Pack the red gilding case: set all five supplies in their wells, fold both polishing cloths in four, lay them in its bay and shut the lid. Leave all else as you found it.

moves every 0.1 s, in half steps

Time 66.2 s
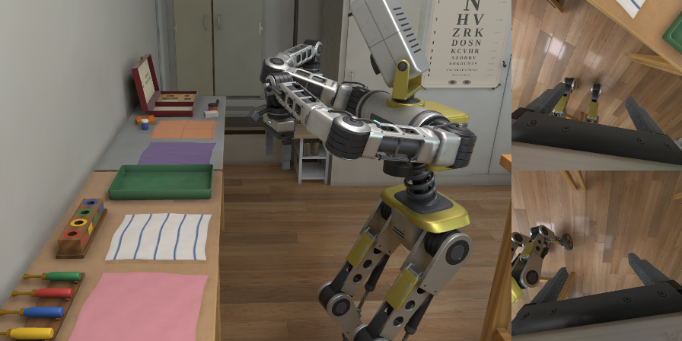C522 R552622730500600500467500594110e514578670 L514624583500600500467500594110e550586523

hold
L507500493500502500500e505494488
L516502480500504500492e513484471
L534506458500508500500e521488448
L553508437500512500494e530502427
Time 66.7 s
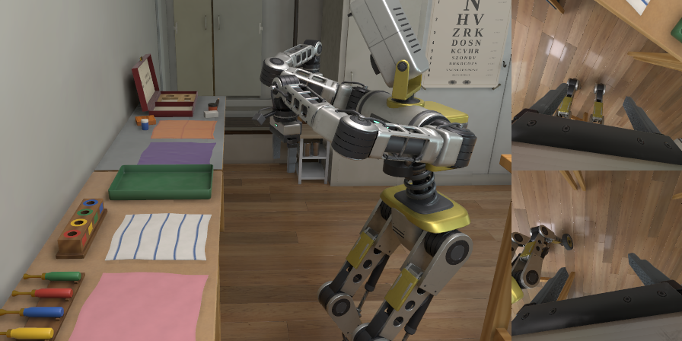C522 R552622730500600500467500594110e514578670 L519625576500600500471500596096e552584516

L562510424500514500500e542512411
L568512418500514500494
L569512417500516497500
L569512417500516497493
L568510418499516499500
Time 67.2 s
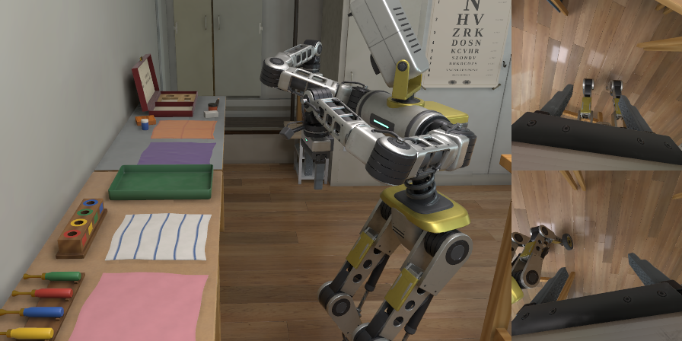C522 R552622730500600500467500594110e514578670 L538628554499600500485500599083e567588492

L569510417499516499494
L569512417499516499500
L568512415500514500494
L568512415501514499500
L568510418500516497494
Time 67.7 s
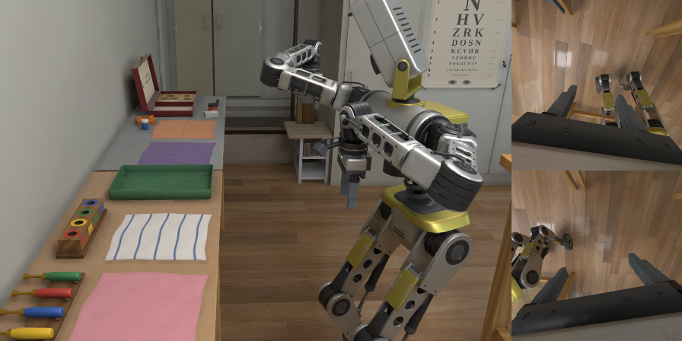C522 R552622730500600500467500594110e514578670 L557631531500600501500499600065e594594474

L568510418499516499500
L568512418499516499494
L569512417499516499500
L569510417499516499493
L568510418500516500500
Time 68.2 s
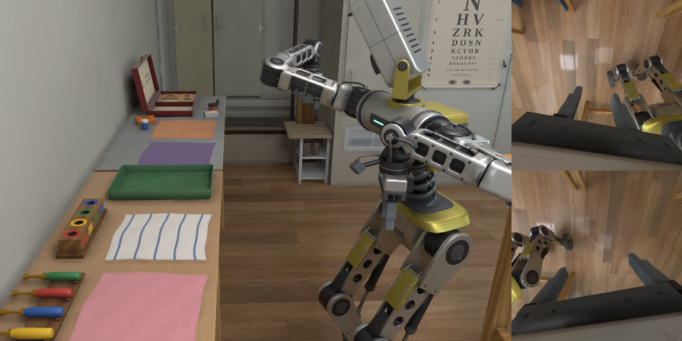C522 R552622730500600500467500594110e514578670 L576634508500600500515500599052e631597470

L568512418500514500494
L568510415499514499500e620502544
L568510415499516499494e605506551
L566512420500516500500e591504555
L565510421499516499500e573502551
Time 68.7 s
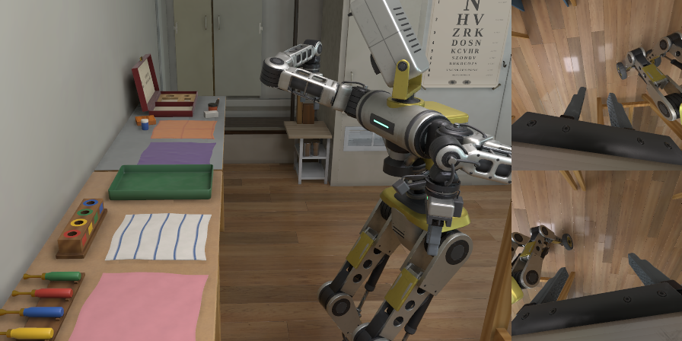C522 R552622730500600500467500594110e514578670 L595637486500600501529499596040e664597483

L554508436497514500500
L537506455499508499500
L520504475499504499500
L505502491500502500497
L500500500500502500497
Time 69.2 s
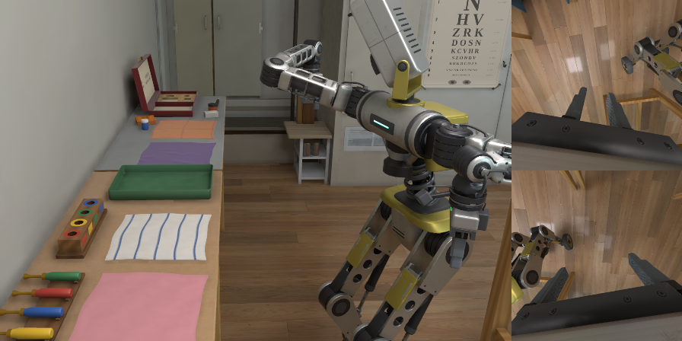C522 R552622730500600500467500594110e514578670 L602639477500600500535500594037e672597490

hold
hold
hold
R506488500504500490500
R511476500508500480500
R514464497513498471500
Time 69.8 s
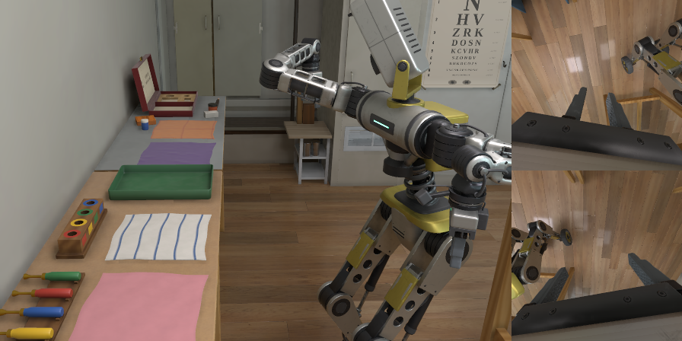C522 R554620730507600503467500594110e513580668 L602639477500600500535500594037e672597490

R517454494517498464500
R515440487522500455500
R511430483526500448500
R505428477528500447500
R498430473526500448500
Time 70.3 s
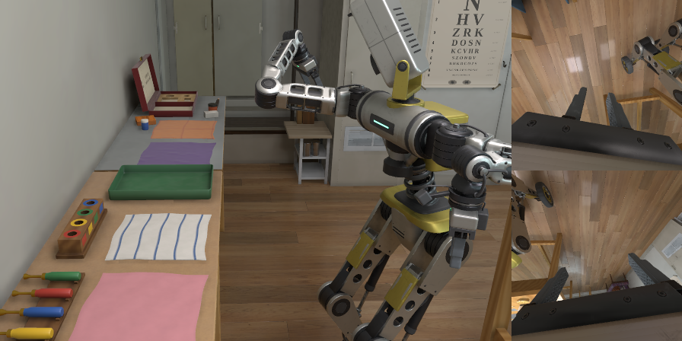C522 R557603726548584524464494593110e509594655 L602639477500600500535500594037e672597490

R492434468529500448500
R484436461531500447500
R477438457532502448500
R474442454531502449500
R471450451532500451500
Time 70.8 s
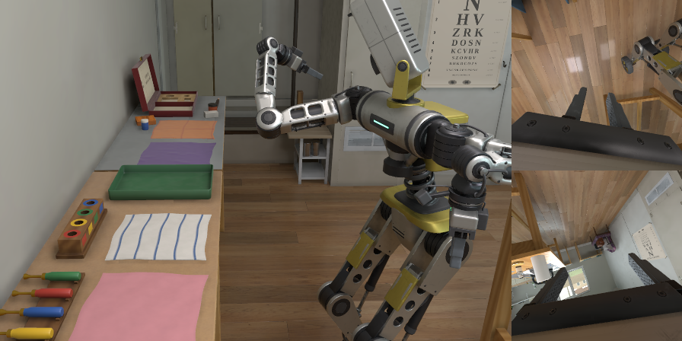C522 R552585715581541543460485590110e511617644 L602639477500600500535500594037e672597490

R470454450532500451500
R467458447534500452500
R464462448534500452500
R464468448534500452500
R464470448535500453500
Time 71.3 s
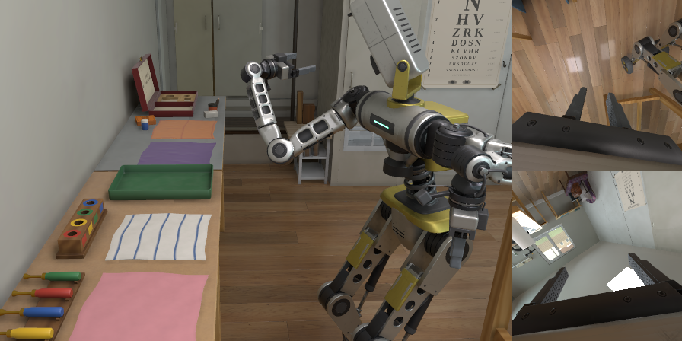C522 R542574700587485548450477584110e522640640 L602639477500600500535500594037e672597490

R461472448535500453500
R458476448536500452500
R457478446536502449500
R454478446536504449500
R453480448538504451500
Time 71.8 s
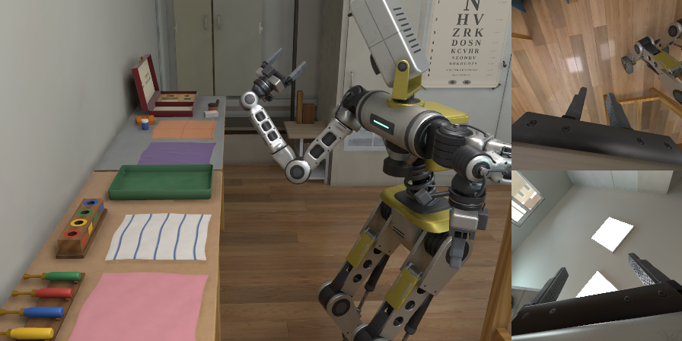C522 R531567685567434533439476575110e537657647 L602639477500600500535500594037e672597490

R451484449536504452500
R449488449535504453500
R446490450535504453500
R440494447536506452500
R437500444538508451500
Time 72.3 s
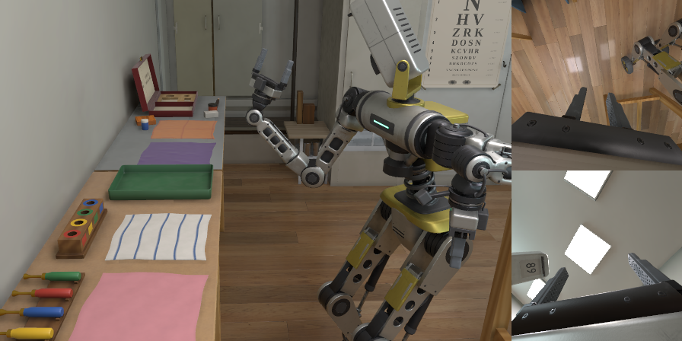C522 R515564671529404502432480570110e552665661 L602639477500600500535500594037e672597490

R436504443536508452500
R434508442535506453500
R433514437536506452500
R431520436538508453500
R431524436537508455500
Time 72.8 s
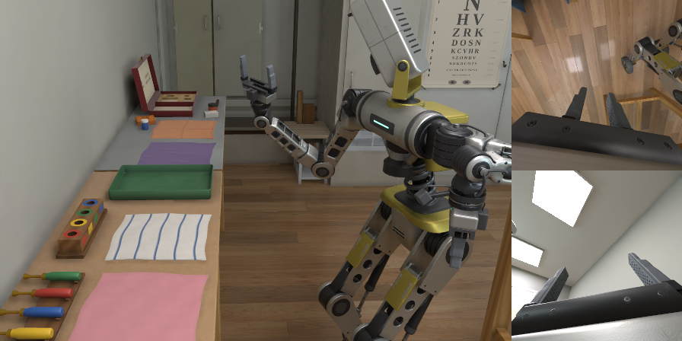C522 R497567654484407467429488569110e562662680 L602639477500600500535500594037e672597490

R431530433535508453500
R434534427535506453500
R437538427537506455500
R441544426537504455500
R449548425534504455500
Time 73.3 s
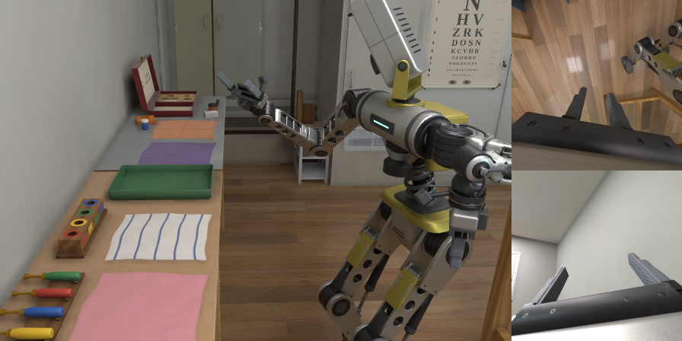C522 R479577634447438442429494571110e561648700 L602639477500600500535500594037e672597490

R458552428531504455500
R465554432531502455500
R474554446531502458500
R483552457530502462500
R486554465528504464500e467408515
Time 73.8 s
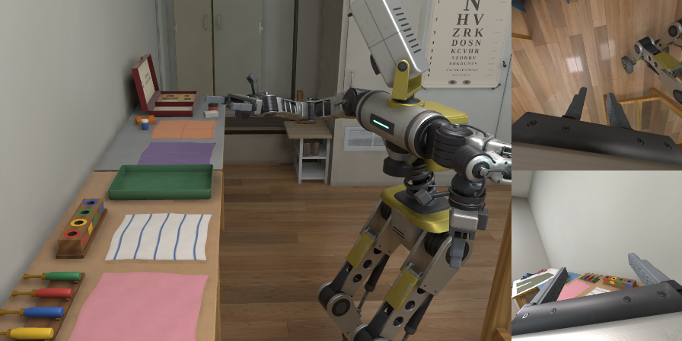C522 R470592617429483432431501572110e550621711 L602639477500600500535500594037e672597490

R491560475530506462500e470434502
R499564483532504459500e473458494
R507570493535504456500e474480490
R514574499536506452500e470492483
R520576508538508451500
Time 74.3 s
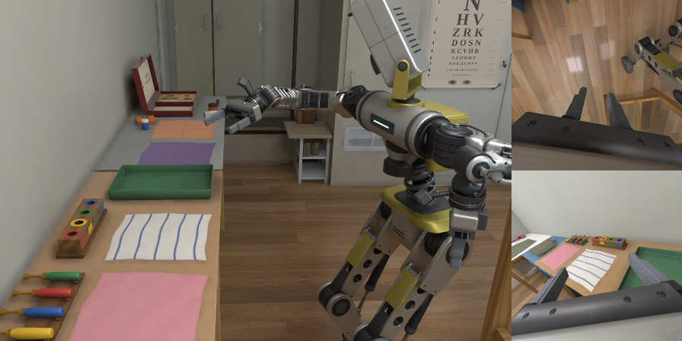C522 R470610614428533439437504577110e542611709 L602639477500600500535500594037e672597490

R526572516538508451500
R532568521535506451500
R536562523534506449500
R540554518535508448500
R541546511536508449500
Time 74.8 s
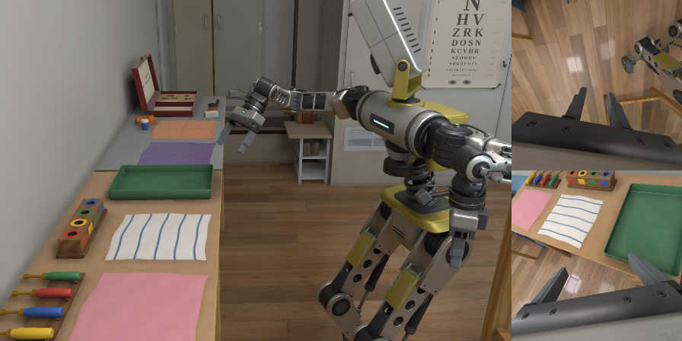C522 R480628619452580462444506583110e532612701 L602638477500600500535500594037e672597490

R538534506535506453500
R534522502531504461500
R527510500524504471500e466486457
R518502501521502481500e476478473
R508500500e487482485
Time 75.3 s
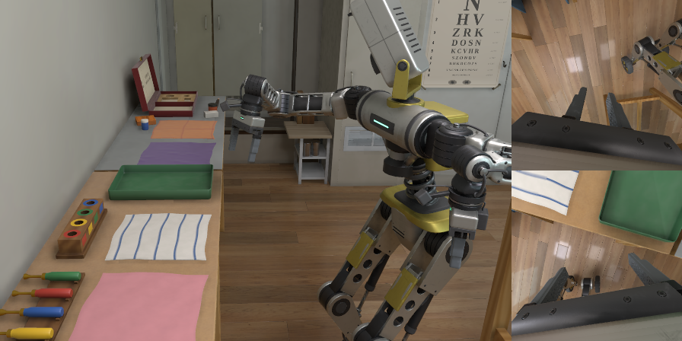C522 R488633620481597488448500586110e521610688 L602638477500600500535500594037e672597490

R504500498503500497500
hold
hold
R497500500
B500500497
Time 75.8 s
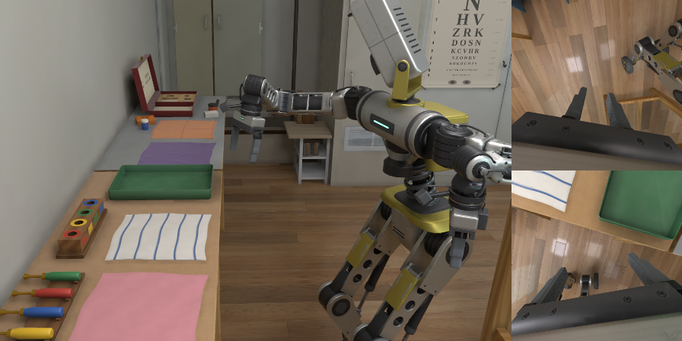C522 R488633619482598489448500586110e520609687 L602639477500600500535500594037e672597490

B500500490
B500500482
B500500475
R501500501 L499500499 B500500468
B500500461
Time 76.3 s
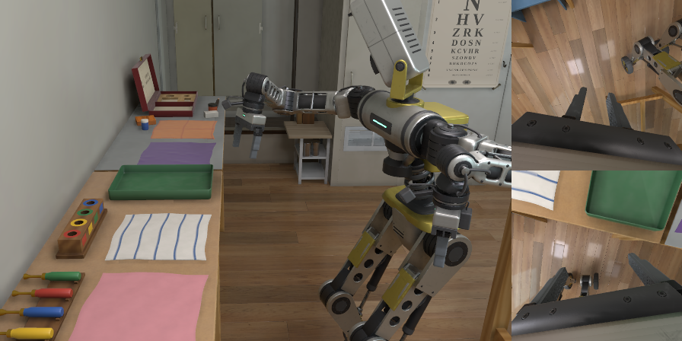C522 R490633629481598491455500589110e527609694 L593639478500600500542500591037e663597486

B500500454
L499500501 B500500448
B500500442
R500500503 B500500437
B500500432
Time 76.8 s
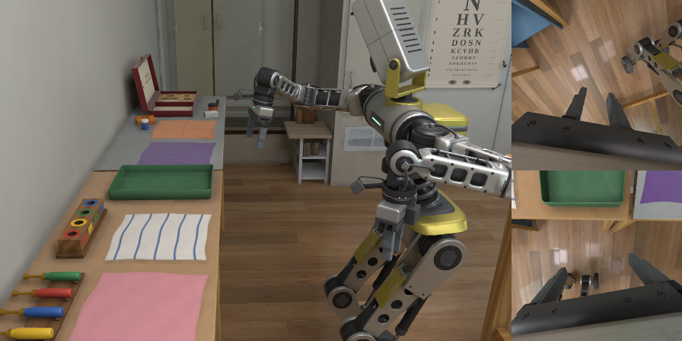C522 R499633654480598495475500597110e549609710 L567639485500600500560500580037e638597478

B500500429
B500500425
R500500500500502500500 B500500422
B500500421
B500500420
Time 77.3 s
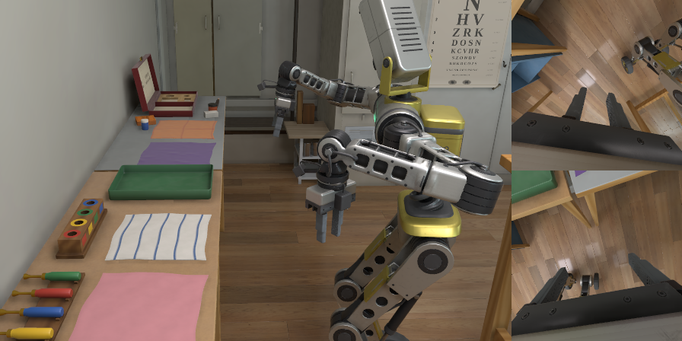C522 R520633685479598501505500600110e584609724 L536639504500600500581500559037e601597476

B500500418
B500500418
B500500419
B500500421
B500500424
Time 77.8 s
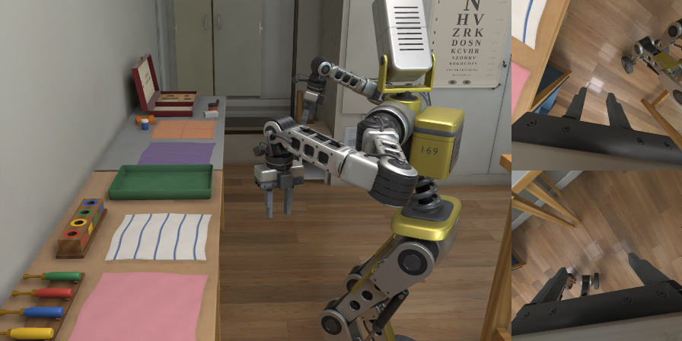C522 R551633710480598507536500593110e624609727 L510639532500600500595500531037e563597486

B500500426
B500500429
B500500434
B500500439
R499500499 B500500444
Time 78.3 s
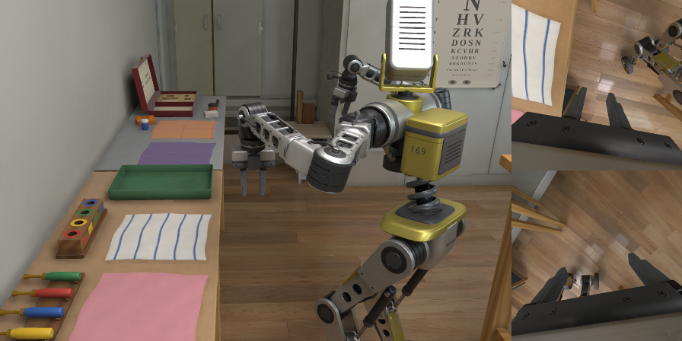C522 R582633723483598512559500581110e657609720 L496639562500600500600500505037e535597503

B500500450
B500500456
B500500462
B500500469
B500500477
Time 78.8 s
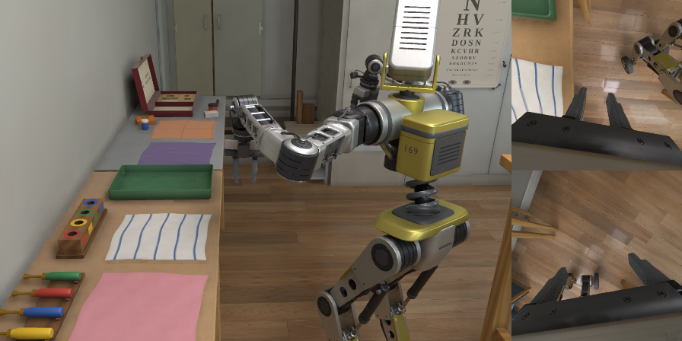C522 R602633726485598515571500570110e675609711 L491639582500600500599500489037e520597517

R497500500 L500500497 B500500485
R497500500500498500500 B500500492
B501500497
B506500499
B513500499
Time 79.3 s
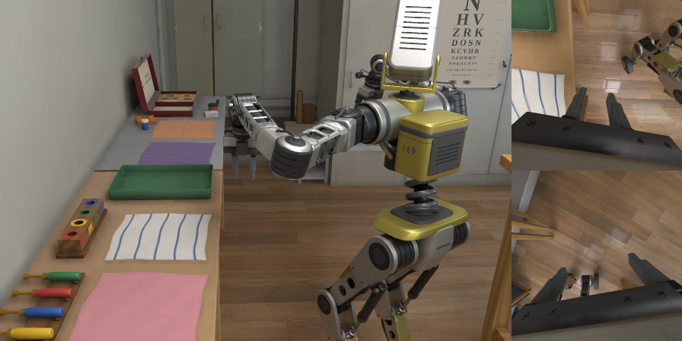C522 R605633727485598515573500569110e678609710 L490638586500600500599500485037e517597521

B520500498
B526500496
B532500495
B537500495
B543500494
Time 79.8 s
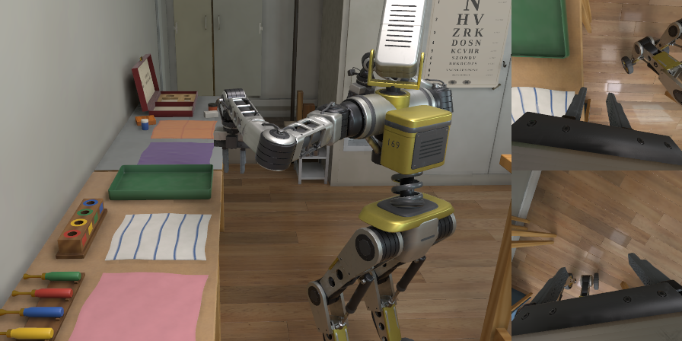C522 R599633740486598516574500567110e672609722 L482638601500600500599500484037e508597535

B548499493
B553499492
B557500492
L500500500 B561500491
B564499491
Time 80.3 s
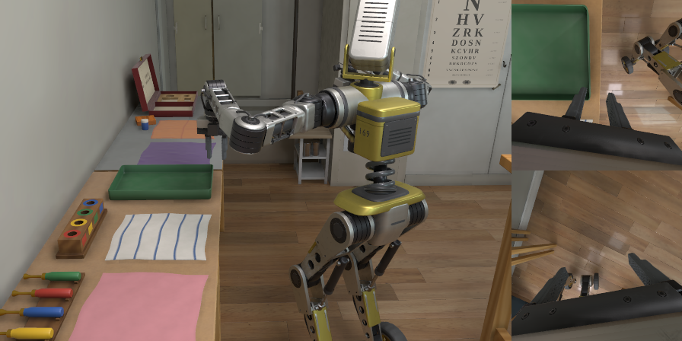C522 R588633767486598516576500565110e660609746 L466639631500600500598500481037e491597564

B566499491
B568500490
B570500490
B571499490
B571499490
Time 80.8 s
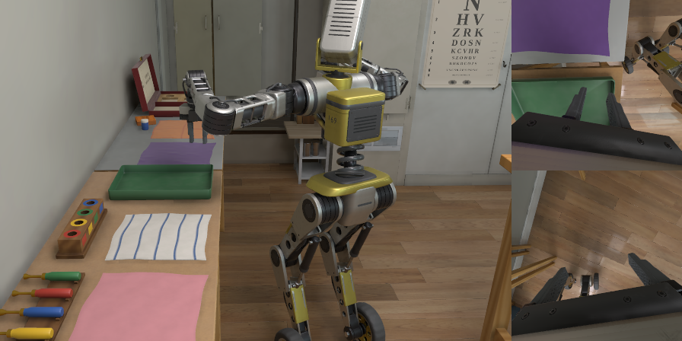C522 R574633801487598516578500562110e646609778 L448639669500600500597500477037e470597602

B571499490
B570499490
B568500490
B565500491
B563499491
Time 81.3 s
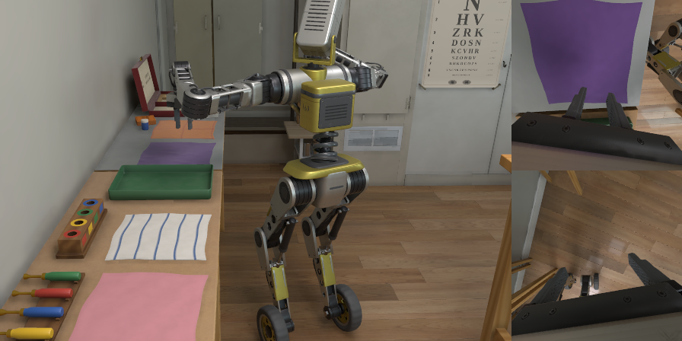C522 R562633835487598517581500559110e633609809 L431639708500600500596500474037e450597640

B560499491
B556500492
B551500493
B546500494
B541500494
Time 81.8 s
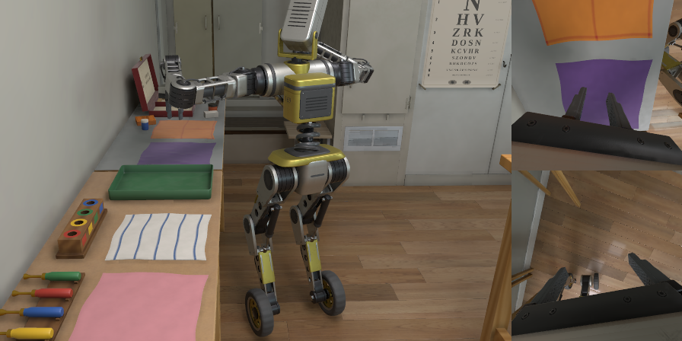C522 R554633862488598517582500557110e624609835 L419639740500600500596500471037e436597671

B536500495
B530500496
B524500496
B518500497
B511500499
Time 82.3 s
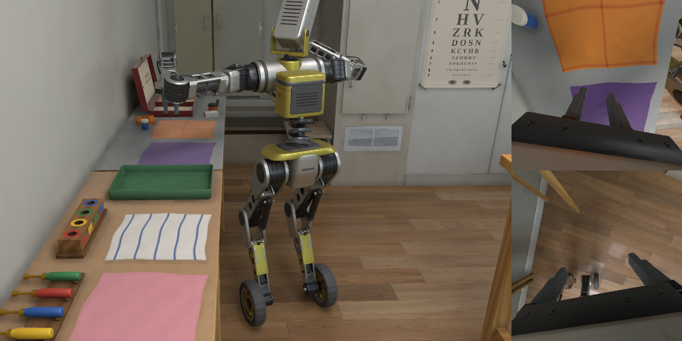C522 R550633877488598517583500555110e619609848 L413639756500600500595500469037e429597687

B505500500
B501500503
B501500510
B503500518
B505500526
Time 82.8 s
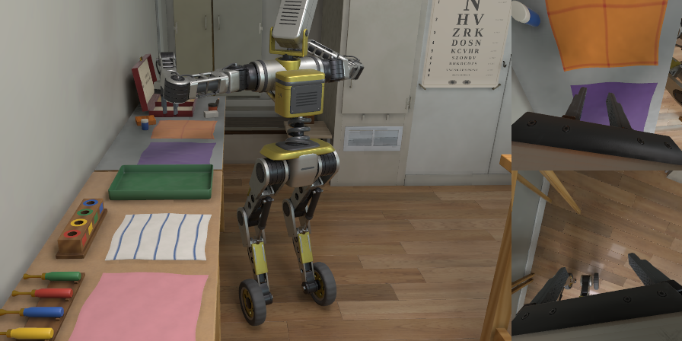C522 R546633879488598517582500558110e616609852 L412638754500600500596500472037e430597686

R497500500 B507500533
L499500499500498500500 B508500540
L499500499 B509500546
B510500553
L501500499 B511501559
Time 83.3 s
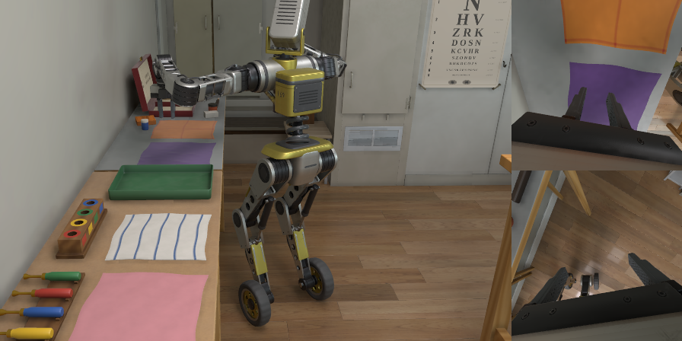C522 R523633882485598515571500570110e596610868 L412638738500600500599500489037e441597673

B511501564
R497500500 B512501568
B513501572
B514501575
B514501578
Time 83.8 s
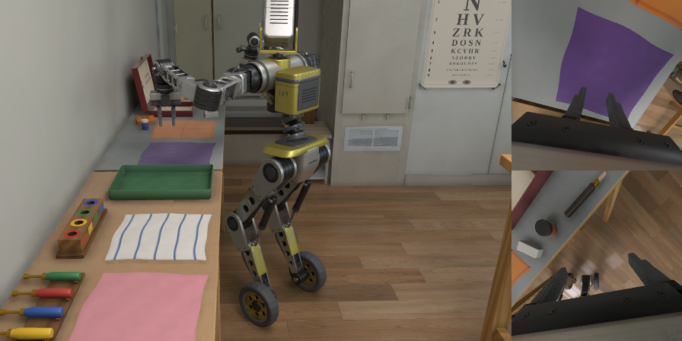C522 R485633880482598510550500587110e559610885 L416638711500600500599500516037e462597657

B515501580
B515501581
B515501581
B515501581
B514501580
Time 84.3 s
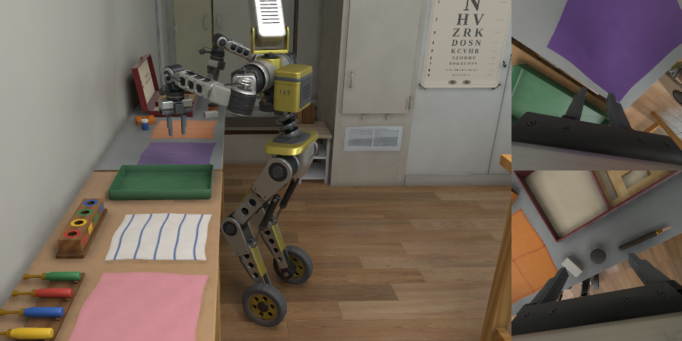C522 R443633865479598504520500598110e513610893 L431638683500600500589500546037e491597646

B514501578
B514501575
B513501572
B512501568
B512501563
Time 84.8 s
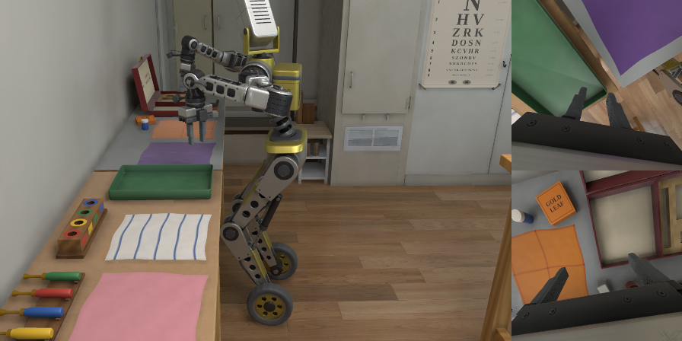C522 R411633840479598498492500600110e470610887 L451638662500600500572500569037e519597643

B511500558
B510500552
R501500501 B508500546
R501500501 B507500539
B506500532
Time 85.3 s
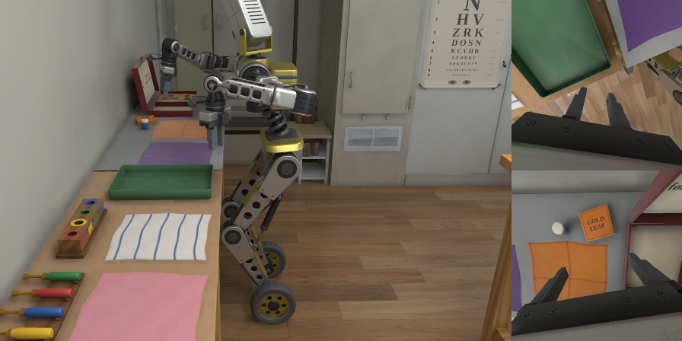C522 R394633819480598494473500596110e443610876 L467638652500600500558500582037e538597647

L499500501 B505500525
B503500518
R501500501 L497500500 B502500510
hold
L500500500
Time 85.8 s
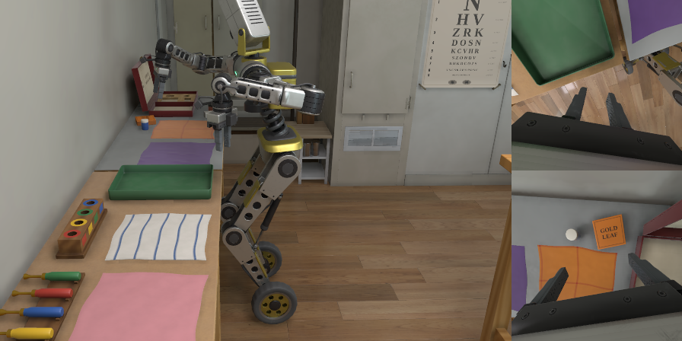C522 R390633812480598493467500594110e435610872 L472638650500600500553500585037e543597648

hold
hold
hold
R490510505e501494501
R479520508e504490507
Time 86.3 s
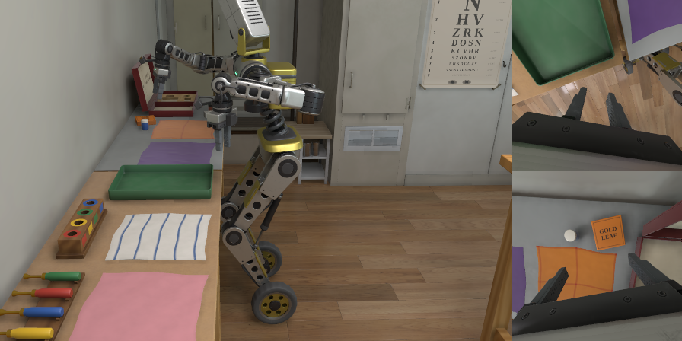C522 R388635813480598493467500595110e435609873 L472638650500600500553500585037e543597648

R461536513500502500500e500500500
R445550518e498512496
R443556520
R447550519
R462536514500502500500
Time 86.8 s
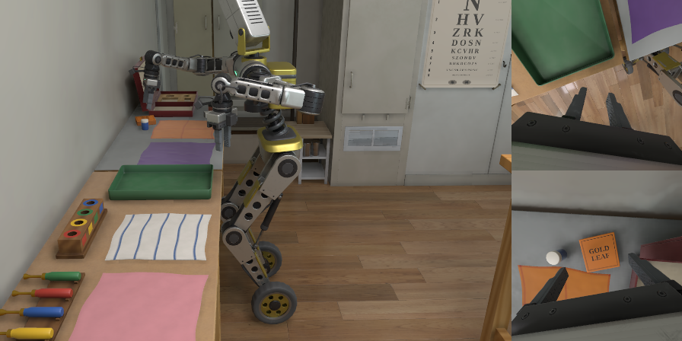C522 R375648818481598493468500595110e435612871 L472639650500600500553500585037e543597648

R478520509
R492510503
hold
hold
R500498500
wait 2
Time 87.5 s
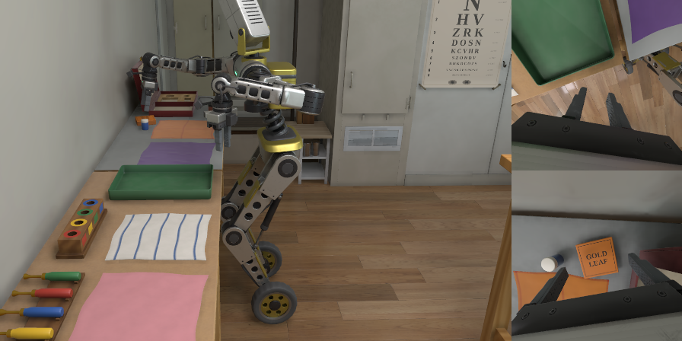C522 R373650819481598493469500595110e434612871 L472639650500600500553500585037e543597648

hold
R500510500
R499520499500500500494
R499536499
R499546499501500501495
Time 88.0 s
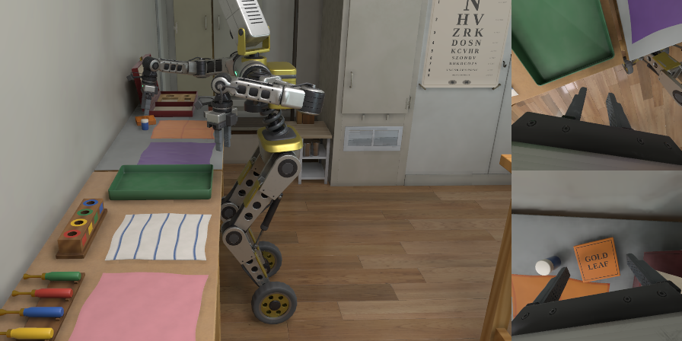C522 R373655819480598494469500595099e435614871 L472639650500600500553500585037e543597648

R500548500
R500542500
R500530500
R500518500
R500508500
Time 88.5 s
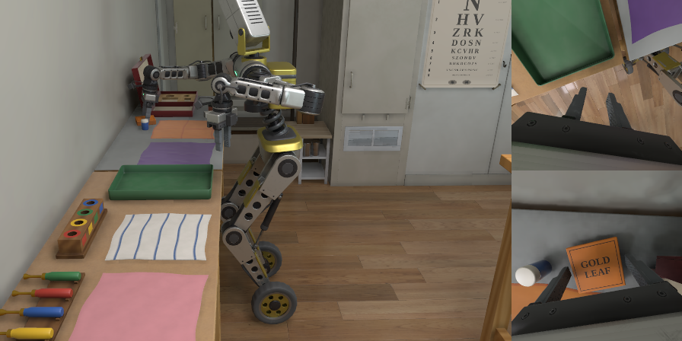C522 R373664818480598494469499595099e436618871 L472639650500600500553500585037e543597648

hold
hold
R500500500500500500484
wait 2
R500500500500500500497
hold
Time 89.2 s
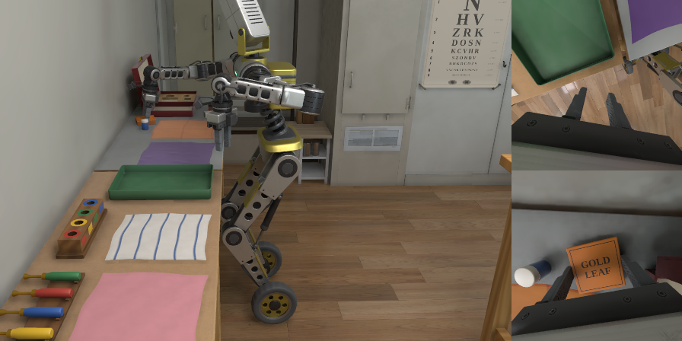C522 R372664819480598494469499595085e436618871 L472639650500600500553500585037e543597648

hold
R500488500
R501472499
R503452500
R510440501
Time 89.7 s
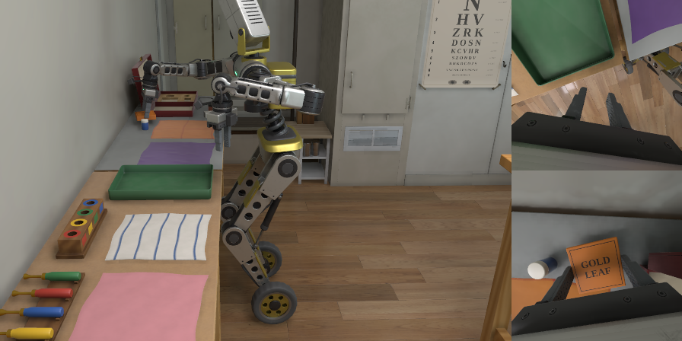C522 R373657819480598494469499595084e435616871 L472639650500600500553500585037e543597648

R531440502500502500500
R552452502500504500500
R571470512500506500500
R583488522499508499500e551480551
R574498544499508499500
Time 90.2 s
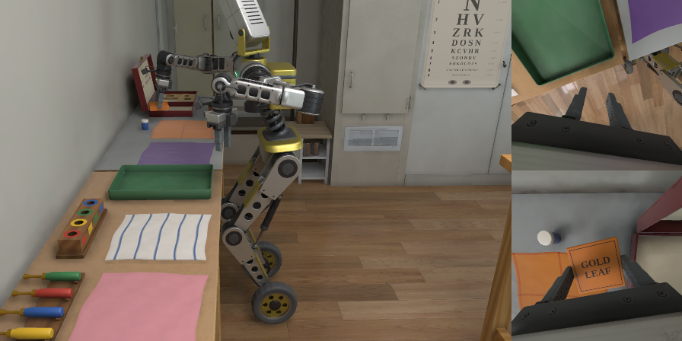C522 R390647822479598495474500597084e443611879 L472639650500600500553500585037e543597648

R552502567500508500500
R526504587501508499500
R505504597500506497500
R492502602499506499500
R490502605500508500500
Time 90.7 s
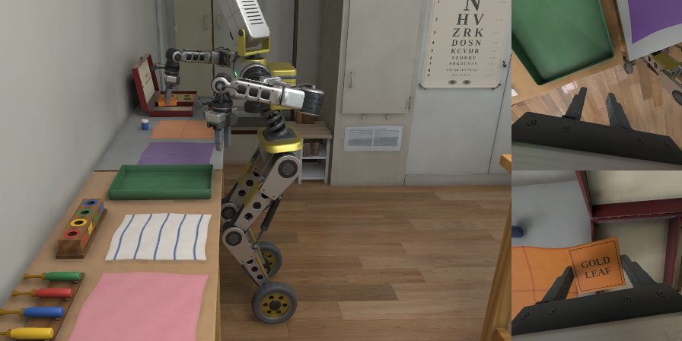C522 R394648848479598496481500598084e462604891 L472638650500600500553500585037e543597648

R488502604500508500500
R487502602500508500500
R488502604501508501500
R490502602503506500500
R490502602501506499500
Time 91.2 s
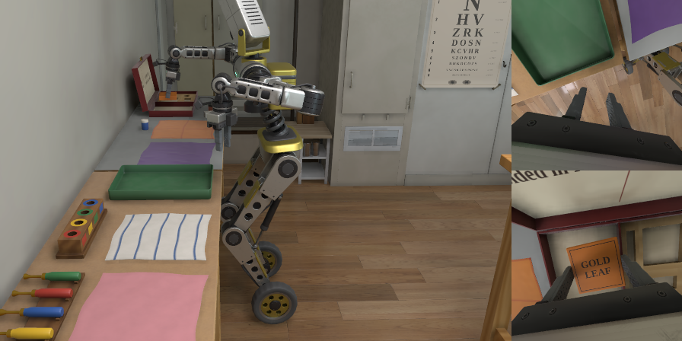C522 R391649876479598498487500599084e472600894 L472638650500600500553500585037e543597648

R488504604500508500500
R488502604500508500500
R488502601501508501500
R489502597501508501500
R489502588501506501500
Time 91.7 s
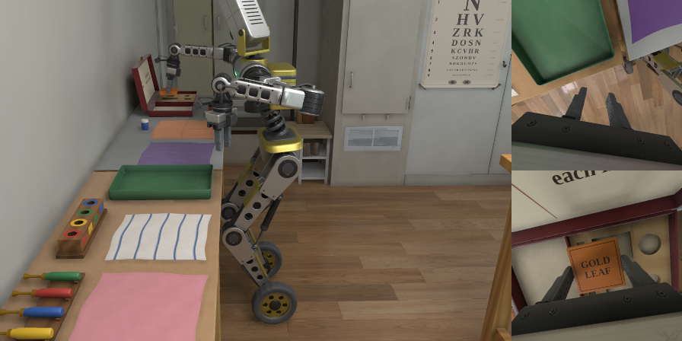C522 R388650904479598499495500600084e471600894 L472638650500600500553500585037e543597648

R491500565500504500500
R496500540501504499500
R498500517
R499500504
hold
hold
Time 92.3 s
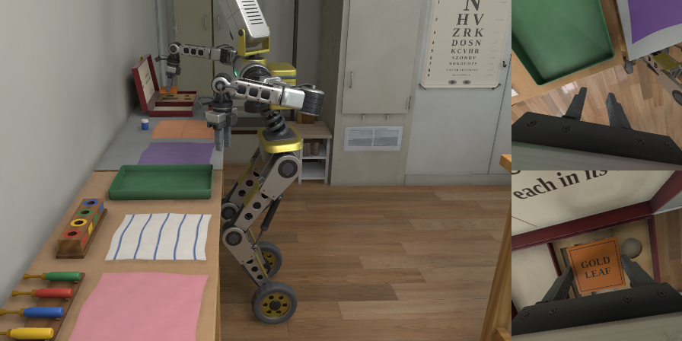C522 R387650912480598500497500600084e467602893 L472638650500600500553500585037e543597648

hold
R500504500
R500510500
R500520497
R500528497
R499532499
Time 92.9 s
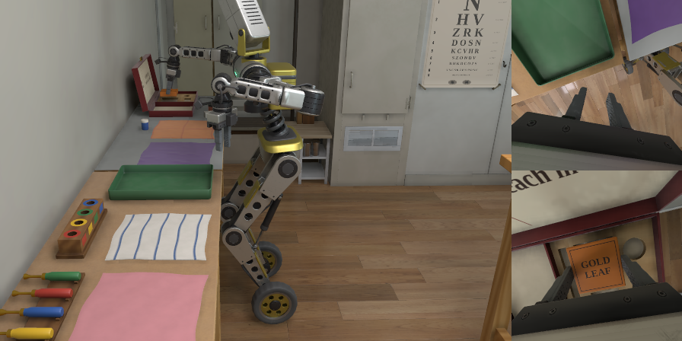C522 R387654912480598500497500600084e468603893 L472639650500600500553500585037e543597648

R500532500
R500526500
R500520500
R500516500
R500512500
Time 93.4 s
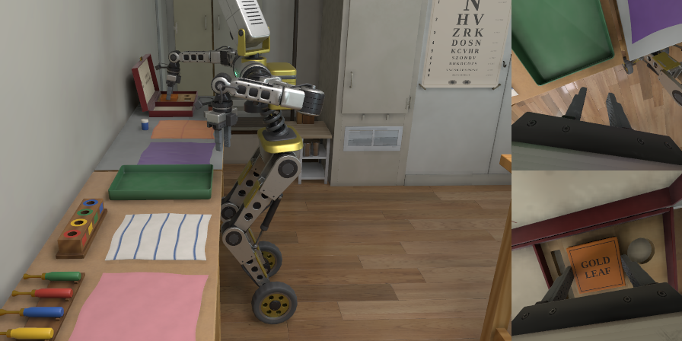C522 R387661912480598500497500600084e467604893 L472639650500600500553500585037e543597648

R500508500
R500506500
hold
hold
hold
R501500499500500500508
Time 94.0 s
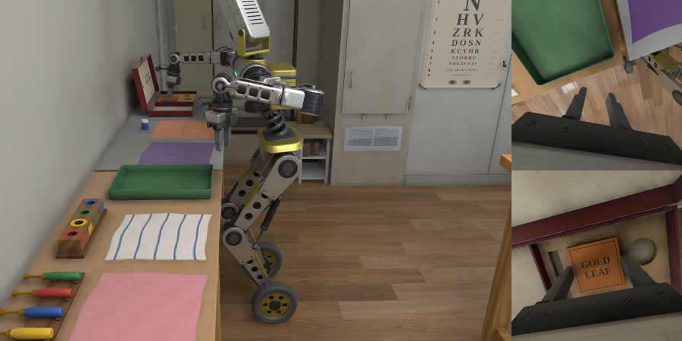C522 R387662912480598500497500600084e467604893 L472639650500600500553500585037e543597648

hold
R500500500
hold
R500494500
R500484500
R501468501
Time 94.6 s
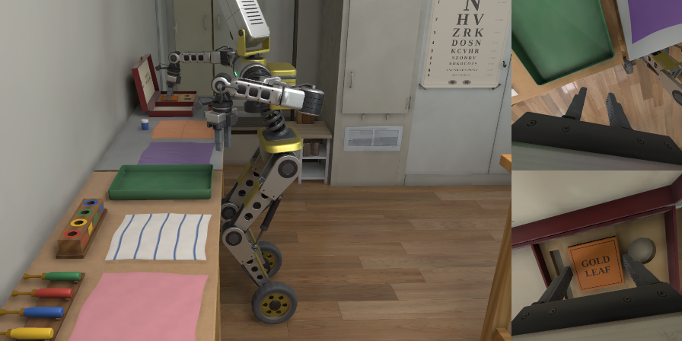C522 R387661912480598500497500600092e468604893 L472639650500600500553500585037e543597648

R503452500
R513448498501494499497
R525456493501486499500
R537468493500478500495
R546484491499470499500
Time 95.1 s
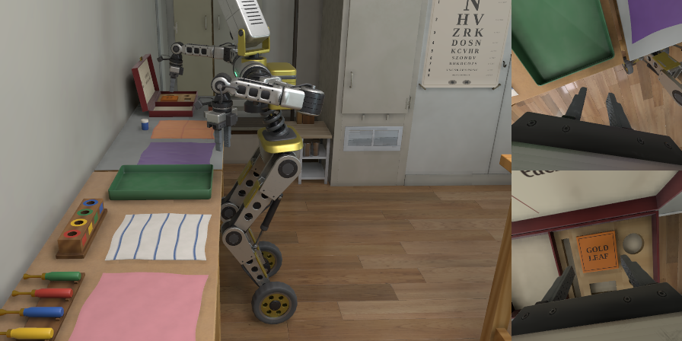C522 R392649911480598498487499599084e473599895 L472639650500600500553500585037e543597648

R551496490499466499496
R551500490499464501500
R552500491499464501495
R552500491499464499500e543478501
R552500491499464499495e541484500
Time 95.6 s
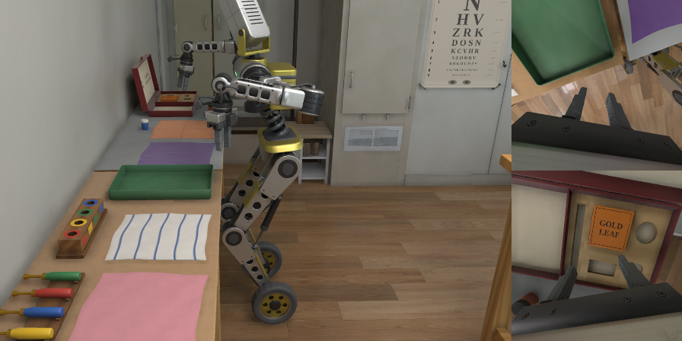C522 R406648908482598491455500589075e486591896 L472638650500600500553500585037e543597648

R552502491500464500500
R552502491500466500496
R552500491499466499500
R552500491499464499495
R552500491500464500500
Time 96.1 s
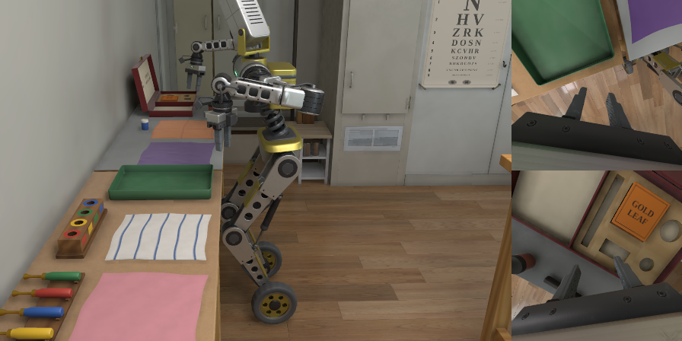C522 R421649906486598485427500569061e497586895 L472639650500600500553500585037e543597648

R552500491500464500496
R552500491500464500500
R552500491500464500495
R555500491499464499500
R555500491499464499495
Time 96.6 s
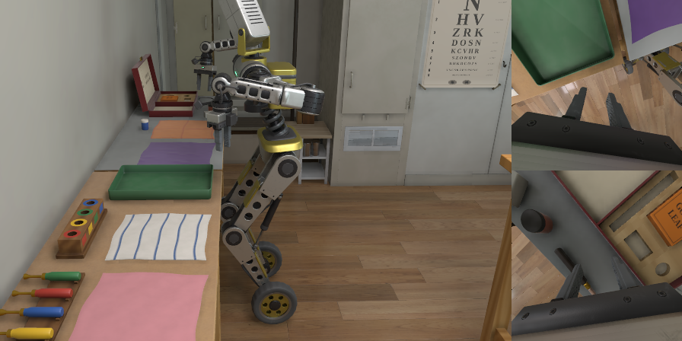C522 R436649903492598481408500540052e508582892 L472639650500600500553500585037e543597648

R552500491500464500500
R551500493500466500496
R551500493499466499500
R544502494499472499500
R530500498500480500500
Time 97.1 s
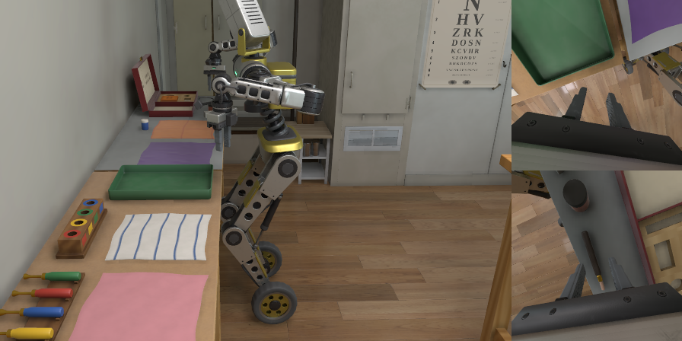C522 R449649901498598479400500509043e517580888 L472639650500600500553500585037e543597648

R515500498501488499500
R506500500
R501500499500500500500
R500500500
hold
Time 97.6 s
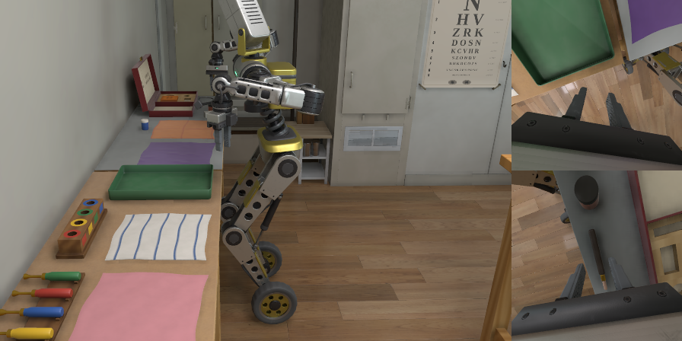C522 R452649901500598479400500504043e518580888 L472639650500600500553500585037e543597648

hold
hold
R500510500500500500496
R500522500500500500491
R500536500500498500500
R500546500500498500495
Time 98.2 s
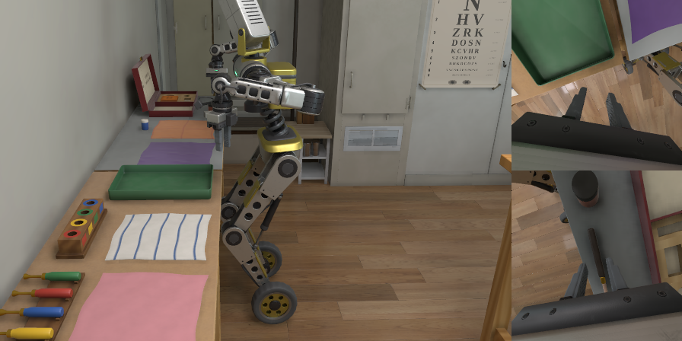C522 R452654901500598479400501503034e517581888 L472639650500600500553500585037e543597648

R499548501
R499544501
R500532500
R500518500
hold
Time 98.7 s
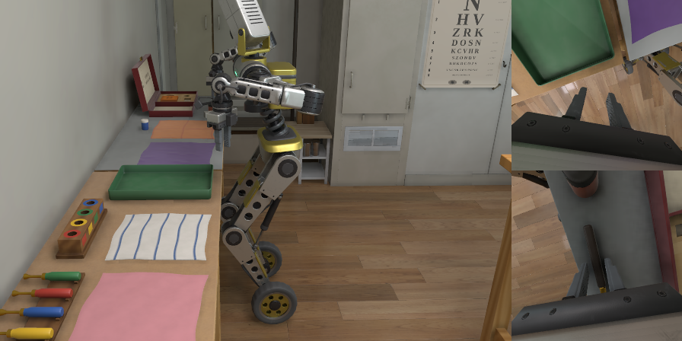C522 R451664901500598479400500503029e515583890 L472638650500600500553500585037e543597648

hold
R500500500499500501482
hold
hold
hold
R501500499500500500495
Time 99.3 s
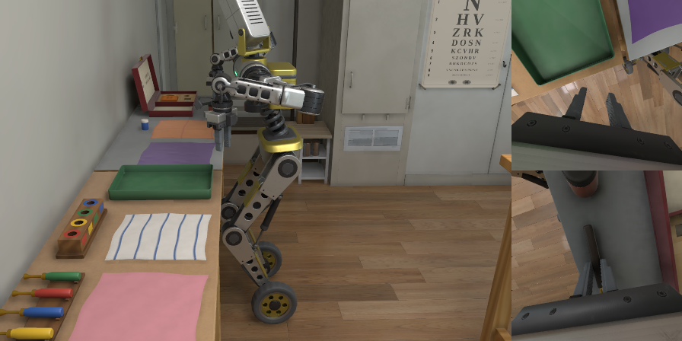C522 R451664901499598479400500503015e515583890 L472639650500600500553500585037e543597648

hold
R500500500
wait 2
R500488500
R500472500
R497452500
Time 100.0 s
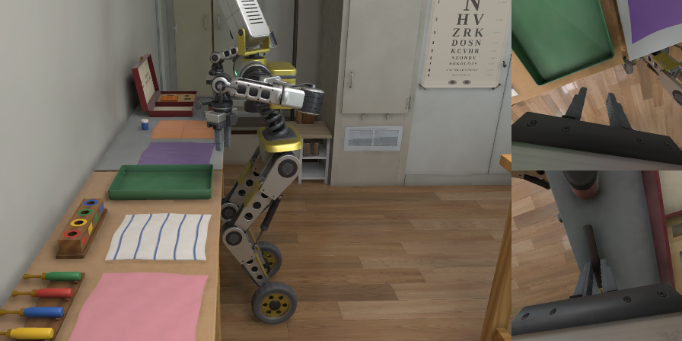C522 R451661901499598479400500503015e516582889 L472638650500600500553500585037e543597648

R490438499500502500500
R481442496500510500500
R472456495500518500500
R462476494500526500500
R456492495500532500500
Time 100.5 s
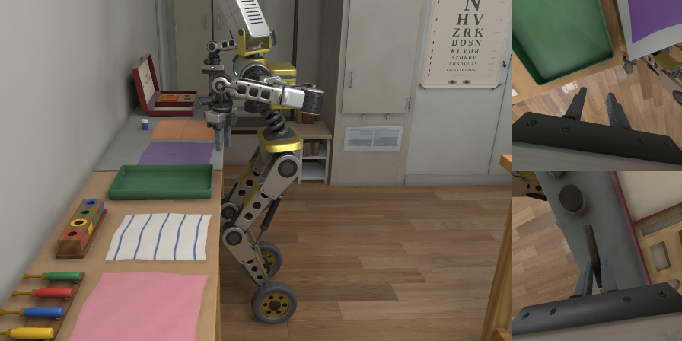C522 R445648900496598480401500516015e514580889 L472639650500600500553500585037e543597648

R453498495500536500500
R453500495500536500500
R453502495500536500500
R453502495500536500500
R453502495500536500500
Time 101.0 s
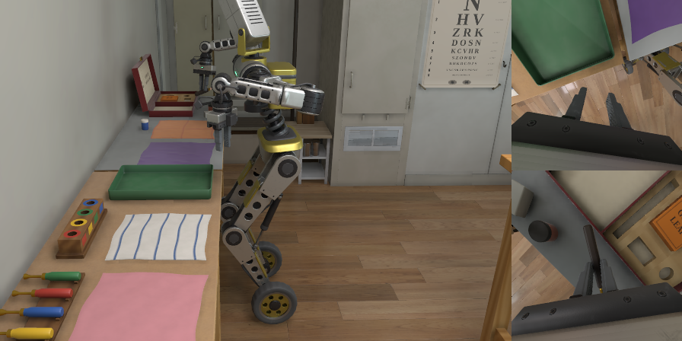C522 R432648898490598482413500549015e507581892 L472638650500600500553500585037e543597648

R454502493500536500500
R456502495501536501500
R455502496500536503500
R455500496499536501500
R455502496500536500500
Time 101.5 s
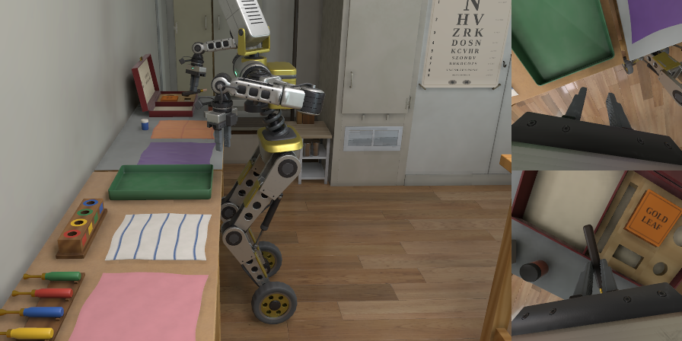C522 R419648897484598486434500575015e499583894 L472638650500600500553500585037e543597648

R454502493500534500500
R454502493500534500500
R455502496500536500500
R456502497500536500500
R456500497500536500500
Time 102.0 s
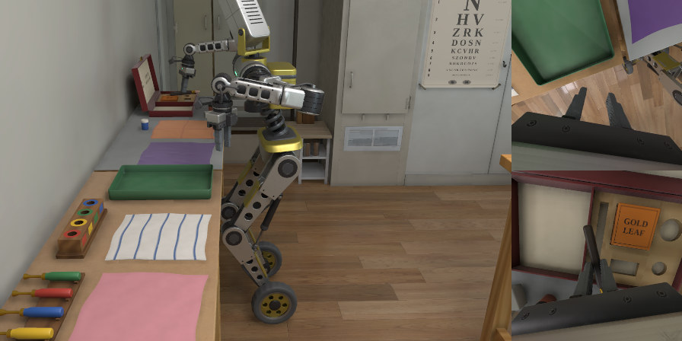C522 R407649896481598492463500593015e489588895 L472639650500600500553500585037e543597648

R456500495501536501500
R456502495501536501500
R460502496500534500500
R470500497500524500500
R480500498500516500500
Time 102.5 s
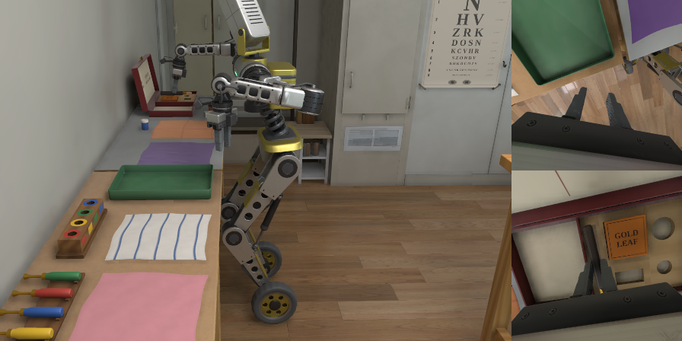C522 R396649894479598499493500600015e479594896 L472639650500600500553500585037e543597648

R490500499
hold
hold
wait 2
R503506500
R506512500
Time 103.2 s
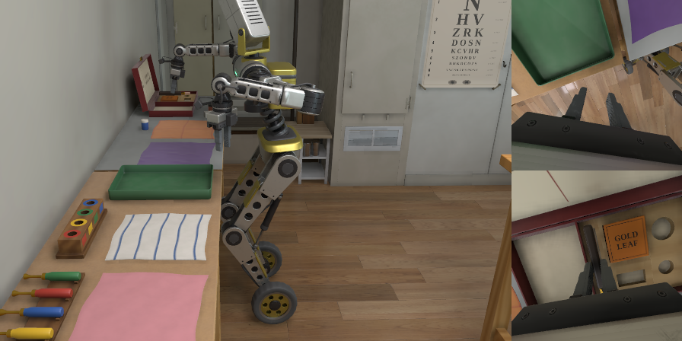C522 R395650894479598500497500600015e478595895 L472639650500600500553500585037e543597648

R507524501500502497500
R507532501
R506534500500500497500
R503530500
R497526500
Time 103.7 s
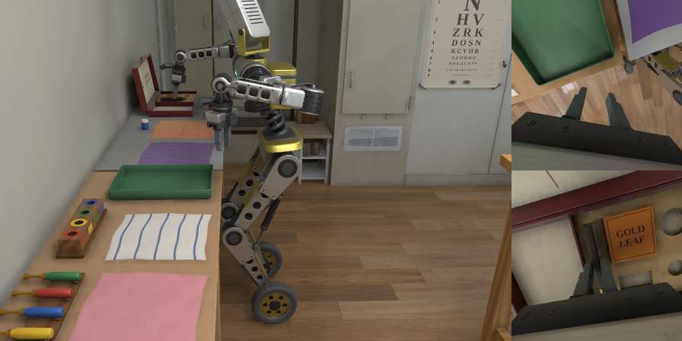C522 R396658894481598500497500600015e478595895 L472639650500600500553500585037e543597648

R493520499
R493514499
R494512500
R497510500
R499506499
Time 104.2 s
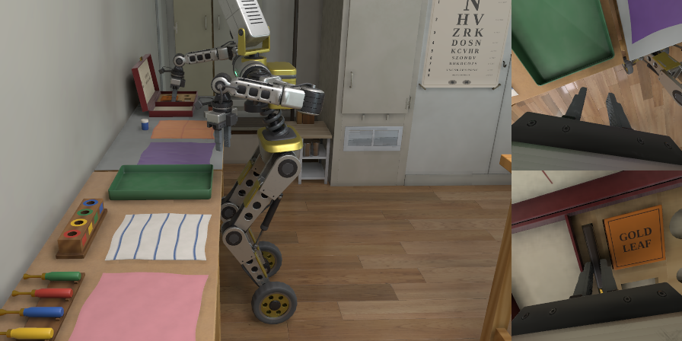C522 R395662894481598500497500600015e476597895 L472639650500600500553500585037e543597648

R500502500
hold
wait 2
R500502500500502497510
R500502500500502497508
R500500500500500500500
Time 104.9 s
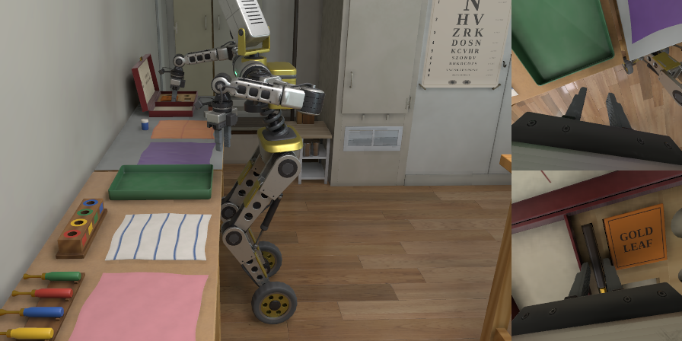C522 R395663894482598500498500600023e476597895 L472639650500600500553500585037e543597648

hold
R500498500
R500490500
R500478500
R498460496
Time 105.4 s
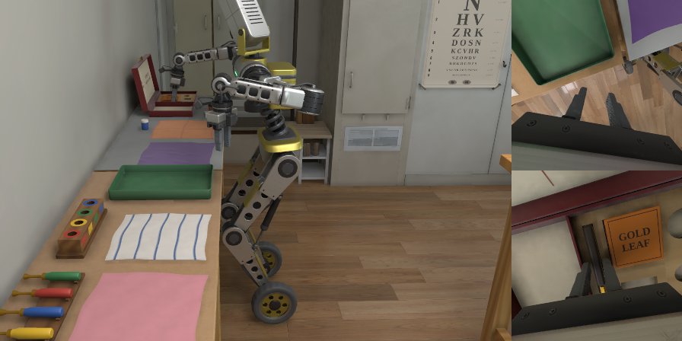C522 R395660894481598500498500600023e477596895 L472638650500600500553500585037e543597648

R497448489500500500503
R493450466
R491462442500500500503
R484480420
R481492406500500500504
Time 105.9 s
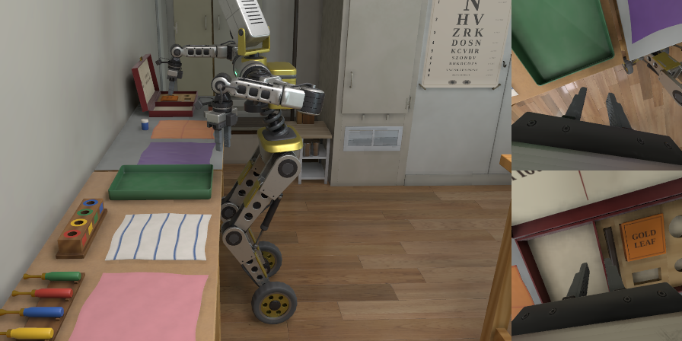C522 R393649882481598500498500600029e474598895 L472638650500600500553500585037e543597648

R482500399
R481500397500500500504
R481502397e444528481
R481502397499500501504
R484500397
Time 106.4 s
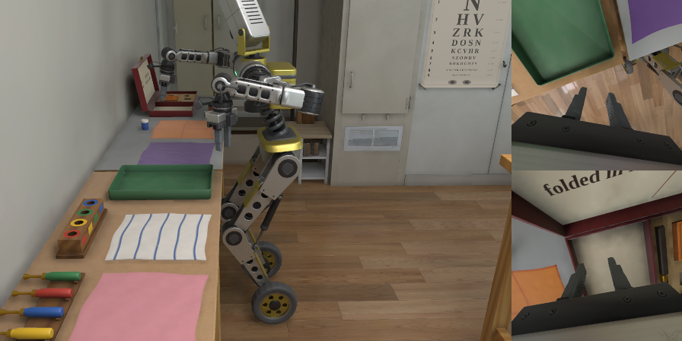C522 R387649854480598500498500600041e459606890 L472638650500600500553500585037e543597648

R484502397499498499504
R481502397
R482502399500500500504
R482500399
R482500399499500501504
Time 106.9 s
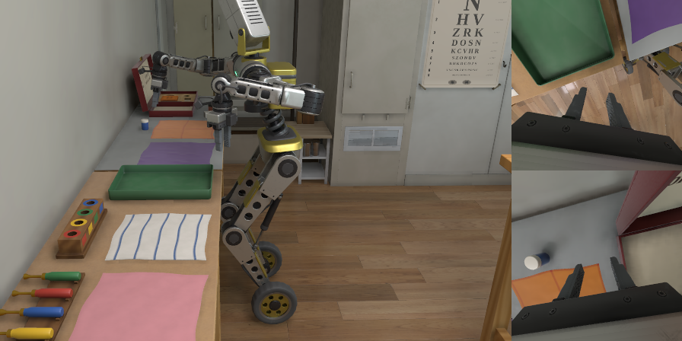C522 R383649825481598500498500600049e440614876 L472638650500600500553500585037e543597648

R481500397
R482502399500500500504e442506430
R484502403
R484500411
R489500435
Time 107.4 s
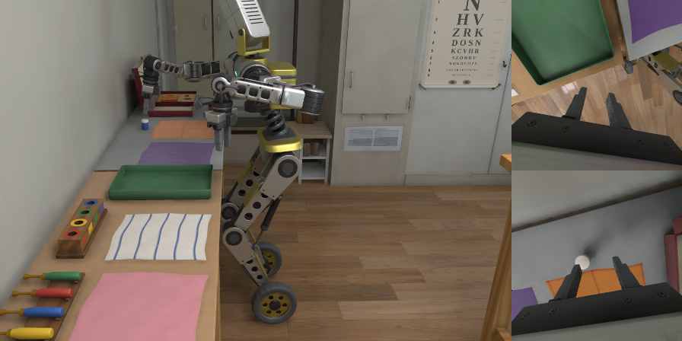C522 R378649798481598500498500600057e425617856 L472639650500600500553500585037e543597648

R493500461
R497500483
R498500496
hold
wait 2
R500506500499500501497
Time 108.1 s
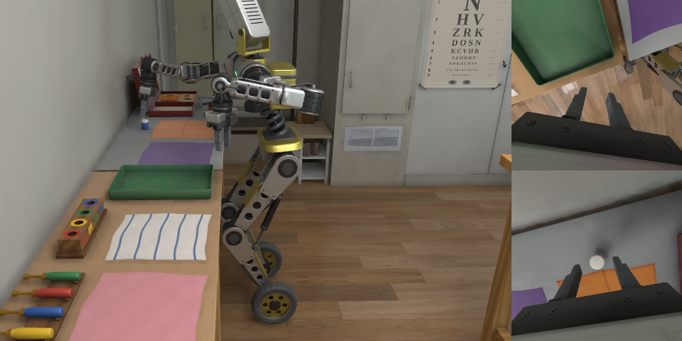C522 R377649793480598500498500600057e423617852 L472639650500600500553500585037e543597648

R501514499499498501492
R501524499
R501530499501500501497
R501532499
R503532500
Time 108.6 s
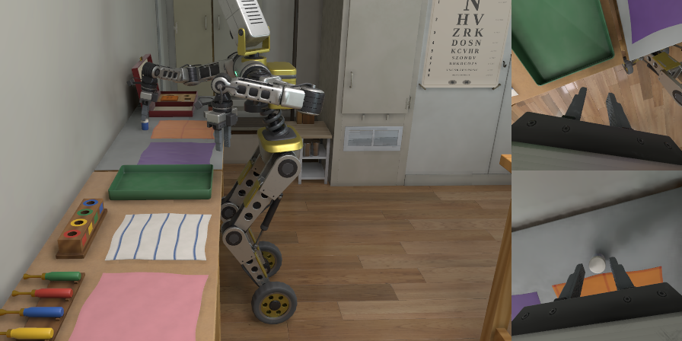C522 R377656792479598500497500600046e424620853 L472639650500600500553500585037e543597648

R500530500
R500528500
R500520500
R500512500499500501497
hold
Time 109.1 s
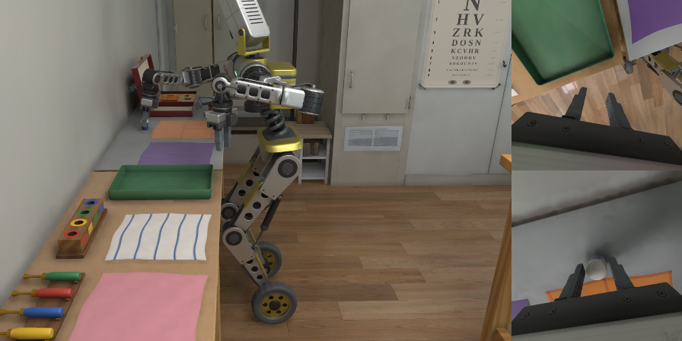C522 R377662792479598499497500600043e426623853 L472639650500600500553500585037e543597648

hold
hold
R500500500500500500484
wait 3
R500500500500500500495
hold
hold
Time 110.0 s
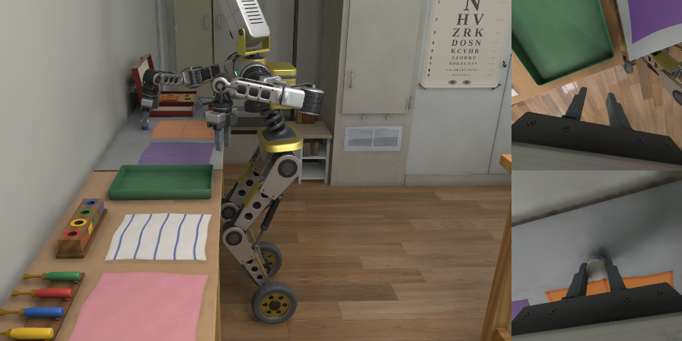C522 R377662792479598499497500600031e426623853 L472639650500600500553500585037e543597648

R500488500
R500472500
R500450503
R502436513
R507440537
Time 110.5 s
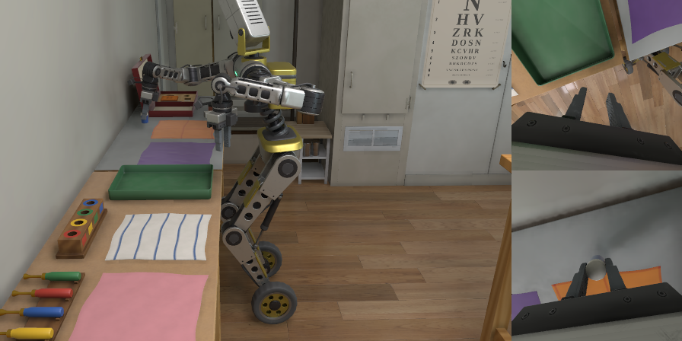C522 R377653794478598499497500600031e425619854 L472639650500600500553500585037e543597648

R513454559e517472546
R517474581
R521490598
R522500605
R522502605501500499500
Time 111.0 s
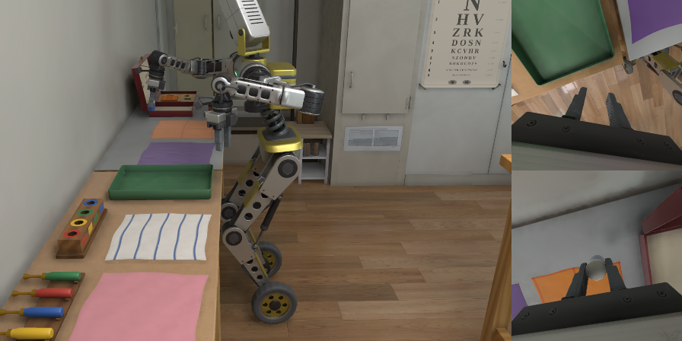C522 R382646817478598499497501600031e436615872 L472638650500600500553500585037e543597648

R522502605
R522502605
R522502605
R522500605
R522500605
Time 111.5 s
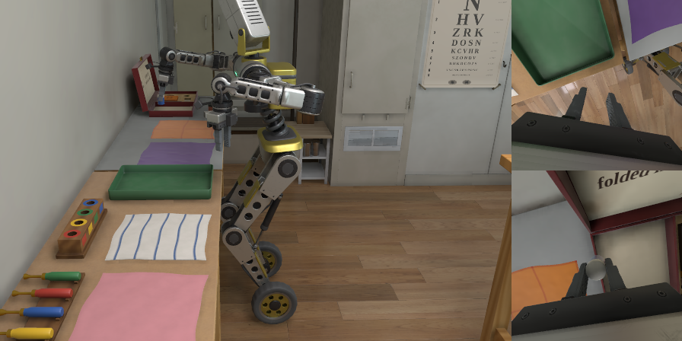C522 R388647846479598499497500600031e457608888 L472639650500600500553500585037e543597648

R522500605
R521500604
R521502604
R522502605
R524500607
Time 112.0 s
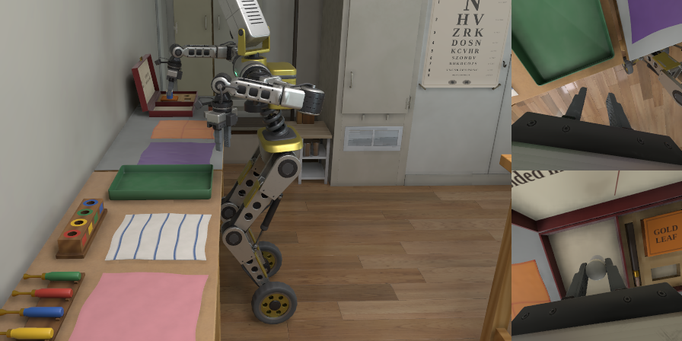C522 R394647875479598499497500600031e475597895 L472639650500600500553500585037e543597648

R522500605
R522502605
R522502605
R522500605
R522502605e507504501
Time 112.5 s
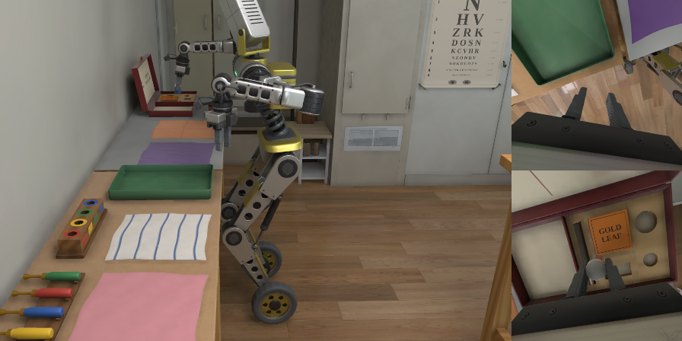C522 R400647905479598499497501600031e484591896 L472639650500600500553500585037e543597648

R524502604
R521500601
R519500594
R514502570
R510502545
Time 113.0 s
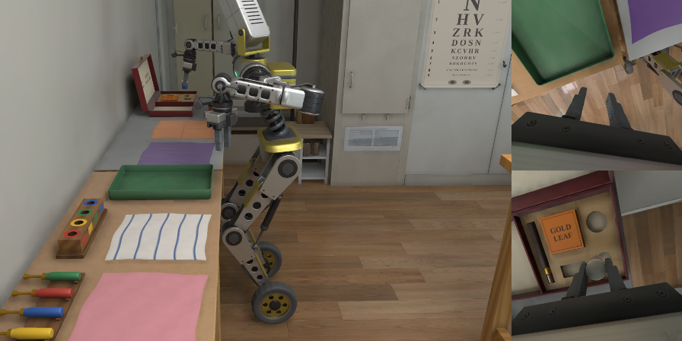C522 R406648931479598499497501600031e480594896 L472638650500600500553500585037e543597648

R505500521
hold
hold
hold
hold
R500504500
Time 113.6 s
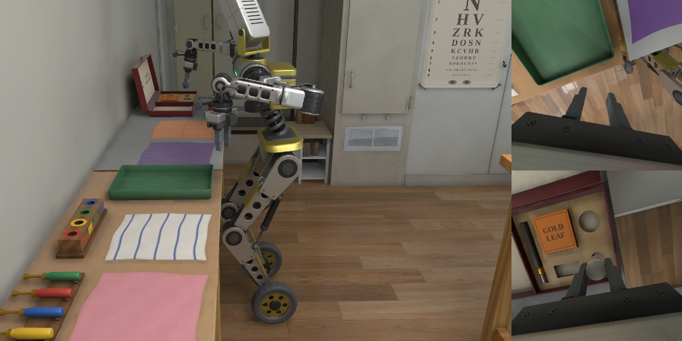C522 R407648933479598499497500600031e479595896 L472638650500600500553500585037e543597648

R500512500
R500522500
R500530500499500501500
R500532500
R501532501
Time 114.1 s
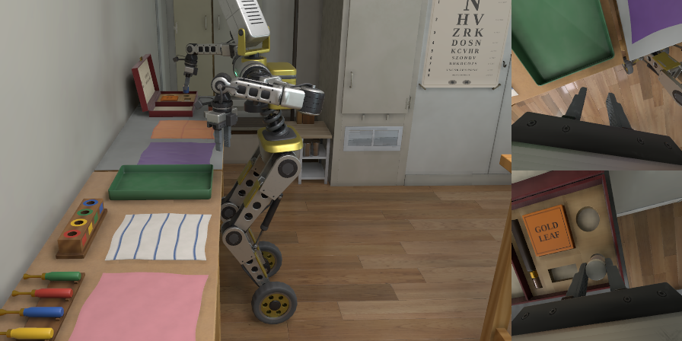C522 R407655933478598499497501600031e479595896 L472638650500600500553500585037e543597648

R501528499
R501522499
R500518500
R500514500
R500510500
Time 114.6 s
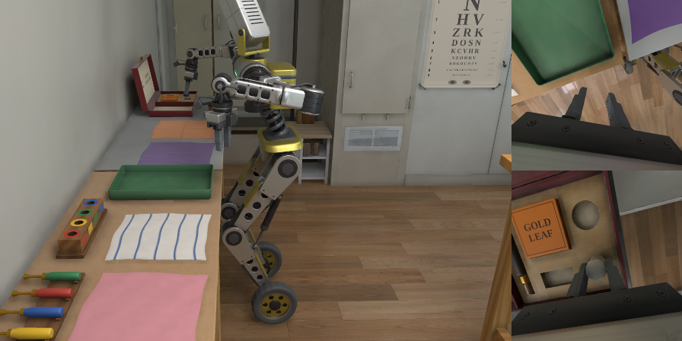C522 R407661933478598499497501600031e479596896 L472638650500600500553500585037e543597648

R500506500
hold
hold
R500500500500500500510
R500500500500500500508
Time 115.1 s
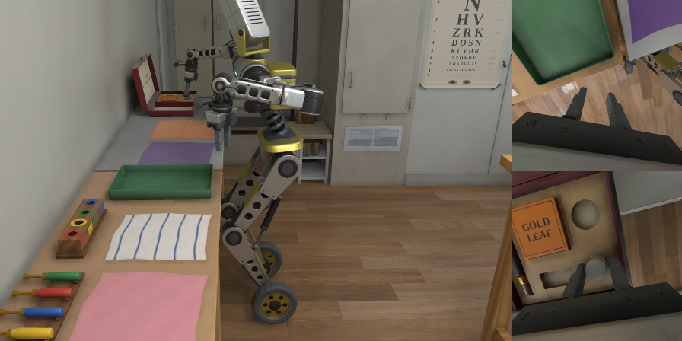C522 R407661933478598499497501600041e479596895 L472639650500600500553500585037e543597648

hold
hold
R500498500
R500490500
R501478499
R504462496
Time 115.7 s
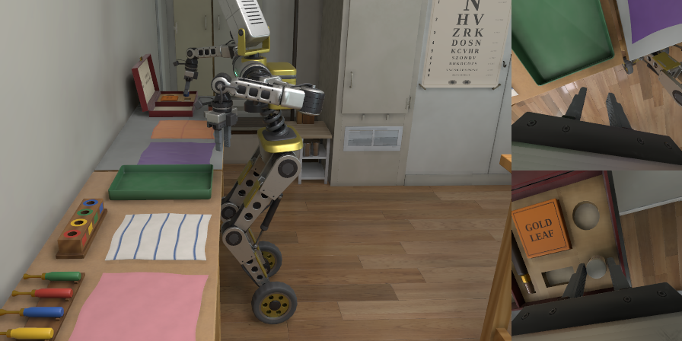C522 R407659933478598499497501600039e479595896 L472639650500600500553500585037e543597648

R507450490500498500503
R517454470499496501500
R531464449499494504508
R544480432499492504500
R551494419499492504505
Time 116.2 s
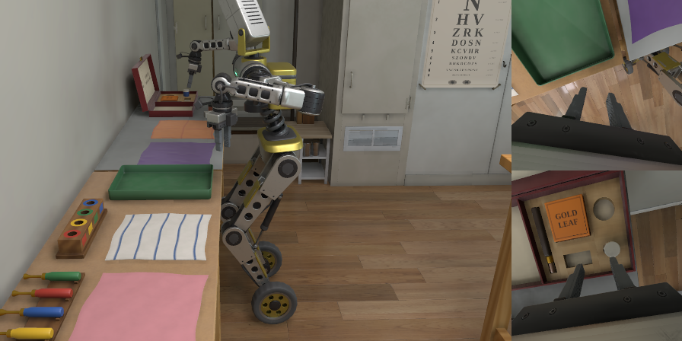C522 R413648923476597498492501600047e492586895 L472639650500600500553500585037e543597648

R553500413497490506500
R552500412497490506505e577470479
R553500413499490507500
R553500413499490507504
R553500413497490506500
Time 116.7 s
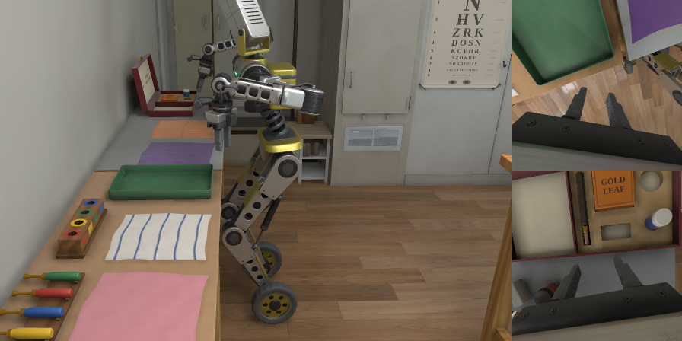C522 R428648899470595495484500599061e513576888 L472638650500600500553500585037e543597648

R552502415497490506505
R552502415497488506500
R552500415497488506505
R549500418499490504500
R545500425499492504500
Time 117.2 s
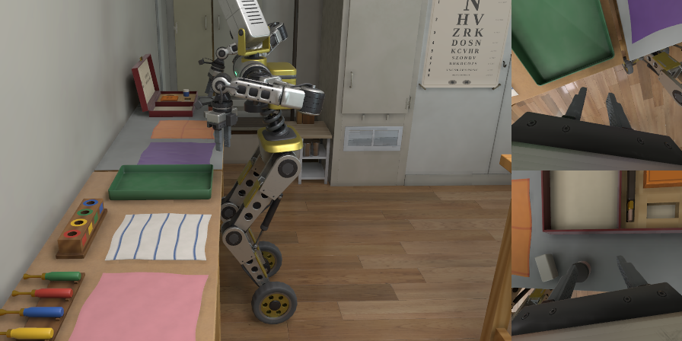C522 R443648875466594491474500597071e529571878 L472639650500600500553500585037e543597648

R533500446499494504500
R520500470499496501500
R509500487
hold
R500500500
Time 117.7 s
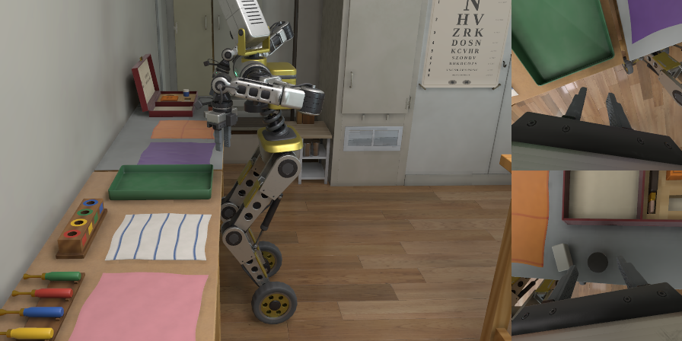C522 R448648867465593489471500596071e534570873 L472639650500600500553500585037e543597648

hold
hold
R500508500
R499516499500500500492
R497524497
R499532499501500501495
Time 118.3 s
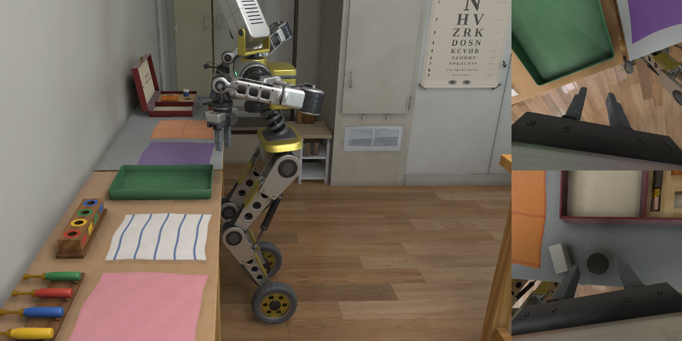C522 R448652866465593489471500596060e532570875 L472639650500600500553500585037e543597648

R499536499
R499534499
R500530500e486512515
R500526500
R500518500
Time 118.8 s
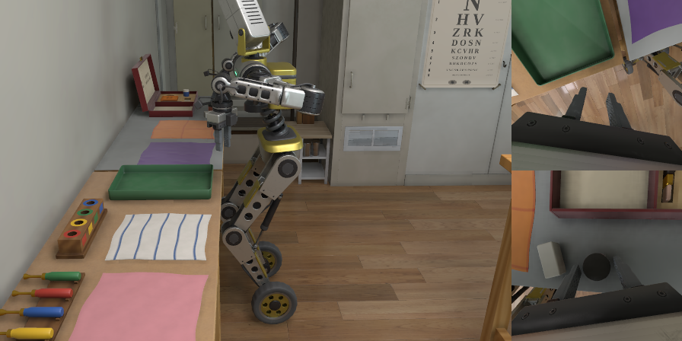C522 R448661866464593489471500596060e528572879 L472638650500600500553500585037e543597648

R500512500500500500497
hold
R500502500
R500500500500500500484
hold
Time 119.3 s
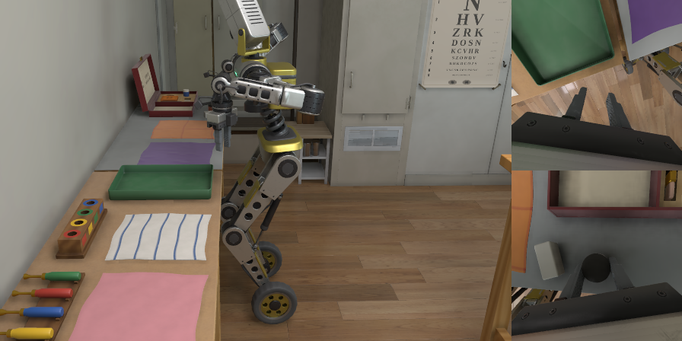C522 R447662866464593489471500596045e527572880 L472639650500600500553500585037e543597648

hold
hold
R500488500500500500494
R500474500
R499454501
R493438507
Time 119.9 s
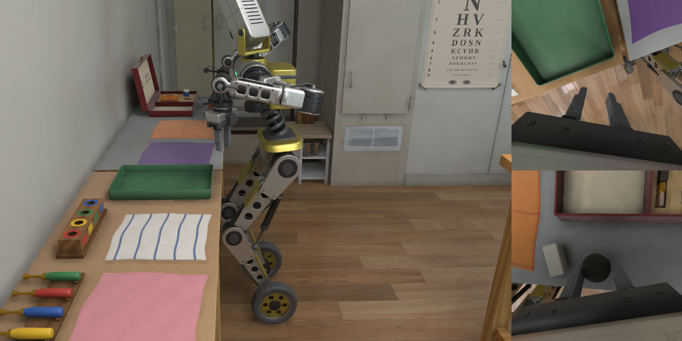C522 R447655867464593489471500596045e530570877 L472638650500600500553500585037e543597648

R478440523500502500500
R462454541500504500500
R444474557499506501500
R433490569499508501500
R428500575500508500500
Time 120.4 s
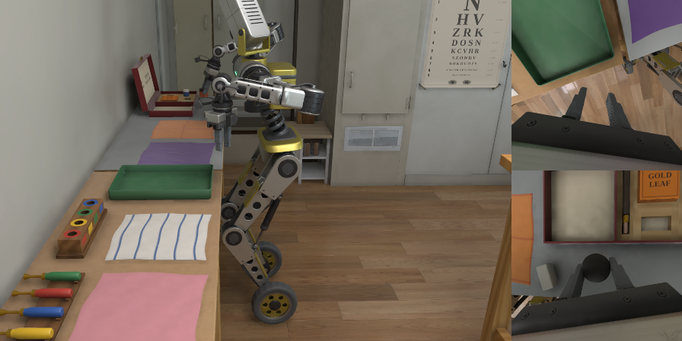C522 R433646881464593490476501597045e524572882 L472638650500600500553500585037e543597648

R426502576503508500500
R426502576501510501500
R429502576501510501500
R429502576501510501500
R428502578501510501500
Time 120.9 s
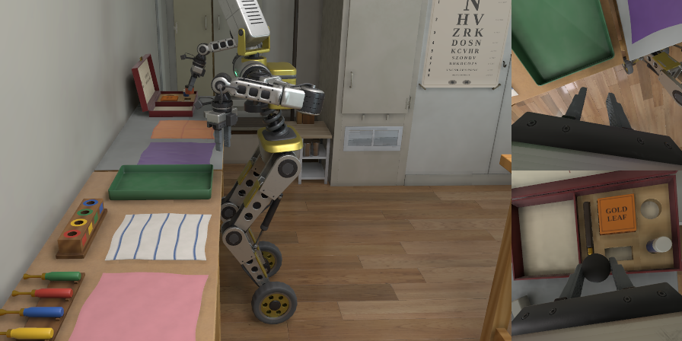C522 R413647902463593494484500599045e505579892 L472638650500600500553500585037e543597648

R428502578501508499500
R426502576501508499500
R426502576501510501500
R428502578503510503500
R432502576504508501500
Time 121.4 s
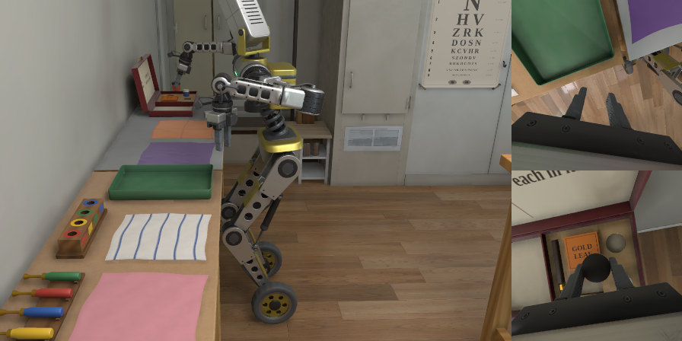C522 R393647923462593497492500600045e482593896 L472638650500600500553500585037e543597648

R437502570503508500500
R452502551
R471500531503504500500
R488498516503504500500
hold
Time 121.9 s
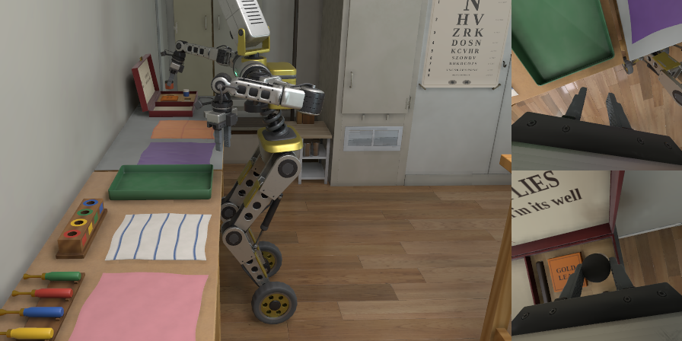C522 R384648932463593499497500600045e463603892 L472638650500600500553500585037e543597648

hold
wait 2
R500504500
R500510500
R501520501
R501528501499500501500
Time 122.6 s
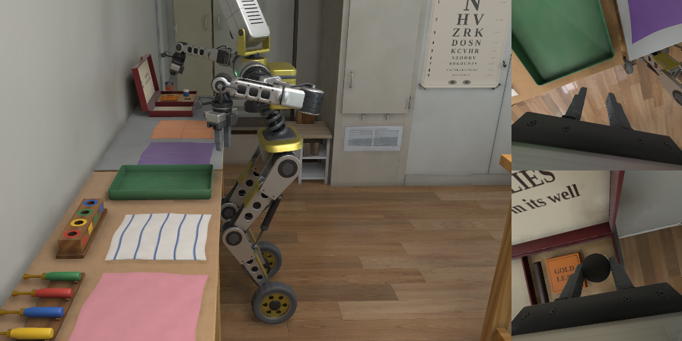C522 R384650932463593499497500600045e464604892 L472639650500600500553500585037e543597648

R501532501
R500530500
R500526500
R500522500
R500516500
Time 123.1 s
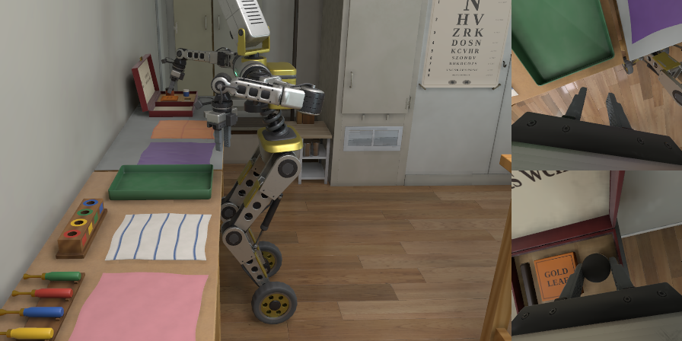C522 R384658933462592499497500600045e464606892 L472638650500600500553500585037e543597648

R500512500
R500508500
R500506500
hold
hold
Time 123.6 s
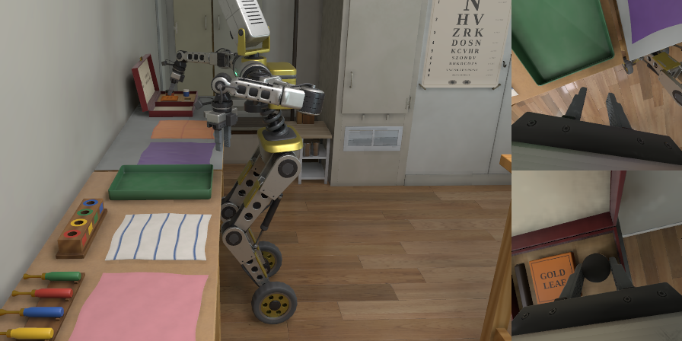C522 R384661933462592499497500600045e464606891 L472638650500600500553500585037e543597648

hold
R500498500500500500510
R500498500500500500507
hold
hold
R500496500
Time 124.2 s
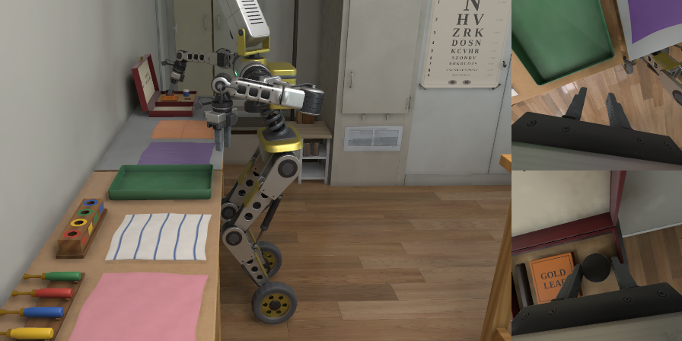C522 R384661933462592499497500600052e463606891 L472639650500600500553500585037e543597648

R500486500
R503468497
R504452490500498500500
R510448474500492500503
R517458450500482500500
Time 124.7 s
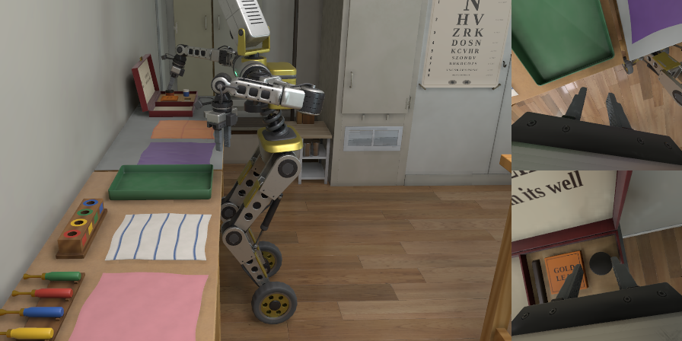C522 R385651930462592498494500600054e467603893 L472639650500600500553500585037e543597648

R526472428500474500505
R532484413500468500500
R536490405500464500504e557460509
R538494404499462499500
R536494405497462500503
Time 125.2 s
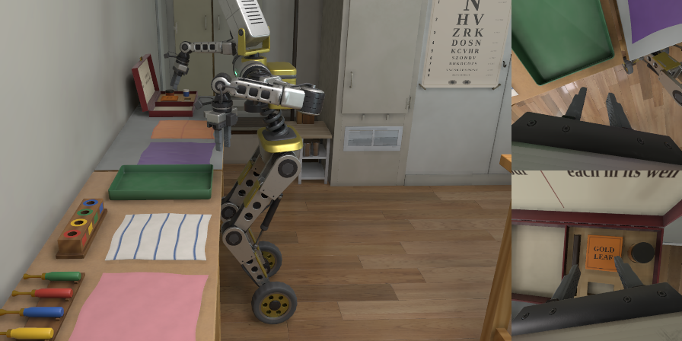C522 R394646907464593487465499594063e483592896 L472638650500600500553500585037e543597648

R536494405499464499500
R535492404500464500504
R535494404500462500500
R536494405499462499504
R538492407499464499500
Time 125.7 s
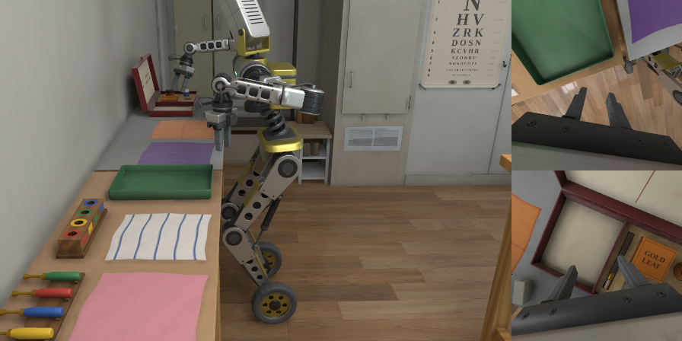C522 R404644880471593476435499576074e491586895 L472639650500600500553500585037e543597648

R536492405499464499503
R536492405500464500500
R535492407499464501504
R536492408497464500500
R538494407499464499503
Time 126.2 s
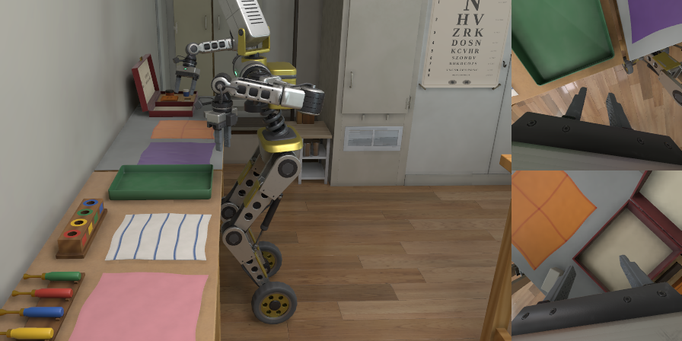C522 R414642854481593467413500549081e493586895 L472639650500600500553500585037e543597648

R538494407500464500500
R536492408500464500504
R536492408499464499500
R538492409499464499503
R537492414500466500500
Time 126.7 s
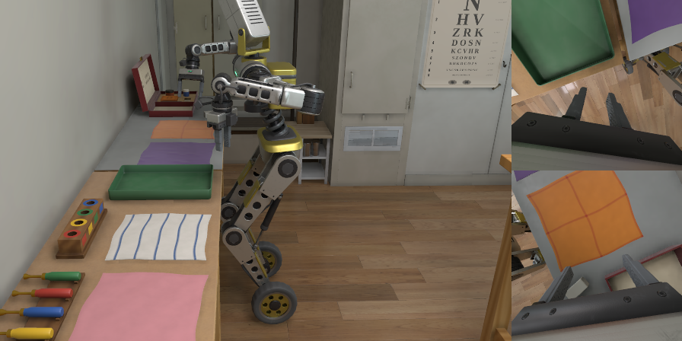C522 R425640829494593463401500516091e483592896 L472638650500600500553500585037e543597648

R530494427500472500500
R521498448499480499500
R512498470499488499500
R505498488
hold
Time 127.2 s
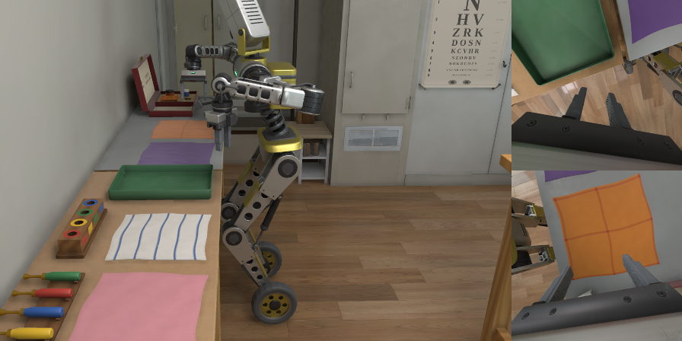C522 R430639816500593463400500500091e472599894 L472639650500600500553500585037e543597648

hold
hold
B500500505
B500500518
B500500532
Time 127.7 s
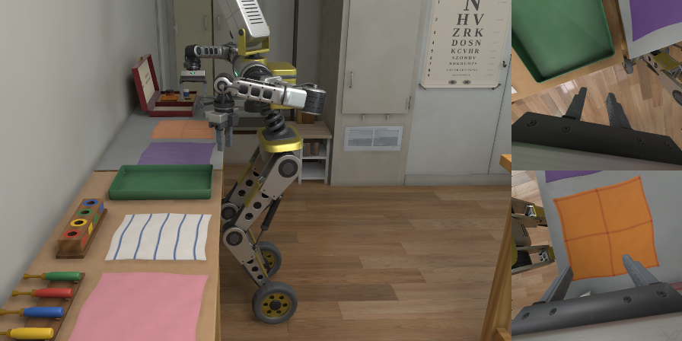C522 R429639815501593463400500497091e470598894 L475638649500600500551500586037e546597649

R499500499500498500500 L501500499 B500500535
B500500525
R500500500500500500500 B499500513
L499500501 B496500517
B491500533
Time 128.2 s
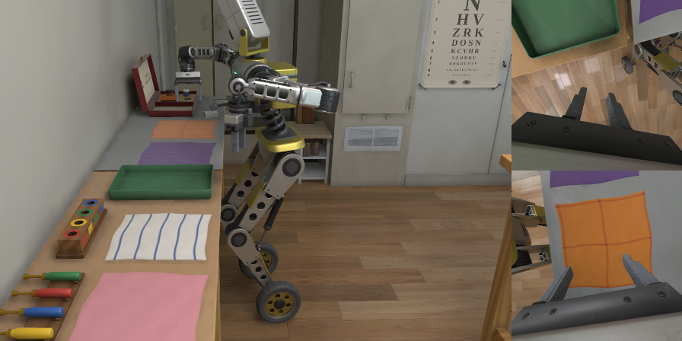C522 R426639807505593463401500487091e458599889 L487638647500600500543500590037e557597653

L503500500 B487499549
B486499556
R500500500 B486499555
B488500547
B492500532
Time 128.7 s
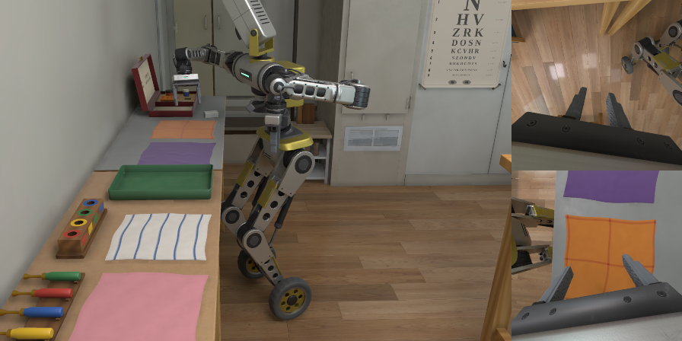C522 R427639792512593465405500468091e442599880 L518638647500600500524500597037e586597668

B497500514
L496500499
R499500501
hold
L501500501
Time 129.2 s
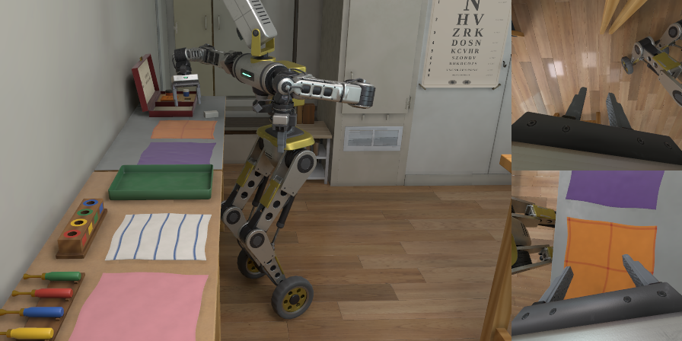C522 R427639791513593465406500466091e441599878 L521638647500600500522500598037e588597669

hold
hold
hold
R501502514
R503506532
R506510558
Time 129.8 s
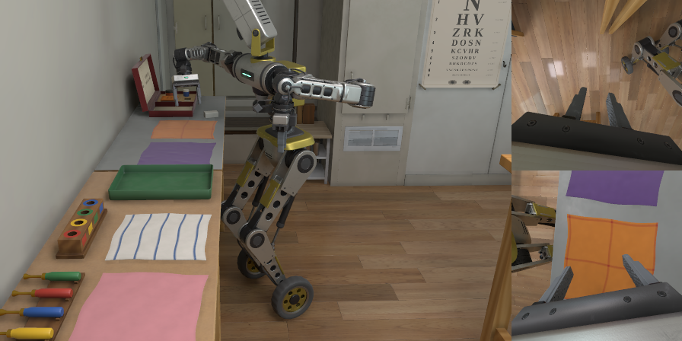C522 R427640794513593465406500466091e445595881 L521638648500600500522500598037e589597669

R508514579
R515516590
R522518594
R530516594e616454504
R536516591e612466497
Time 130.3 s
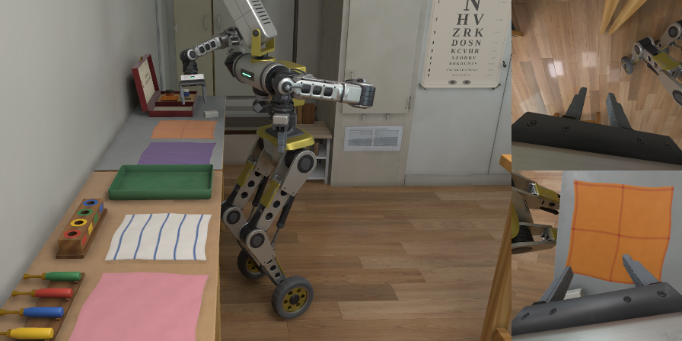C522 R432644818513593464406500466091e476578887 L521639648500600500522500598037e589597669

R543516586e607474490
R547516585
R550514579
R549512568
R536508547
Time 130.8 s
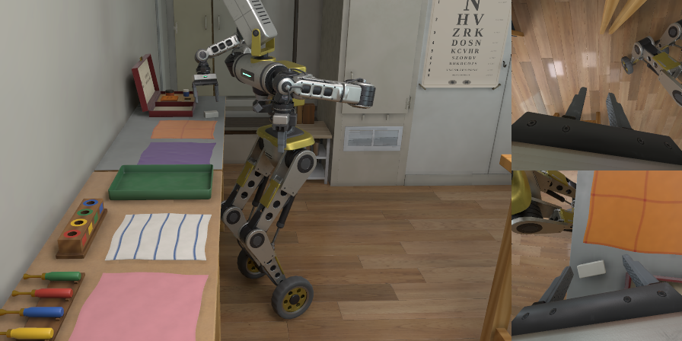C522 R445648840512593464406500466091e502573882 L521638648500600500522500598037e589597669

R521504528
R508502512
hold
R500500500
hold
hold
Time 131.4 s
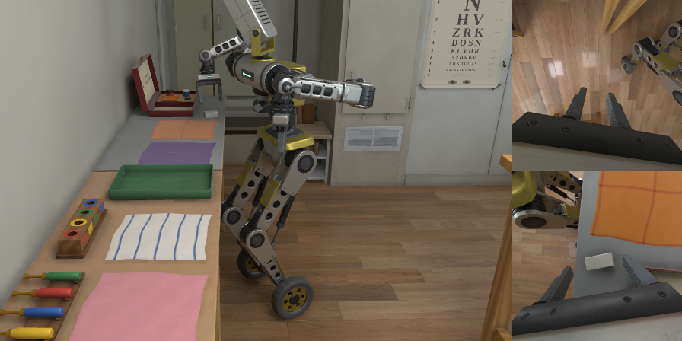C522 R448649844513593465406500466091e506572880 L521638648500600500522500598037e589597669

R499510499500502500500
R499522499500502500493
R500534497
R500544497500500500491
R500546497
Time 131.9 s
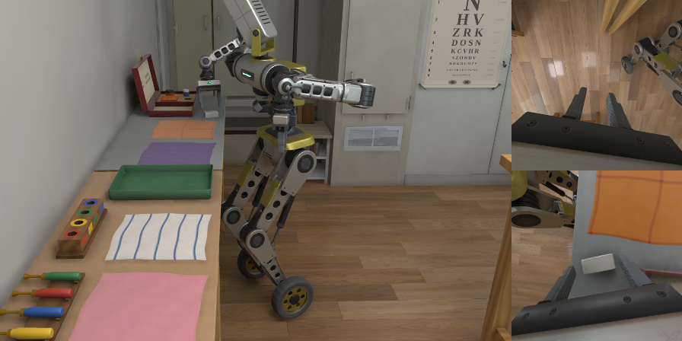C522 R448657843513593464406500467079e503574882 L521638648500600500522500598037e589597669

R499540499
R500528500
R500518500
R500508500
hold
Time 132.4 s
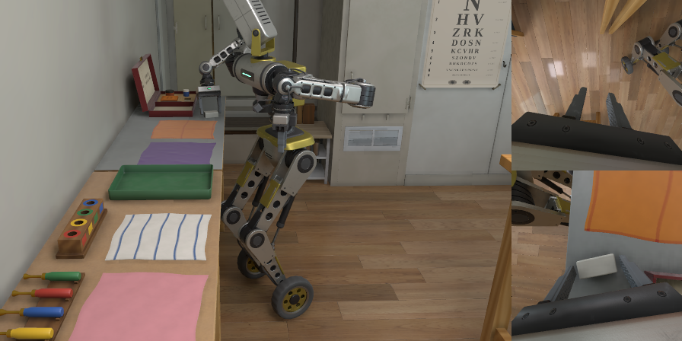C522 R447663843512593464406500467079e499575883 L521638648500600500522500598037e589597669

hold
R500500500500500500482
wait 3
R500500500500500500495
hold
hold
R500488500
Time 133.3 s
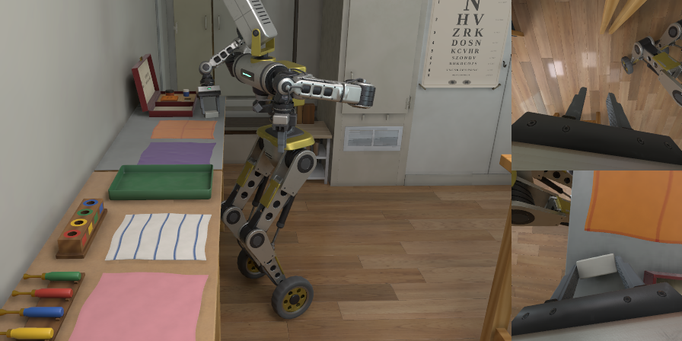C522 R447663843512593465406500467065e499575883 L521638648500600500522500598037e589597669

R499472501
R497454503
R496440504500502500500
R489442515500510500500
R481454523500518500500
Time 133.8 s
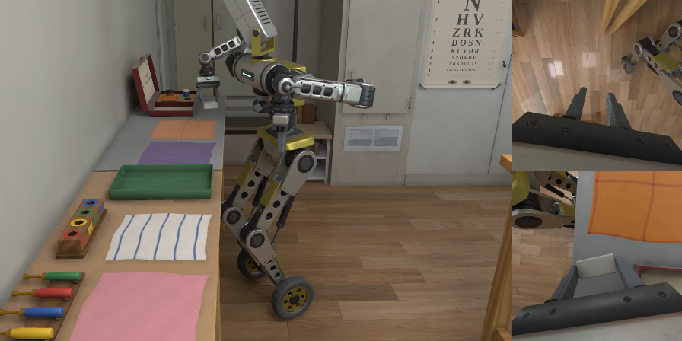C522 R446650845511593465405500470065e505572880 L521639648500600500522500598037e589597669

R473474529497526500500
R469490534497532500500
R466498537500534500500
R467500538503534500500
R467502538500536500500
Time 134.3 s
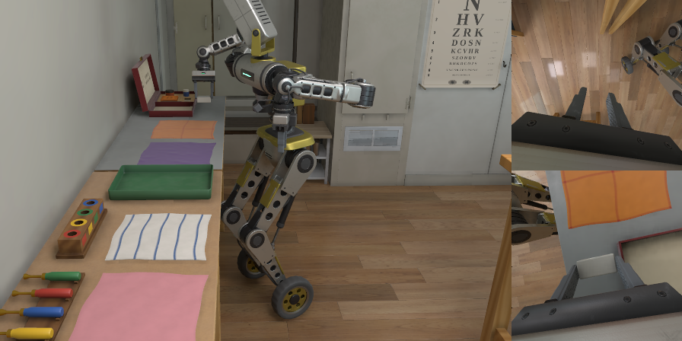C522 R438647854500593463400500499065e505572880 L521638648500600500522500598037e589597669

R467502538500536500500
R467500538500534500500
R467500538500534500500
R469502539501536501500
R470502541501536501500
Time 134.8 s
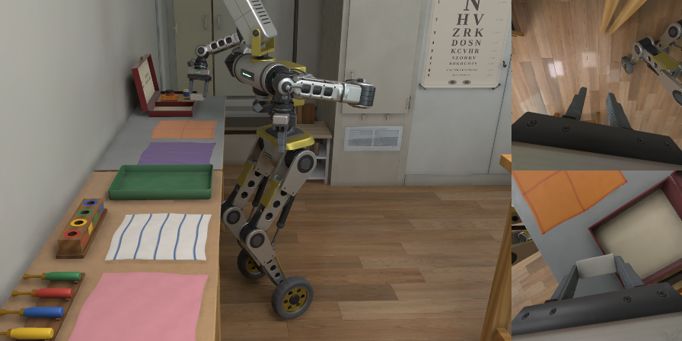C522 R429647865488593464406500533065e503571881 L521638648500600500522500598037e589597669

R472500542500534500500
R472500542500534500500
R473500543500536500500
R475500545500536500500
R476502546500534500500
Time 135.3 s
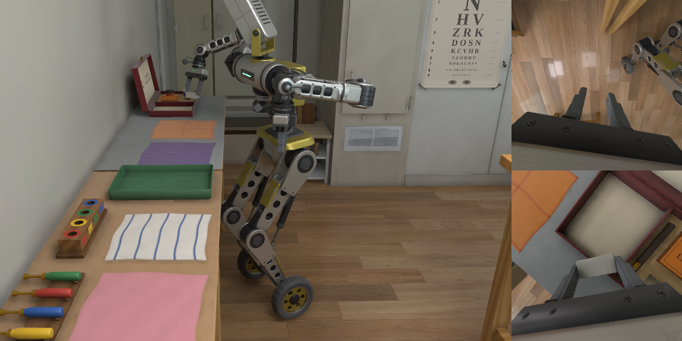C522 R421647877476593470422500563065e500571881 L521638648500600500522500598037e589597669

R478502548501534501500
R482500549501536501500
R482500549500536500500
R482502549500534500500
R483502550500534500500
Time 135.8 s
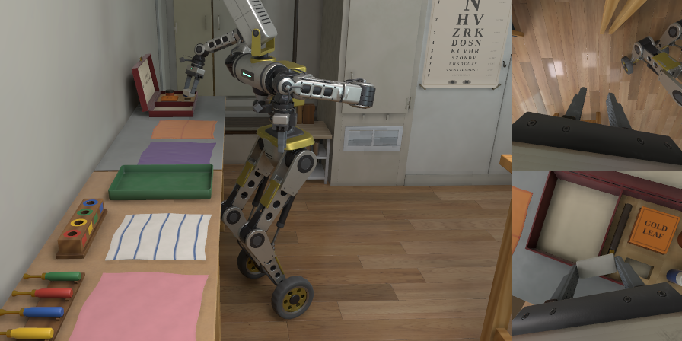C522 R415648891468593480447500585065e497570882 L521638648500600500522500598037e589597669

R488500551500534500500
R489500550500534500500
R488502551500536500500e479488499
R491502551500536500500
R492500550501534501500
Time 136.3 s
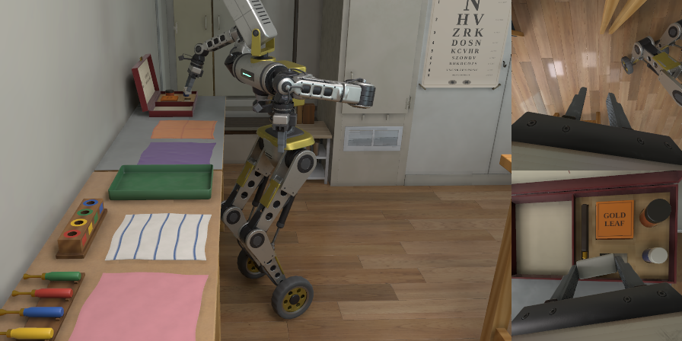C522 R412648905463593491479501598065e492568882 L521638648500600500522500598037e589597669

R490500546501530501500
R493500534500522500500
R497500521500514500500
R499500510500508500500
hold
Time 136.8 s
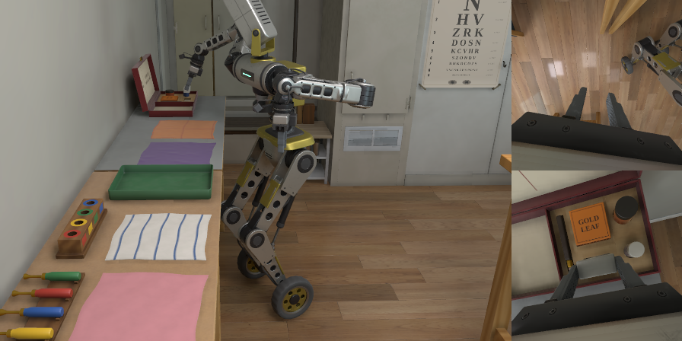C522 R411648913462592499498500600065e489568882 L521638648500600500522500598037e589597669

hold
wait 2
R500506500
R500512500
R500522497
R500530497500498500500
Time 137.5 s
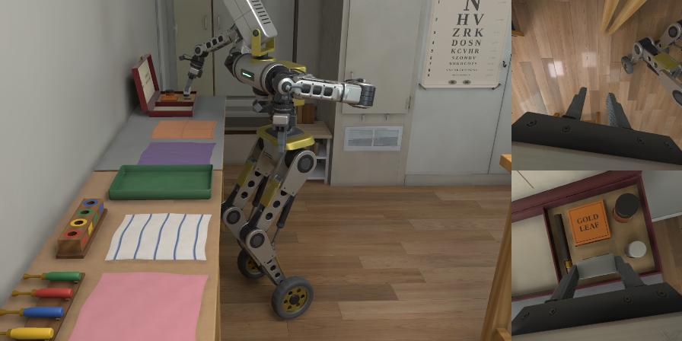C522 R410651913462592499498500600065e489569883 L521638648500600500522500598037e589597669

R500532497
R500532500
R500528500
R500522500
R500518500
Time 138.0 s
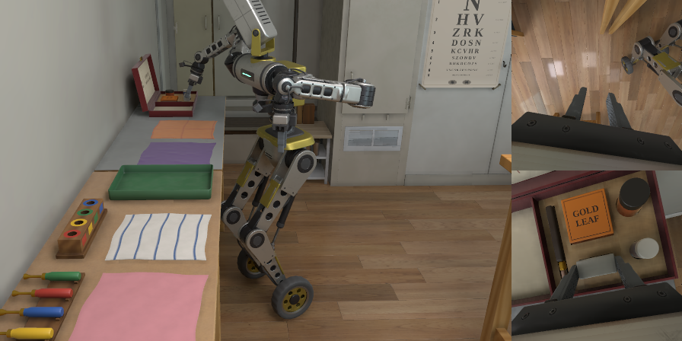C522 R410659913462592498497500600065e487573885 L521638648500600500522500598037e589597669

R500514500
R500510500
R501506499
hold
R500500500
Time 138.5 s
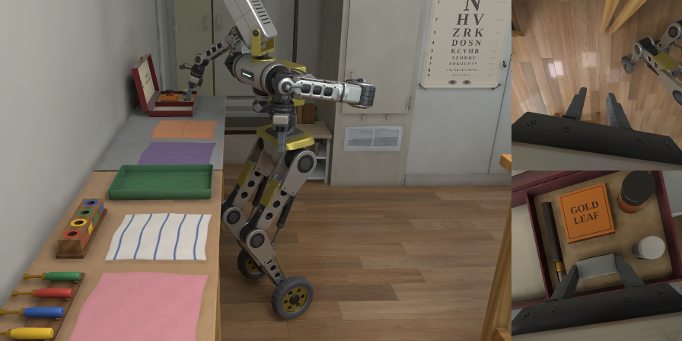C522 R410662912462592499497500600065e486574885 L521638648500600500522500598037e589597669

hold
hold
R500500500500500500510
R500500500500500500508
hold
R500490500 L496500502
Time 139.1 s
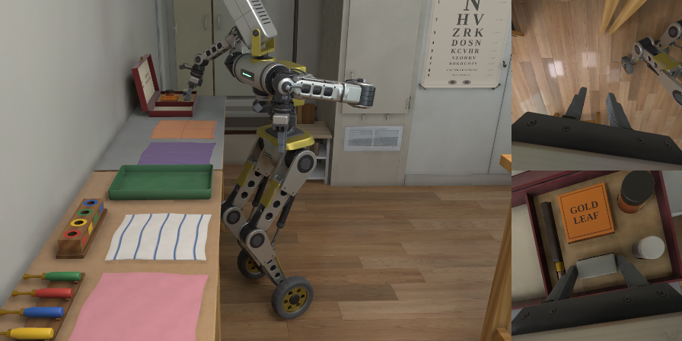C522 R410662912462592498497500600073e486574885 L521638648500600500522500598037e589597669

R500478500 L494500503
R501462496e507476490 L489502506
R500450489500496500500 L485502510500498500500
R496452472503490500500 L481504512
R494464454504482501497 L475504515500498500500
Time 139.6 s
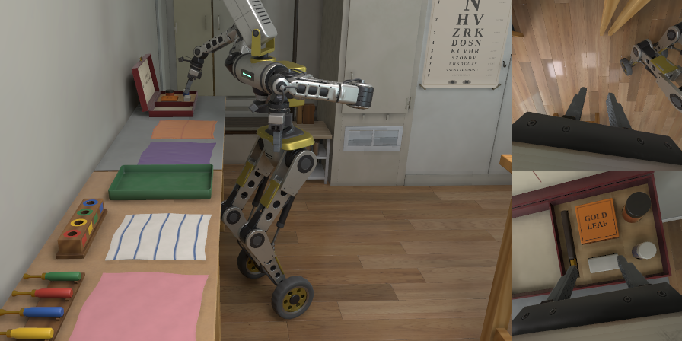C522 R410650908462592498491499600073e489568882 L517639650500600500521500598037e587597667

R493480437506474500500 L470504518500498500500
R493494425506468500500 L467504521500498500500
R492500421506466500500 L465504522500498500500
R493502422506466500497 L464504524500498500500
R493502422506466500500e490484493 L464506524501498501500
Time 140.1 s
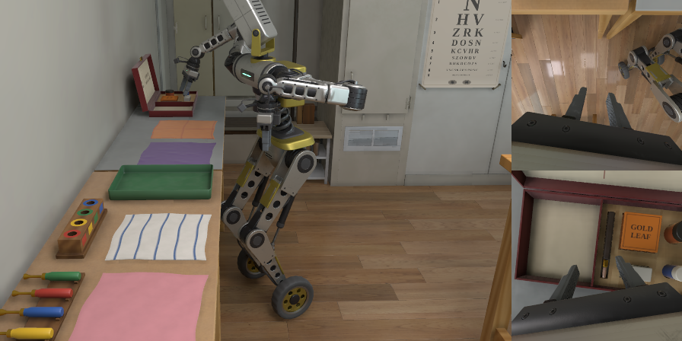C522 R408649887464593492462493592067e491564880 L508640656501600500519500598037e579596660

R493502420506466500500e487484493 L467506524501496501500
R493502420506466500500 L467506524
R492502421507466501497 L466504525500498500500
R492502421507466501500 L467504527500498500500
R494502421506466500500 L467506527500498500500
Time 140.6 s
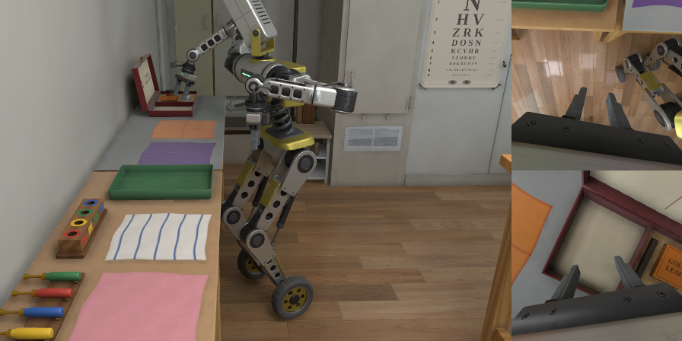C522 R406649865467593487434487574064e486560879 L498642663500600500516500599037e570597653

R494502421506466500500 L467506527500498500500
R492502421506466500497 L467506527500496500500
R493502422506466500500 L468506528
R494502421506464500500e457500499 L467506529
R494502421506466500500 L467506529500498503500
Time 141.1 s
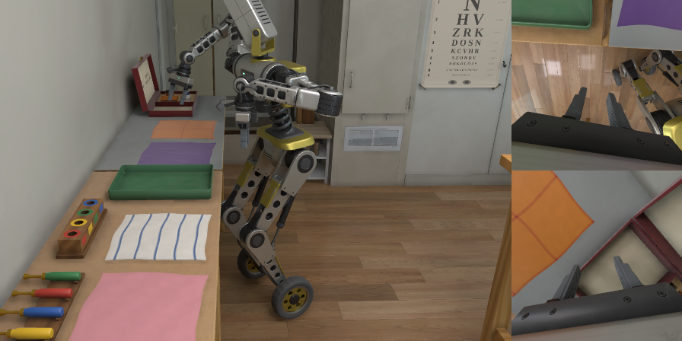C522 R404650843473595483413484547061e476560879 L489643671500600500514500599037e557598646

R493502422506466500497 L470506529501496501500
R493500422506466500500 L471506531
R493502422507466501500 L469506531500498500500
R494502421507466501500 L469508531
R493502422506466500497 L471508531500496500500e446498491
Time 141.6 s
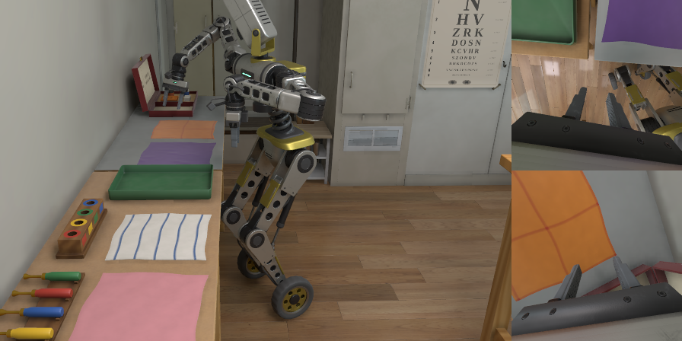C522 R403650821478596481403481515055e461566879 L481645680500600500512500599037e543600642

R493502422506466500500 L471506531
R493502425506466500500 L471504531
R495502441506474500500 L480506525500498500500
R496502458503482500500 L486504517
R497500468501486501500 L488502513
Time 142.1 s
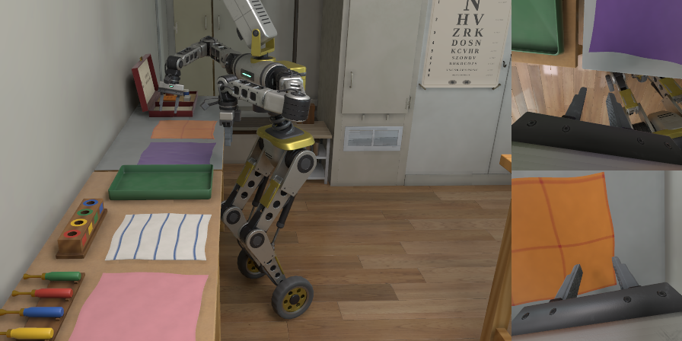C522 R401651805484597481402482490055e444589880 L475647686500600500509500600037e531600641

R496500472501488501497e471652484 L488502513
R495502468503486500500e465652459 L486504515500498500500
R495502446506476500500e447626431 L482504522
R496502428506468500500 L476506529500498500500
R494502421506466500500 L471508534500498500500
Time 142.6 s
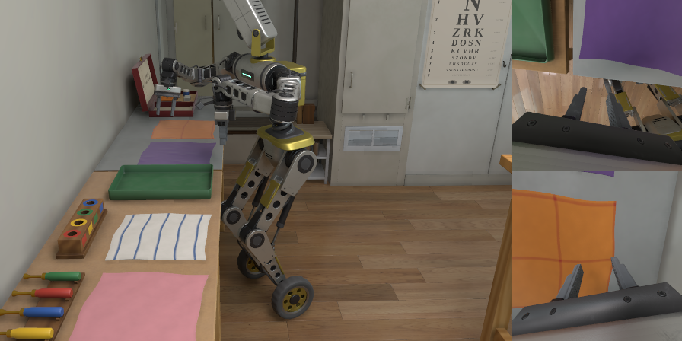C522 R400651791488597481407482468052e432624866 L469648693500600500508500600037e522601642

R494502421508466500496e439522416 L471508534501498501500
R494500421507466501500e444496426 L473506532501496501500
R494500421507466501500e450486434 L473506532
R494502424506466500500e454480432 L471508534500498500500
R494502424506466500497e459478432 L471508534500498500500
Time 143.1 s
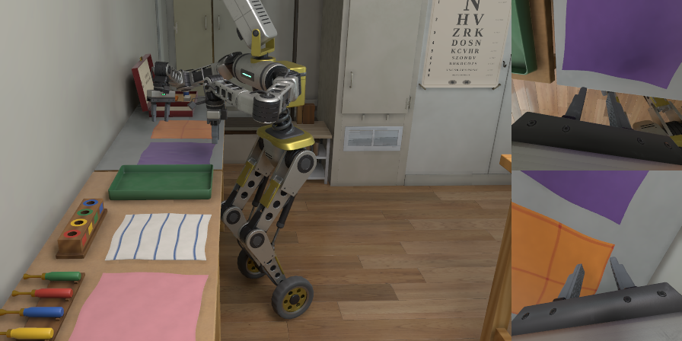C522 R398652769493599486422486439045e417624845 L462650702500600500505500600037e507602645

R494502424506466500500e465480429 L473506532500498500500
R493500422506466500500e469476428 L473506532500498500500
R492500424506466500500 L476506529501496501500
R492502424504466501497 L480506525
R494502424504466501500 L484504520
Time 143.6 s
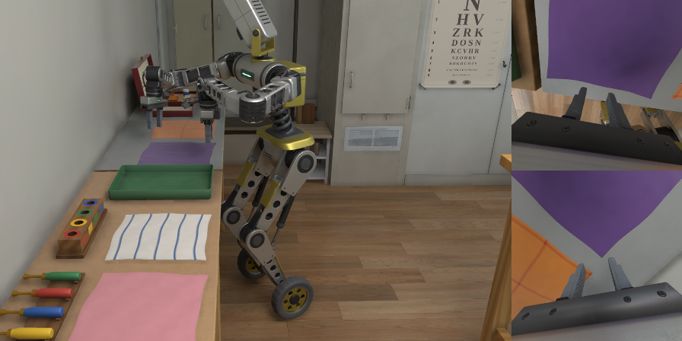C522 R396652748498599490447490416042e409620823 L455652710500600500503500600037e496603650

R494500424506466500500 L486502517
R493500425507466501500 L489502512
R492502424507466501497 L493502507500498500500
R492502424506466500500
R493502425504466501500
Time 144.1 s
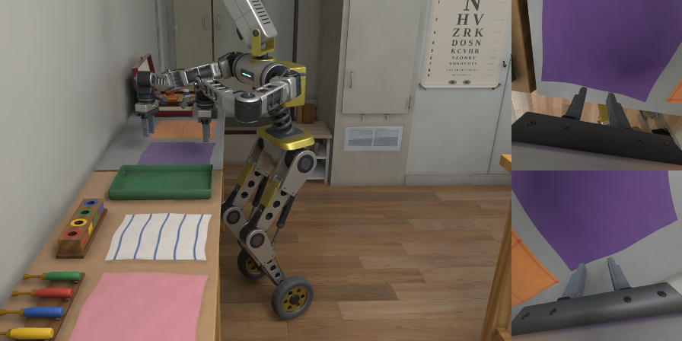C522 R394653727500600497477497403039e409615799 L453652712500600500502500600037e492604652

R493500428504468501500
R493500434504472501500
R495500452504478501500
R496502472501486501497
R498502487500494500497
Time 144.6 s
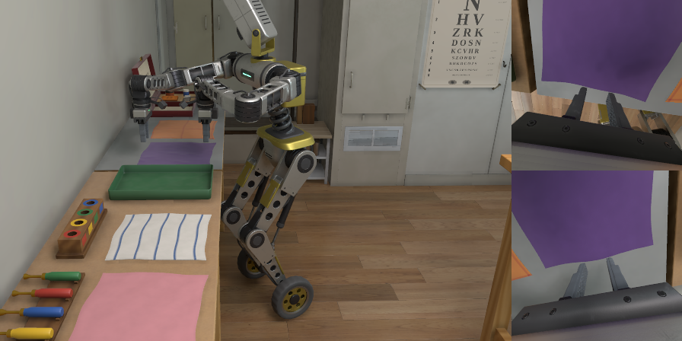C522 R393653713500600501498501400036e415609781 L453652712500600500502500600037e493604652

hold
hold
hold
hold
R499508501 L500508500
R499516501 L500518500
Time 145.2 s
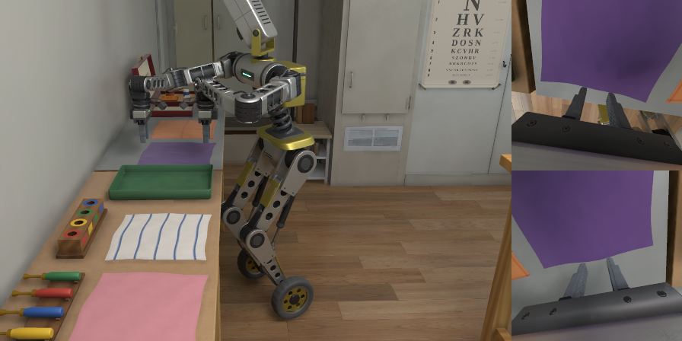C522 R393654713500600500498500400036e415610781 L453653712500600500502500600037e493604652

R500530500 L501532501
R500542500499500501500 L503544500
R499544499 L503546500
R497540500 L500542500
R500532500499500499500 L500534500
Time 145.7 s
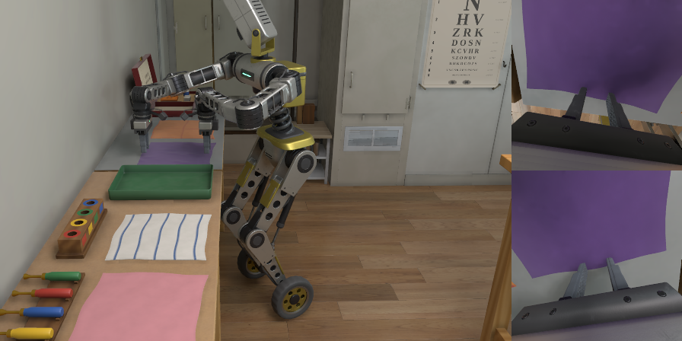C522 R393665713500600500498500400036e416615782 L453664712500600500502500600037e494610652

R500524500 L501524501
R500514500 L500516500
R500508500 L500510500
R500504500
L500506500
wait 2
R500504500500500500490 L500506500499500499490
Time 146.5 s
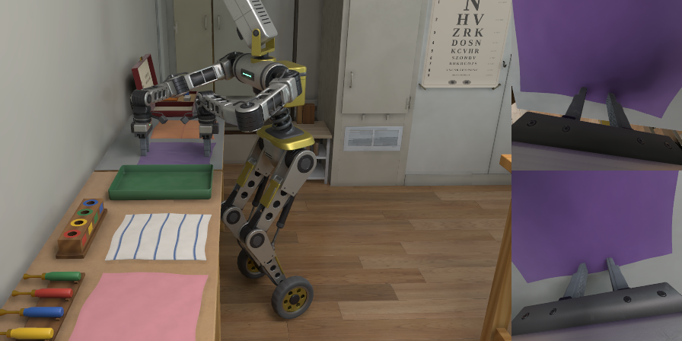C522 R393667713500600499498499400036e416617782 L453667712500600500502500600037e494612652

R500504500500500500490 L500506500499500499490
R500504500500500500490 L500506500500500500490
R500504500500500500490 L500506497500500500490
R500504500500500500491 L500506497500500500490
R500504500500500500492 L501506499500500500491
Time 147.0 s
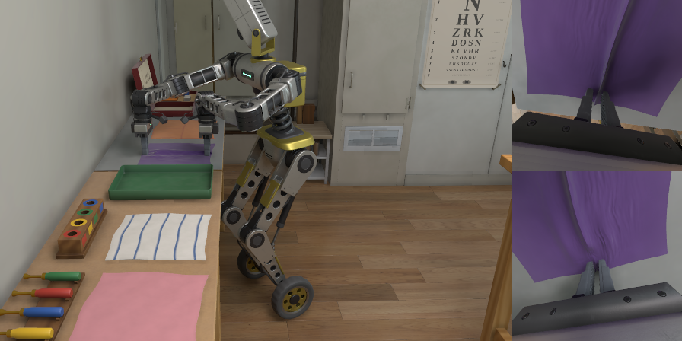C522 R393667713499600499498499400010e416617782 L453667712500600500502500600015e494612652

R500504500500500500495 L501506499500500500492
hold
L501506499499500499495
hold
hold
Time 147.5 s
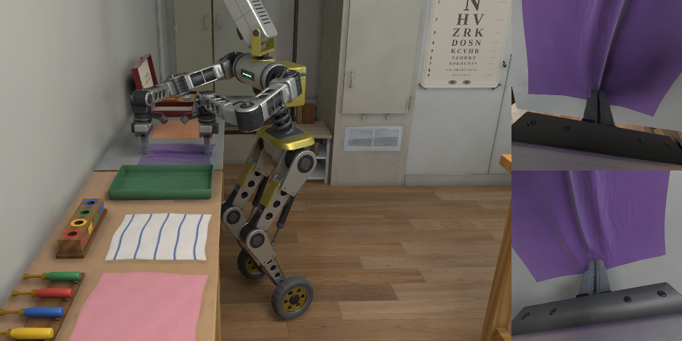C522 R393667713499600499498499400002e416617782 L453667712499600500502500600002e494612652

hold
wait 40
R499490501499502499500 L501490496
R499474501 L501472496499500499500
R499448501496502502500 L500446497496502499500
R499428504493504502500 L500426497493504499500
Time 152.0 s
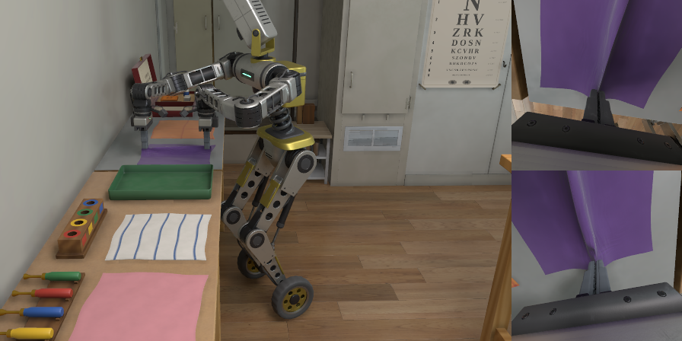C522 R393659714499600497497497400002e415615783 L453658712500600498503502600002e493609652

R497418506493504499500e485462516 L501418496492504500500e487448505
R499414504494504500500e489458512 L501416496492504500500e486446503
R500414503493506502500e490460510 L500416494492506500500e492436503
R499418504492506500500 L497418494492506500500e495426506
R493426502490506502500 L493426490492506500500e502416510
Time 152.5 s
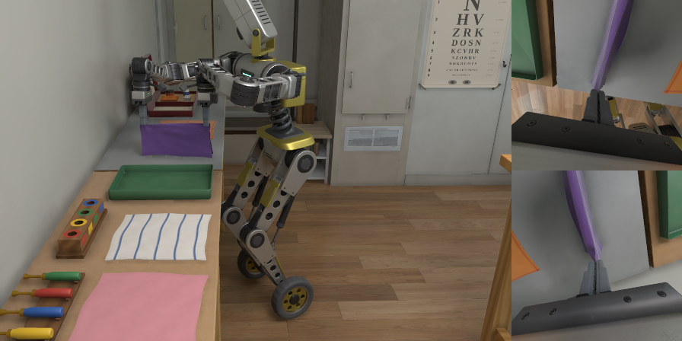C522 R393636715499599489492489401002e411604787 L453635710498599490508511599002e490592654

R487440496487506502500 L487440482489506500500e505422513
R477470492483510501500 L476470470482510502500e501442514
R469500493479514502500 L468500464477514501500e491472513
R472526501479512502500 L469524474479512502500e481498515
R482540513482510502500 L479538494482510502500e474510517
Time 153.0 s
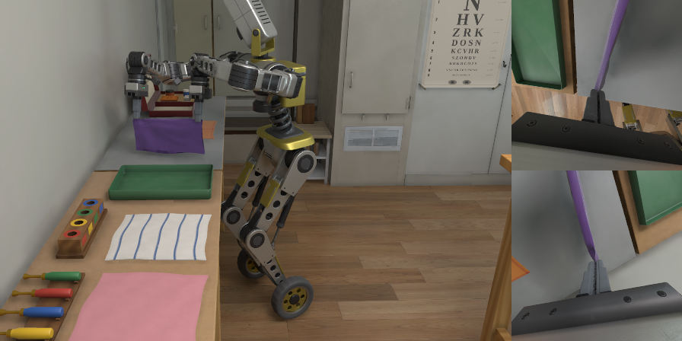C522 R386633714495596472483472406002e409605792 L446633703495596473517527595002e489579657

R494546530490506502500 L491546519489506500500e467514521
R503546544 L503548538
R509546549 L509548549
R510546551500500500500 L512546552
R512546552 L512546552
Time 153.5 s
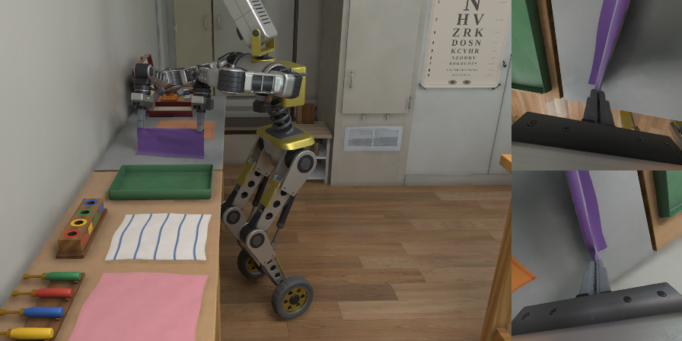C522 R388646727494595470481469407002e408616808 L447645715495595470519531593002e479584664

R512546552 L512546552
R509544552 L510544551
R509544552 L510544551
R512544549 L510544551
R510542545 L510542548
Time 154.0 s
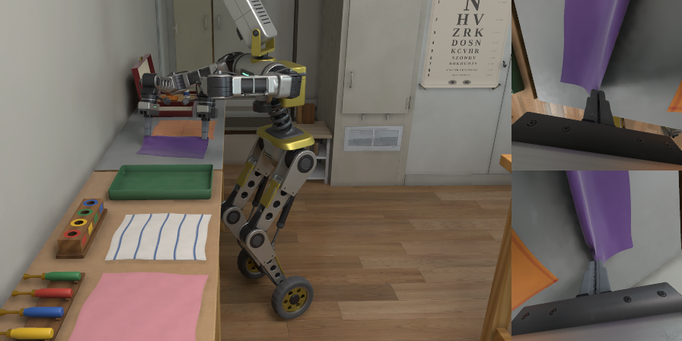C522 R391658741494595470481469407002e410623824 L450658729495595470519531593002e469592675

R509536541 L509536541
R508532535 L507532534
R505526530 L505526530
R505520527500500500506 L505518527500500500510
R504510523 L505510524500500500507
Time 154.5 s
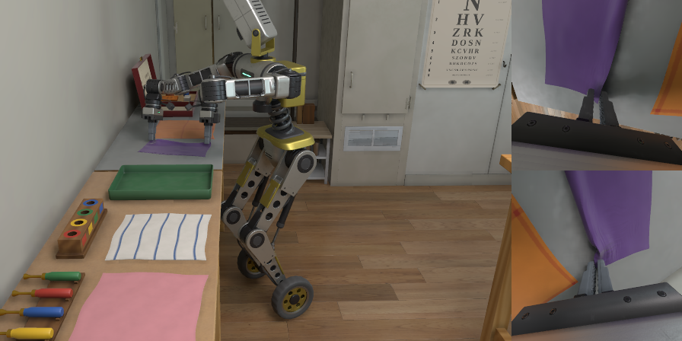C522 R393666750494595470481469407006e414626834 L452665738495595470518531593012e463597684

R505504521500500500512 L504504520500500500507
R505500518 L505500518
R505496518501500499504 L505494518500500500504
R505488518 L502486518
R503480517 L501480517
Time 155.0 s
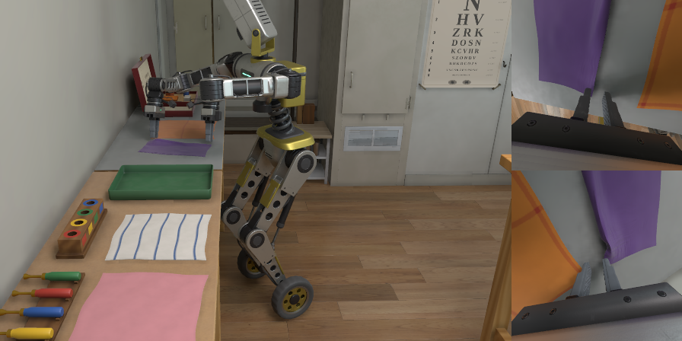C522 R394664755494595470481470407022e415625839 L453663743495595470518531593022e461597688

R502480513 L502482513
R500486508 L503488508
R502494504 L502494504
hold
hold
hold
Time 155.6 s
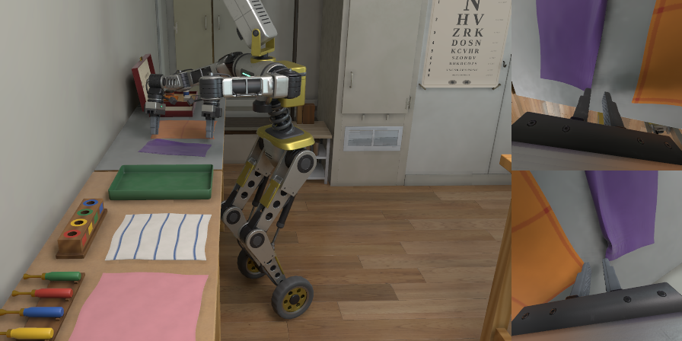C522 R394661756494595470481470407022e415624841 L453661744495595470519531593022e460596690

R503492503500504500500 L497490494501504501500e503486497
R506482505501510499500 L494478489501510501500
R509472508501516496500 L488468481503518500500
R513468509503522494500 L482464470506526500500
R516474509503528494500 L477468463506530500500
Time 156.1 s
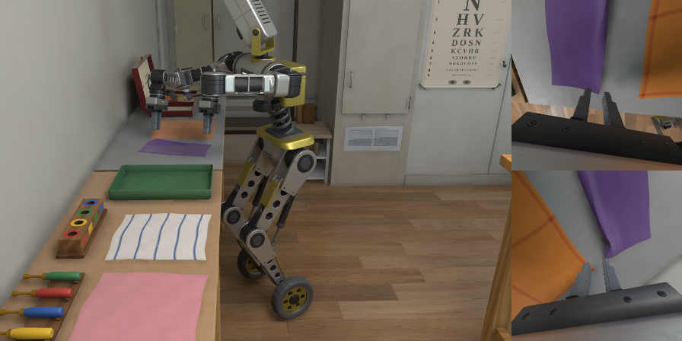C522 R396656758493596472469471409022e415622842 L450654740491596473531528591022e463591684

R519484509504530493503 L476476461506532500503
R520492508504532493500 L472486463507534501500
R523496505503532491500 L472492463507534501500
R523498502503532491500 L473494464506534500500
R523500499504532493500 L471496467507534498500
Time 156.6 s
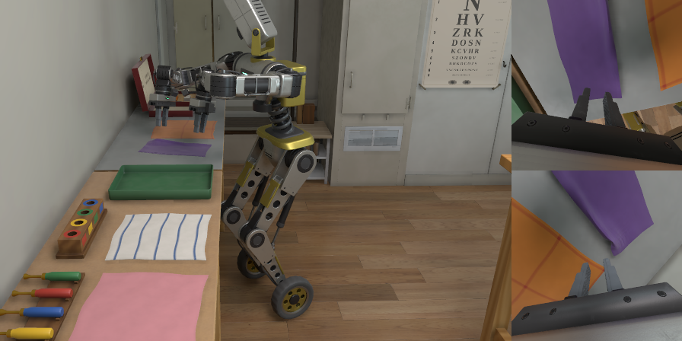C522 R402653760492597477441477422025e414621841 L443650730483597484558523578025e472590670

R524500498504532493500 L468498470508534500500
R524500495504532493504 L469498471508536500504
R522498494504534493500 L469498474510536498500
R524498492503534494500 L469498474510534498500
R524498489501532493500 L469500477508534497500
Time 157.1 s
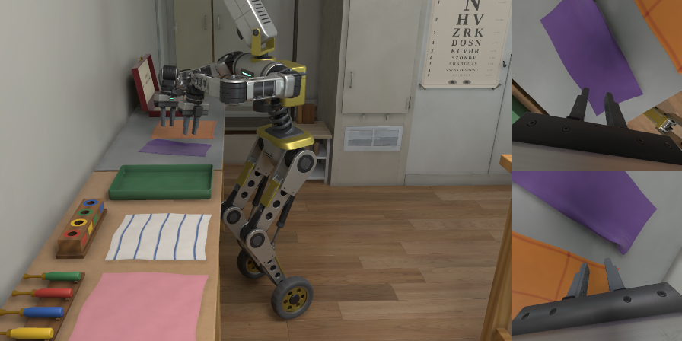C522 R409653758492598483418483445029e413623836 L434650722482598498581516556029e481593660

R525498488503532491500e489492479 L471500481508534497500
R522498485504532493500e485480478 L471500484510534498500
R522498482503532494504e486480476 L471500484510534498504
R523496481501532493500e491488475 L471500487511534497500
R522496479503532491500e490488469 L473500488510534495500
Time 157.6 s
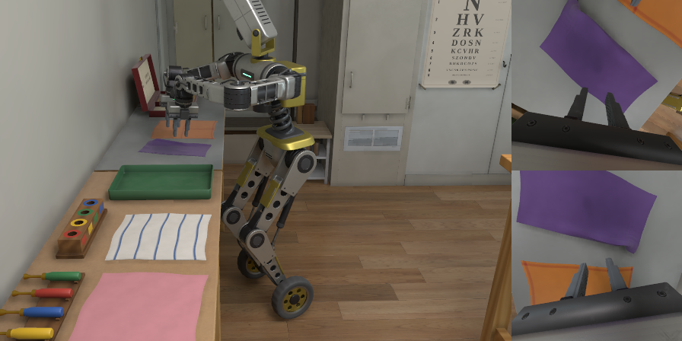C522 R415652754494599487405490472033e410620830 L426650717487598513595509529033e484596658

R518496478504534493500e489480468 L474500490510534495500
R519496477503534494500e489478471 L476500491510534495500
R518496475503532494500e492486468 L477502492511534494500
R516496474503532494504e493488466 L477502495511534494504
R515496473503530494500e495488468 L477500495510532495500
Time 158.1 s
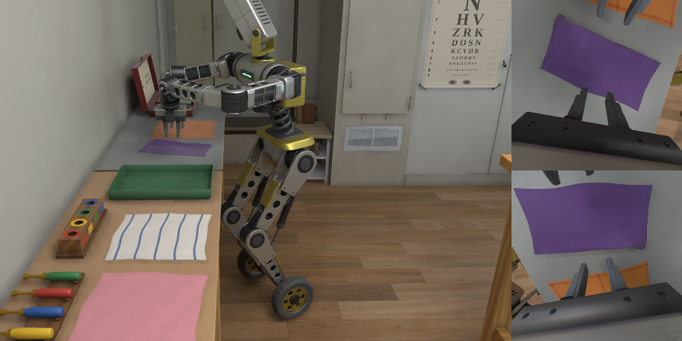C522 R420651747496600492400497503037e408615820 L419650715498597526600502497036e480600661

R512496476501528493500e496486472 L481500496510528495500
R508498483501520496500e495482485 L489502498506520497500
R504498490501512499500e497486489 L493502499504512498500
R503500494e498492493
hold
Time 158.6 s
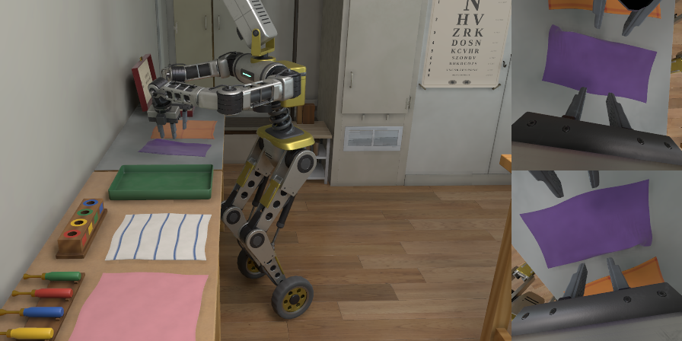C522 R422651743498600494402500519037e407612815 L416650714506595531598500481037e477601664

R500500500
hold
hold
R500508500 L501508499
R500520497 L503518500
R500536494499498499500 L504534501499498499500
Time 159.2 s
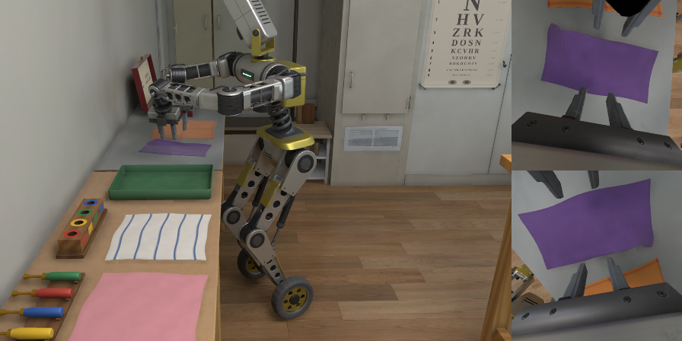C522 R422653743498600494402500519037e407613815 L417652714506595531598500481037e477602664

R501546493499496499500 L506548500
R500548494 L506550500499496501500
R500544494499498501500 L504546498e501514499
R500536497 L503536500500498500500
R500528500 L500526500
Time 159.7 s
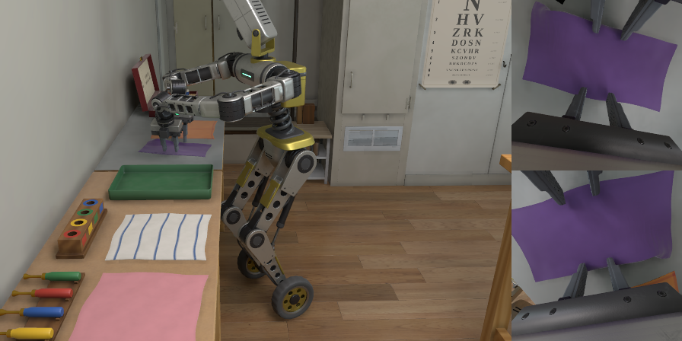C522 R422665741499600492401500517037e408619816 L418664714505595530599500484037e478607663

R500518500 L500518500
R500510500 L500510500
R500506500500500500497 L500506500
R500506500500500500490
hold
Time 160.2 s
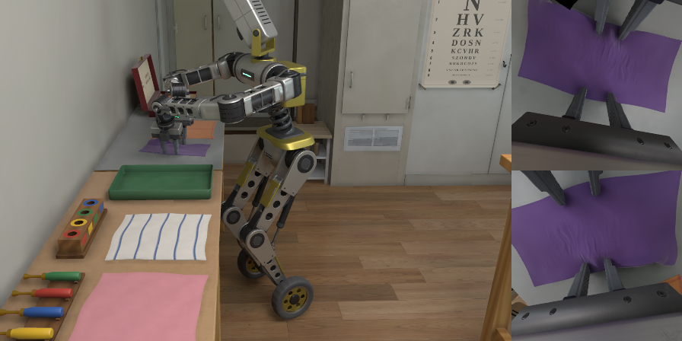C522 R422667741499600492401500517027e409620816 L418666714505595530599500484037e478608663

R500506500501500499509
hold
hold
R499506501500500500500
R499506501500500500490 L500506500499500499490
R499506501500500500490 L500506500499500499490
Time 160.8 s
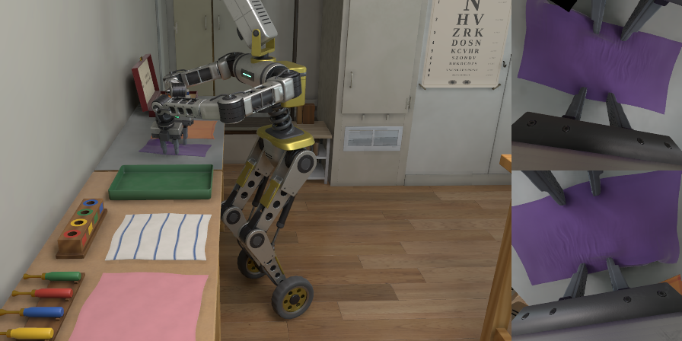C522 R422667741499600492401500517031e409620816 L418666714505595530599500484029e478608664

R500506500500500500490 L500506500500500500490
R500506500500500500490 L501506499500500500490
R500506500501500499490 L501506499501500499491
R499506501501500499492 L501506499501500499491
R500506500500500500494 L500506500500500500495
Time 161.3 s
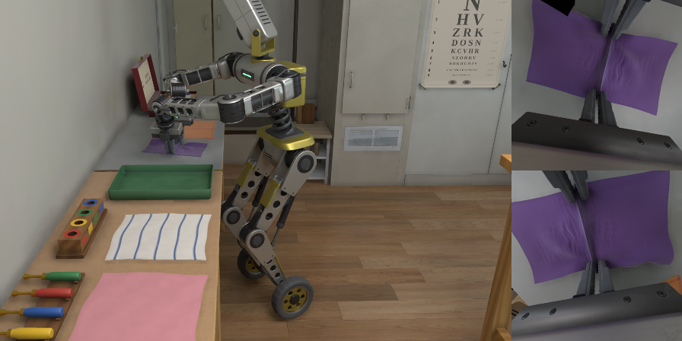C522 R422667741499600492401500516008e409620816 L418666714505595530599500484007e478609663

R501506501
hold
hold
hold
R501506501501500499490
hold
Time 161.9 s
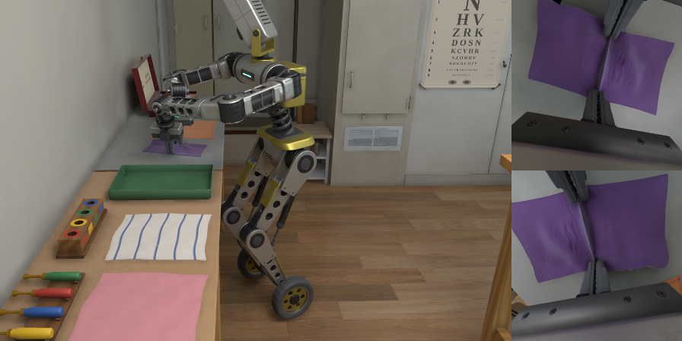C522 R422667741498600492401500516002e409620816 L418666714505595530599500484003e478608663

hold
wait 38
R497492503500498500500 L500490497499498499500
R493474502501494501500 L499472499499494501500
R486448503502490504500 L497446497497488506500
R485428502500486506500 L497426497497484506500
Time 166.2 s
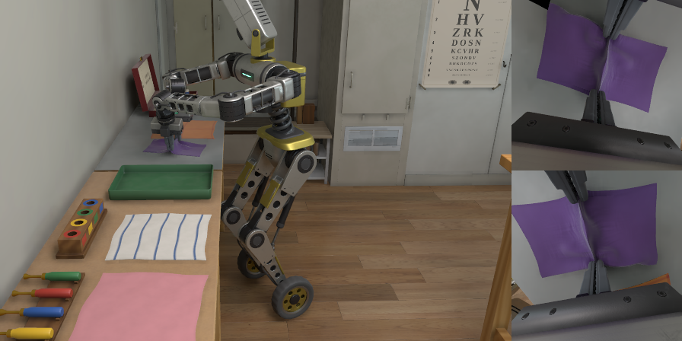C522 R421661741497600492401498512002e408617816 L417660714502596530599502488003e479606662

R482420502499482507500 L497416497497482506500
R479420502499482507500 L496414499496482507500e507452490
R477418501499482507500 L496414499496482507500e510448493
R476420499499482507500e494450497 L494416500497482509500e506454497
R470424500499480507500e495438506 L490420499499482507500e506456500
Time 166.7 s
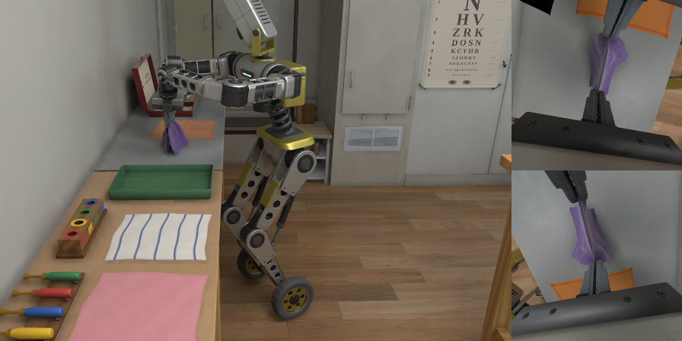C522 R415638741492599489400492495002e406604815 L416637714490596526599509505003e481593660

R462428500497480509500e499440510 L482424499497480509500e500458506
R453442500496478510500e500460511 L475440501496476510500
R443456499498474511500 L469456501496474510500
R438472497498472511500 L465470503496472510500
R433484495496470513500 L463482504495470512500
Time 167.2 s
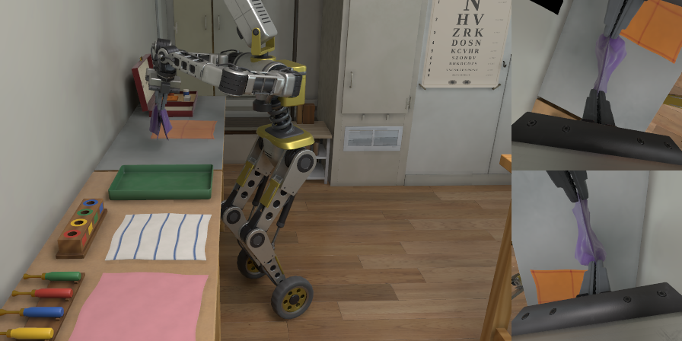C522 R401624741487598484406483472002e406594818 L409622715476595520594518528003e480584663

R430490495495468514500 L461490504495468514500
R430492495495468514500 L461494504496468513500
R430494493498470514500 L461496507496468513500
R430496493498470514500 L461496507496468513500
R433496492496470513500 L461496507496470513500
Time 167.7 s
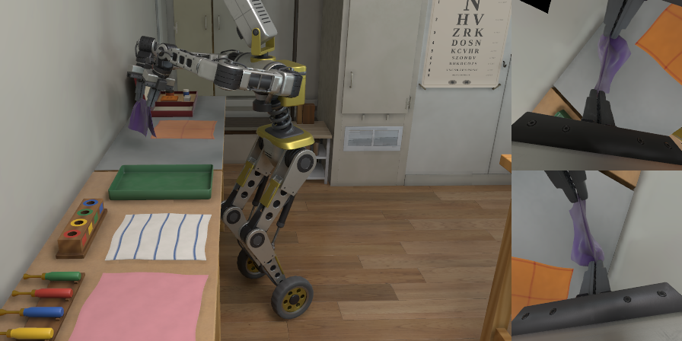C522 R383621739481595475421470447002e406594819 L398620716460592506579530554003e476581668

R439494492496472513500 L463498507495472512500
R453496495498478511500 L473500505495478509500
R470498497499486507500 L483500503497486506500
R486500498 L492500500
hold
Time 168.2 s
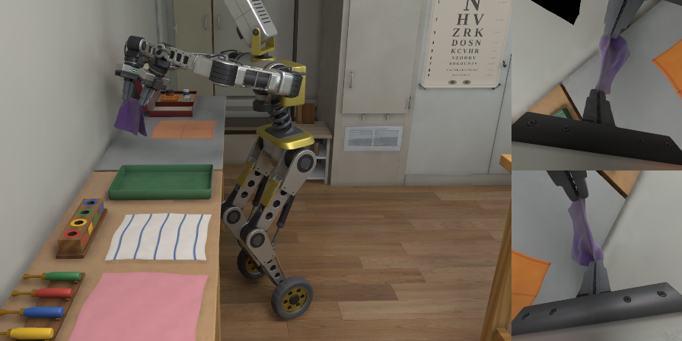C522 R372620737479593470434464434002e406594818 L391619718453588497566537565003e472579674

R499500501499500501500
hold
hold
hold
hold
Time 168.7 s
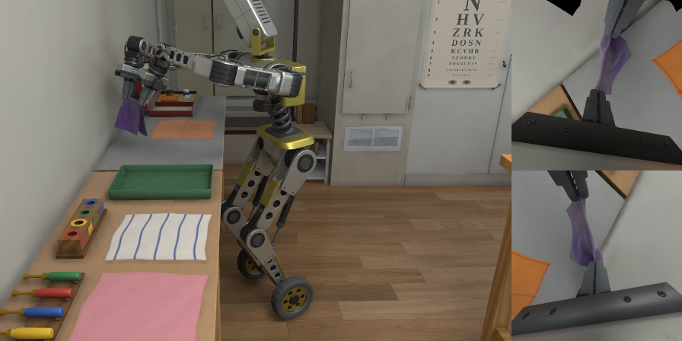C522 R372620738479593469434463434002e406594818 L391619718453588497566537565003e472579674

hold
hold
hold
hold
B495500497
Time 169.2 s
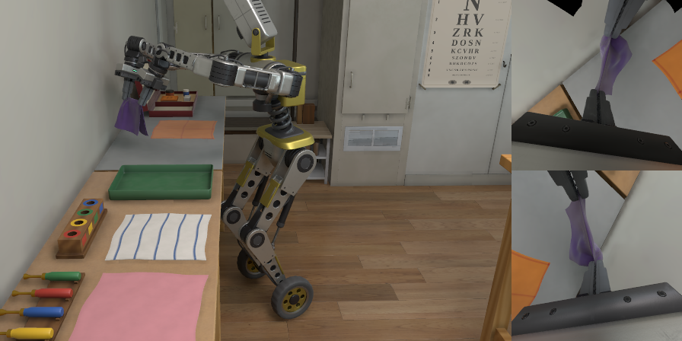C522 R372620738479593469434463434002e406594818 L391619718453588497566537565003e472579674

B486500492
B476500487
B466501481
B457501476
L504500501 B449501472
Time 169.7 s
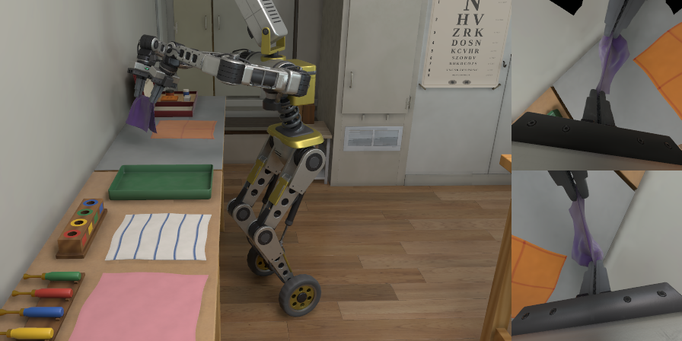C522 R383620752477593470430463438002e422594831 L402619731453588499570537561003e480579683

B443501469
B439502466
B436503464
L501500499 B434503463
B435502463
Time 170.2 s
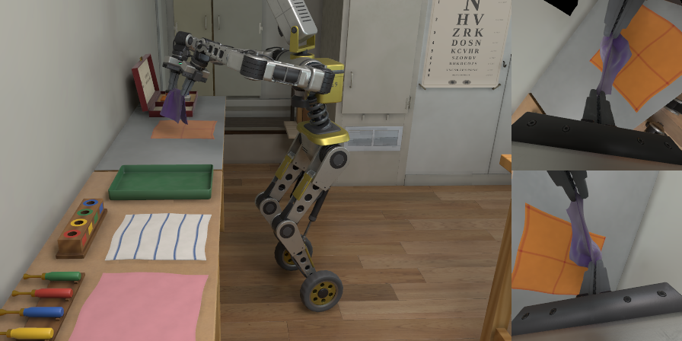C522 R414620784474593473423463448002e463595856 L429619760454588505577537551003e500579702

R500500503 B437502465
B441502467
B446501470
B453501473
R497502500 B461501478
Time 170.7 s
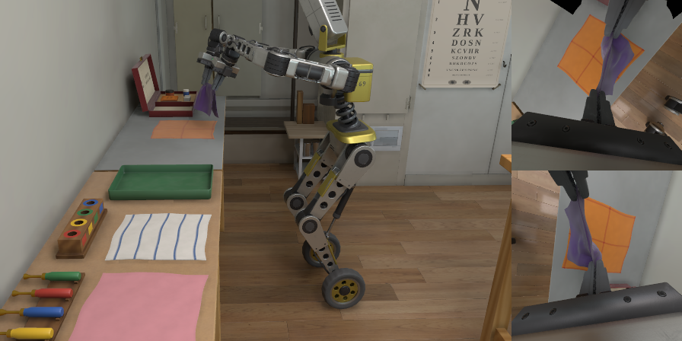C522 R446620809470593477417463458002e503595875 L458619784455588511583537541003e520579717

B470501483
R497502497 L498502496 B479500489
B490500494
B501500496
B512500493
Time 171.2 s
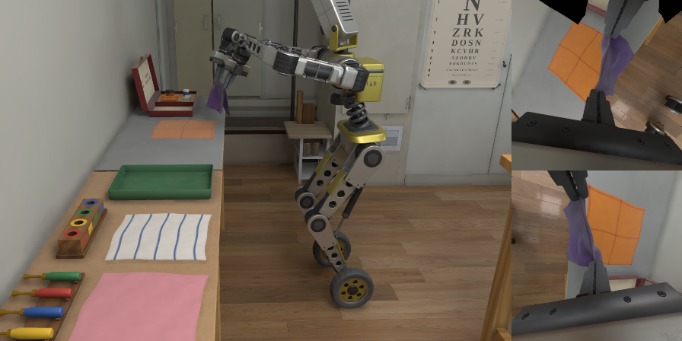C522 R456620816469593478415463462002e515595880 L467619791455588513585537538003e527579721

B523500485
B533499477
R497502503 B542499471
L499502501 B550498465
B556498460
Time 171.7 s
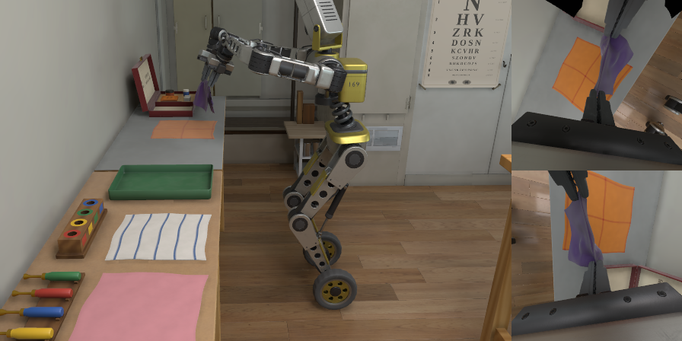C522 R438620828467593481412463470002e504595886 L447619802457588517588537530003e500580727

B561497457
B564497456
L500500500 B565497455
R500500503 B564498455
B561498457
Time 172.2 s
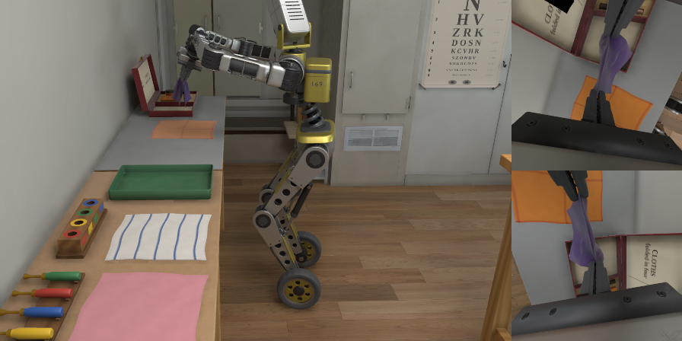C522 R411620855465593487408463485002e485595901 L415619828460589524592537514003e454580745

B556498461
B550498465
B542499471
R500498500 B533499477
B523499484
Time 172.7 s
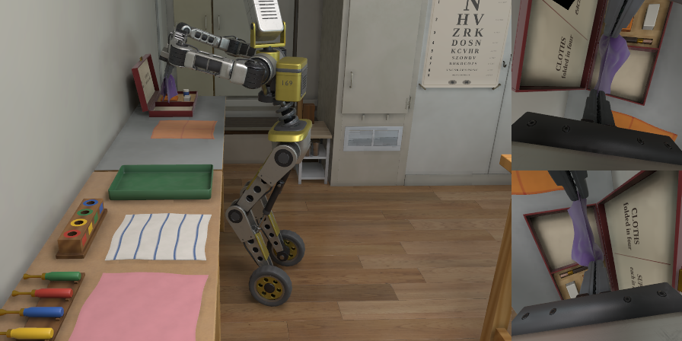C522 R393620878464593491407463497002e473595914 L394619850464589529593537503003e423580763

R501498499 L501498496 B512500492
hold
hold
hold
hold
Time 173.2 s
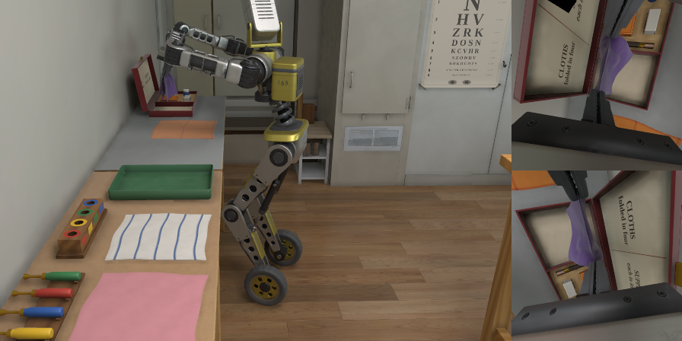C522 R392620880463593492407463498002e472595915 L392619852464589530593537501003e420580765

hold
hold
R500500500 L500500500
hold
hold
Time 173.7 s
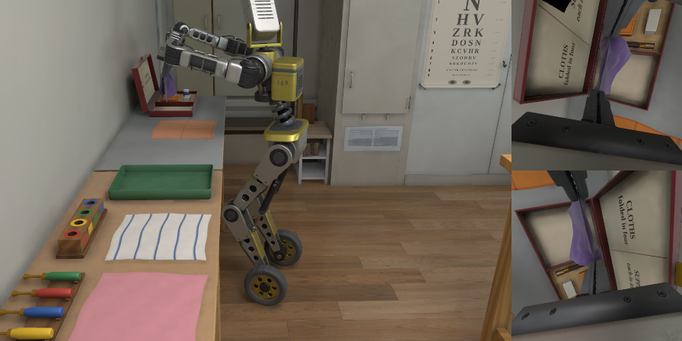C522 R391620880463593492407463498002e472595915 L392619852464589530593537501003e420580765

hold
hold
hold
R487500499 L489500498
R470500497 L472500495
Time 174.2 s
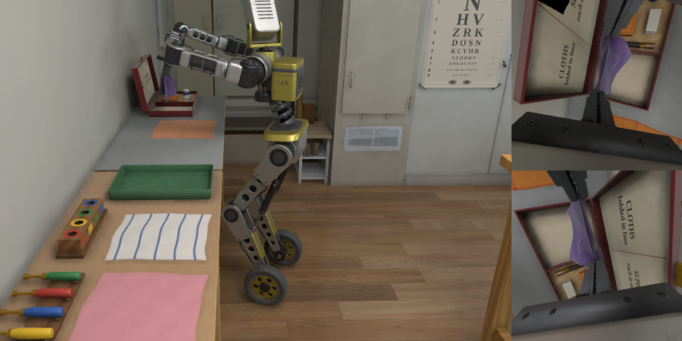C522 R390620880463593492407463498002e471594914 L391619852464589529593537501003e419580765

R452504493 L452504493
R440512494501500501500 L442512492
R450528495 L452528493501500501500
R467542497500500503500 L469544495
R489552500 L487552496
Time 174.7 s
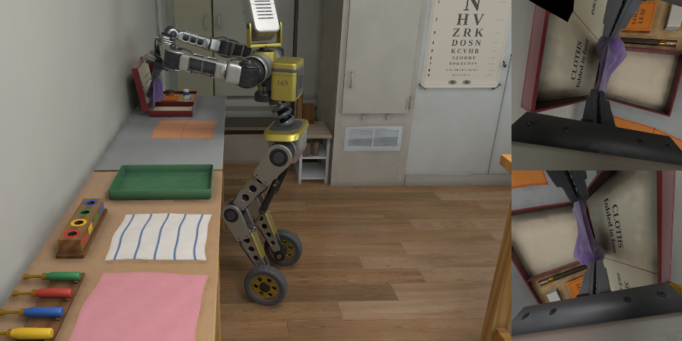C522 R378626878463592492407463498002e463596906 L379625850464588530593537501003e418585765

R504558501 L504556498
R520556502500500500500 L521556501e497516492
R535552503 L535554500
R547548503 L547548500
R552546502 L552544500
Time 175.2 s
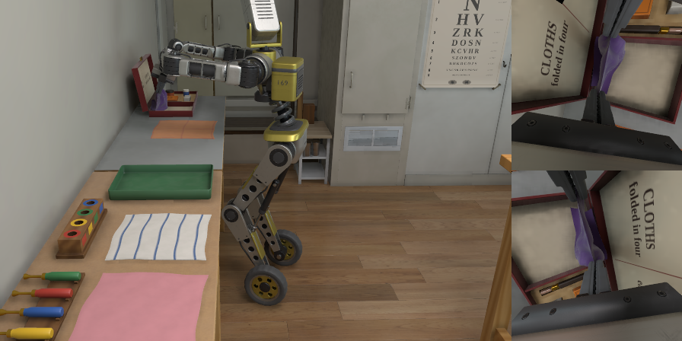C522 R385640878462592492408462497002e469605912 L386640851463588530593538502003e417590763

R555544502e544520538 L555542499499498499500
R557544504e545516537 L558542499
R557542504 L557542501
R554542504 L552544500
R547540503 L547540500
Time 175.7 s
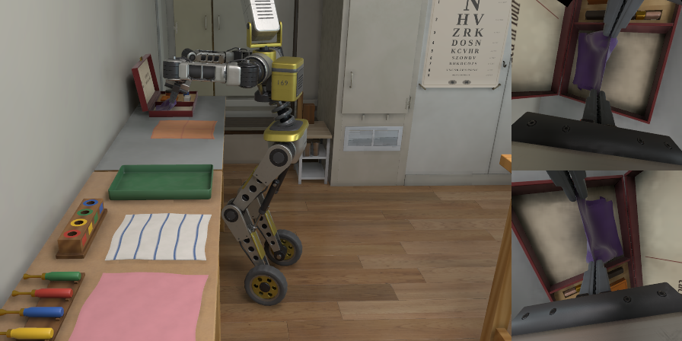C522 R400652879462592492408462497002e481610921 L401652851464588530593537502003e417595763

R541538503 L541538500
R535536503 L534536499
R530532503500500500510 L530532498500500500505
R527526503500500500506 L528528499
R526520502501502499513 L527520500500500500509
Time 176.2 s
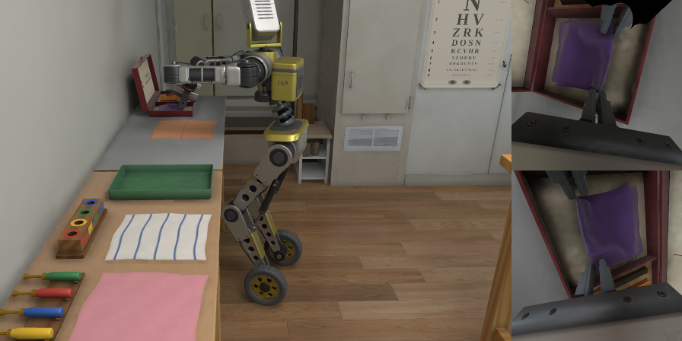C522 R409662879462592492408462497010e489614925 L410661851464588530593537502006e417600765

R524510501 L524508501
R521500501500500500507 L521498501500500500503
R518488501 L518488501e500488506
R516478501 L516478501e500480506
R511478500 L511480500
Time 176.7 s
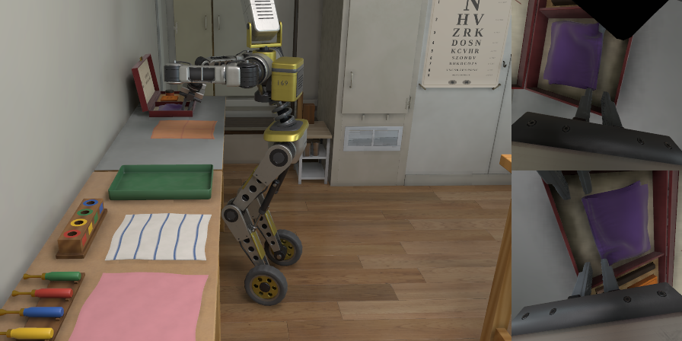C522 R415660879462592492408462498018e493613928 L416660851463588530593538503018e417599766

R507484498 L507484501
R503492500
L500496500
hold
hold
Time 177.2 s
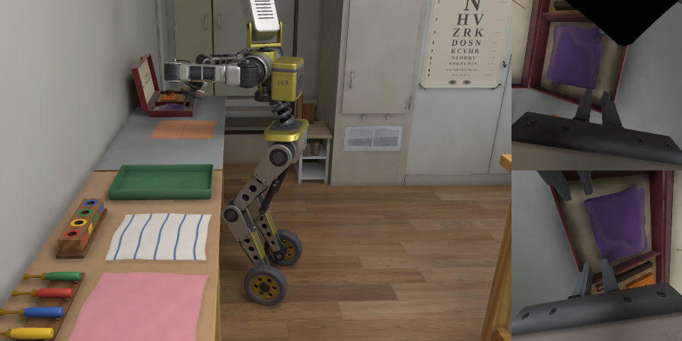C522 R416658879462592492407462498018e493612928 L417658851463588530593538503018e417597766

R499492501 L500492500
R500484500 L500480497
R501474496 L501468484499500499500
R501468487500500497503 L502462469496500496503
R503468470500500494500 L504470443494500492500
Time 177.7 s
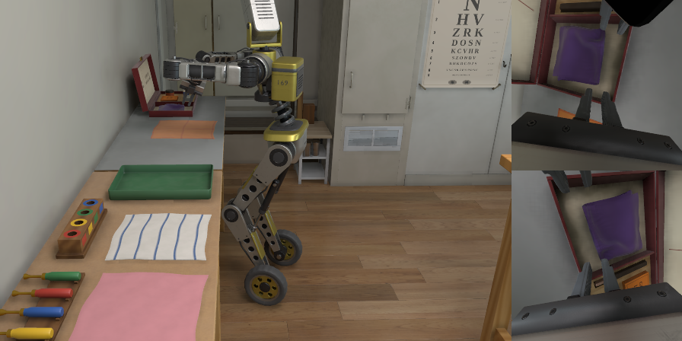C522 R416653878463593492407463498021e492611928 L417651847465589529593536502021e417594763

R504474455503500491500 L503484418493500490500
R506486440504500487500 L505496404490498488500
R509496429502502486505 L508504398488498486505e507492413
R510502422502502483500e436492457 L506506396490498485500e512494408
R510504422502502483503 L508506395490498485503e521496407
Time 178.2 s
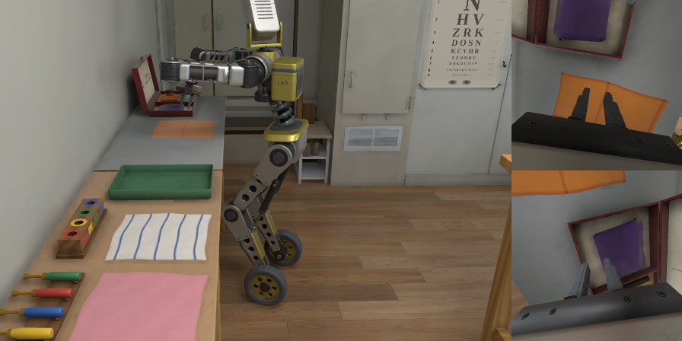C522 R418650861475597494403474498026e477609919 L419650821475595520597525501026e418592740

R510506422504502484500 L508506395488500486500
R510506422504502484504 L506504396488500486500
R508504420502500483500 L506504396488498486500
R508506420502500483500 L506504396488498486505
R510506425504502484500 L506504396488498486500
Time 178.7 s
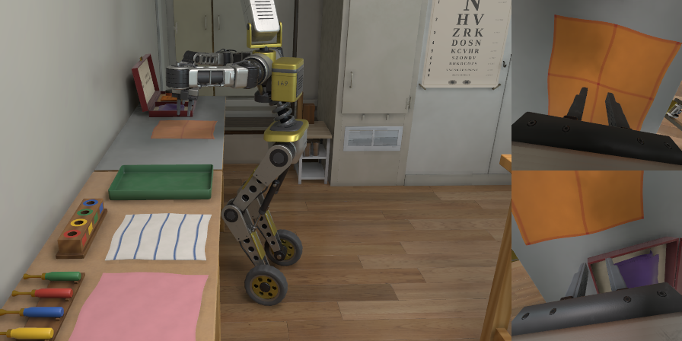C522 R421651839490600498400490498033e462609902 L421651792488599510599512500034e429593715

R510504430502502486504 L506504396488498486500
R508502445501500487500 L508504401488500486500e556500437
R504502460503500491500 L505504412490500488503
R502502477 L503502438493498490500
R501502493499500499500 L503502462494498495500
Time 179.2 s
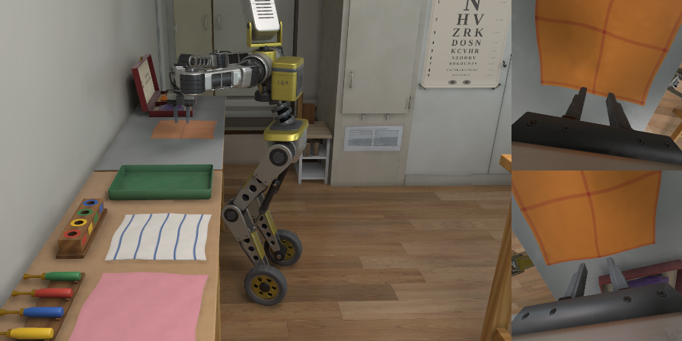C522 R422652826500600500400500499037e455608889 L422652768499600501600501500037e443594698

R500500500 L501500484
L500500494
hold
hold
hold
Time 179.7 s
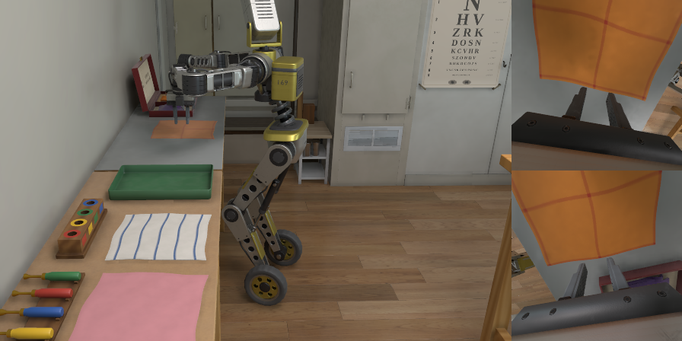C522 R422652826500600499400500499037e455608889 L422652765500600500600500500037e445594697

R500508500 L501508501
R500518500 L503518500
R501534499 L503532497
R501544499 L503544497
R501546499501500501500 L504546498
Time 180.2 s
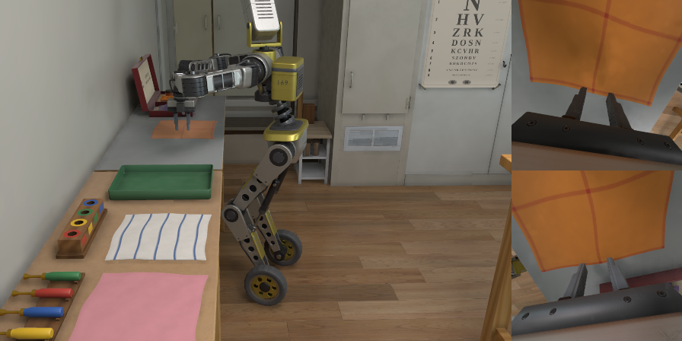C522 R423660825500600500400500499037e456612889 L423660765500600500600500500037e445596697

R501542499 L503540500
R501534499 L501532499
R500524500 L501524499
R500516500 L500516500
R500510500 L500510500499500499500
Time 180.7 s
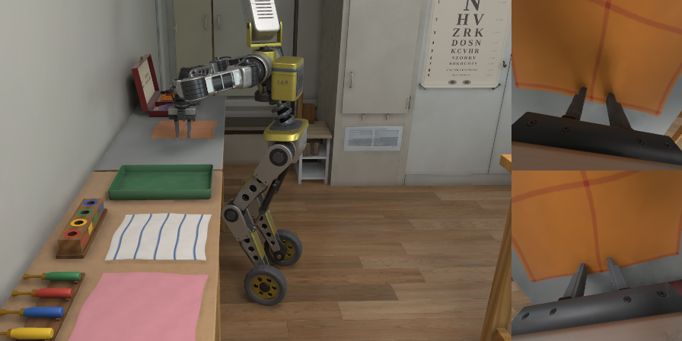C522 R423667825500600500400500499037e457616889 L423667765500600500600500500037e444599697

hold
hold
R500504500500500500490 L500504500501500499490
R500504500500500500490 L500504500501500499490
R500504500500500500490 L501504499500500500490
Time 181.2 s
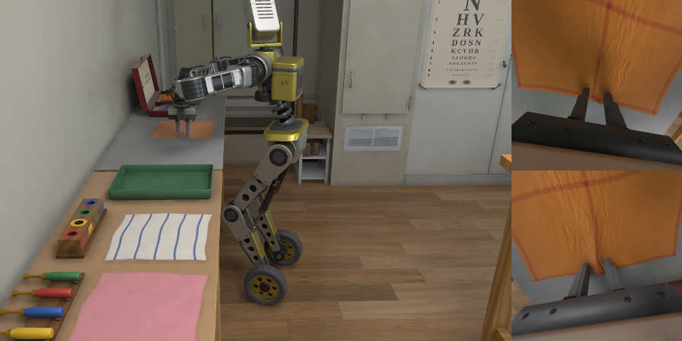C522 R423667825500600500400500499027e457616889 L423667765500600500600500500027e444599697

R499504501500502500490 L501504499500500500490
R499504501500502500490 L501504499499500499491
R499504501500500500491 L500504497499500499491
R499504501500500500492
L501504499500500500495
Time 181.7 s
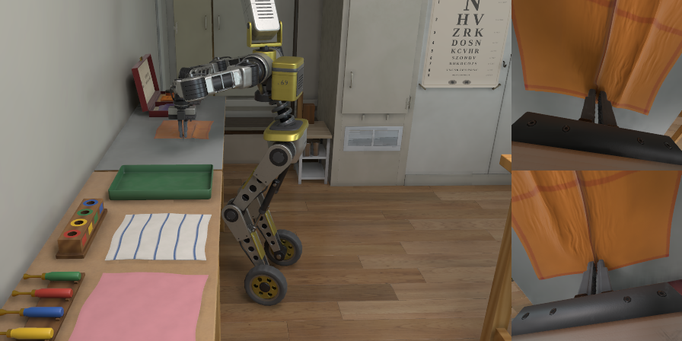C522 R423667825500600500400500500005e457616889 L423667765500600500600500500002e444599697

R500504500500500500495
hold
L500504497
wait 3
R500490503501500499500 L500490497500500497500
R501472501501500496500 L500472497498500496500
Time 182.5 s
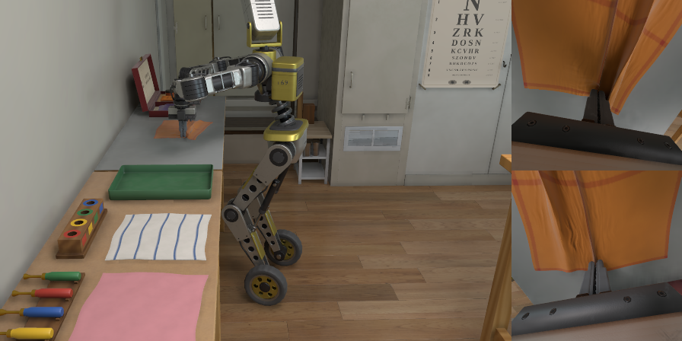C522 R423666825500600500400500499002e457616889 L423666765500600500600500500002e444599697

R500446500501500496500 L500448500500500494500
R499428501500500494500 L500428500498500493500
R499418501501500493500e487448493 L499418499498500493500
R500416500503500491500e487424493 L500416500500500492500e499472501
R503416500500500492500e493412496 L501416499500500492500e496468507
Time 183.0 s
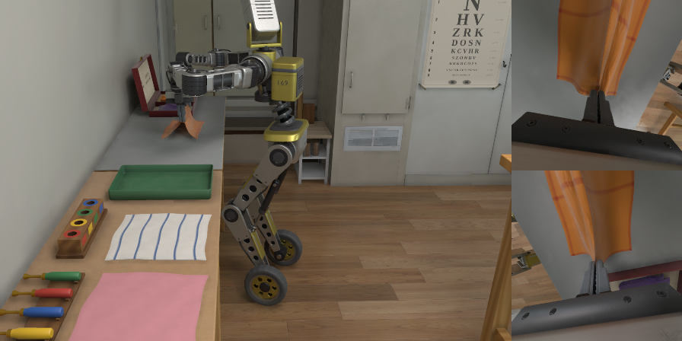C522 R423647825506600501400506499002e454603887 L423647765507600500600493500002e444593697

R504416501500500492500e498414496 L504418501500500492500
R517424505501500490500e506426503 L517426505500500489500
R533438509500500489500e510440510 L533438509500500489500
R553462514499502486500e515460522 L553462514499500486500
R569486517501502484500e515486531 L567486519499500483500
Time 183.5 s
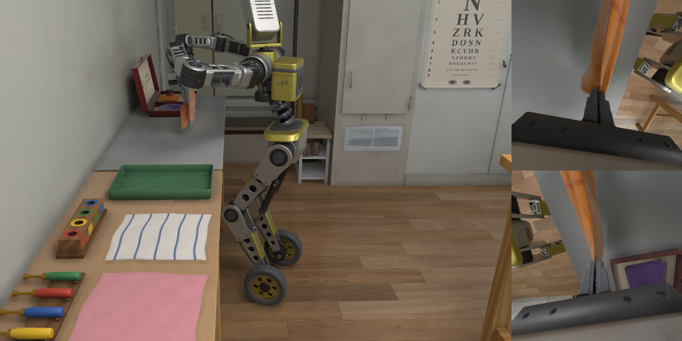C522 R430629827516599500401516500002e455585890 L431629767517599500599483500002e443587699

R574508520501500482500e512508531 L573506521499500483500
R571522520499500480500e513522534 L571520520501500482500
R550532517501500484500e509522525 L550532517501500484500
R520538513501500490500e505524515 L522538512500500489500
R488542508501500493500 L486544506
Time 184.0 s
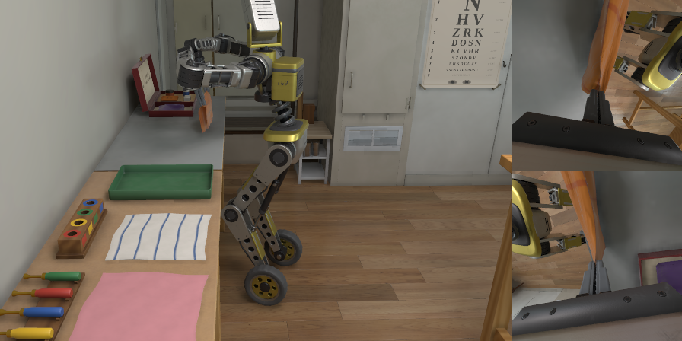C522 R445635831529596500404529500002e458589897 L445635772530595500595470501002e440588701

R462544503 L462546503500500497500
R450546500 L450546500
R448546500 L448544498
R448544500 L449544499
R448544500 L449544499
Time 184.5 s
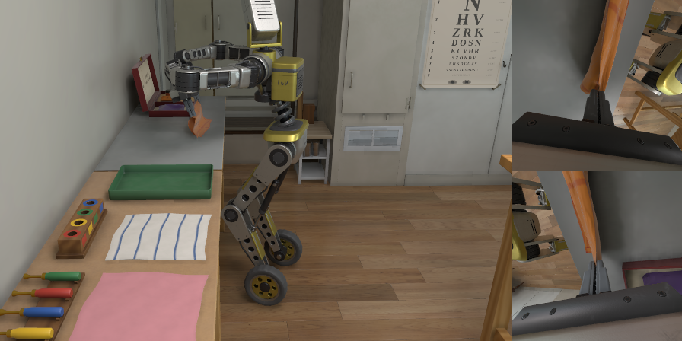C522 R433647832531595501405531500002e455596892 L433647772532595500595468500002e437593704

R449544502 L449544499
R450544500 L449544499
R450542500 L450544500
R453540500 L455540499
R460536501 L460536499e488504516
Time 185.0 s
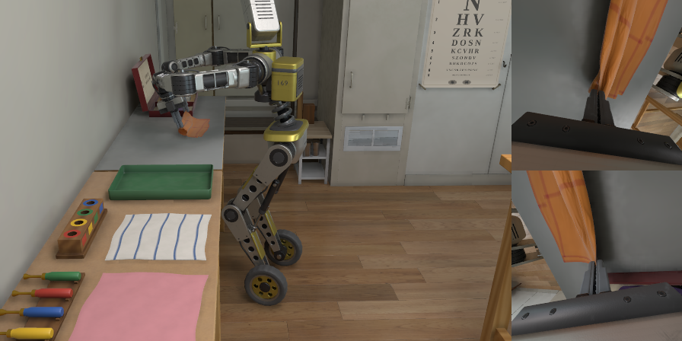C522 R419659832531595501405531500002e452602883 L419659772532595500595468501002e433597708

R466532501 L466532498
R470524500500500500500 L470524500
R473518500500500500510 L473518500500500500510
R477510501500500500507 L476510499500500500507
R480504501500500500507 L479504499500500500514
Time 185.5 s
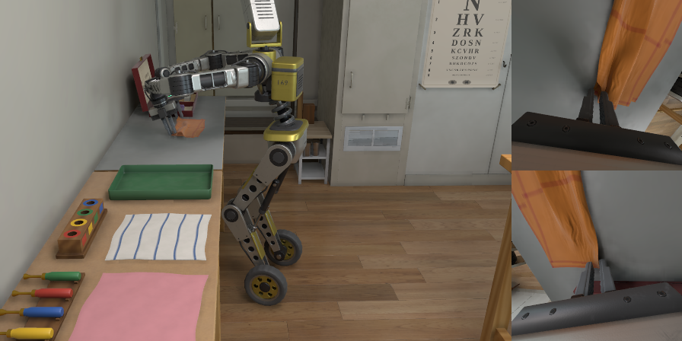C522 R411665832532595500405532500008e450605875 L411665772532595500595468501007e430599712

R482498499 L480498501
R482494499500500500506 L483494501500500500504
R480486498 L483486501
R482480499 L482480499
R487482499 L486482501
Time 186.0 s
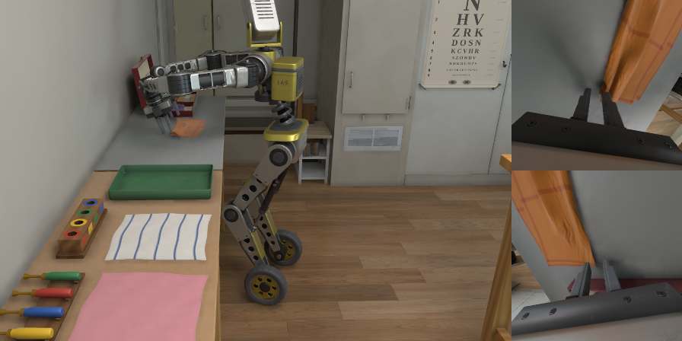C522 R405663832532595500405532500022e449604869 L406663772532595500595468501022e429598714

R492488500 L492488500
R496494499 L496494502
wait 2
R499500501
hold
R500498500 L500498500
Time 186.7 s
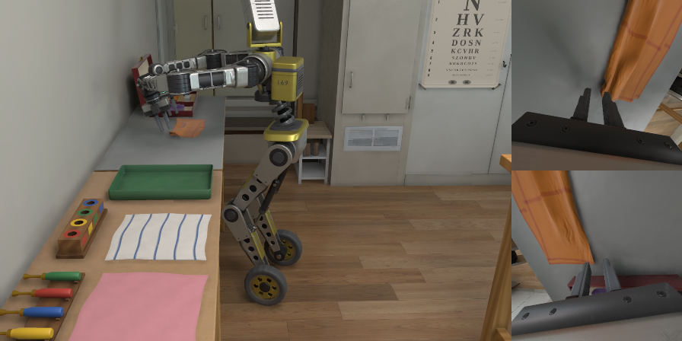C522 R404661832532595500405532500022e449603867 L404661772532595500595468501022e429598714

R504490498500504503500 L497492500501504501500
R511480497500510503500 L492482503503508503500
R524468492499518501500e504478539 L489472509503516503500
R534462487497526503500 L488468513504524504500
R541468486497530506500 L488476513506528505500
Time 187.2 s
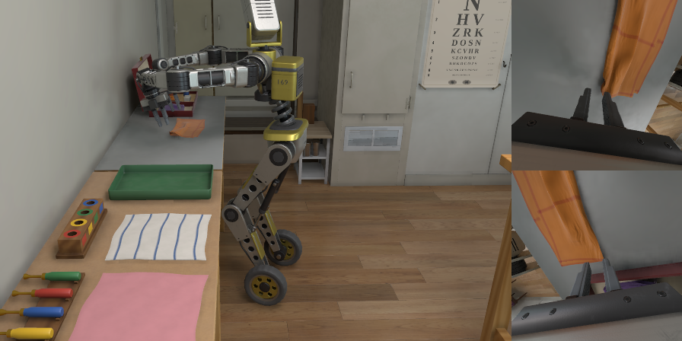C522 R409654830529596496405529513022e450599876 L402655773530596499595470488022e428595716

R542478484499532507503 L488486516506530505503
R543486483499534507500 L488492519506532505500
R543492480499534507500 L489496520507532504500
R540494477497534506500 L494498521507532504500
R537496477497536506500e509492528 L495500523506534505500
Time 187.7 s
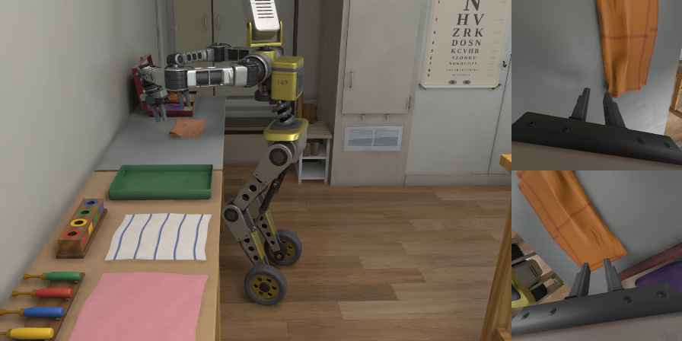C522 R421650825519597487412523542025e454598889 L399653779524597497588476459025e425595720

R537498477499536507500 L498500523506534505500e491496519
R535498478500534508503 L499498524507532504504e492490517
R532498475500534508500 L501498525507532504500
R530498473500534508505 L504500525506532505500
R527498474500534508500 L507498525506532505500
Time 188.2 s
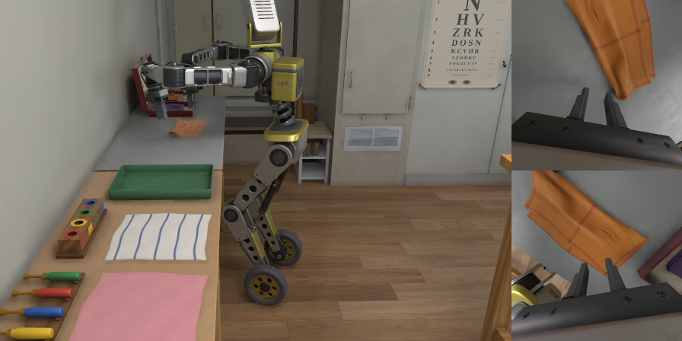C522 R430650818505598483429516568030e456596894 L399653786518598495571483432029e423594725

R526500475500534508500 L509498525507532504500
R523502475500534511500 L509498525507532504500
R520500475500534511500e495480487 L511498526507532504504
R519500477502534510500 L515498525506532503500
R518500475502534510504 L516496523504532504500
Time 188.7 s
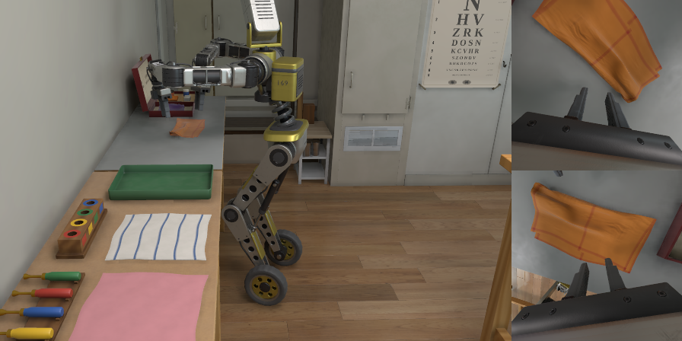C522 R436650811490598484453509588030e455592891 L402652793514599497547491412033e422594728

R515500475503534511500 L516496523506534505500
R513500477503534511500 L519496523507534504500
R512502478503534511500 L522498523506532503500
R511502480503532511500 L523496522506532503503
R509500481503530511500 L523496519506530503500e499492504
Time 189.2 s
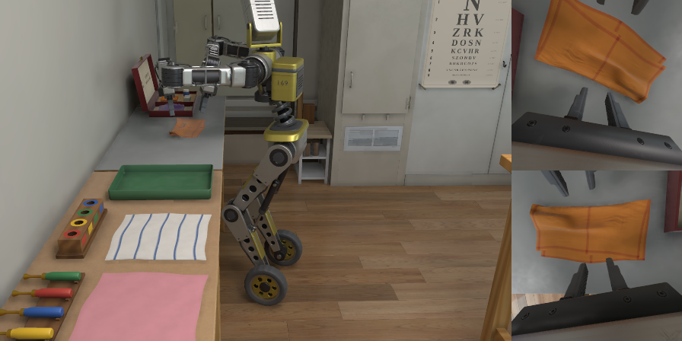C522 R440650805475597493483503598034e452588880 L408651799509600498517497401034e421594730

R508500483503528511503 L520496516504526504500
R505500488503522508500 L515498511503520503500
R503500494502514504500 L510500507503512500500
hold
L501500501500502500500
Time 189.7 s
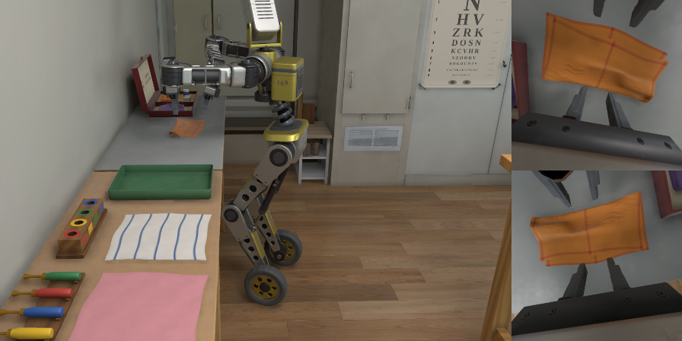C522 R441650802468595500500500600037e450587873 L412651802507600500501500400036e421594731

hold
hold
hold
R497510497 L500508497
R491520495 L501520496
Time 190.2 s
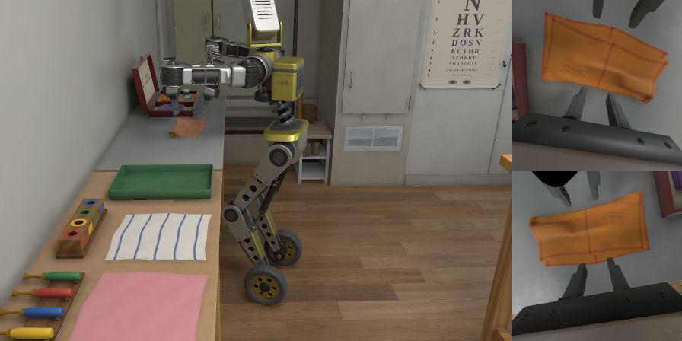C522 R441652802469595500500500600037e450587873 L412652801507600500500500400036e421594731

R486534492501502499500 L501536493500502500500
R483544489 L503546491
R483548489500504500500 L503548491500502500500
R484546491 L503544494500502500500
R490538493e498516487 L501536496
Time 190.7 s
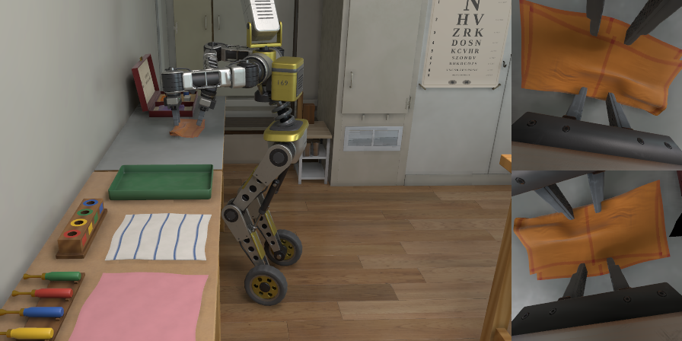C522 R437664799469595501502499600037e449594869 L412664800507600500498500400036e421599729

R497528497 L500526497
R499516499 L501518499
R500510500 L500510500
R500508500500500500497 L500506500
hold
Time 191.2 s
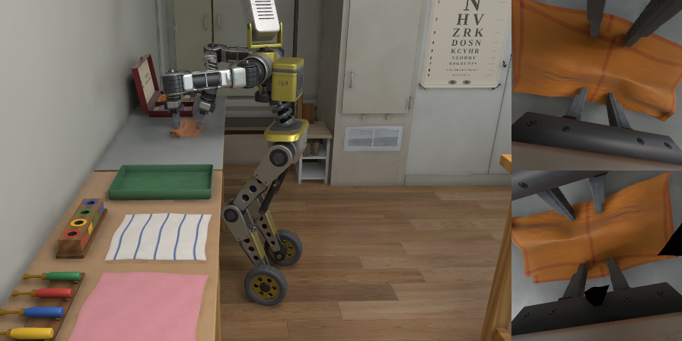C522 R436666799468595500502500600035e449595868 L413667799507600500499500400036e421602729

hold
R500508503
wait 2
R500508503501500499490 L500506500500500500490
R500508503501500499490 L500506500500500500490
R500508503501500499490 L500506500499500499490
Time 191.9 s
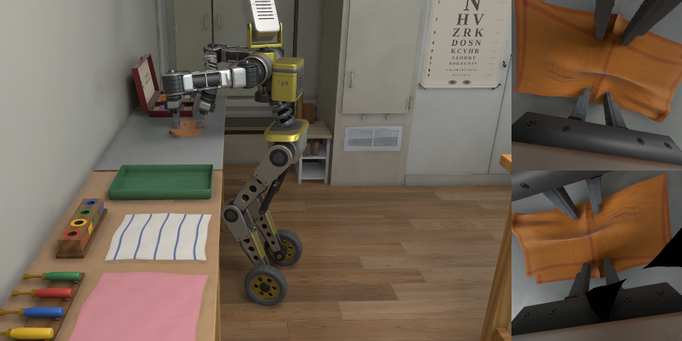C522 R436666799469595501502500600025e449595868 L412667800506600500499500400021e421602729

R500508503501500499490 L500506500499500499490
R500508503501500499490 L499506499500500500490
R500508503501500499492 L500506497500500500492
R500508503501500499495 L500506497499500499494e500496500
Le499494504
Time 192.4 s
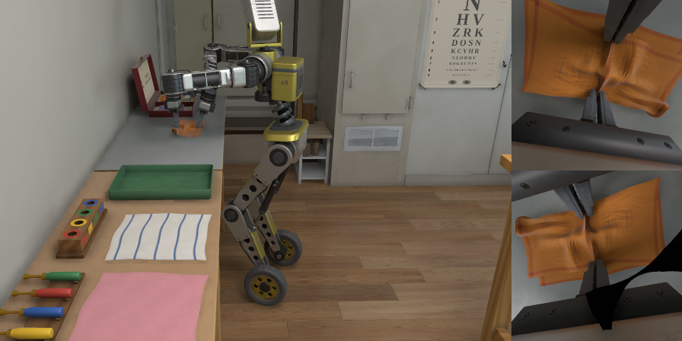C522 R436666799469595501502500600003e449595868 L412667800506600500498500400004e421601729

hold
R501508501
hold
L500506497499500499490
hold
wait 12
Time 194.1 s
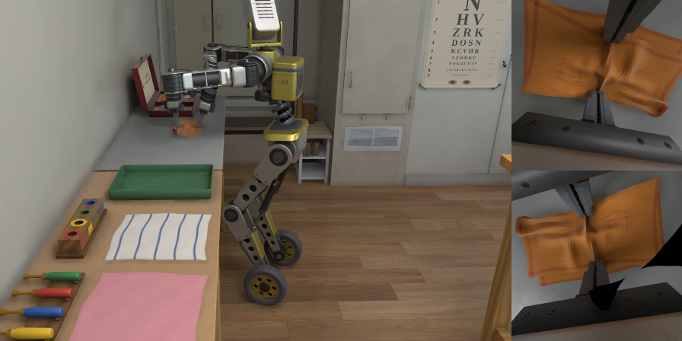C522 R436666799468595501502500600003e449595868 L412667800506600500498500400003e421601730

hold
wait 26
R500494503500498497500 L499492499500498500500
R499476507501494499500 L499474499501494501500
R496450513501488501500 L494446500503488503500
R495430514503484503500 L494428500503484503500
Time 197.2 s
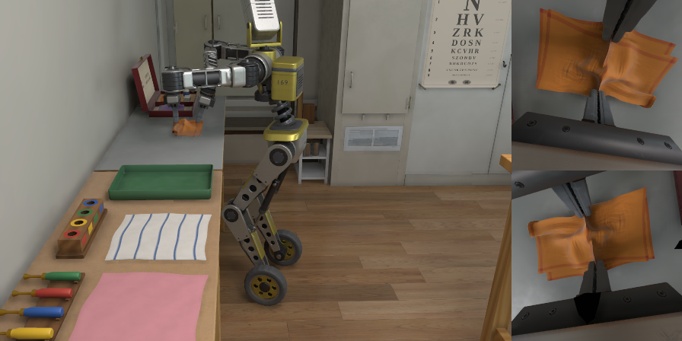C522 R436658801468595500495499600003e449592871 L412658799505600502505501400002e422598728

R492422517503482503500 L494418503503482503500
R492420517504482504500 L494416503503480503500
R492418517504480504500 L494416503503480503500e504460498
R491420519503480503500 L494418503503482503500e506460497
R487424526503482503500 L490420507503480503500e503464506
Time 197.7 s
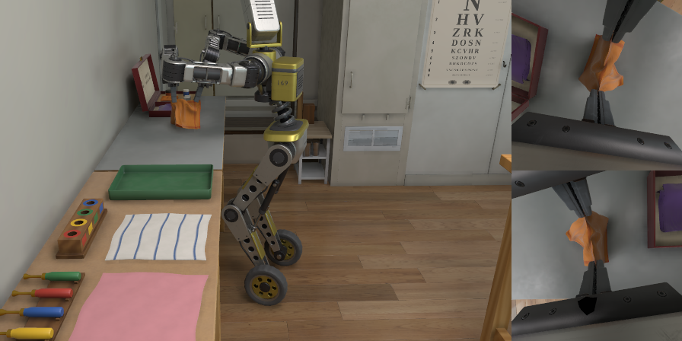C522 R433636806465594496477495597003e453580879 L410635800501600505523505403002e423588727

R480428533504480504500 L485426513503478503500e501464514
R473442543504476504500 L478440523504476504500
R466458551506474505500 L476456532506474505500
R461476559506470505500 L472472536506470505500
R458486562506468505500e529508563 L469484539507468507500
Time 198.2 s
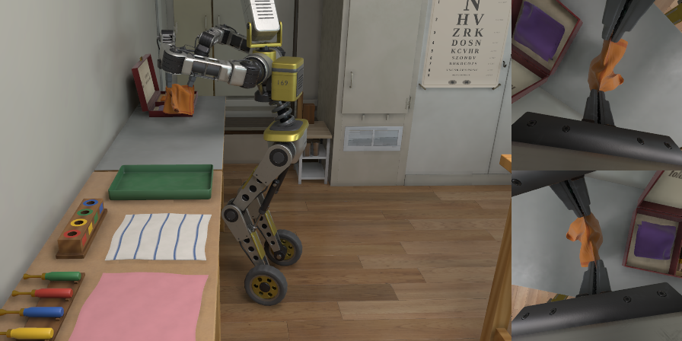C522 R424624820463592491454489588003e459576893 L403622808495599510547511412002e422581733

R456494565507468507500e529512557 L469492542507468507500
R454498564507466507500e529518554 L469496542507468507500
R453500565506466505500e530520553 L470496541506468508500
R453498565506468505500 L472498542504466507500
R453498563507468507500 L472498542506466505500
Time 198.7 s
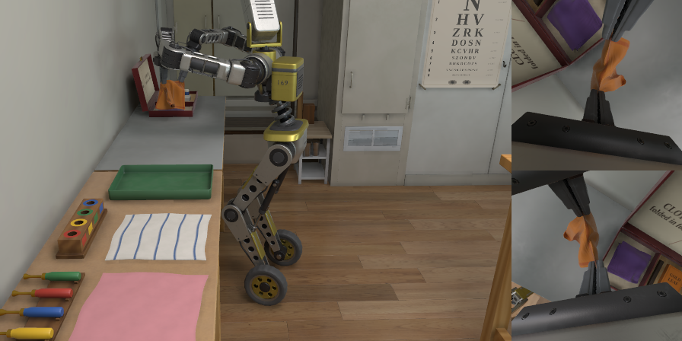C522 R412623838461591485430482569002e467581908 L395621820485598512571519432002e420579743

R453498563507466507500 L470498544507468507500
R451496561506466508500 L472498545507468507500
R451496561506466508500 L473498546507468507500
R451498561507466507500 L473498546506466508500
R450498560507466507500 L475498545504466507500e505488551
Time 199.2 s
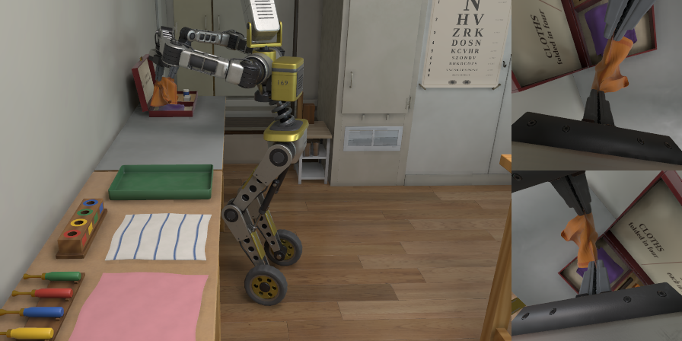C522 R398622855461589477413473542002e472586914 L387620832475596512587527459002e419578755

R448496558507466507500 L475498548506468505500e508486554
R448496558507468507500 L476498549507468507500e506498555
R448496558507468507500 L476500549506468508500e509500558
R450496557507466507500 L476500549506468508500
R451494553506468505500 L476498549507468507500
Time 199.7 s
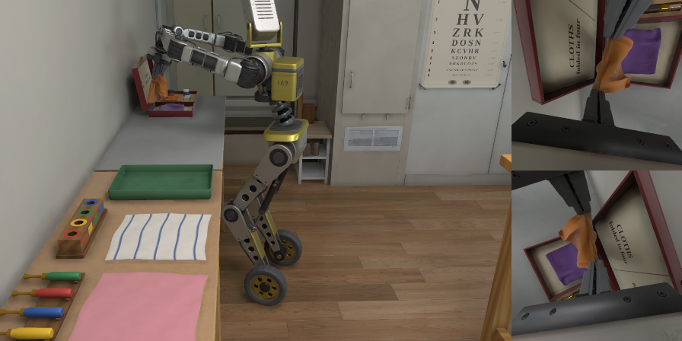C522 R384621871465589471406467512002e469589912 L381620846466594508593534489002e422576772

R456496547506472505500 L479500543506472505500
R469496534504480507500 L484500532504480504500
R481498520504488504500 L491500519503488503500
R489498509501494501500 L496500507501494501500
L499500501
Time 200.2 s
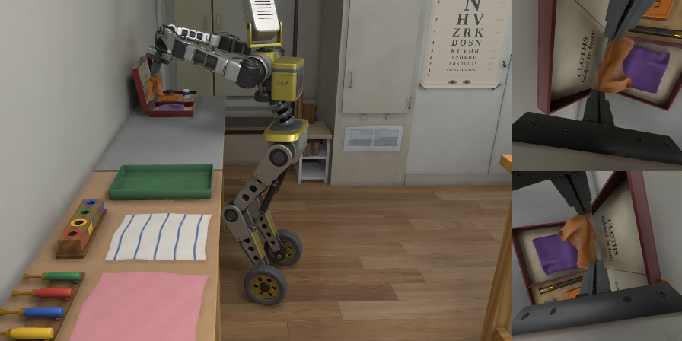C522 R377620877466588468407464498002e465589907 L378620852463593506593537503002e425577783

hold
hold
hold
hold
hold
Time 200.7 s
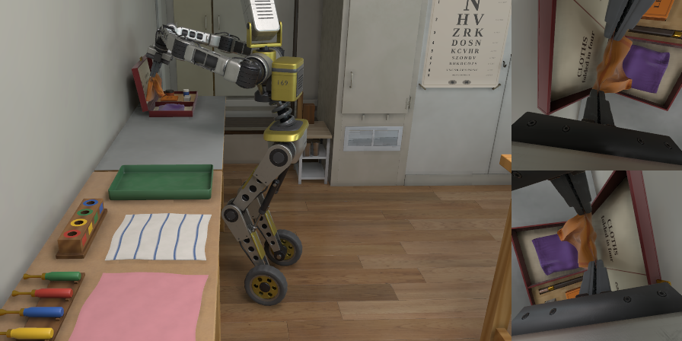C522 R377620877466588468407464498002e465589907 L378620852463593506593537503002e425577783

hold
hold
hold
hold
hold
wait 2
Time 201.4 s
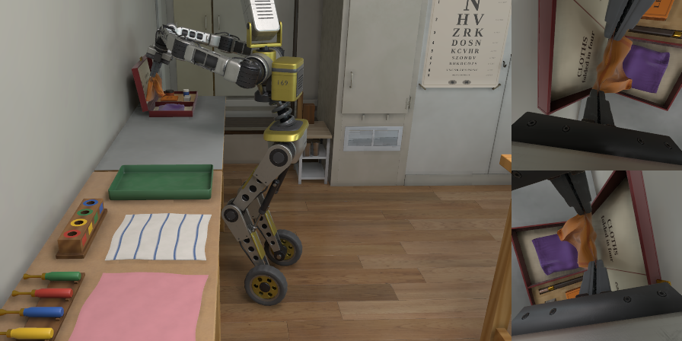C522 R377620877466588468407464498002e465589907 L378620852463593506593537503002e425577783

R499508501500500503500 L499508499500500503500
R499520501502500504500 L497520500500500506500
R496534499500500508500 L494536500499500507500
R493546499500500511500e516520521 L493548499499498510500
R496554502500500511500e518526522 L496554499500498511500
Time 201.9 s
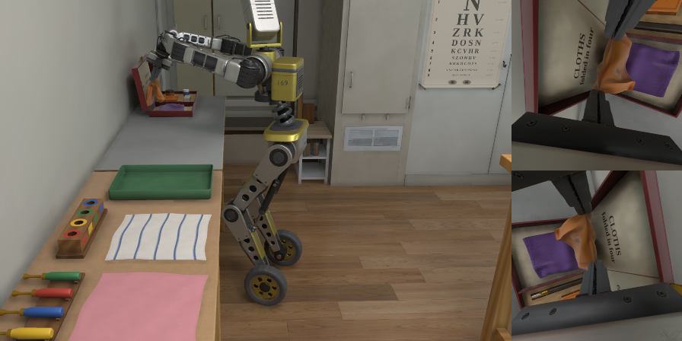C522 R376627877461586468409458498002e467593910 L377627852458591506591542503002e424580781

R501554501500500511500e519532523 L501554499500500511500
R516550501 L515550498500500508500
R533542500 L531544499500500503500e495504490
R545536501 L547536500500500497500
R555530502500500494500 L557530501500500494500
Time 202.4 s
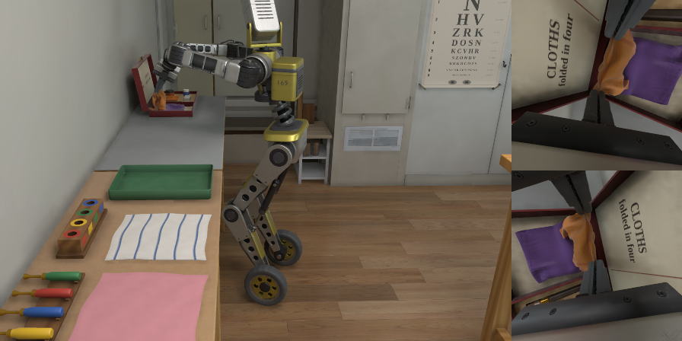C522 R382640877456584468412453498002e474600918 L383640852453588506588547503002e422583778

R561526502500498492500 L561528502498500493500
R562526501500498492500 L561526502500500492500
R562526503501500493500 L562526501500500492500
R561526502501500493500 L559526501500498492500
R557528501500500494500 L557528501
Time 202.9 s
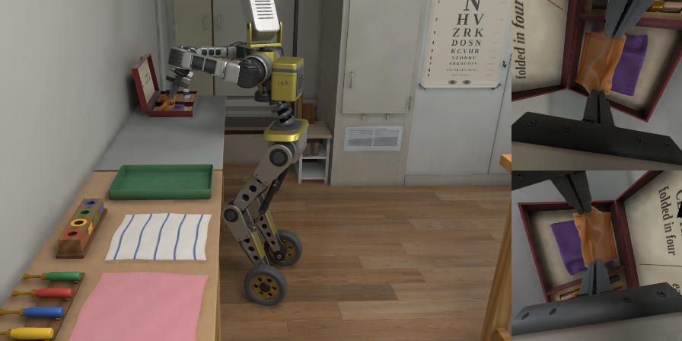C522 R399647878462587469409460497002e485603925 L400647853460591506591540503002e421586778

R552528502500500494500 L552528502500500494500
R544528503e530500514 L544528500e502506507
R537528502500500497500 L537528499e502506507
R531526502 L533528500499500499500e503506511
R528526502500500500506 L528528502499500499510e503508511
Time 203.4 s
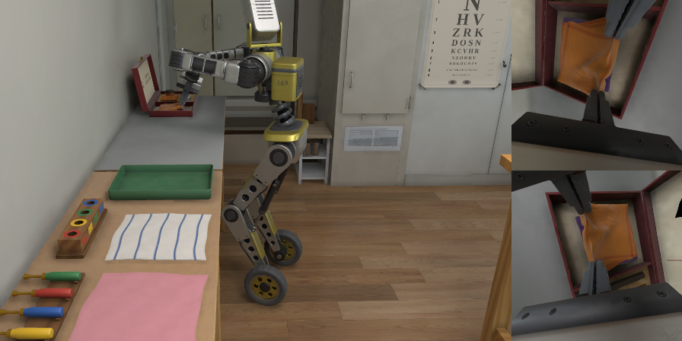C522 R411655878465588468407462498002e494604930 L412655853462592506592538503002e422588780

R527522500 L527522500500500500506e502508507
R525516499500500500508 L527516500500500500504e502510507
R523506499 L521506501
R521496501499498499503 L518496501
R517484502 L516484501
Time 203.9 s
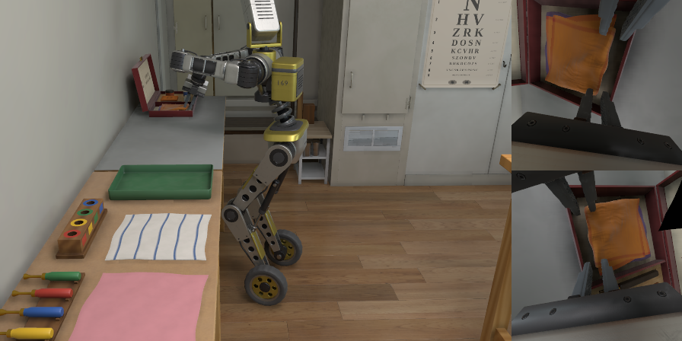C522 R418658878465588468407462498018e500605932 L418658853462592506592538503016e422590782

R513478501 L514478499
R511480500 L510480501
R504484498 L504486501500500500503
R500492500
R500498500 L500498500
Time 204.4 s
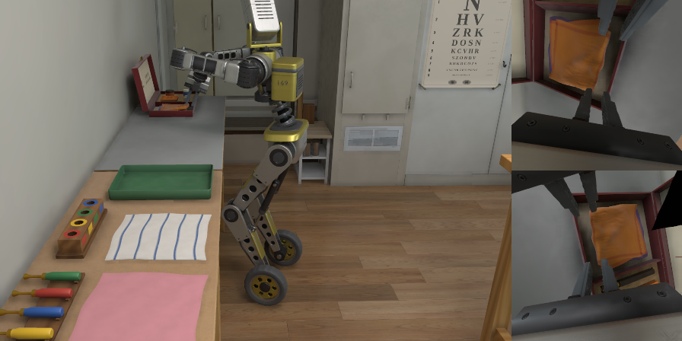C522 R420654878465588468407462497018e502603932 L420654853462592506593538503019e423587782

hold
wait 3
R499492501 L500498500
R496480502500502500503 L501496499
R487468502497508500500 L501494499
R477460504494516500507 L500492497
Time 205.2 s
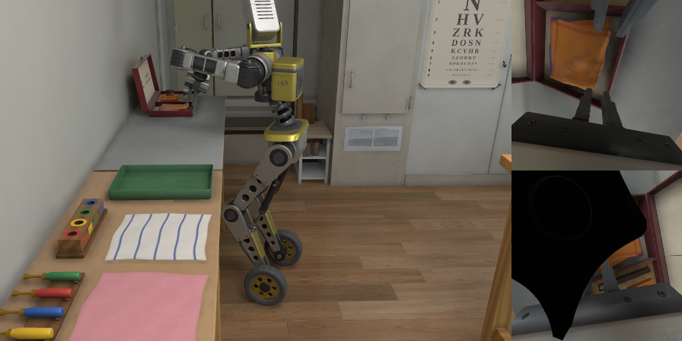C522 R419650879464588468407462500018e501602932 L421653853462592506592538503019e423587782

R466456507490524502500 L501488496500500497500
R461458507487528502512 L503486491500498497500
R458462510486530501500 L504484487503496497500
R455462510485532502505 L507484484503496497500
R455462510485532502500e481486494 L506484481503494494500
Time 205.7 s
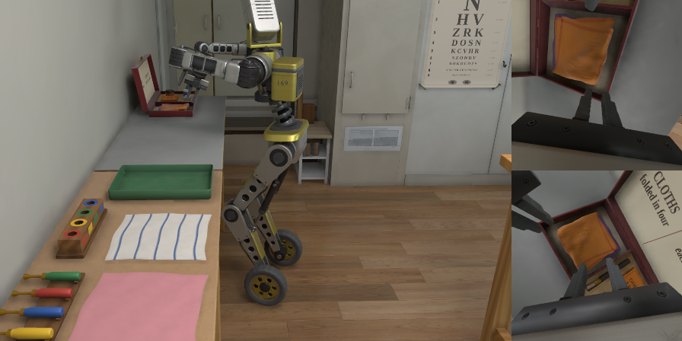C522 R408638881455584468412463529035e497600931 L421649850464593506593536505019e422585779

R457462511486532501505 L508486480501492493500
R457464511487532502500 L509488476503492491500
R457464511486530503505 L510490471504490493500
R455462510485530502500 L510492471504490493500
R457462511486532501505 L512492473504490490500
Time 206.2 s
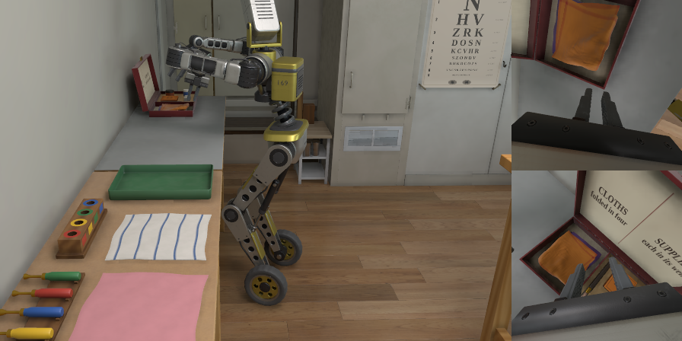C522 R396628884445579472425469559045e491597928 L424646843470595506595529514019e420584771

R457462511487532502500 L510494471504490490500
R457464511487532502505 L512494470503490491500e496494472
R457462511485532502500 L513492471503490491500
R458462513485532502504 L512492473504490490500
R457464511487532502500 L510494471504490490500
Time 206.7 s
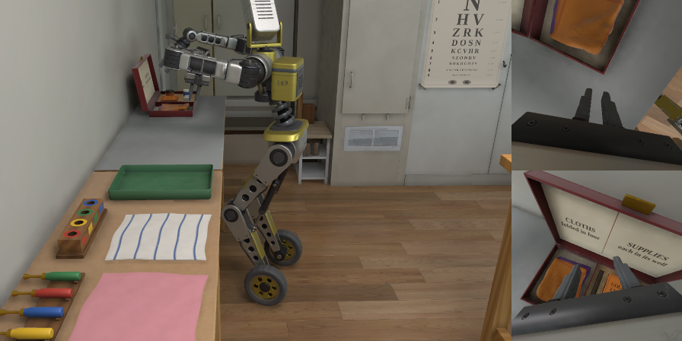C522 R384617887437575480448478582059e484594924 L427644835478597507595519524019e418584763

R457462511487530502505e472478480 L510494471503490491500
R458462513486530501500e474476478 L512492470503490491500
R458464513485532502505 L510492471504490490500
R458466513487532502500 L510494471504490490500
R458464513487532502504 L510494471504490493500
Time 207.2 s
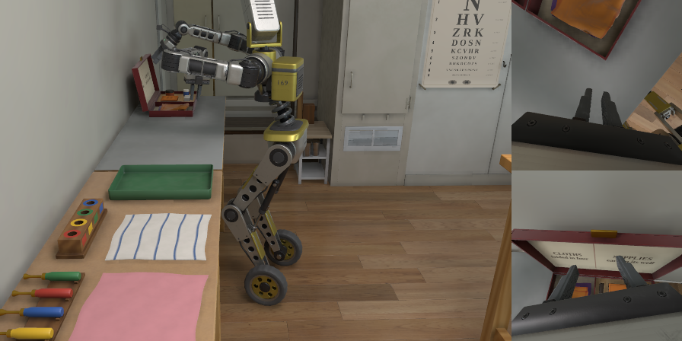C522 R372607891431572490475490596069e475588918 L430642827486599509593510534019e418584753

R461464513487530502500 L512492473504490493500
R464468510487528502500 L510492474503490491500
R473478508490520502500 L509494476503492491500
R483486506496512502500 L508496480503492494500
R493492504499506501500 L507496484503494494500
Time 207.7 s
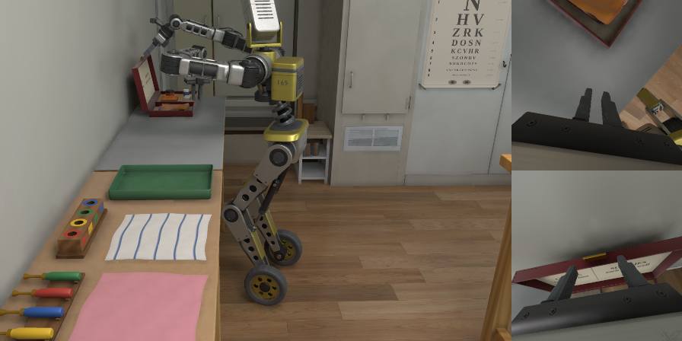C522 R363600893429571498497499600073e469584910 L433640820492599511591502542019e418585745

R497498500500502500503 L505496486501496496500
R500500500500500500500 L504498490500498497500
L501498496501498499500
hold
hold
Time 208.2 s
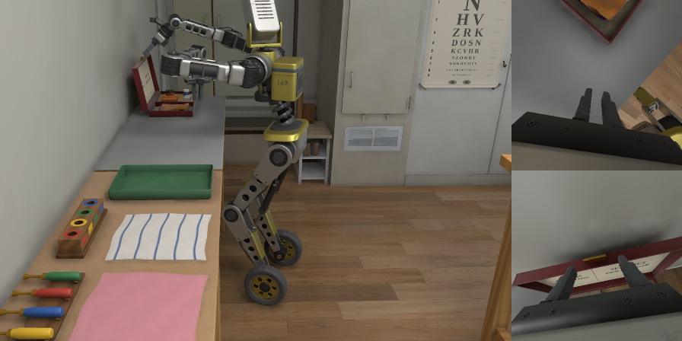C522 R363600893429571499498500600076e469584910 L434639818494599513589499545019e419585741

R496504499500500500497
R490508499500500500493
R486514498
R481520496500500500496
R480522495
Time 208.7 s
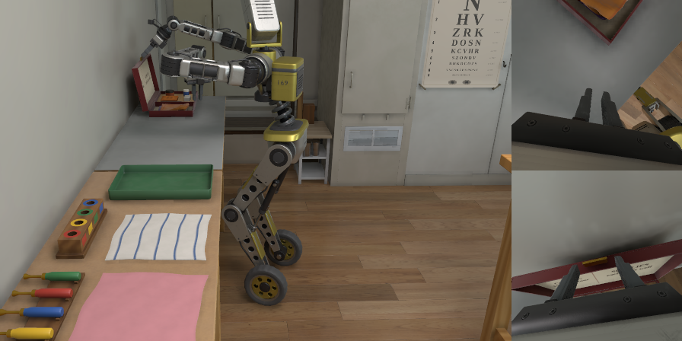C522 R360603893429571499498500600065e466585908 L434640818494599513590500545019e419585741

R479520497499498499500
R483514498
R490508499
R496504499 L501500499
R499502499501500501497
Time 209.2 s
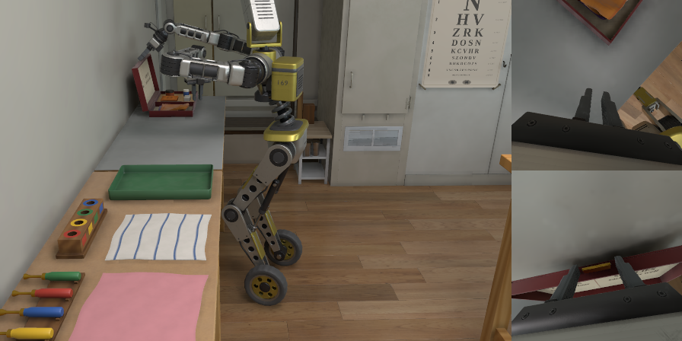C522 R356606892430571498497500600065e464587905 L434640818494599513590500545019e419585741

R500500500
R501500501500500500483
hold
hold
hold
R500500500500500500493
R500500500500500500504
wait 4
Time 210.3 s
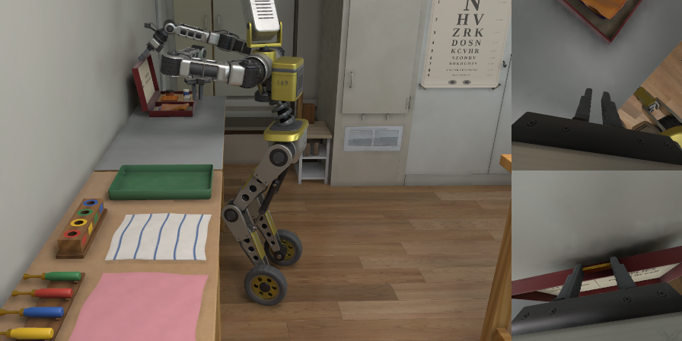C522 R356606892429571498497500600050e464587905 L434640818494599513590500545019e419585741

R507498501
R517496502499502499500
R531492502
R541492503498502496500e525488529
R552492502500502494500
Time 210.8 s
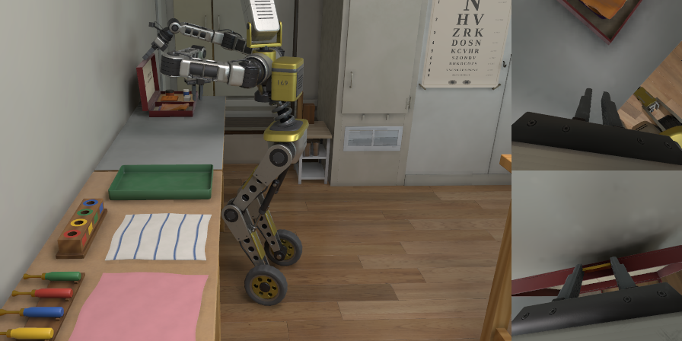C522 R364605892430571498497500600050e468586910 L434640818494599513590499545019e419586741

R562494503500502494500
R574500503498502493500
R582504503500502492500
R585512503500502492500 L500500500
R584518501500502492500e555502538
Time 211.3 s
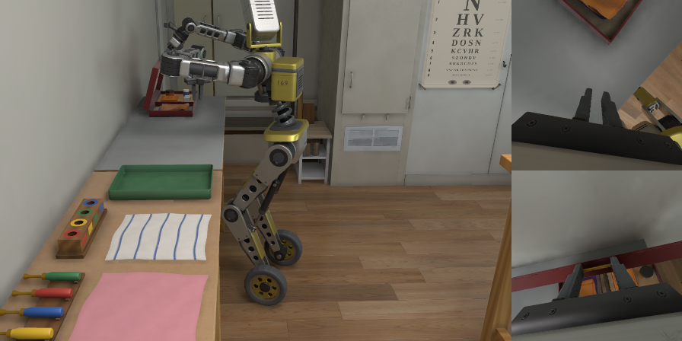C522 R385607893433574498497500600050e482587922 L434640818494599513590499545019e419586741

R584526501500502492500e558502535
R581532501500500492500
R576538500500500492500
R574544500500500492500
R569550499501500493500
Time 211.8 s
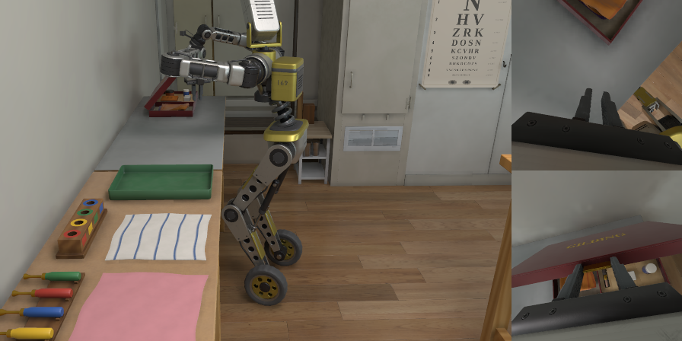C522 R406618894438578498497500600050e498591931 L434640818494599513590499545019e419586741

R564556499501502493500
R559562498500502492500
R554564498500500492500
R548568498501500493500
R541570497501500493500
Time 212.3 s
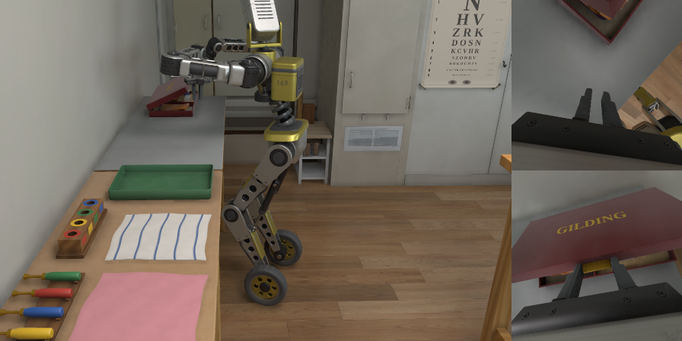C522 R420636894442582498497501600050e511597935 L434640818494599513590499545019e419586741

R532566497501500493500
R525560496501502493500e511508502
R520552496
R513544498500500494500
R510538498
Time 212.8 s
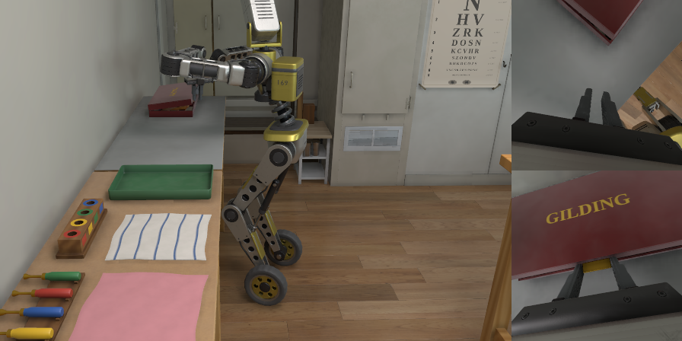C522 R425650894445583498497500600050e515600935 L434640818494599513590500545019e419585741

R507530498
R507524498500500494500
R504520498
R504516498
R503510497
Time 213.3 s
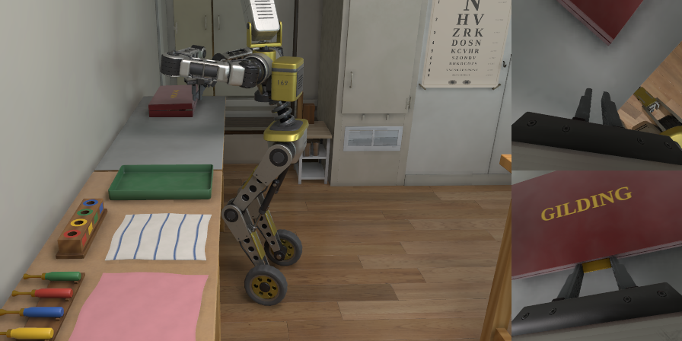C522 R426655894445584498497500600050e515601935 L434640818494599513590500545019e419585741

R503508497
R503510497
hold
R501506499
hold
hold
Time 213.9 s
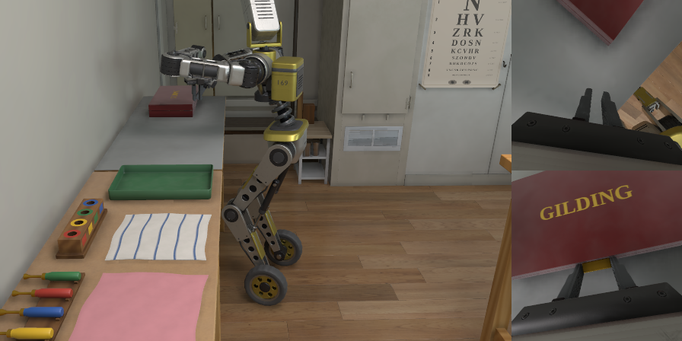C522 R426656894446584498497500600050e515602935 L434640818494599513590500545019e419585741

hold
R501502499498500496515
hold
hold
hold
R500498500
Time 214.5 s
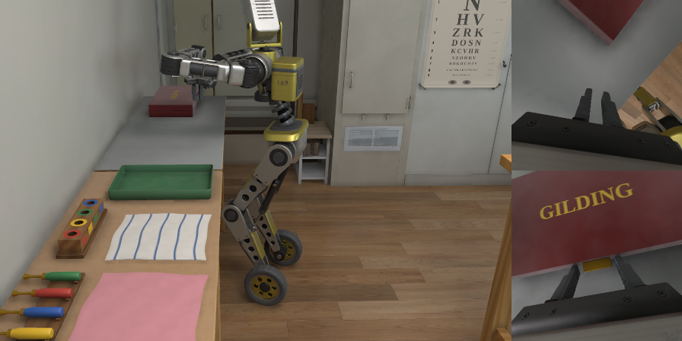C522 R426656894447585498497501600065e515602935 L434640818494599513590500545019e419585741

R506492500
R513482501
R518470501
R524458501
R530450500
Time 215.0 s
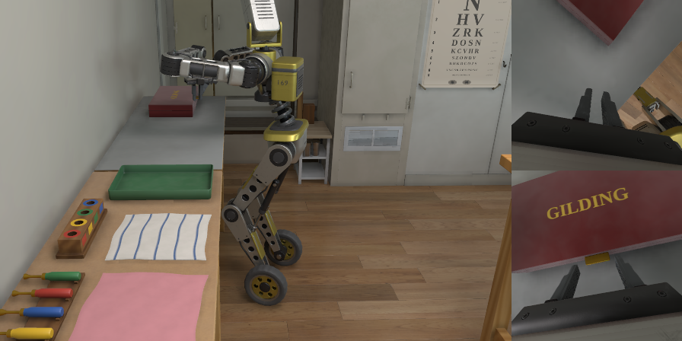C522 R430650894447585498497501600065e519600936 L434640818494599513590500545019e419585741

R534444502
R538440503
R538438500
R535442500
R528454502
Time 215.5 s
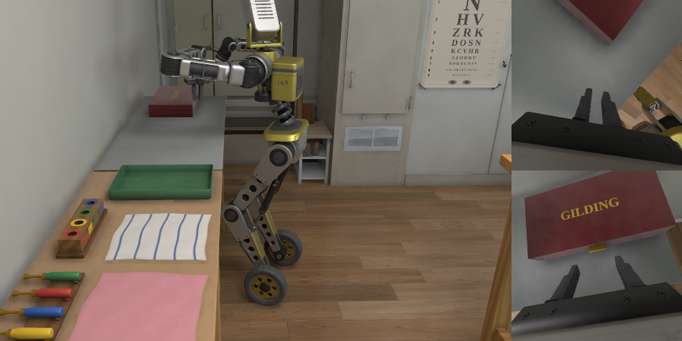C522 R440633894447585498497501600065e529596936 L434640818494599513590500545019e419586741

R518468501
R510482501
hold
hold
hold
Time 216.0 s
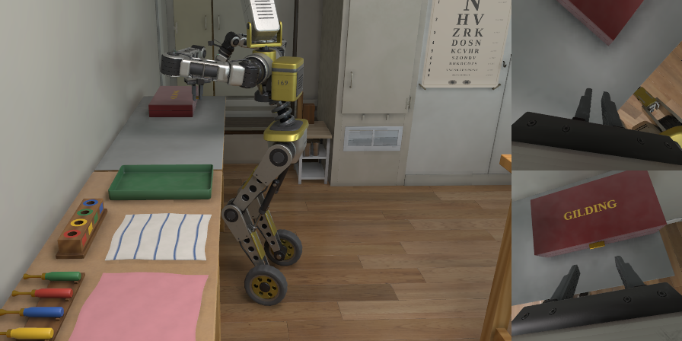C522 R443629894447585498497501600065e531596935 L434640818494599513590500545019e419585741

hold
hold
hold
hold
hold
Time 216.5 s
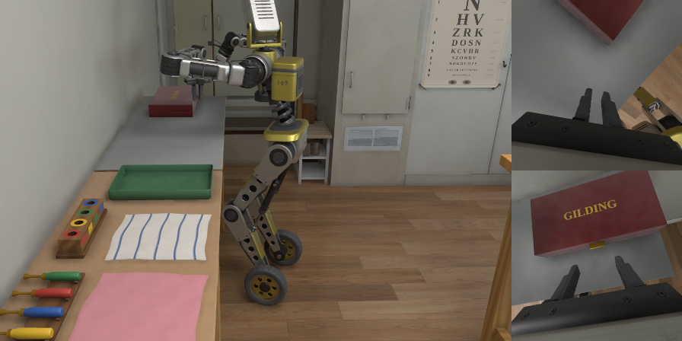C522 R443629894447585498497501600065e531596935 L434640818494599513590500545019e419585741

done
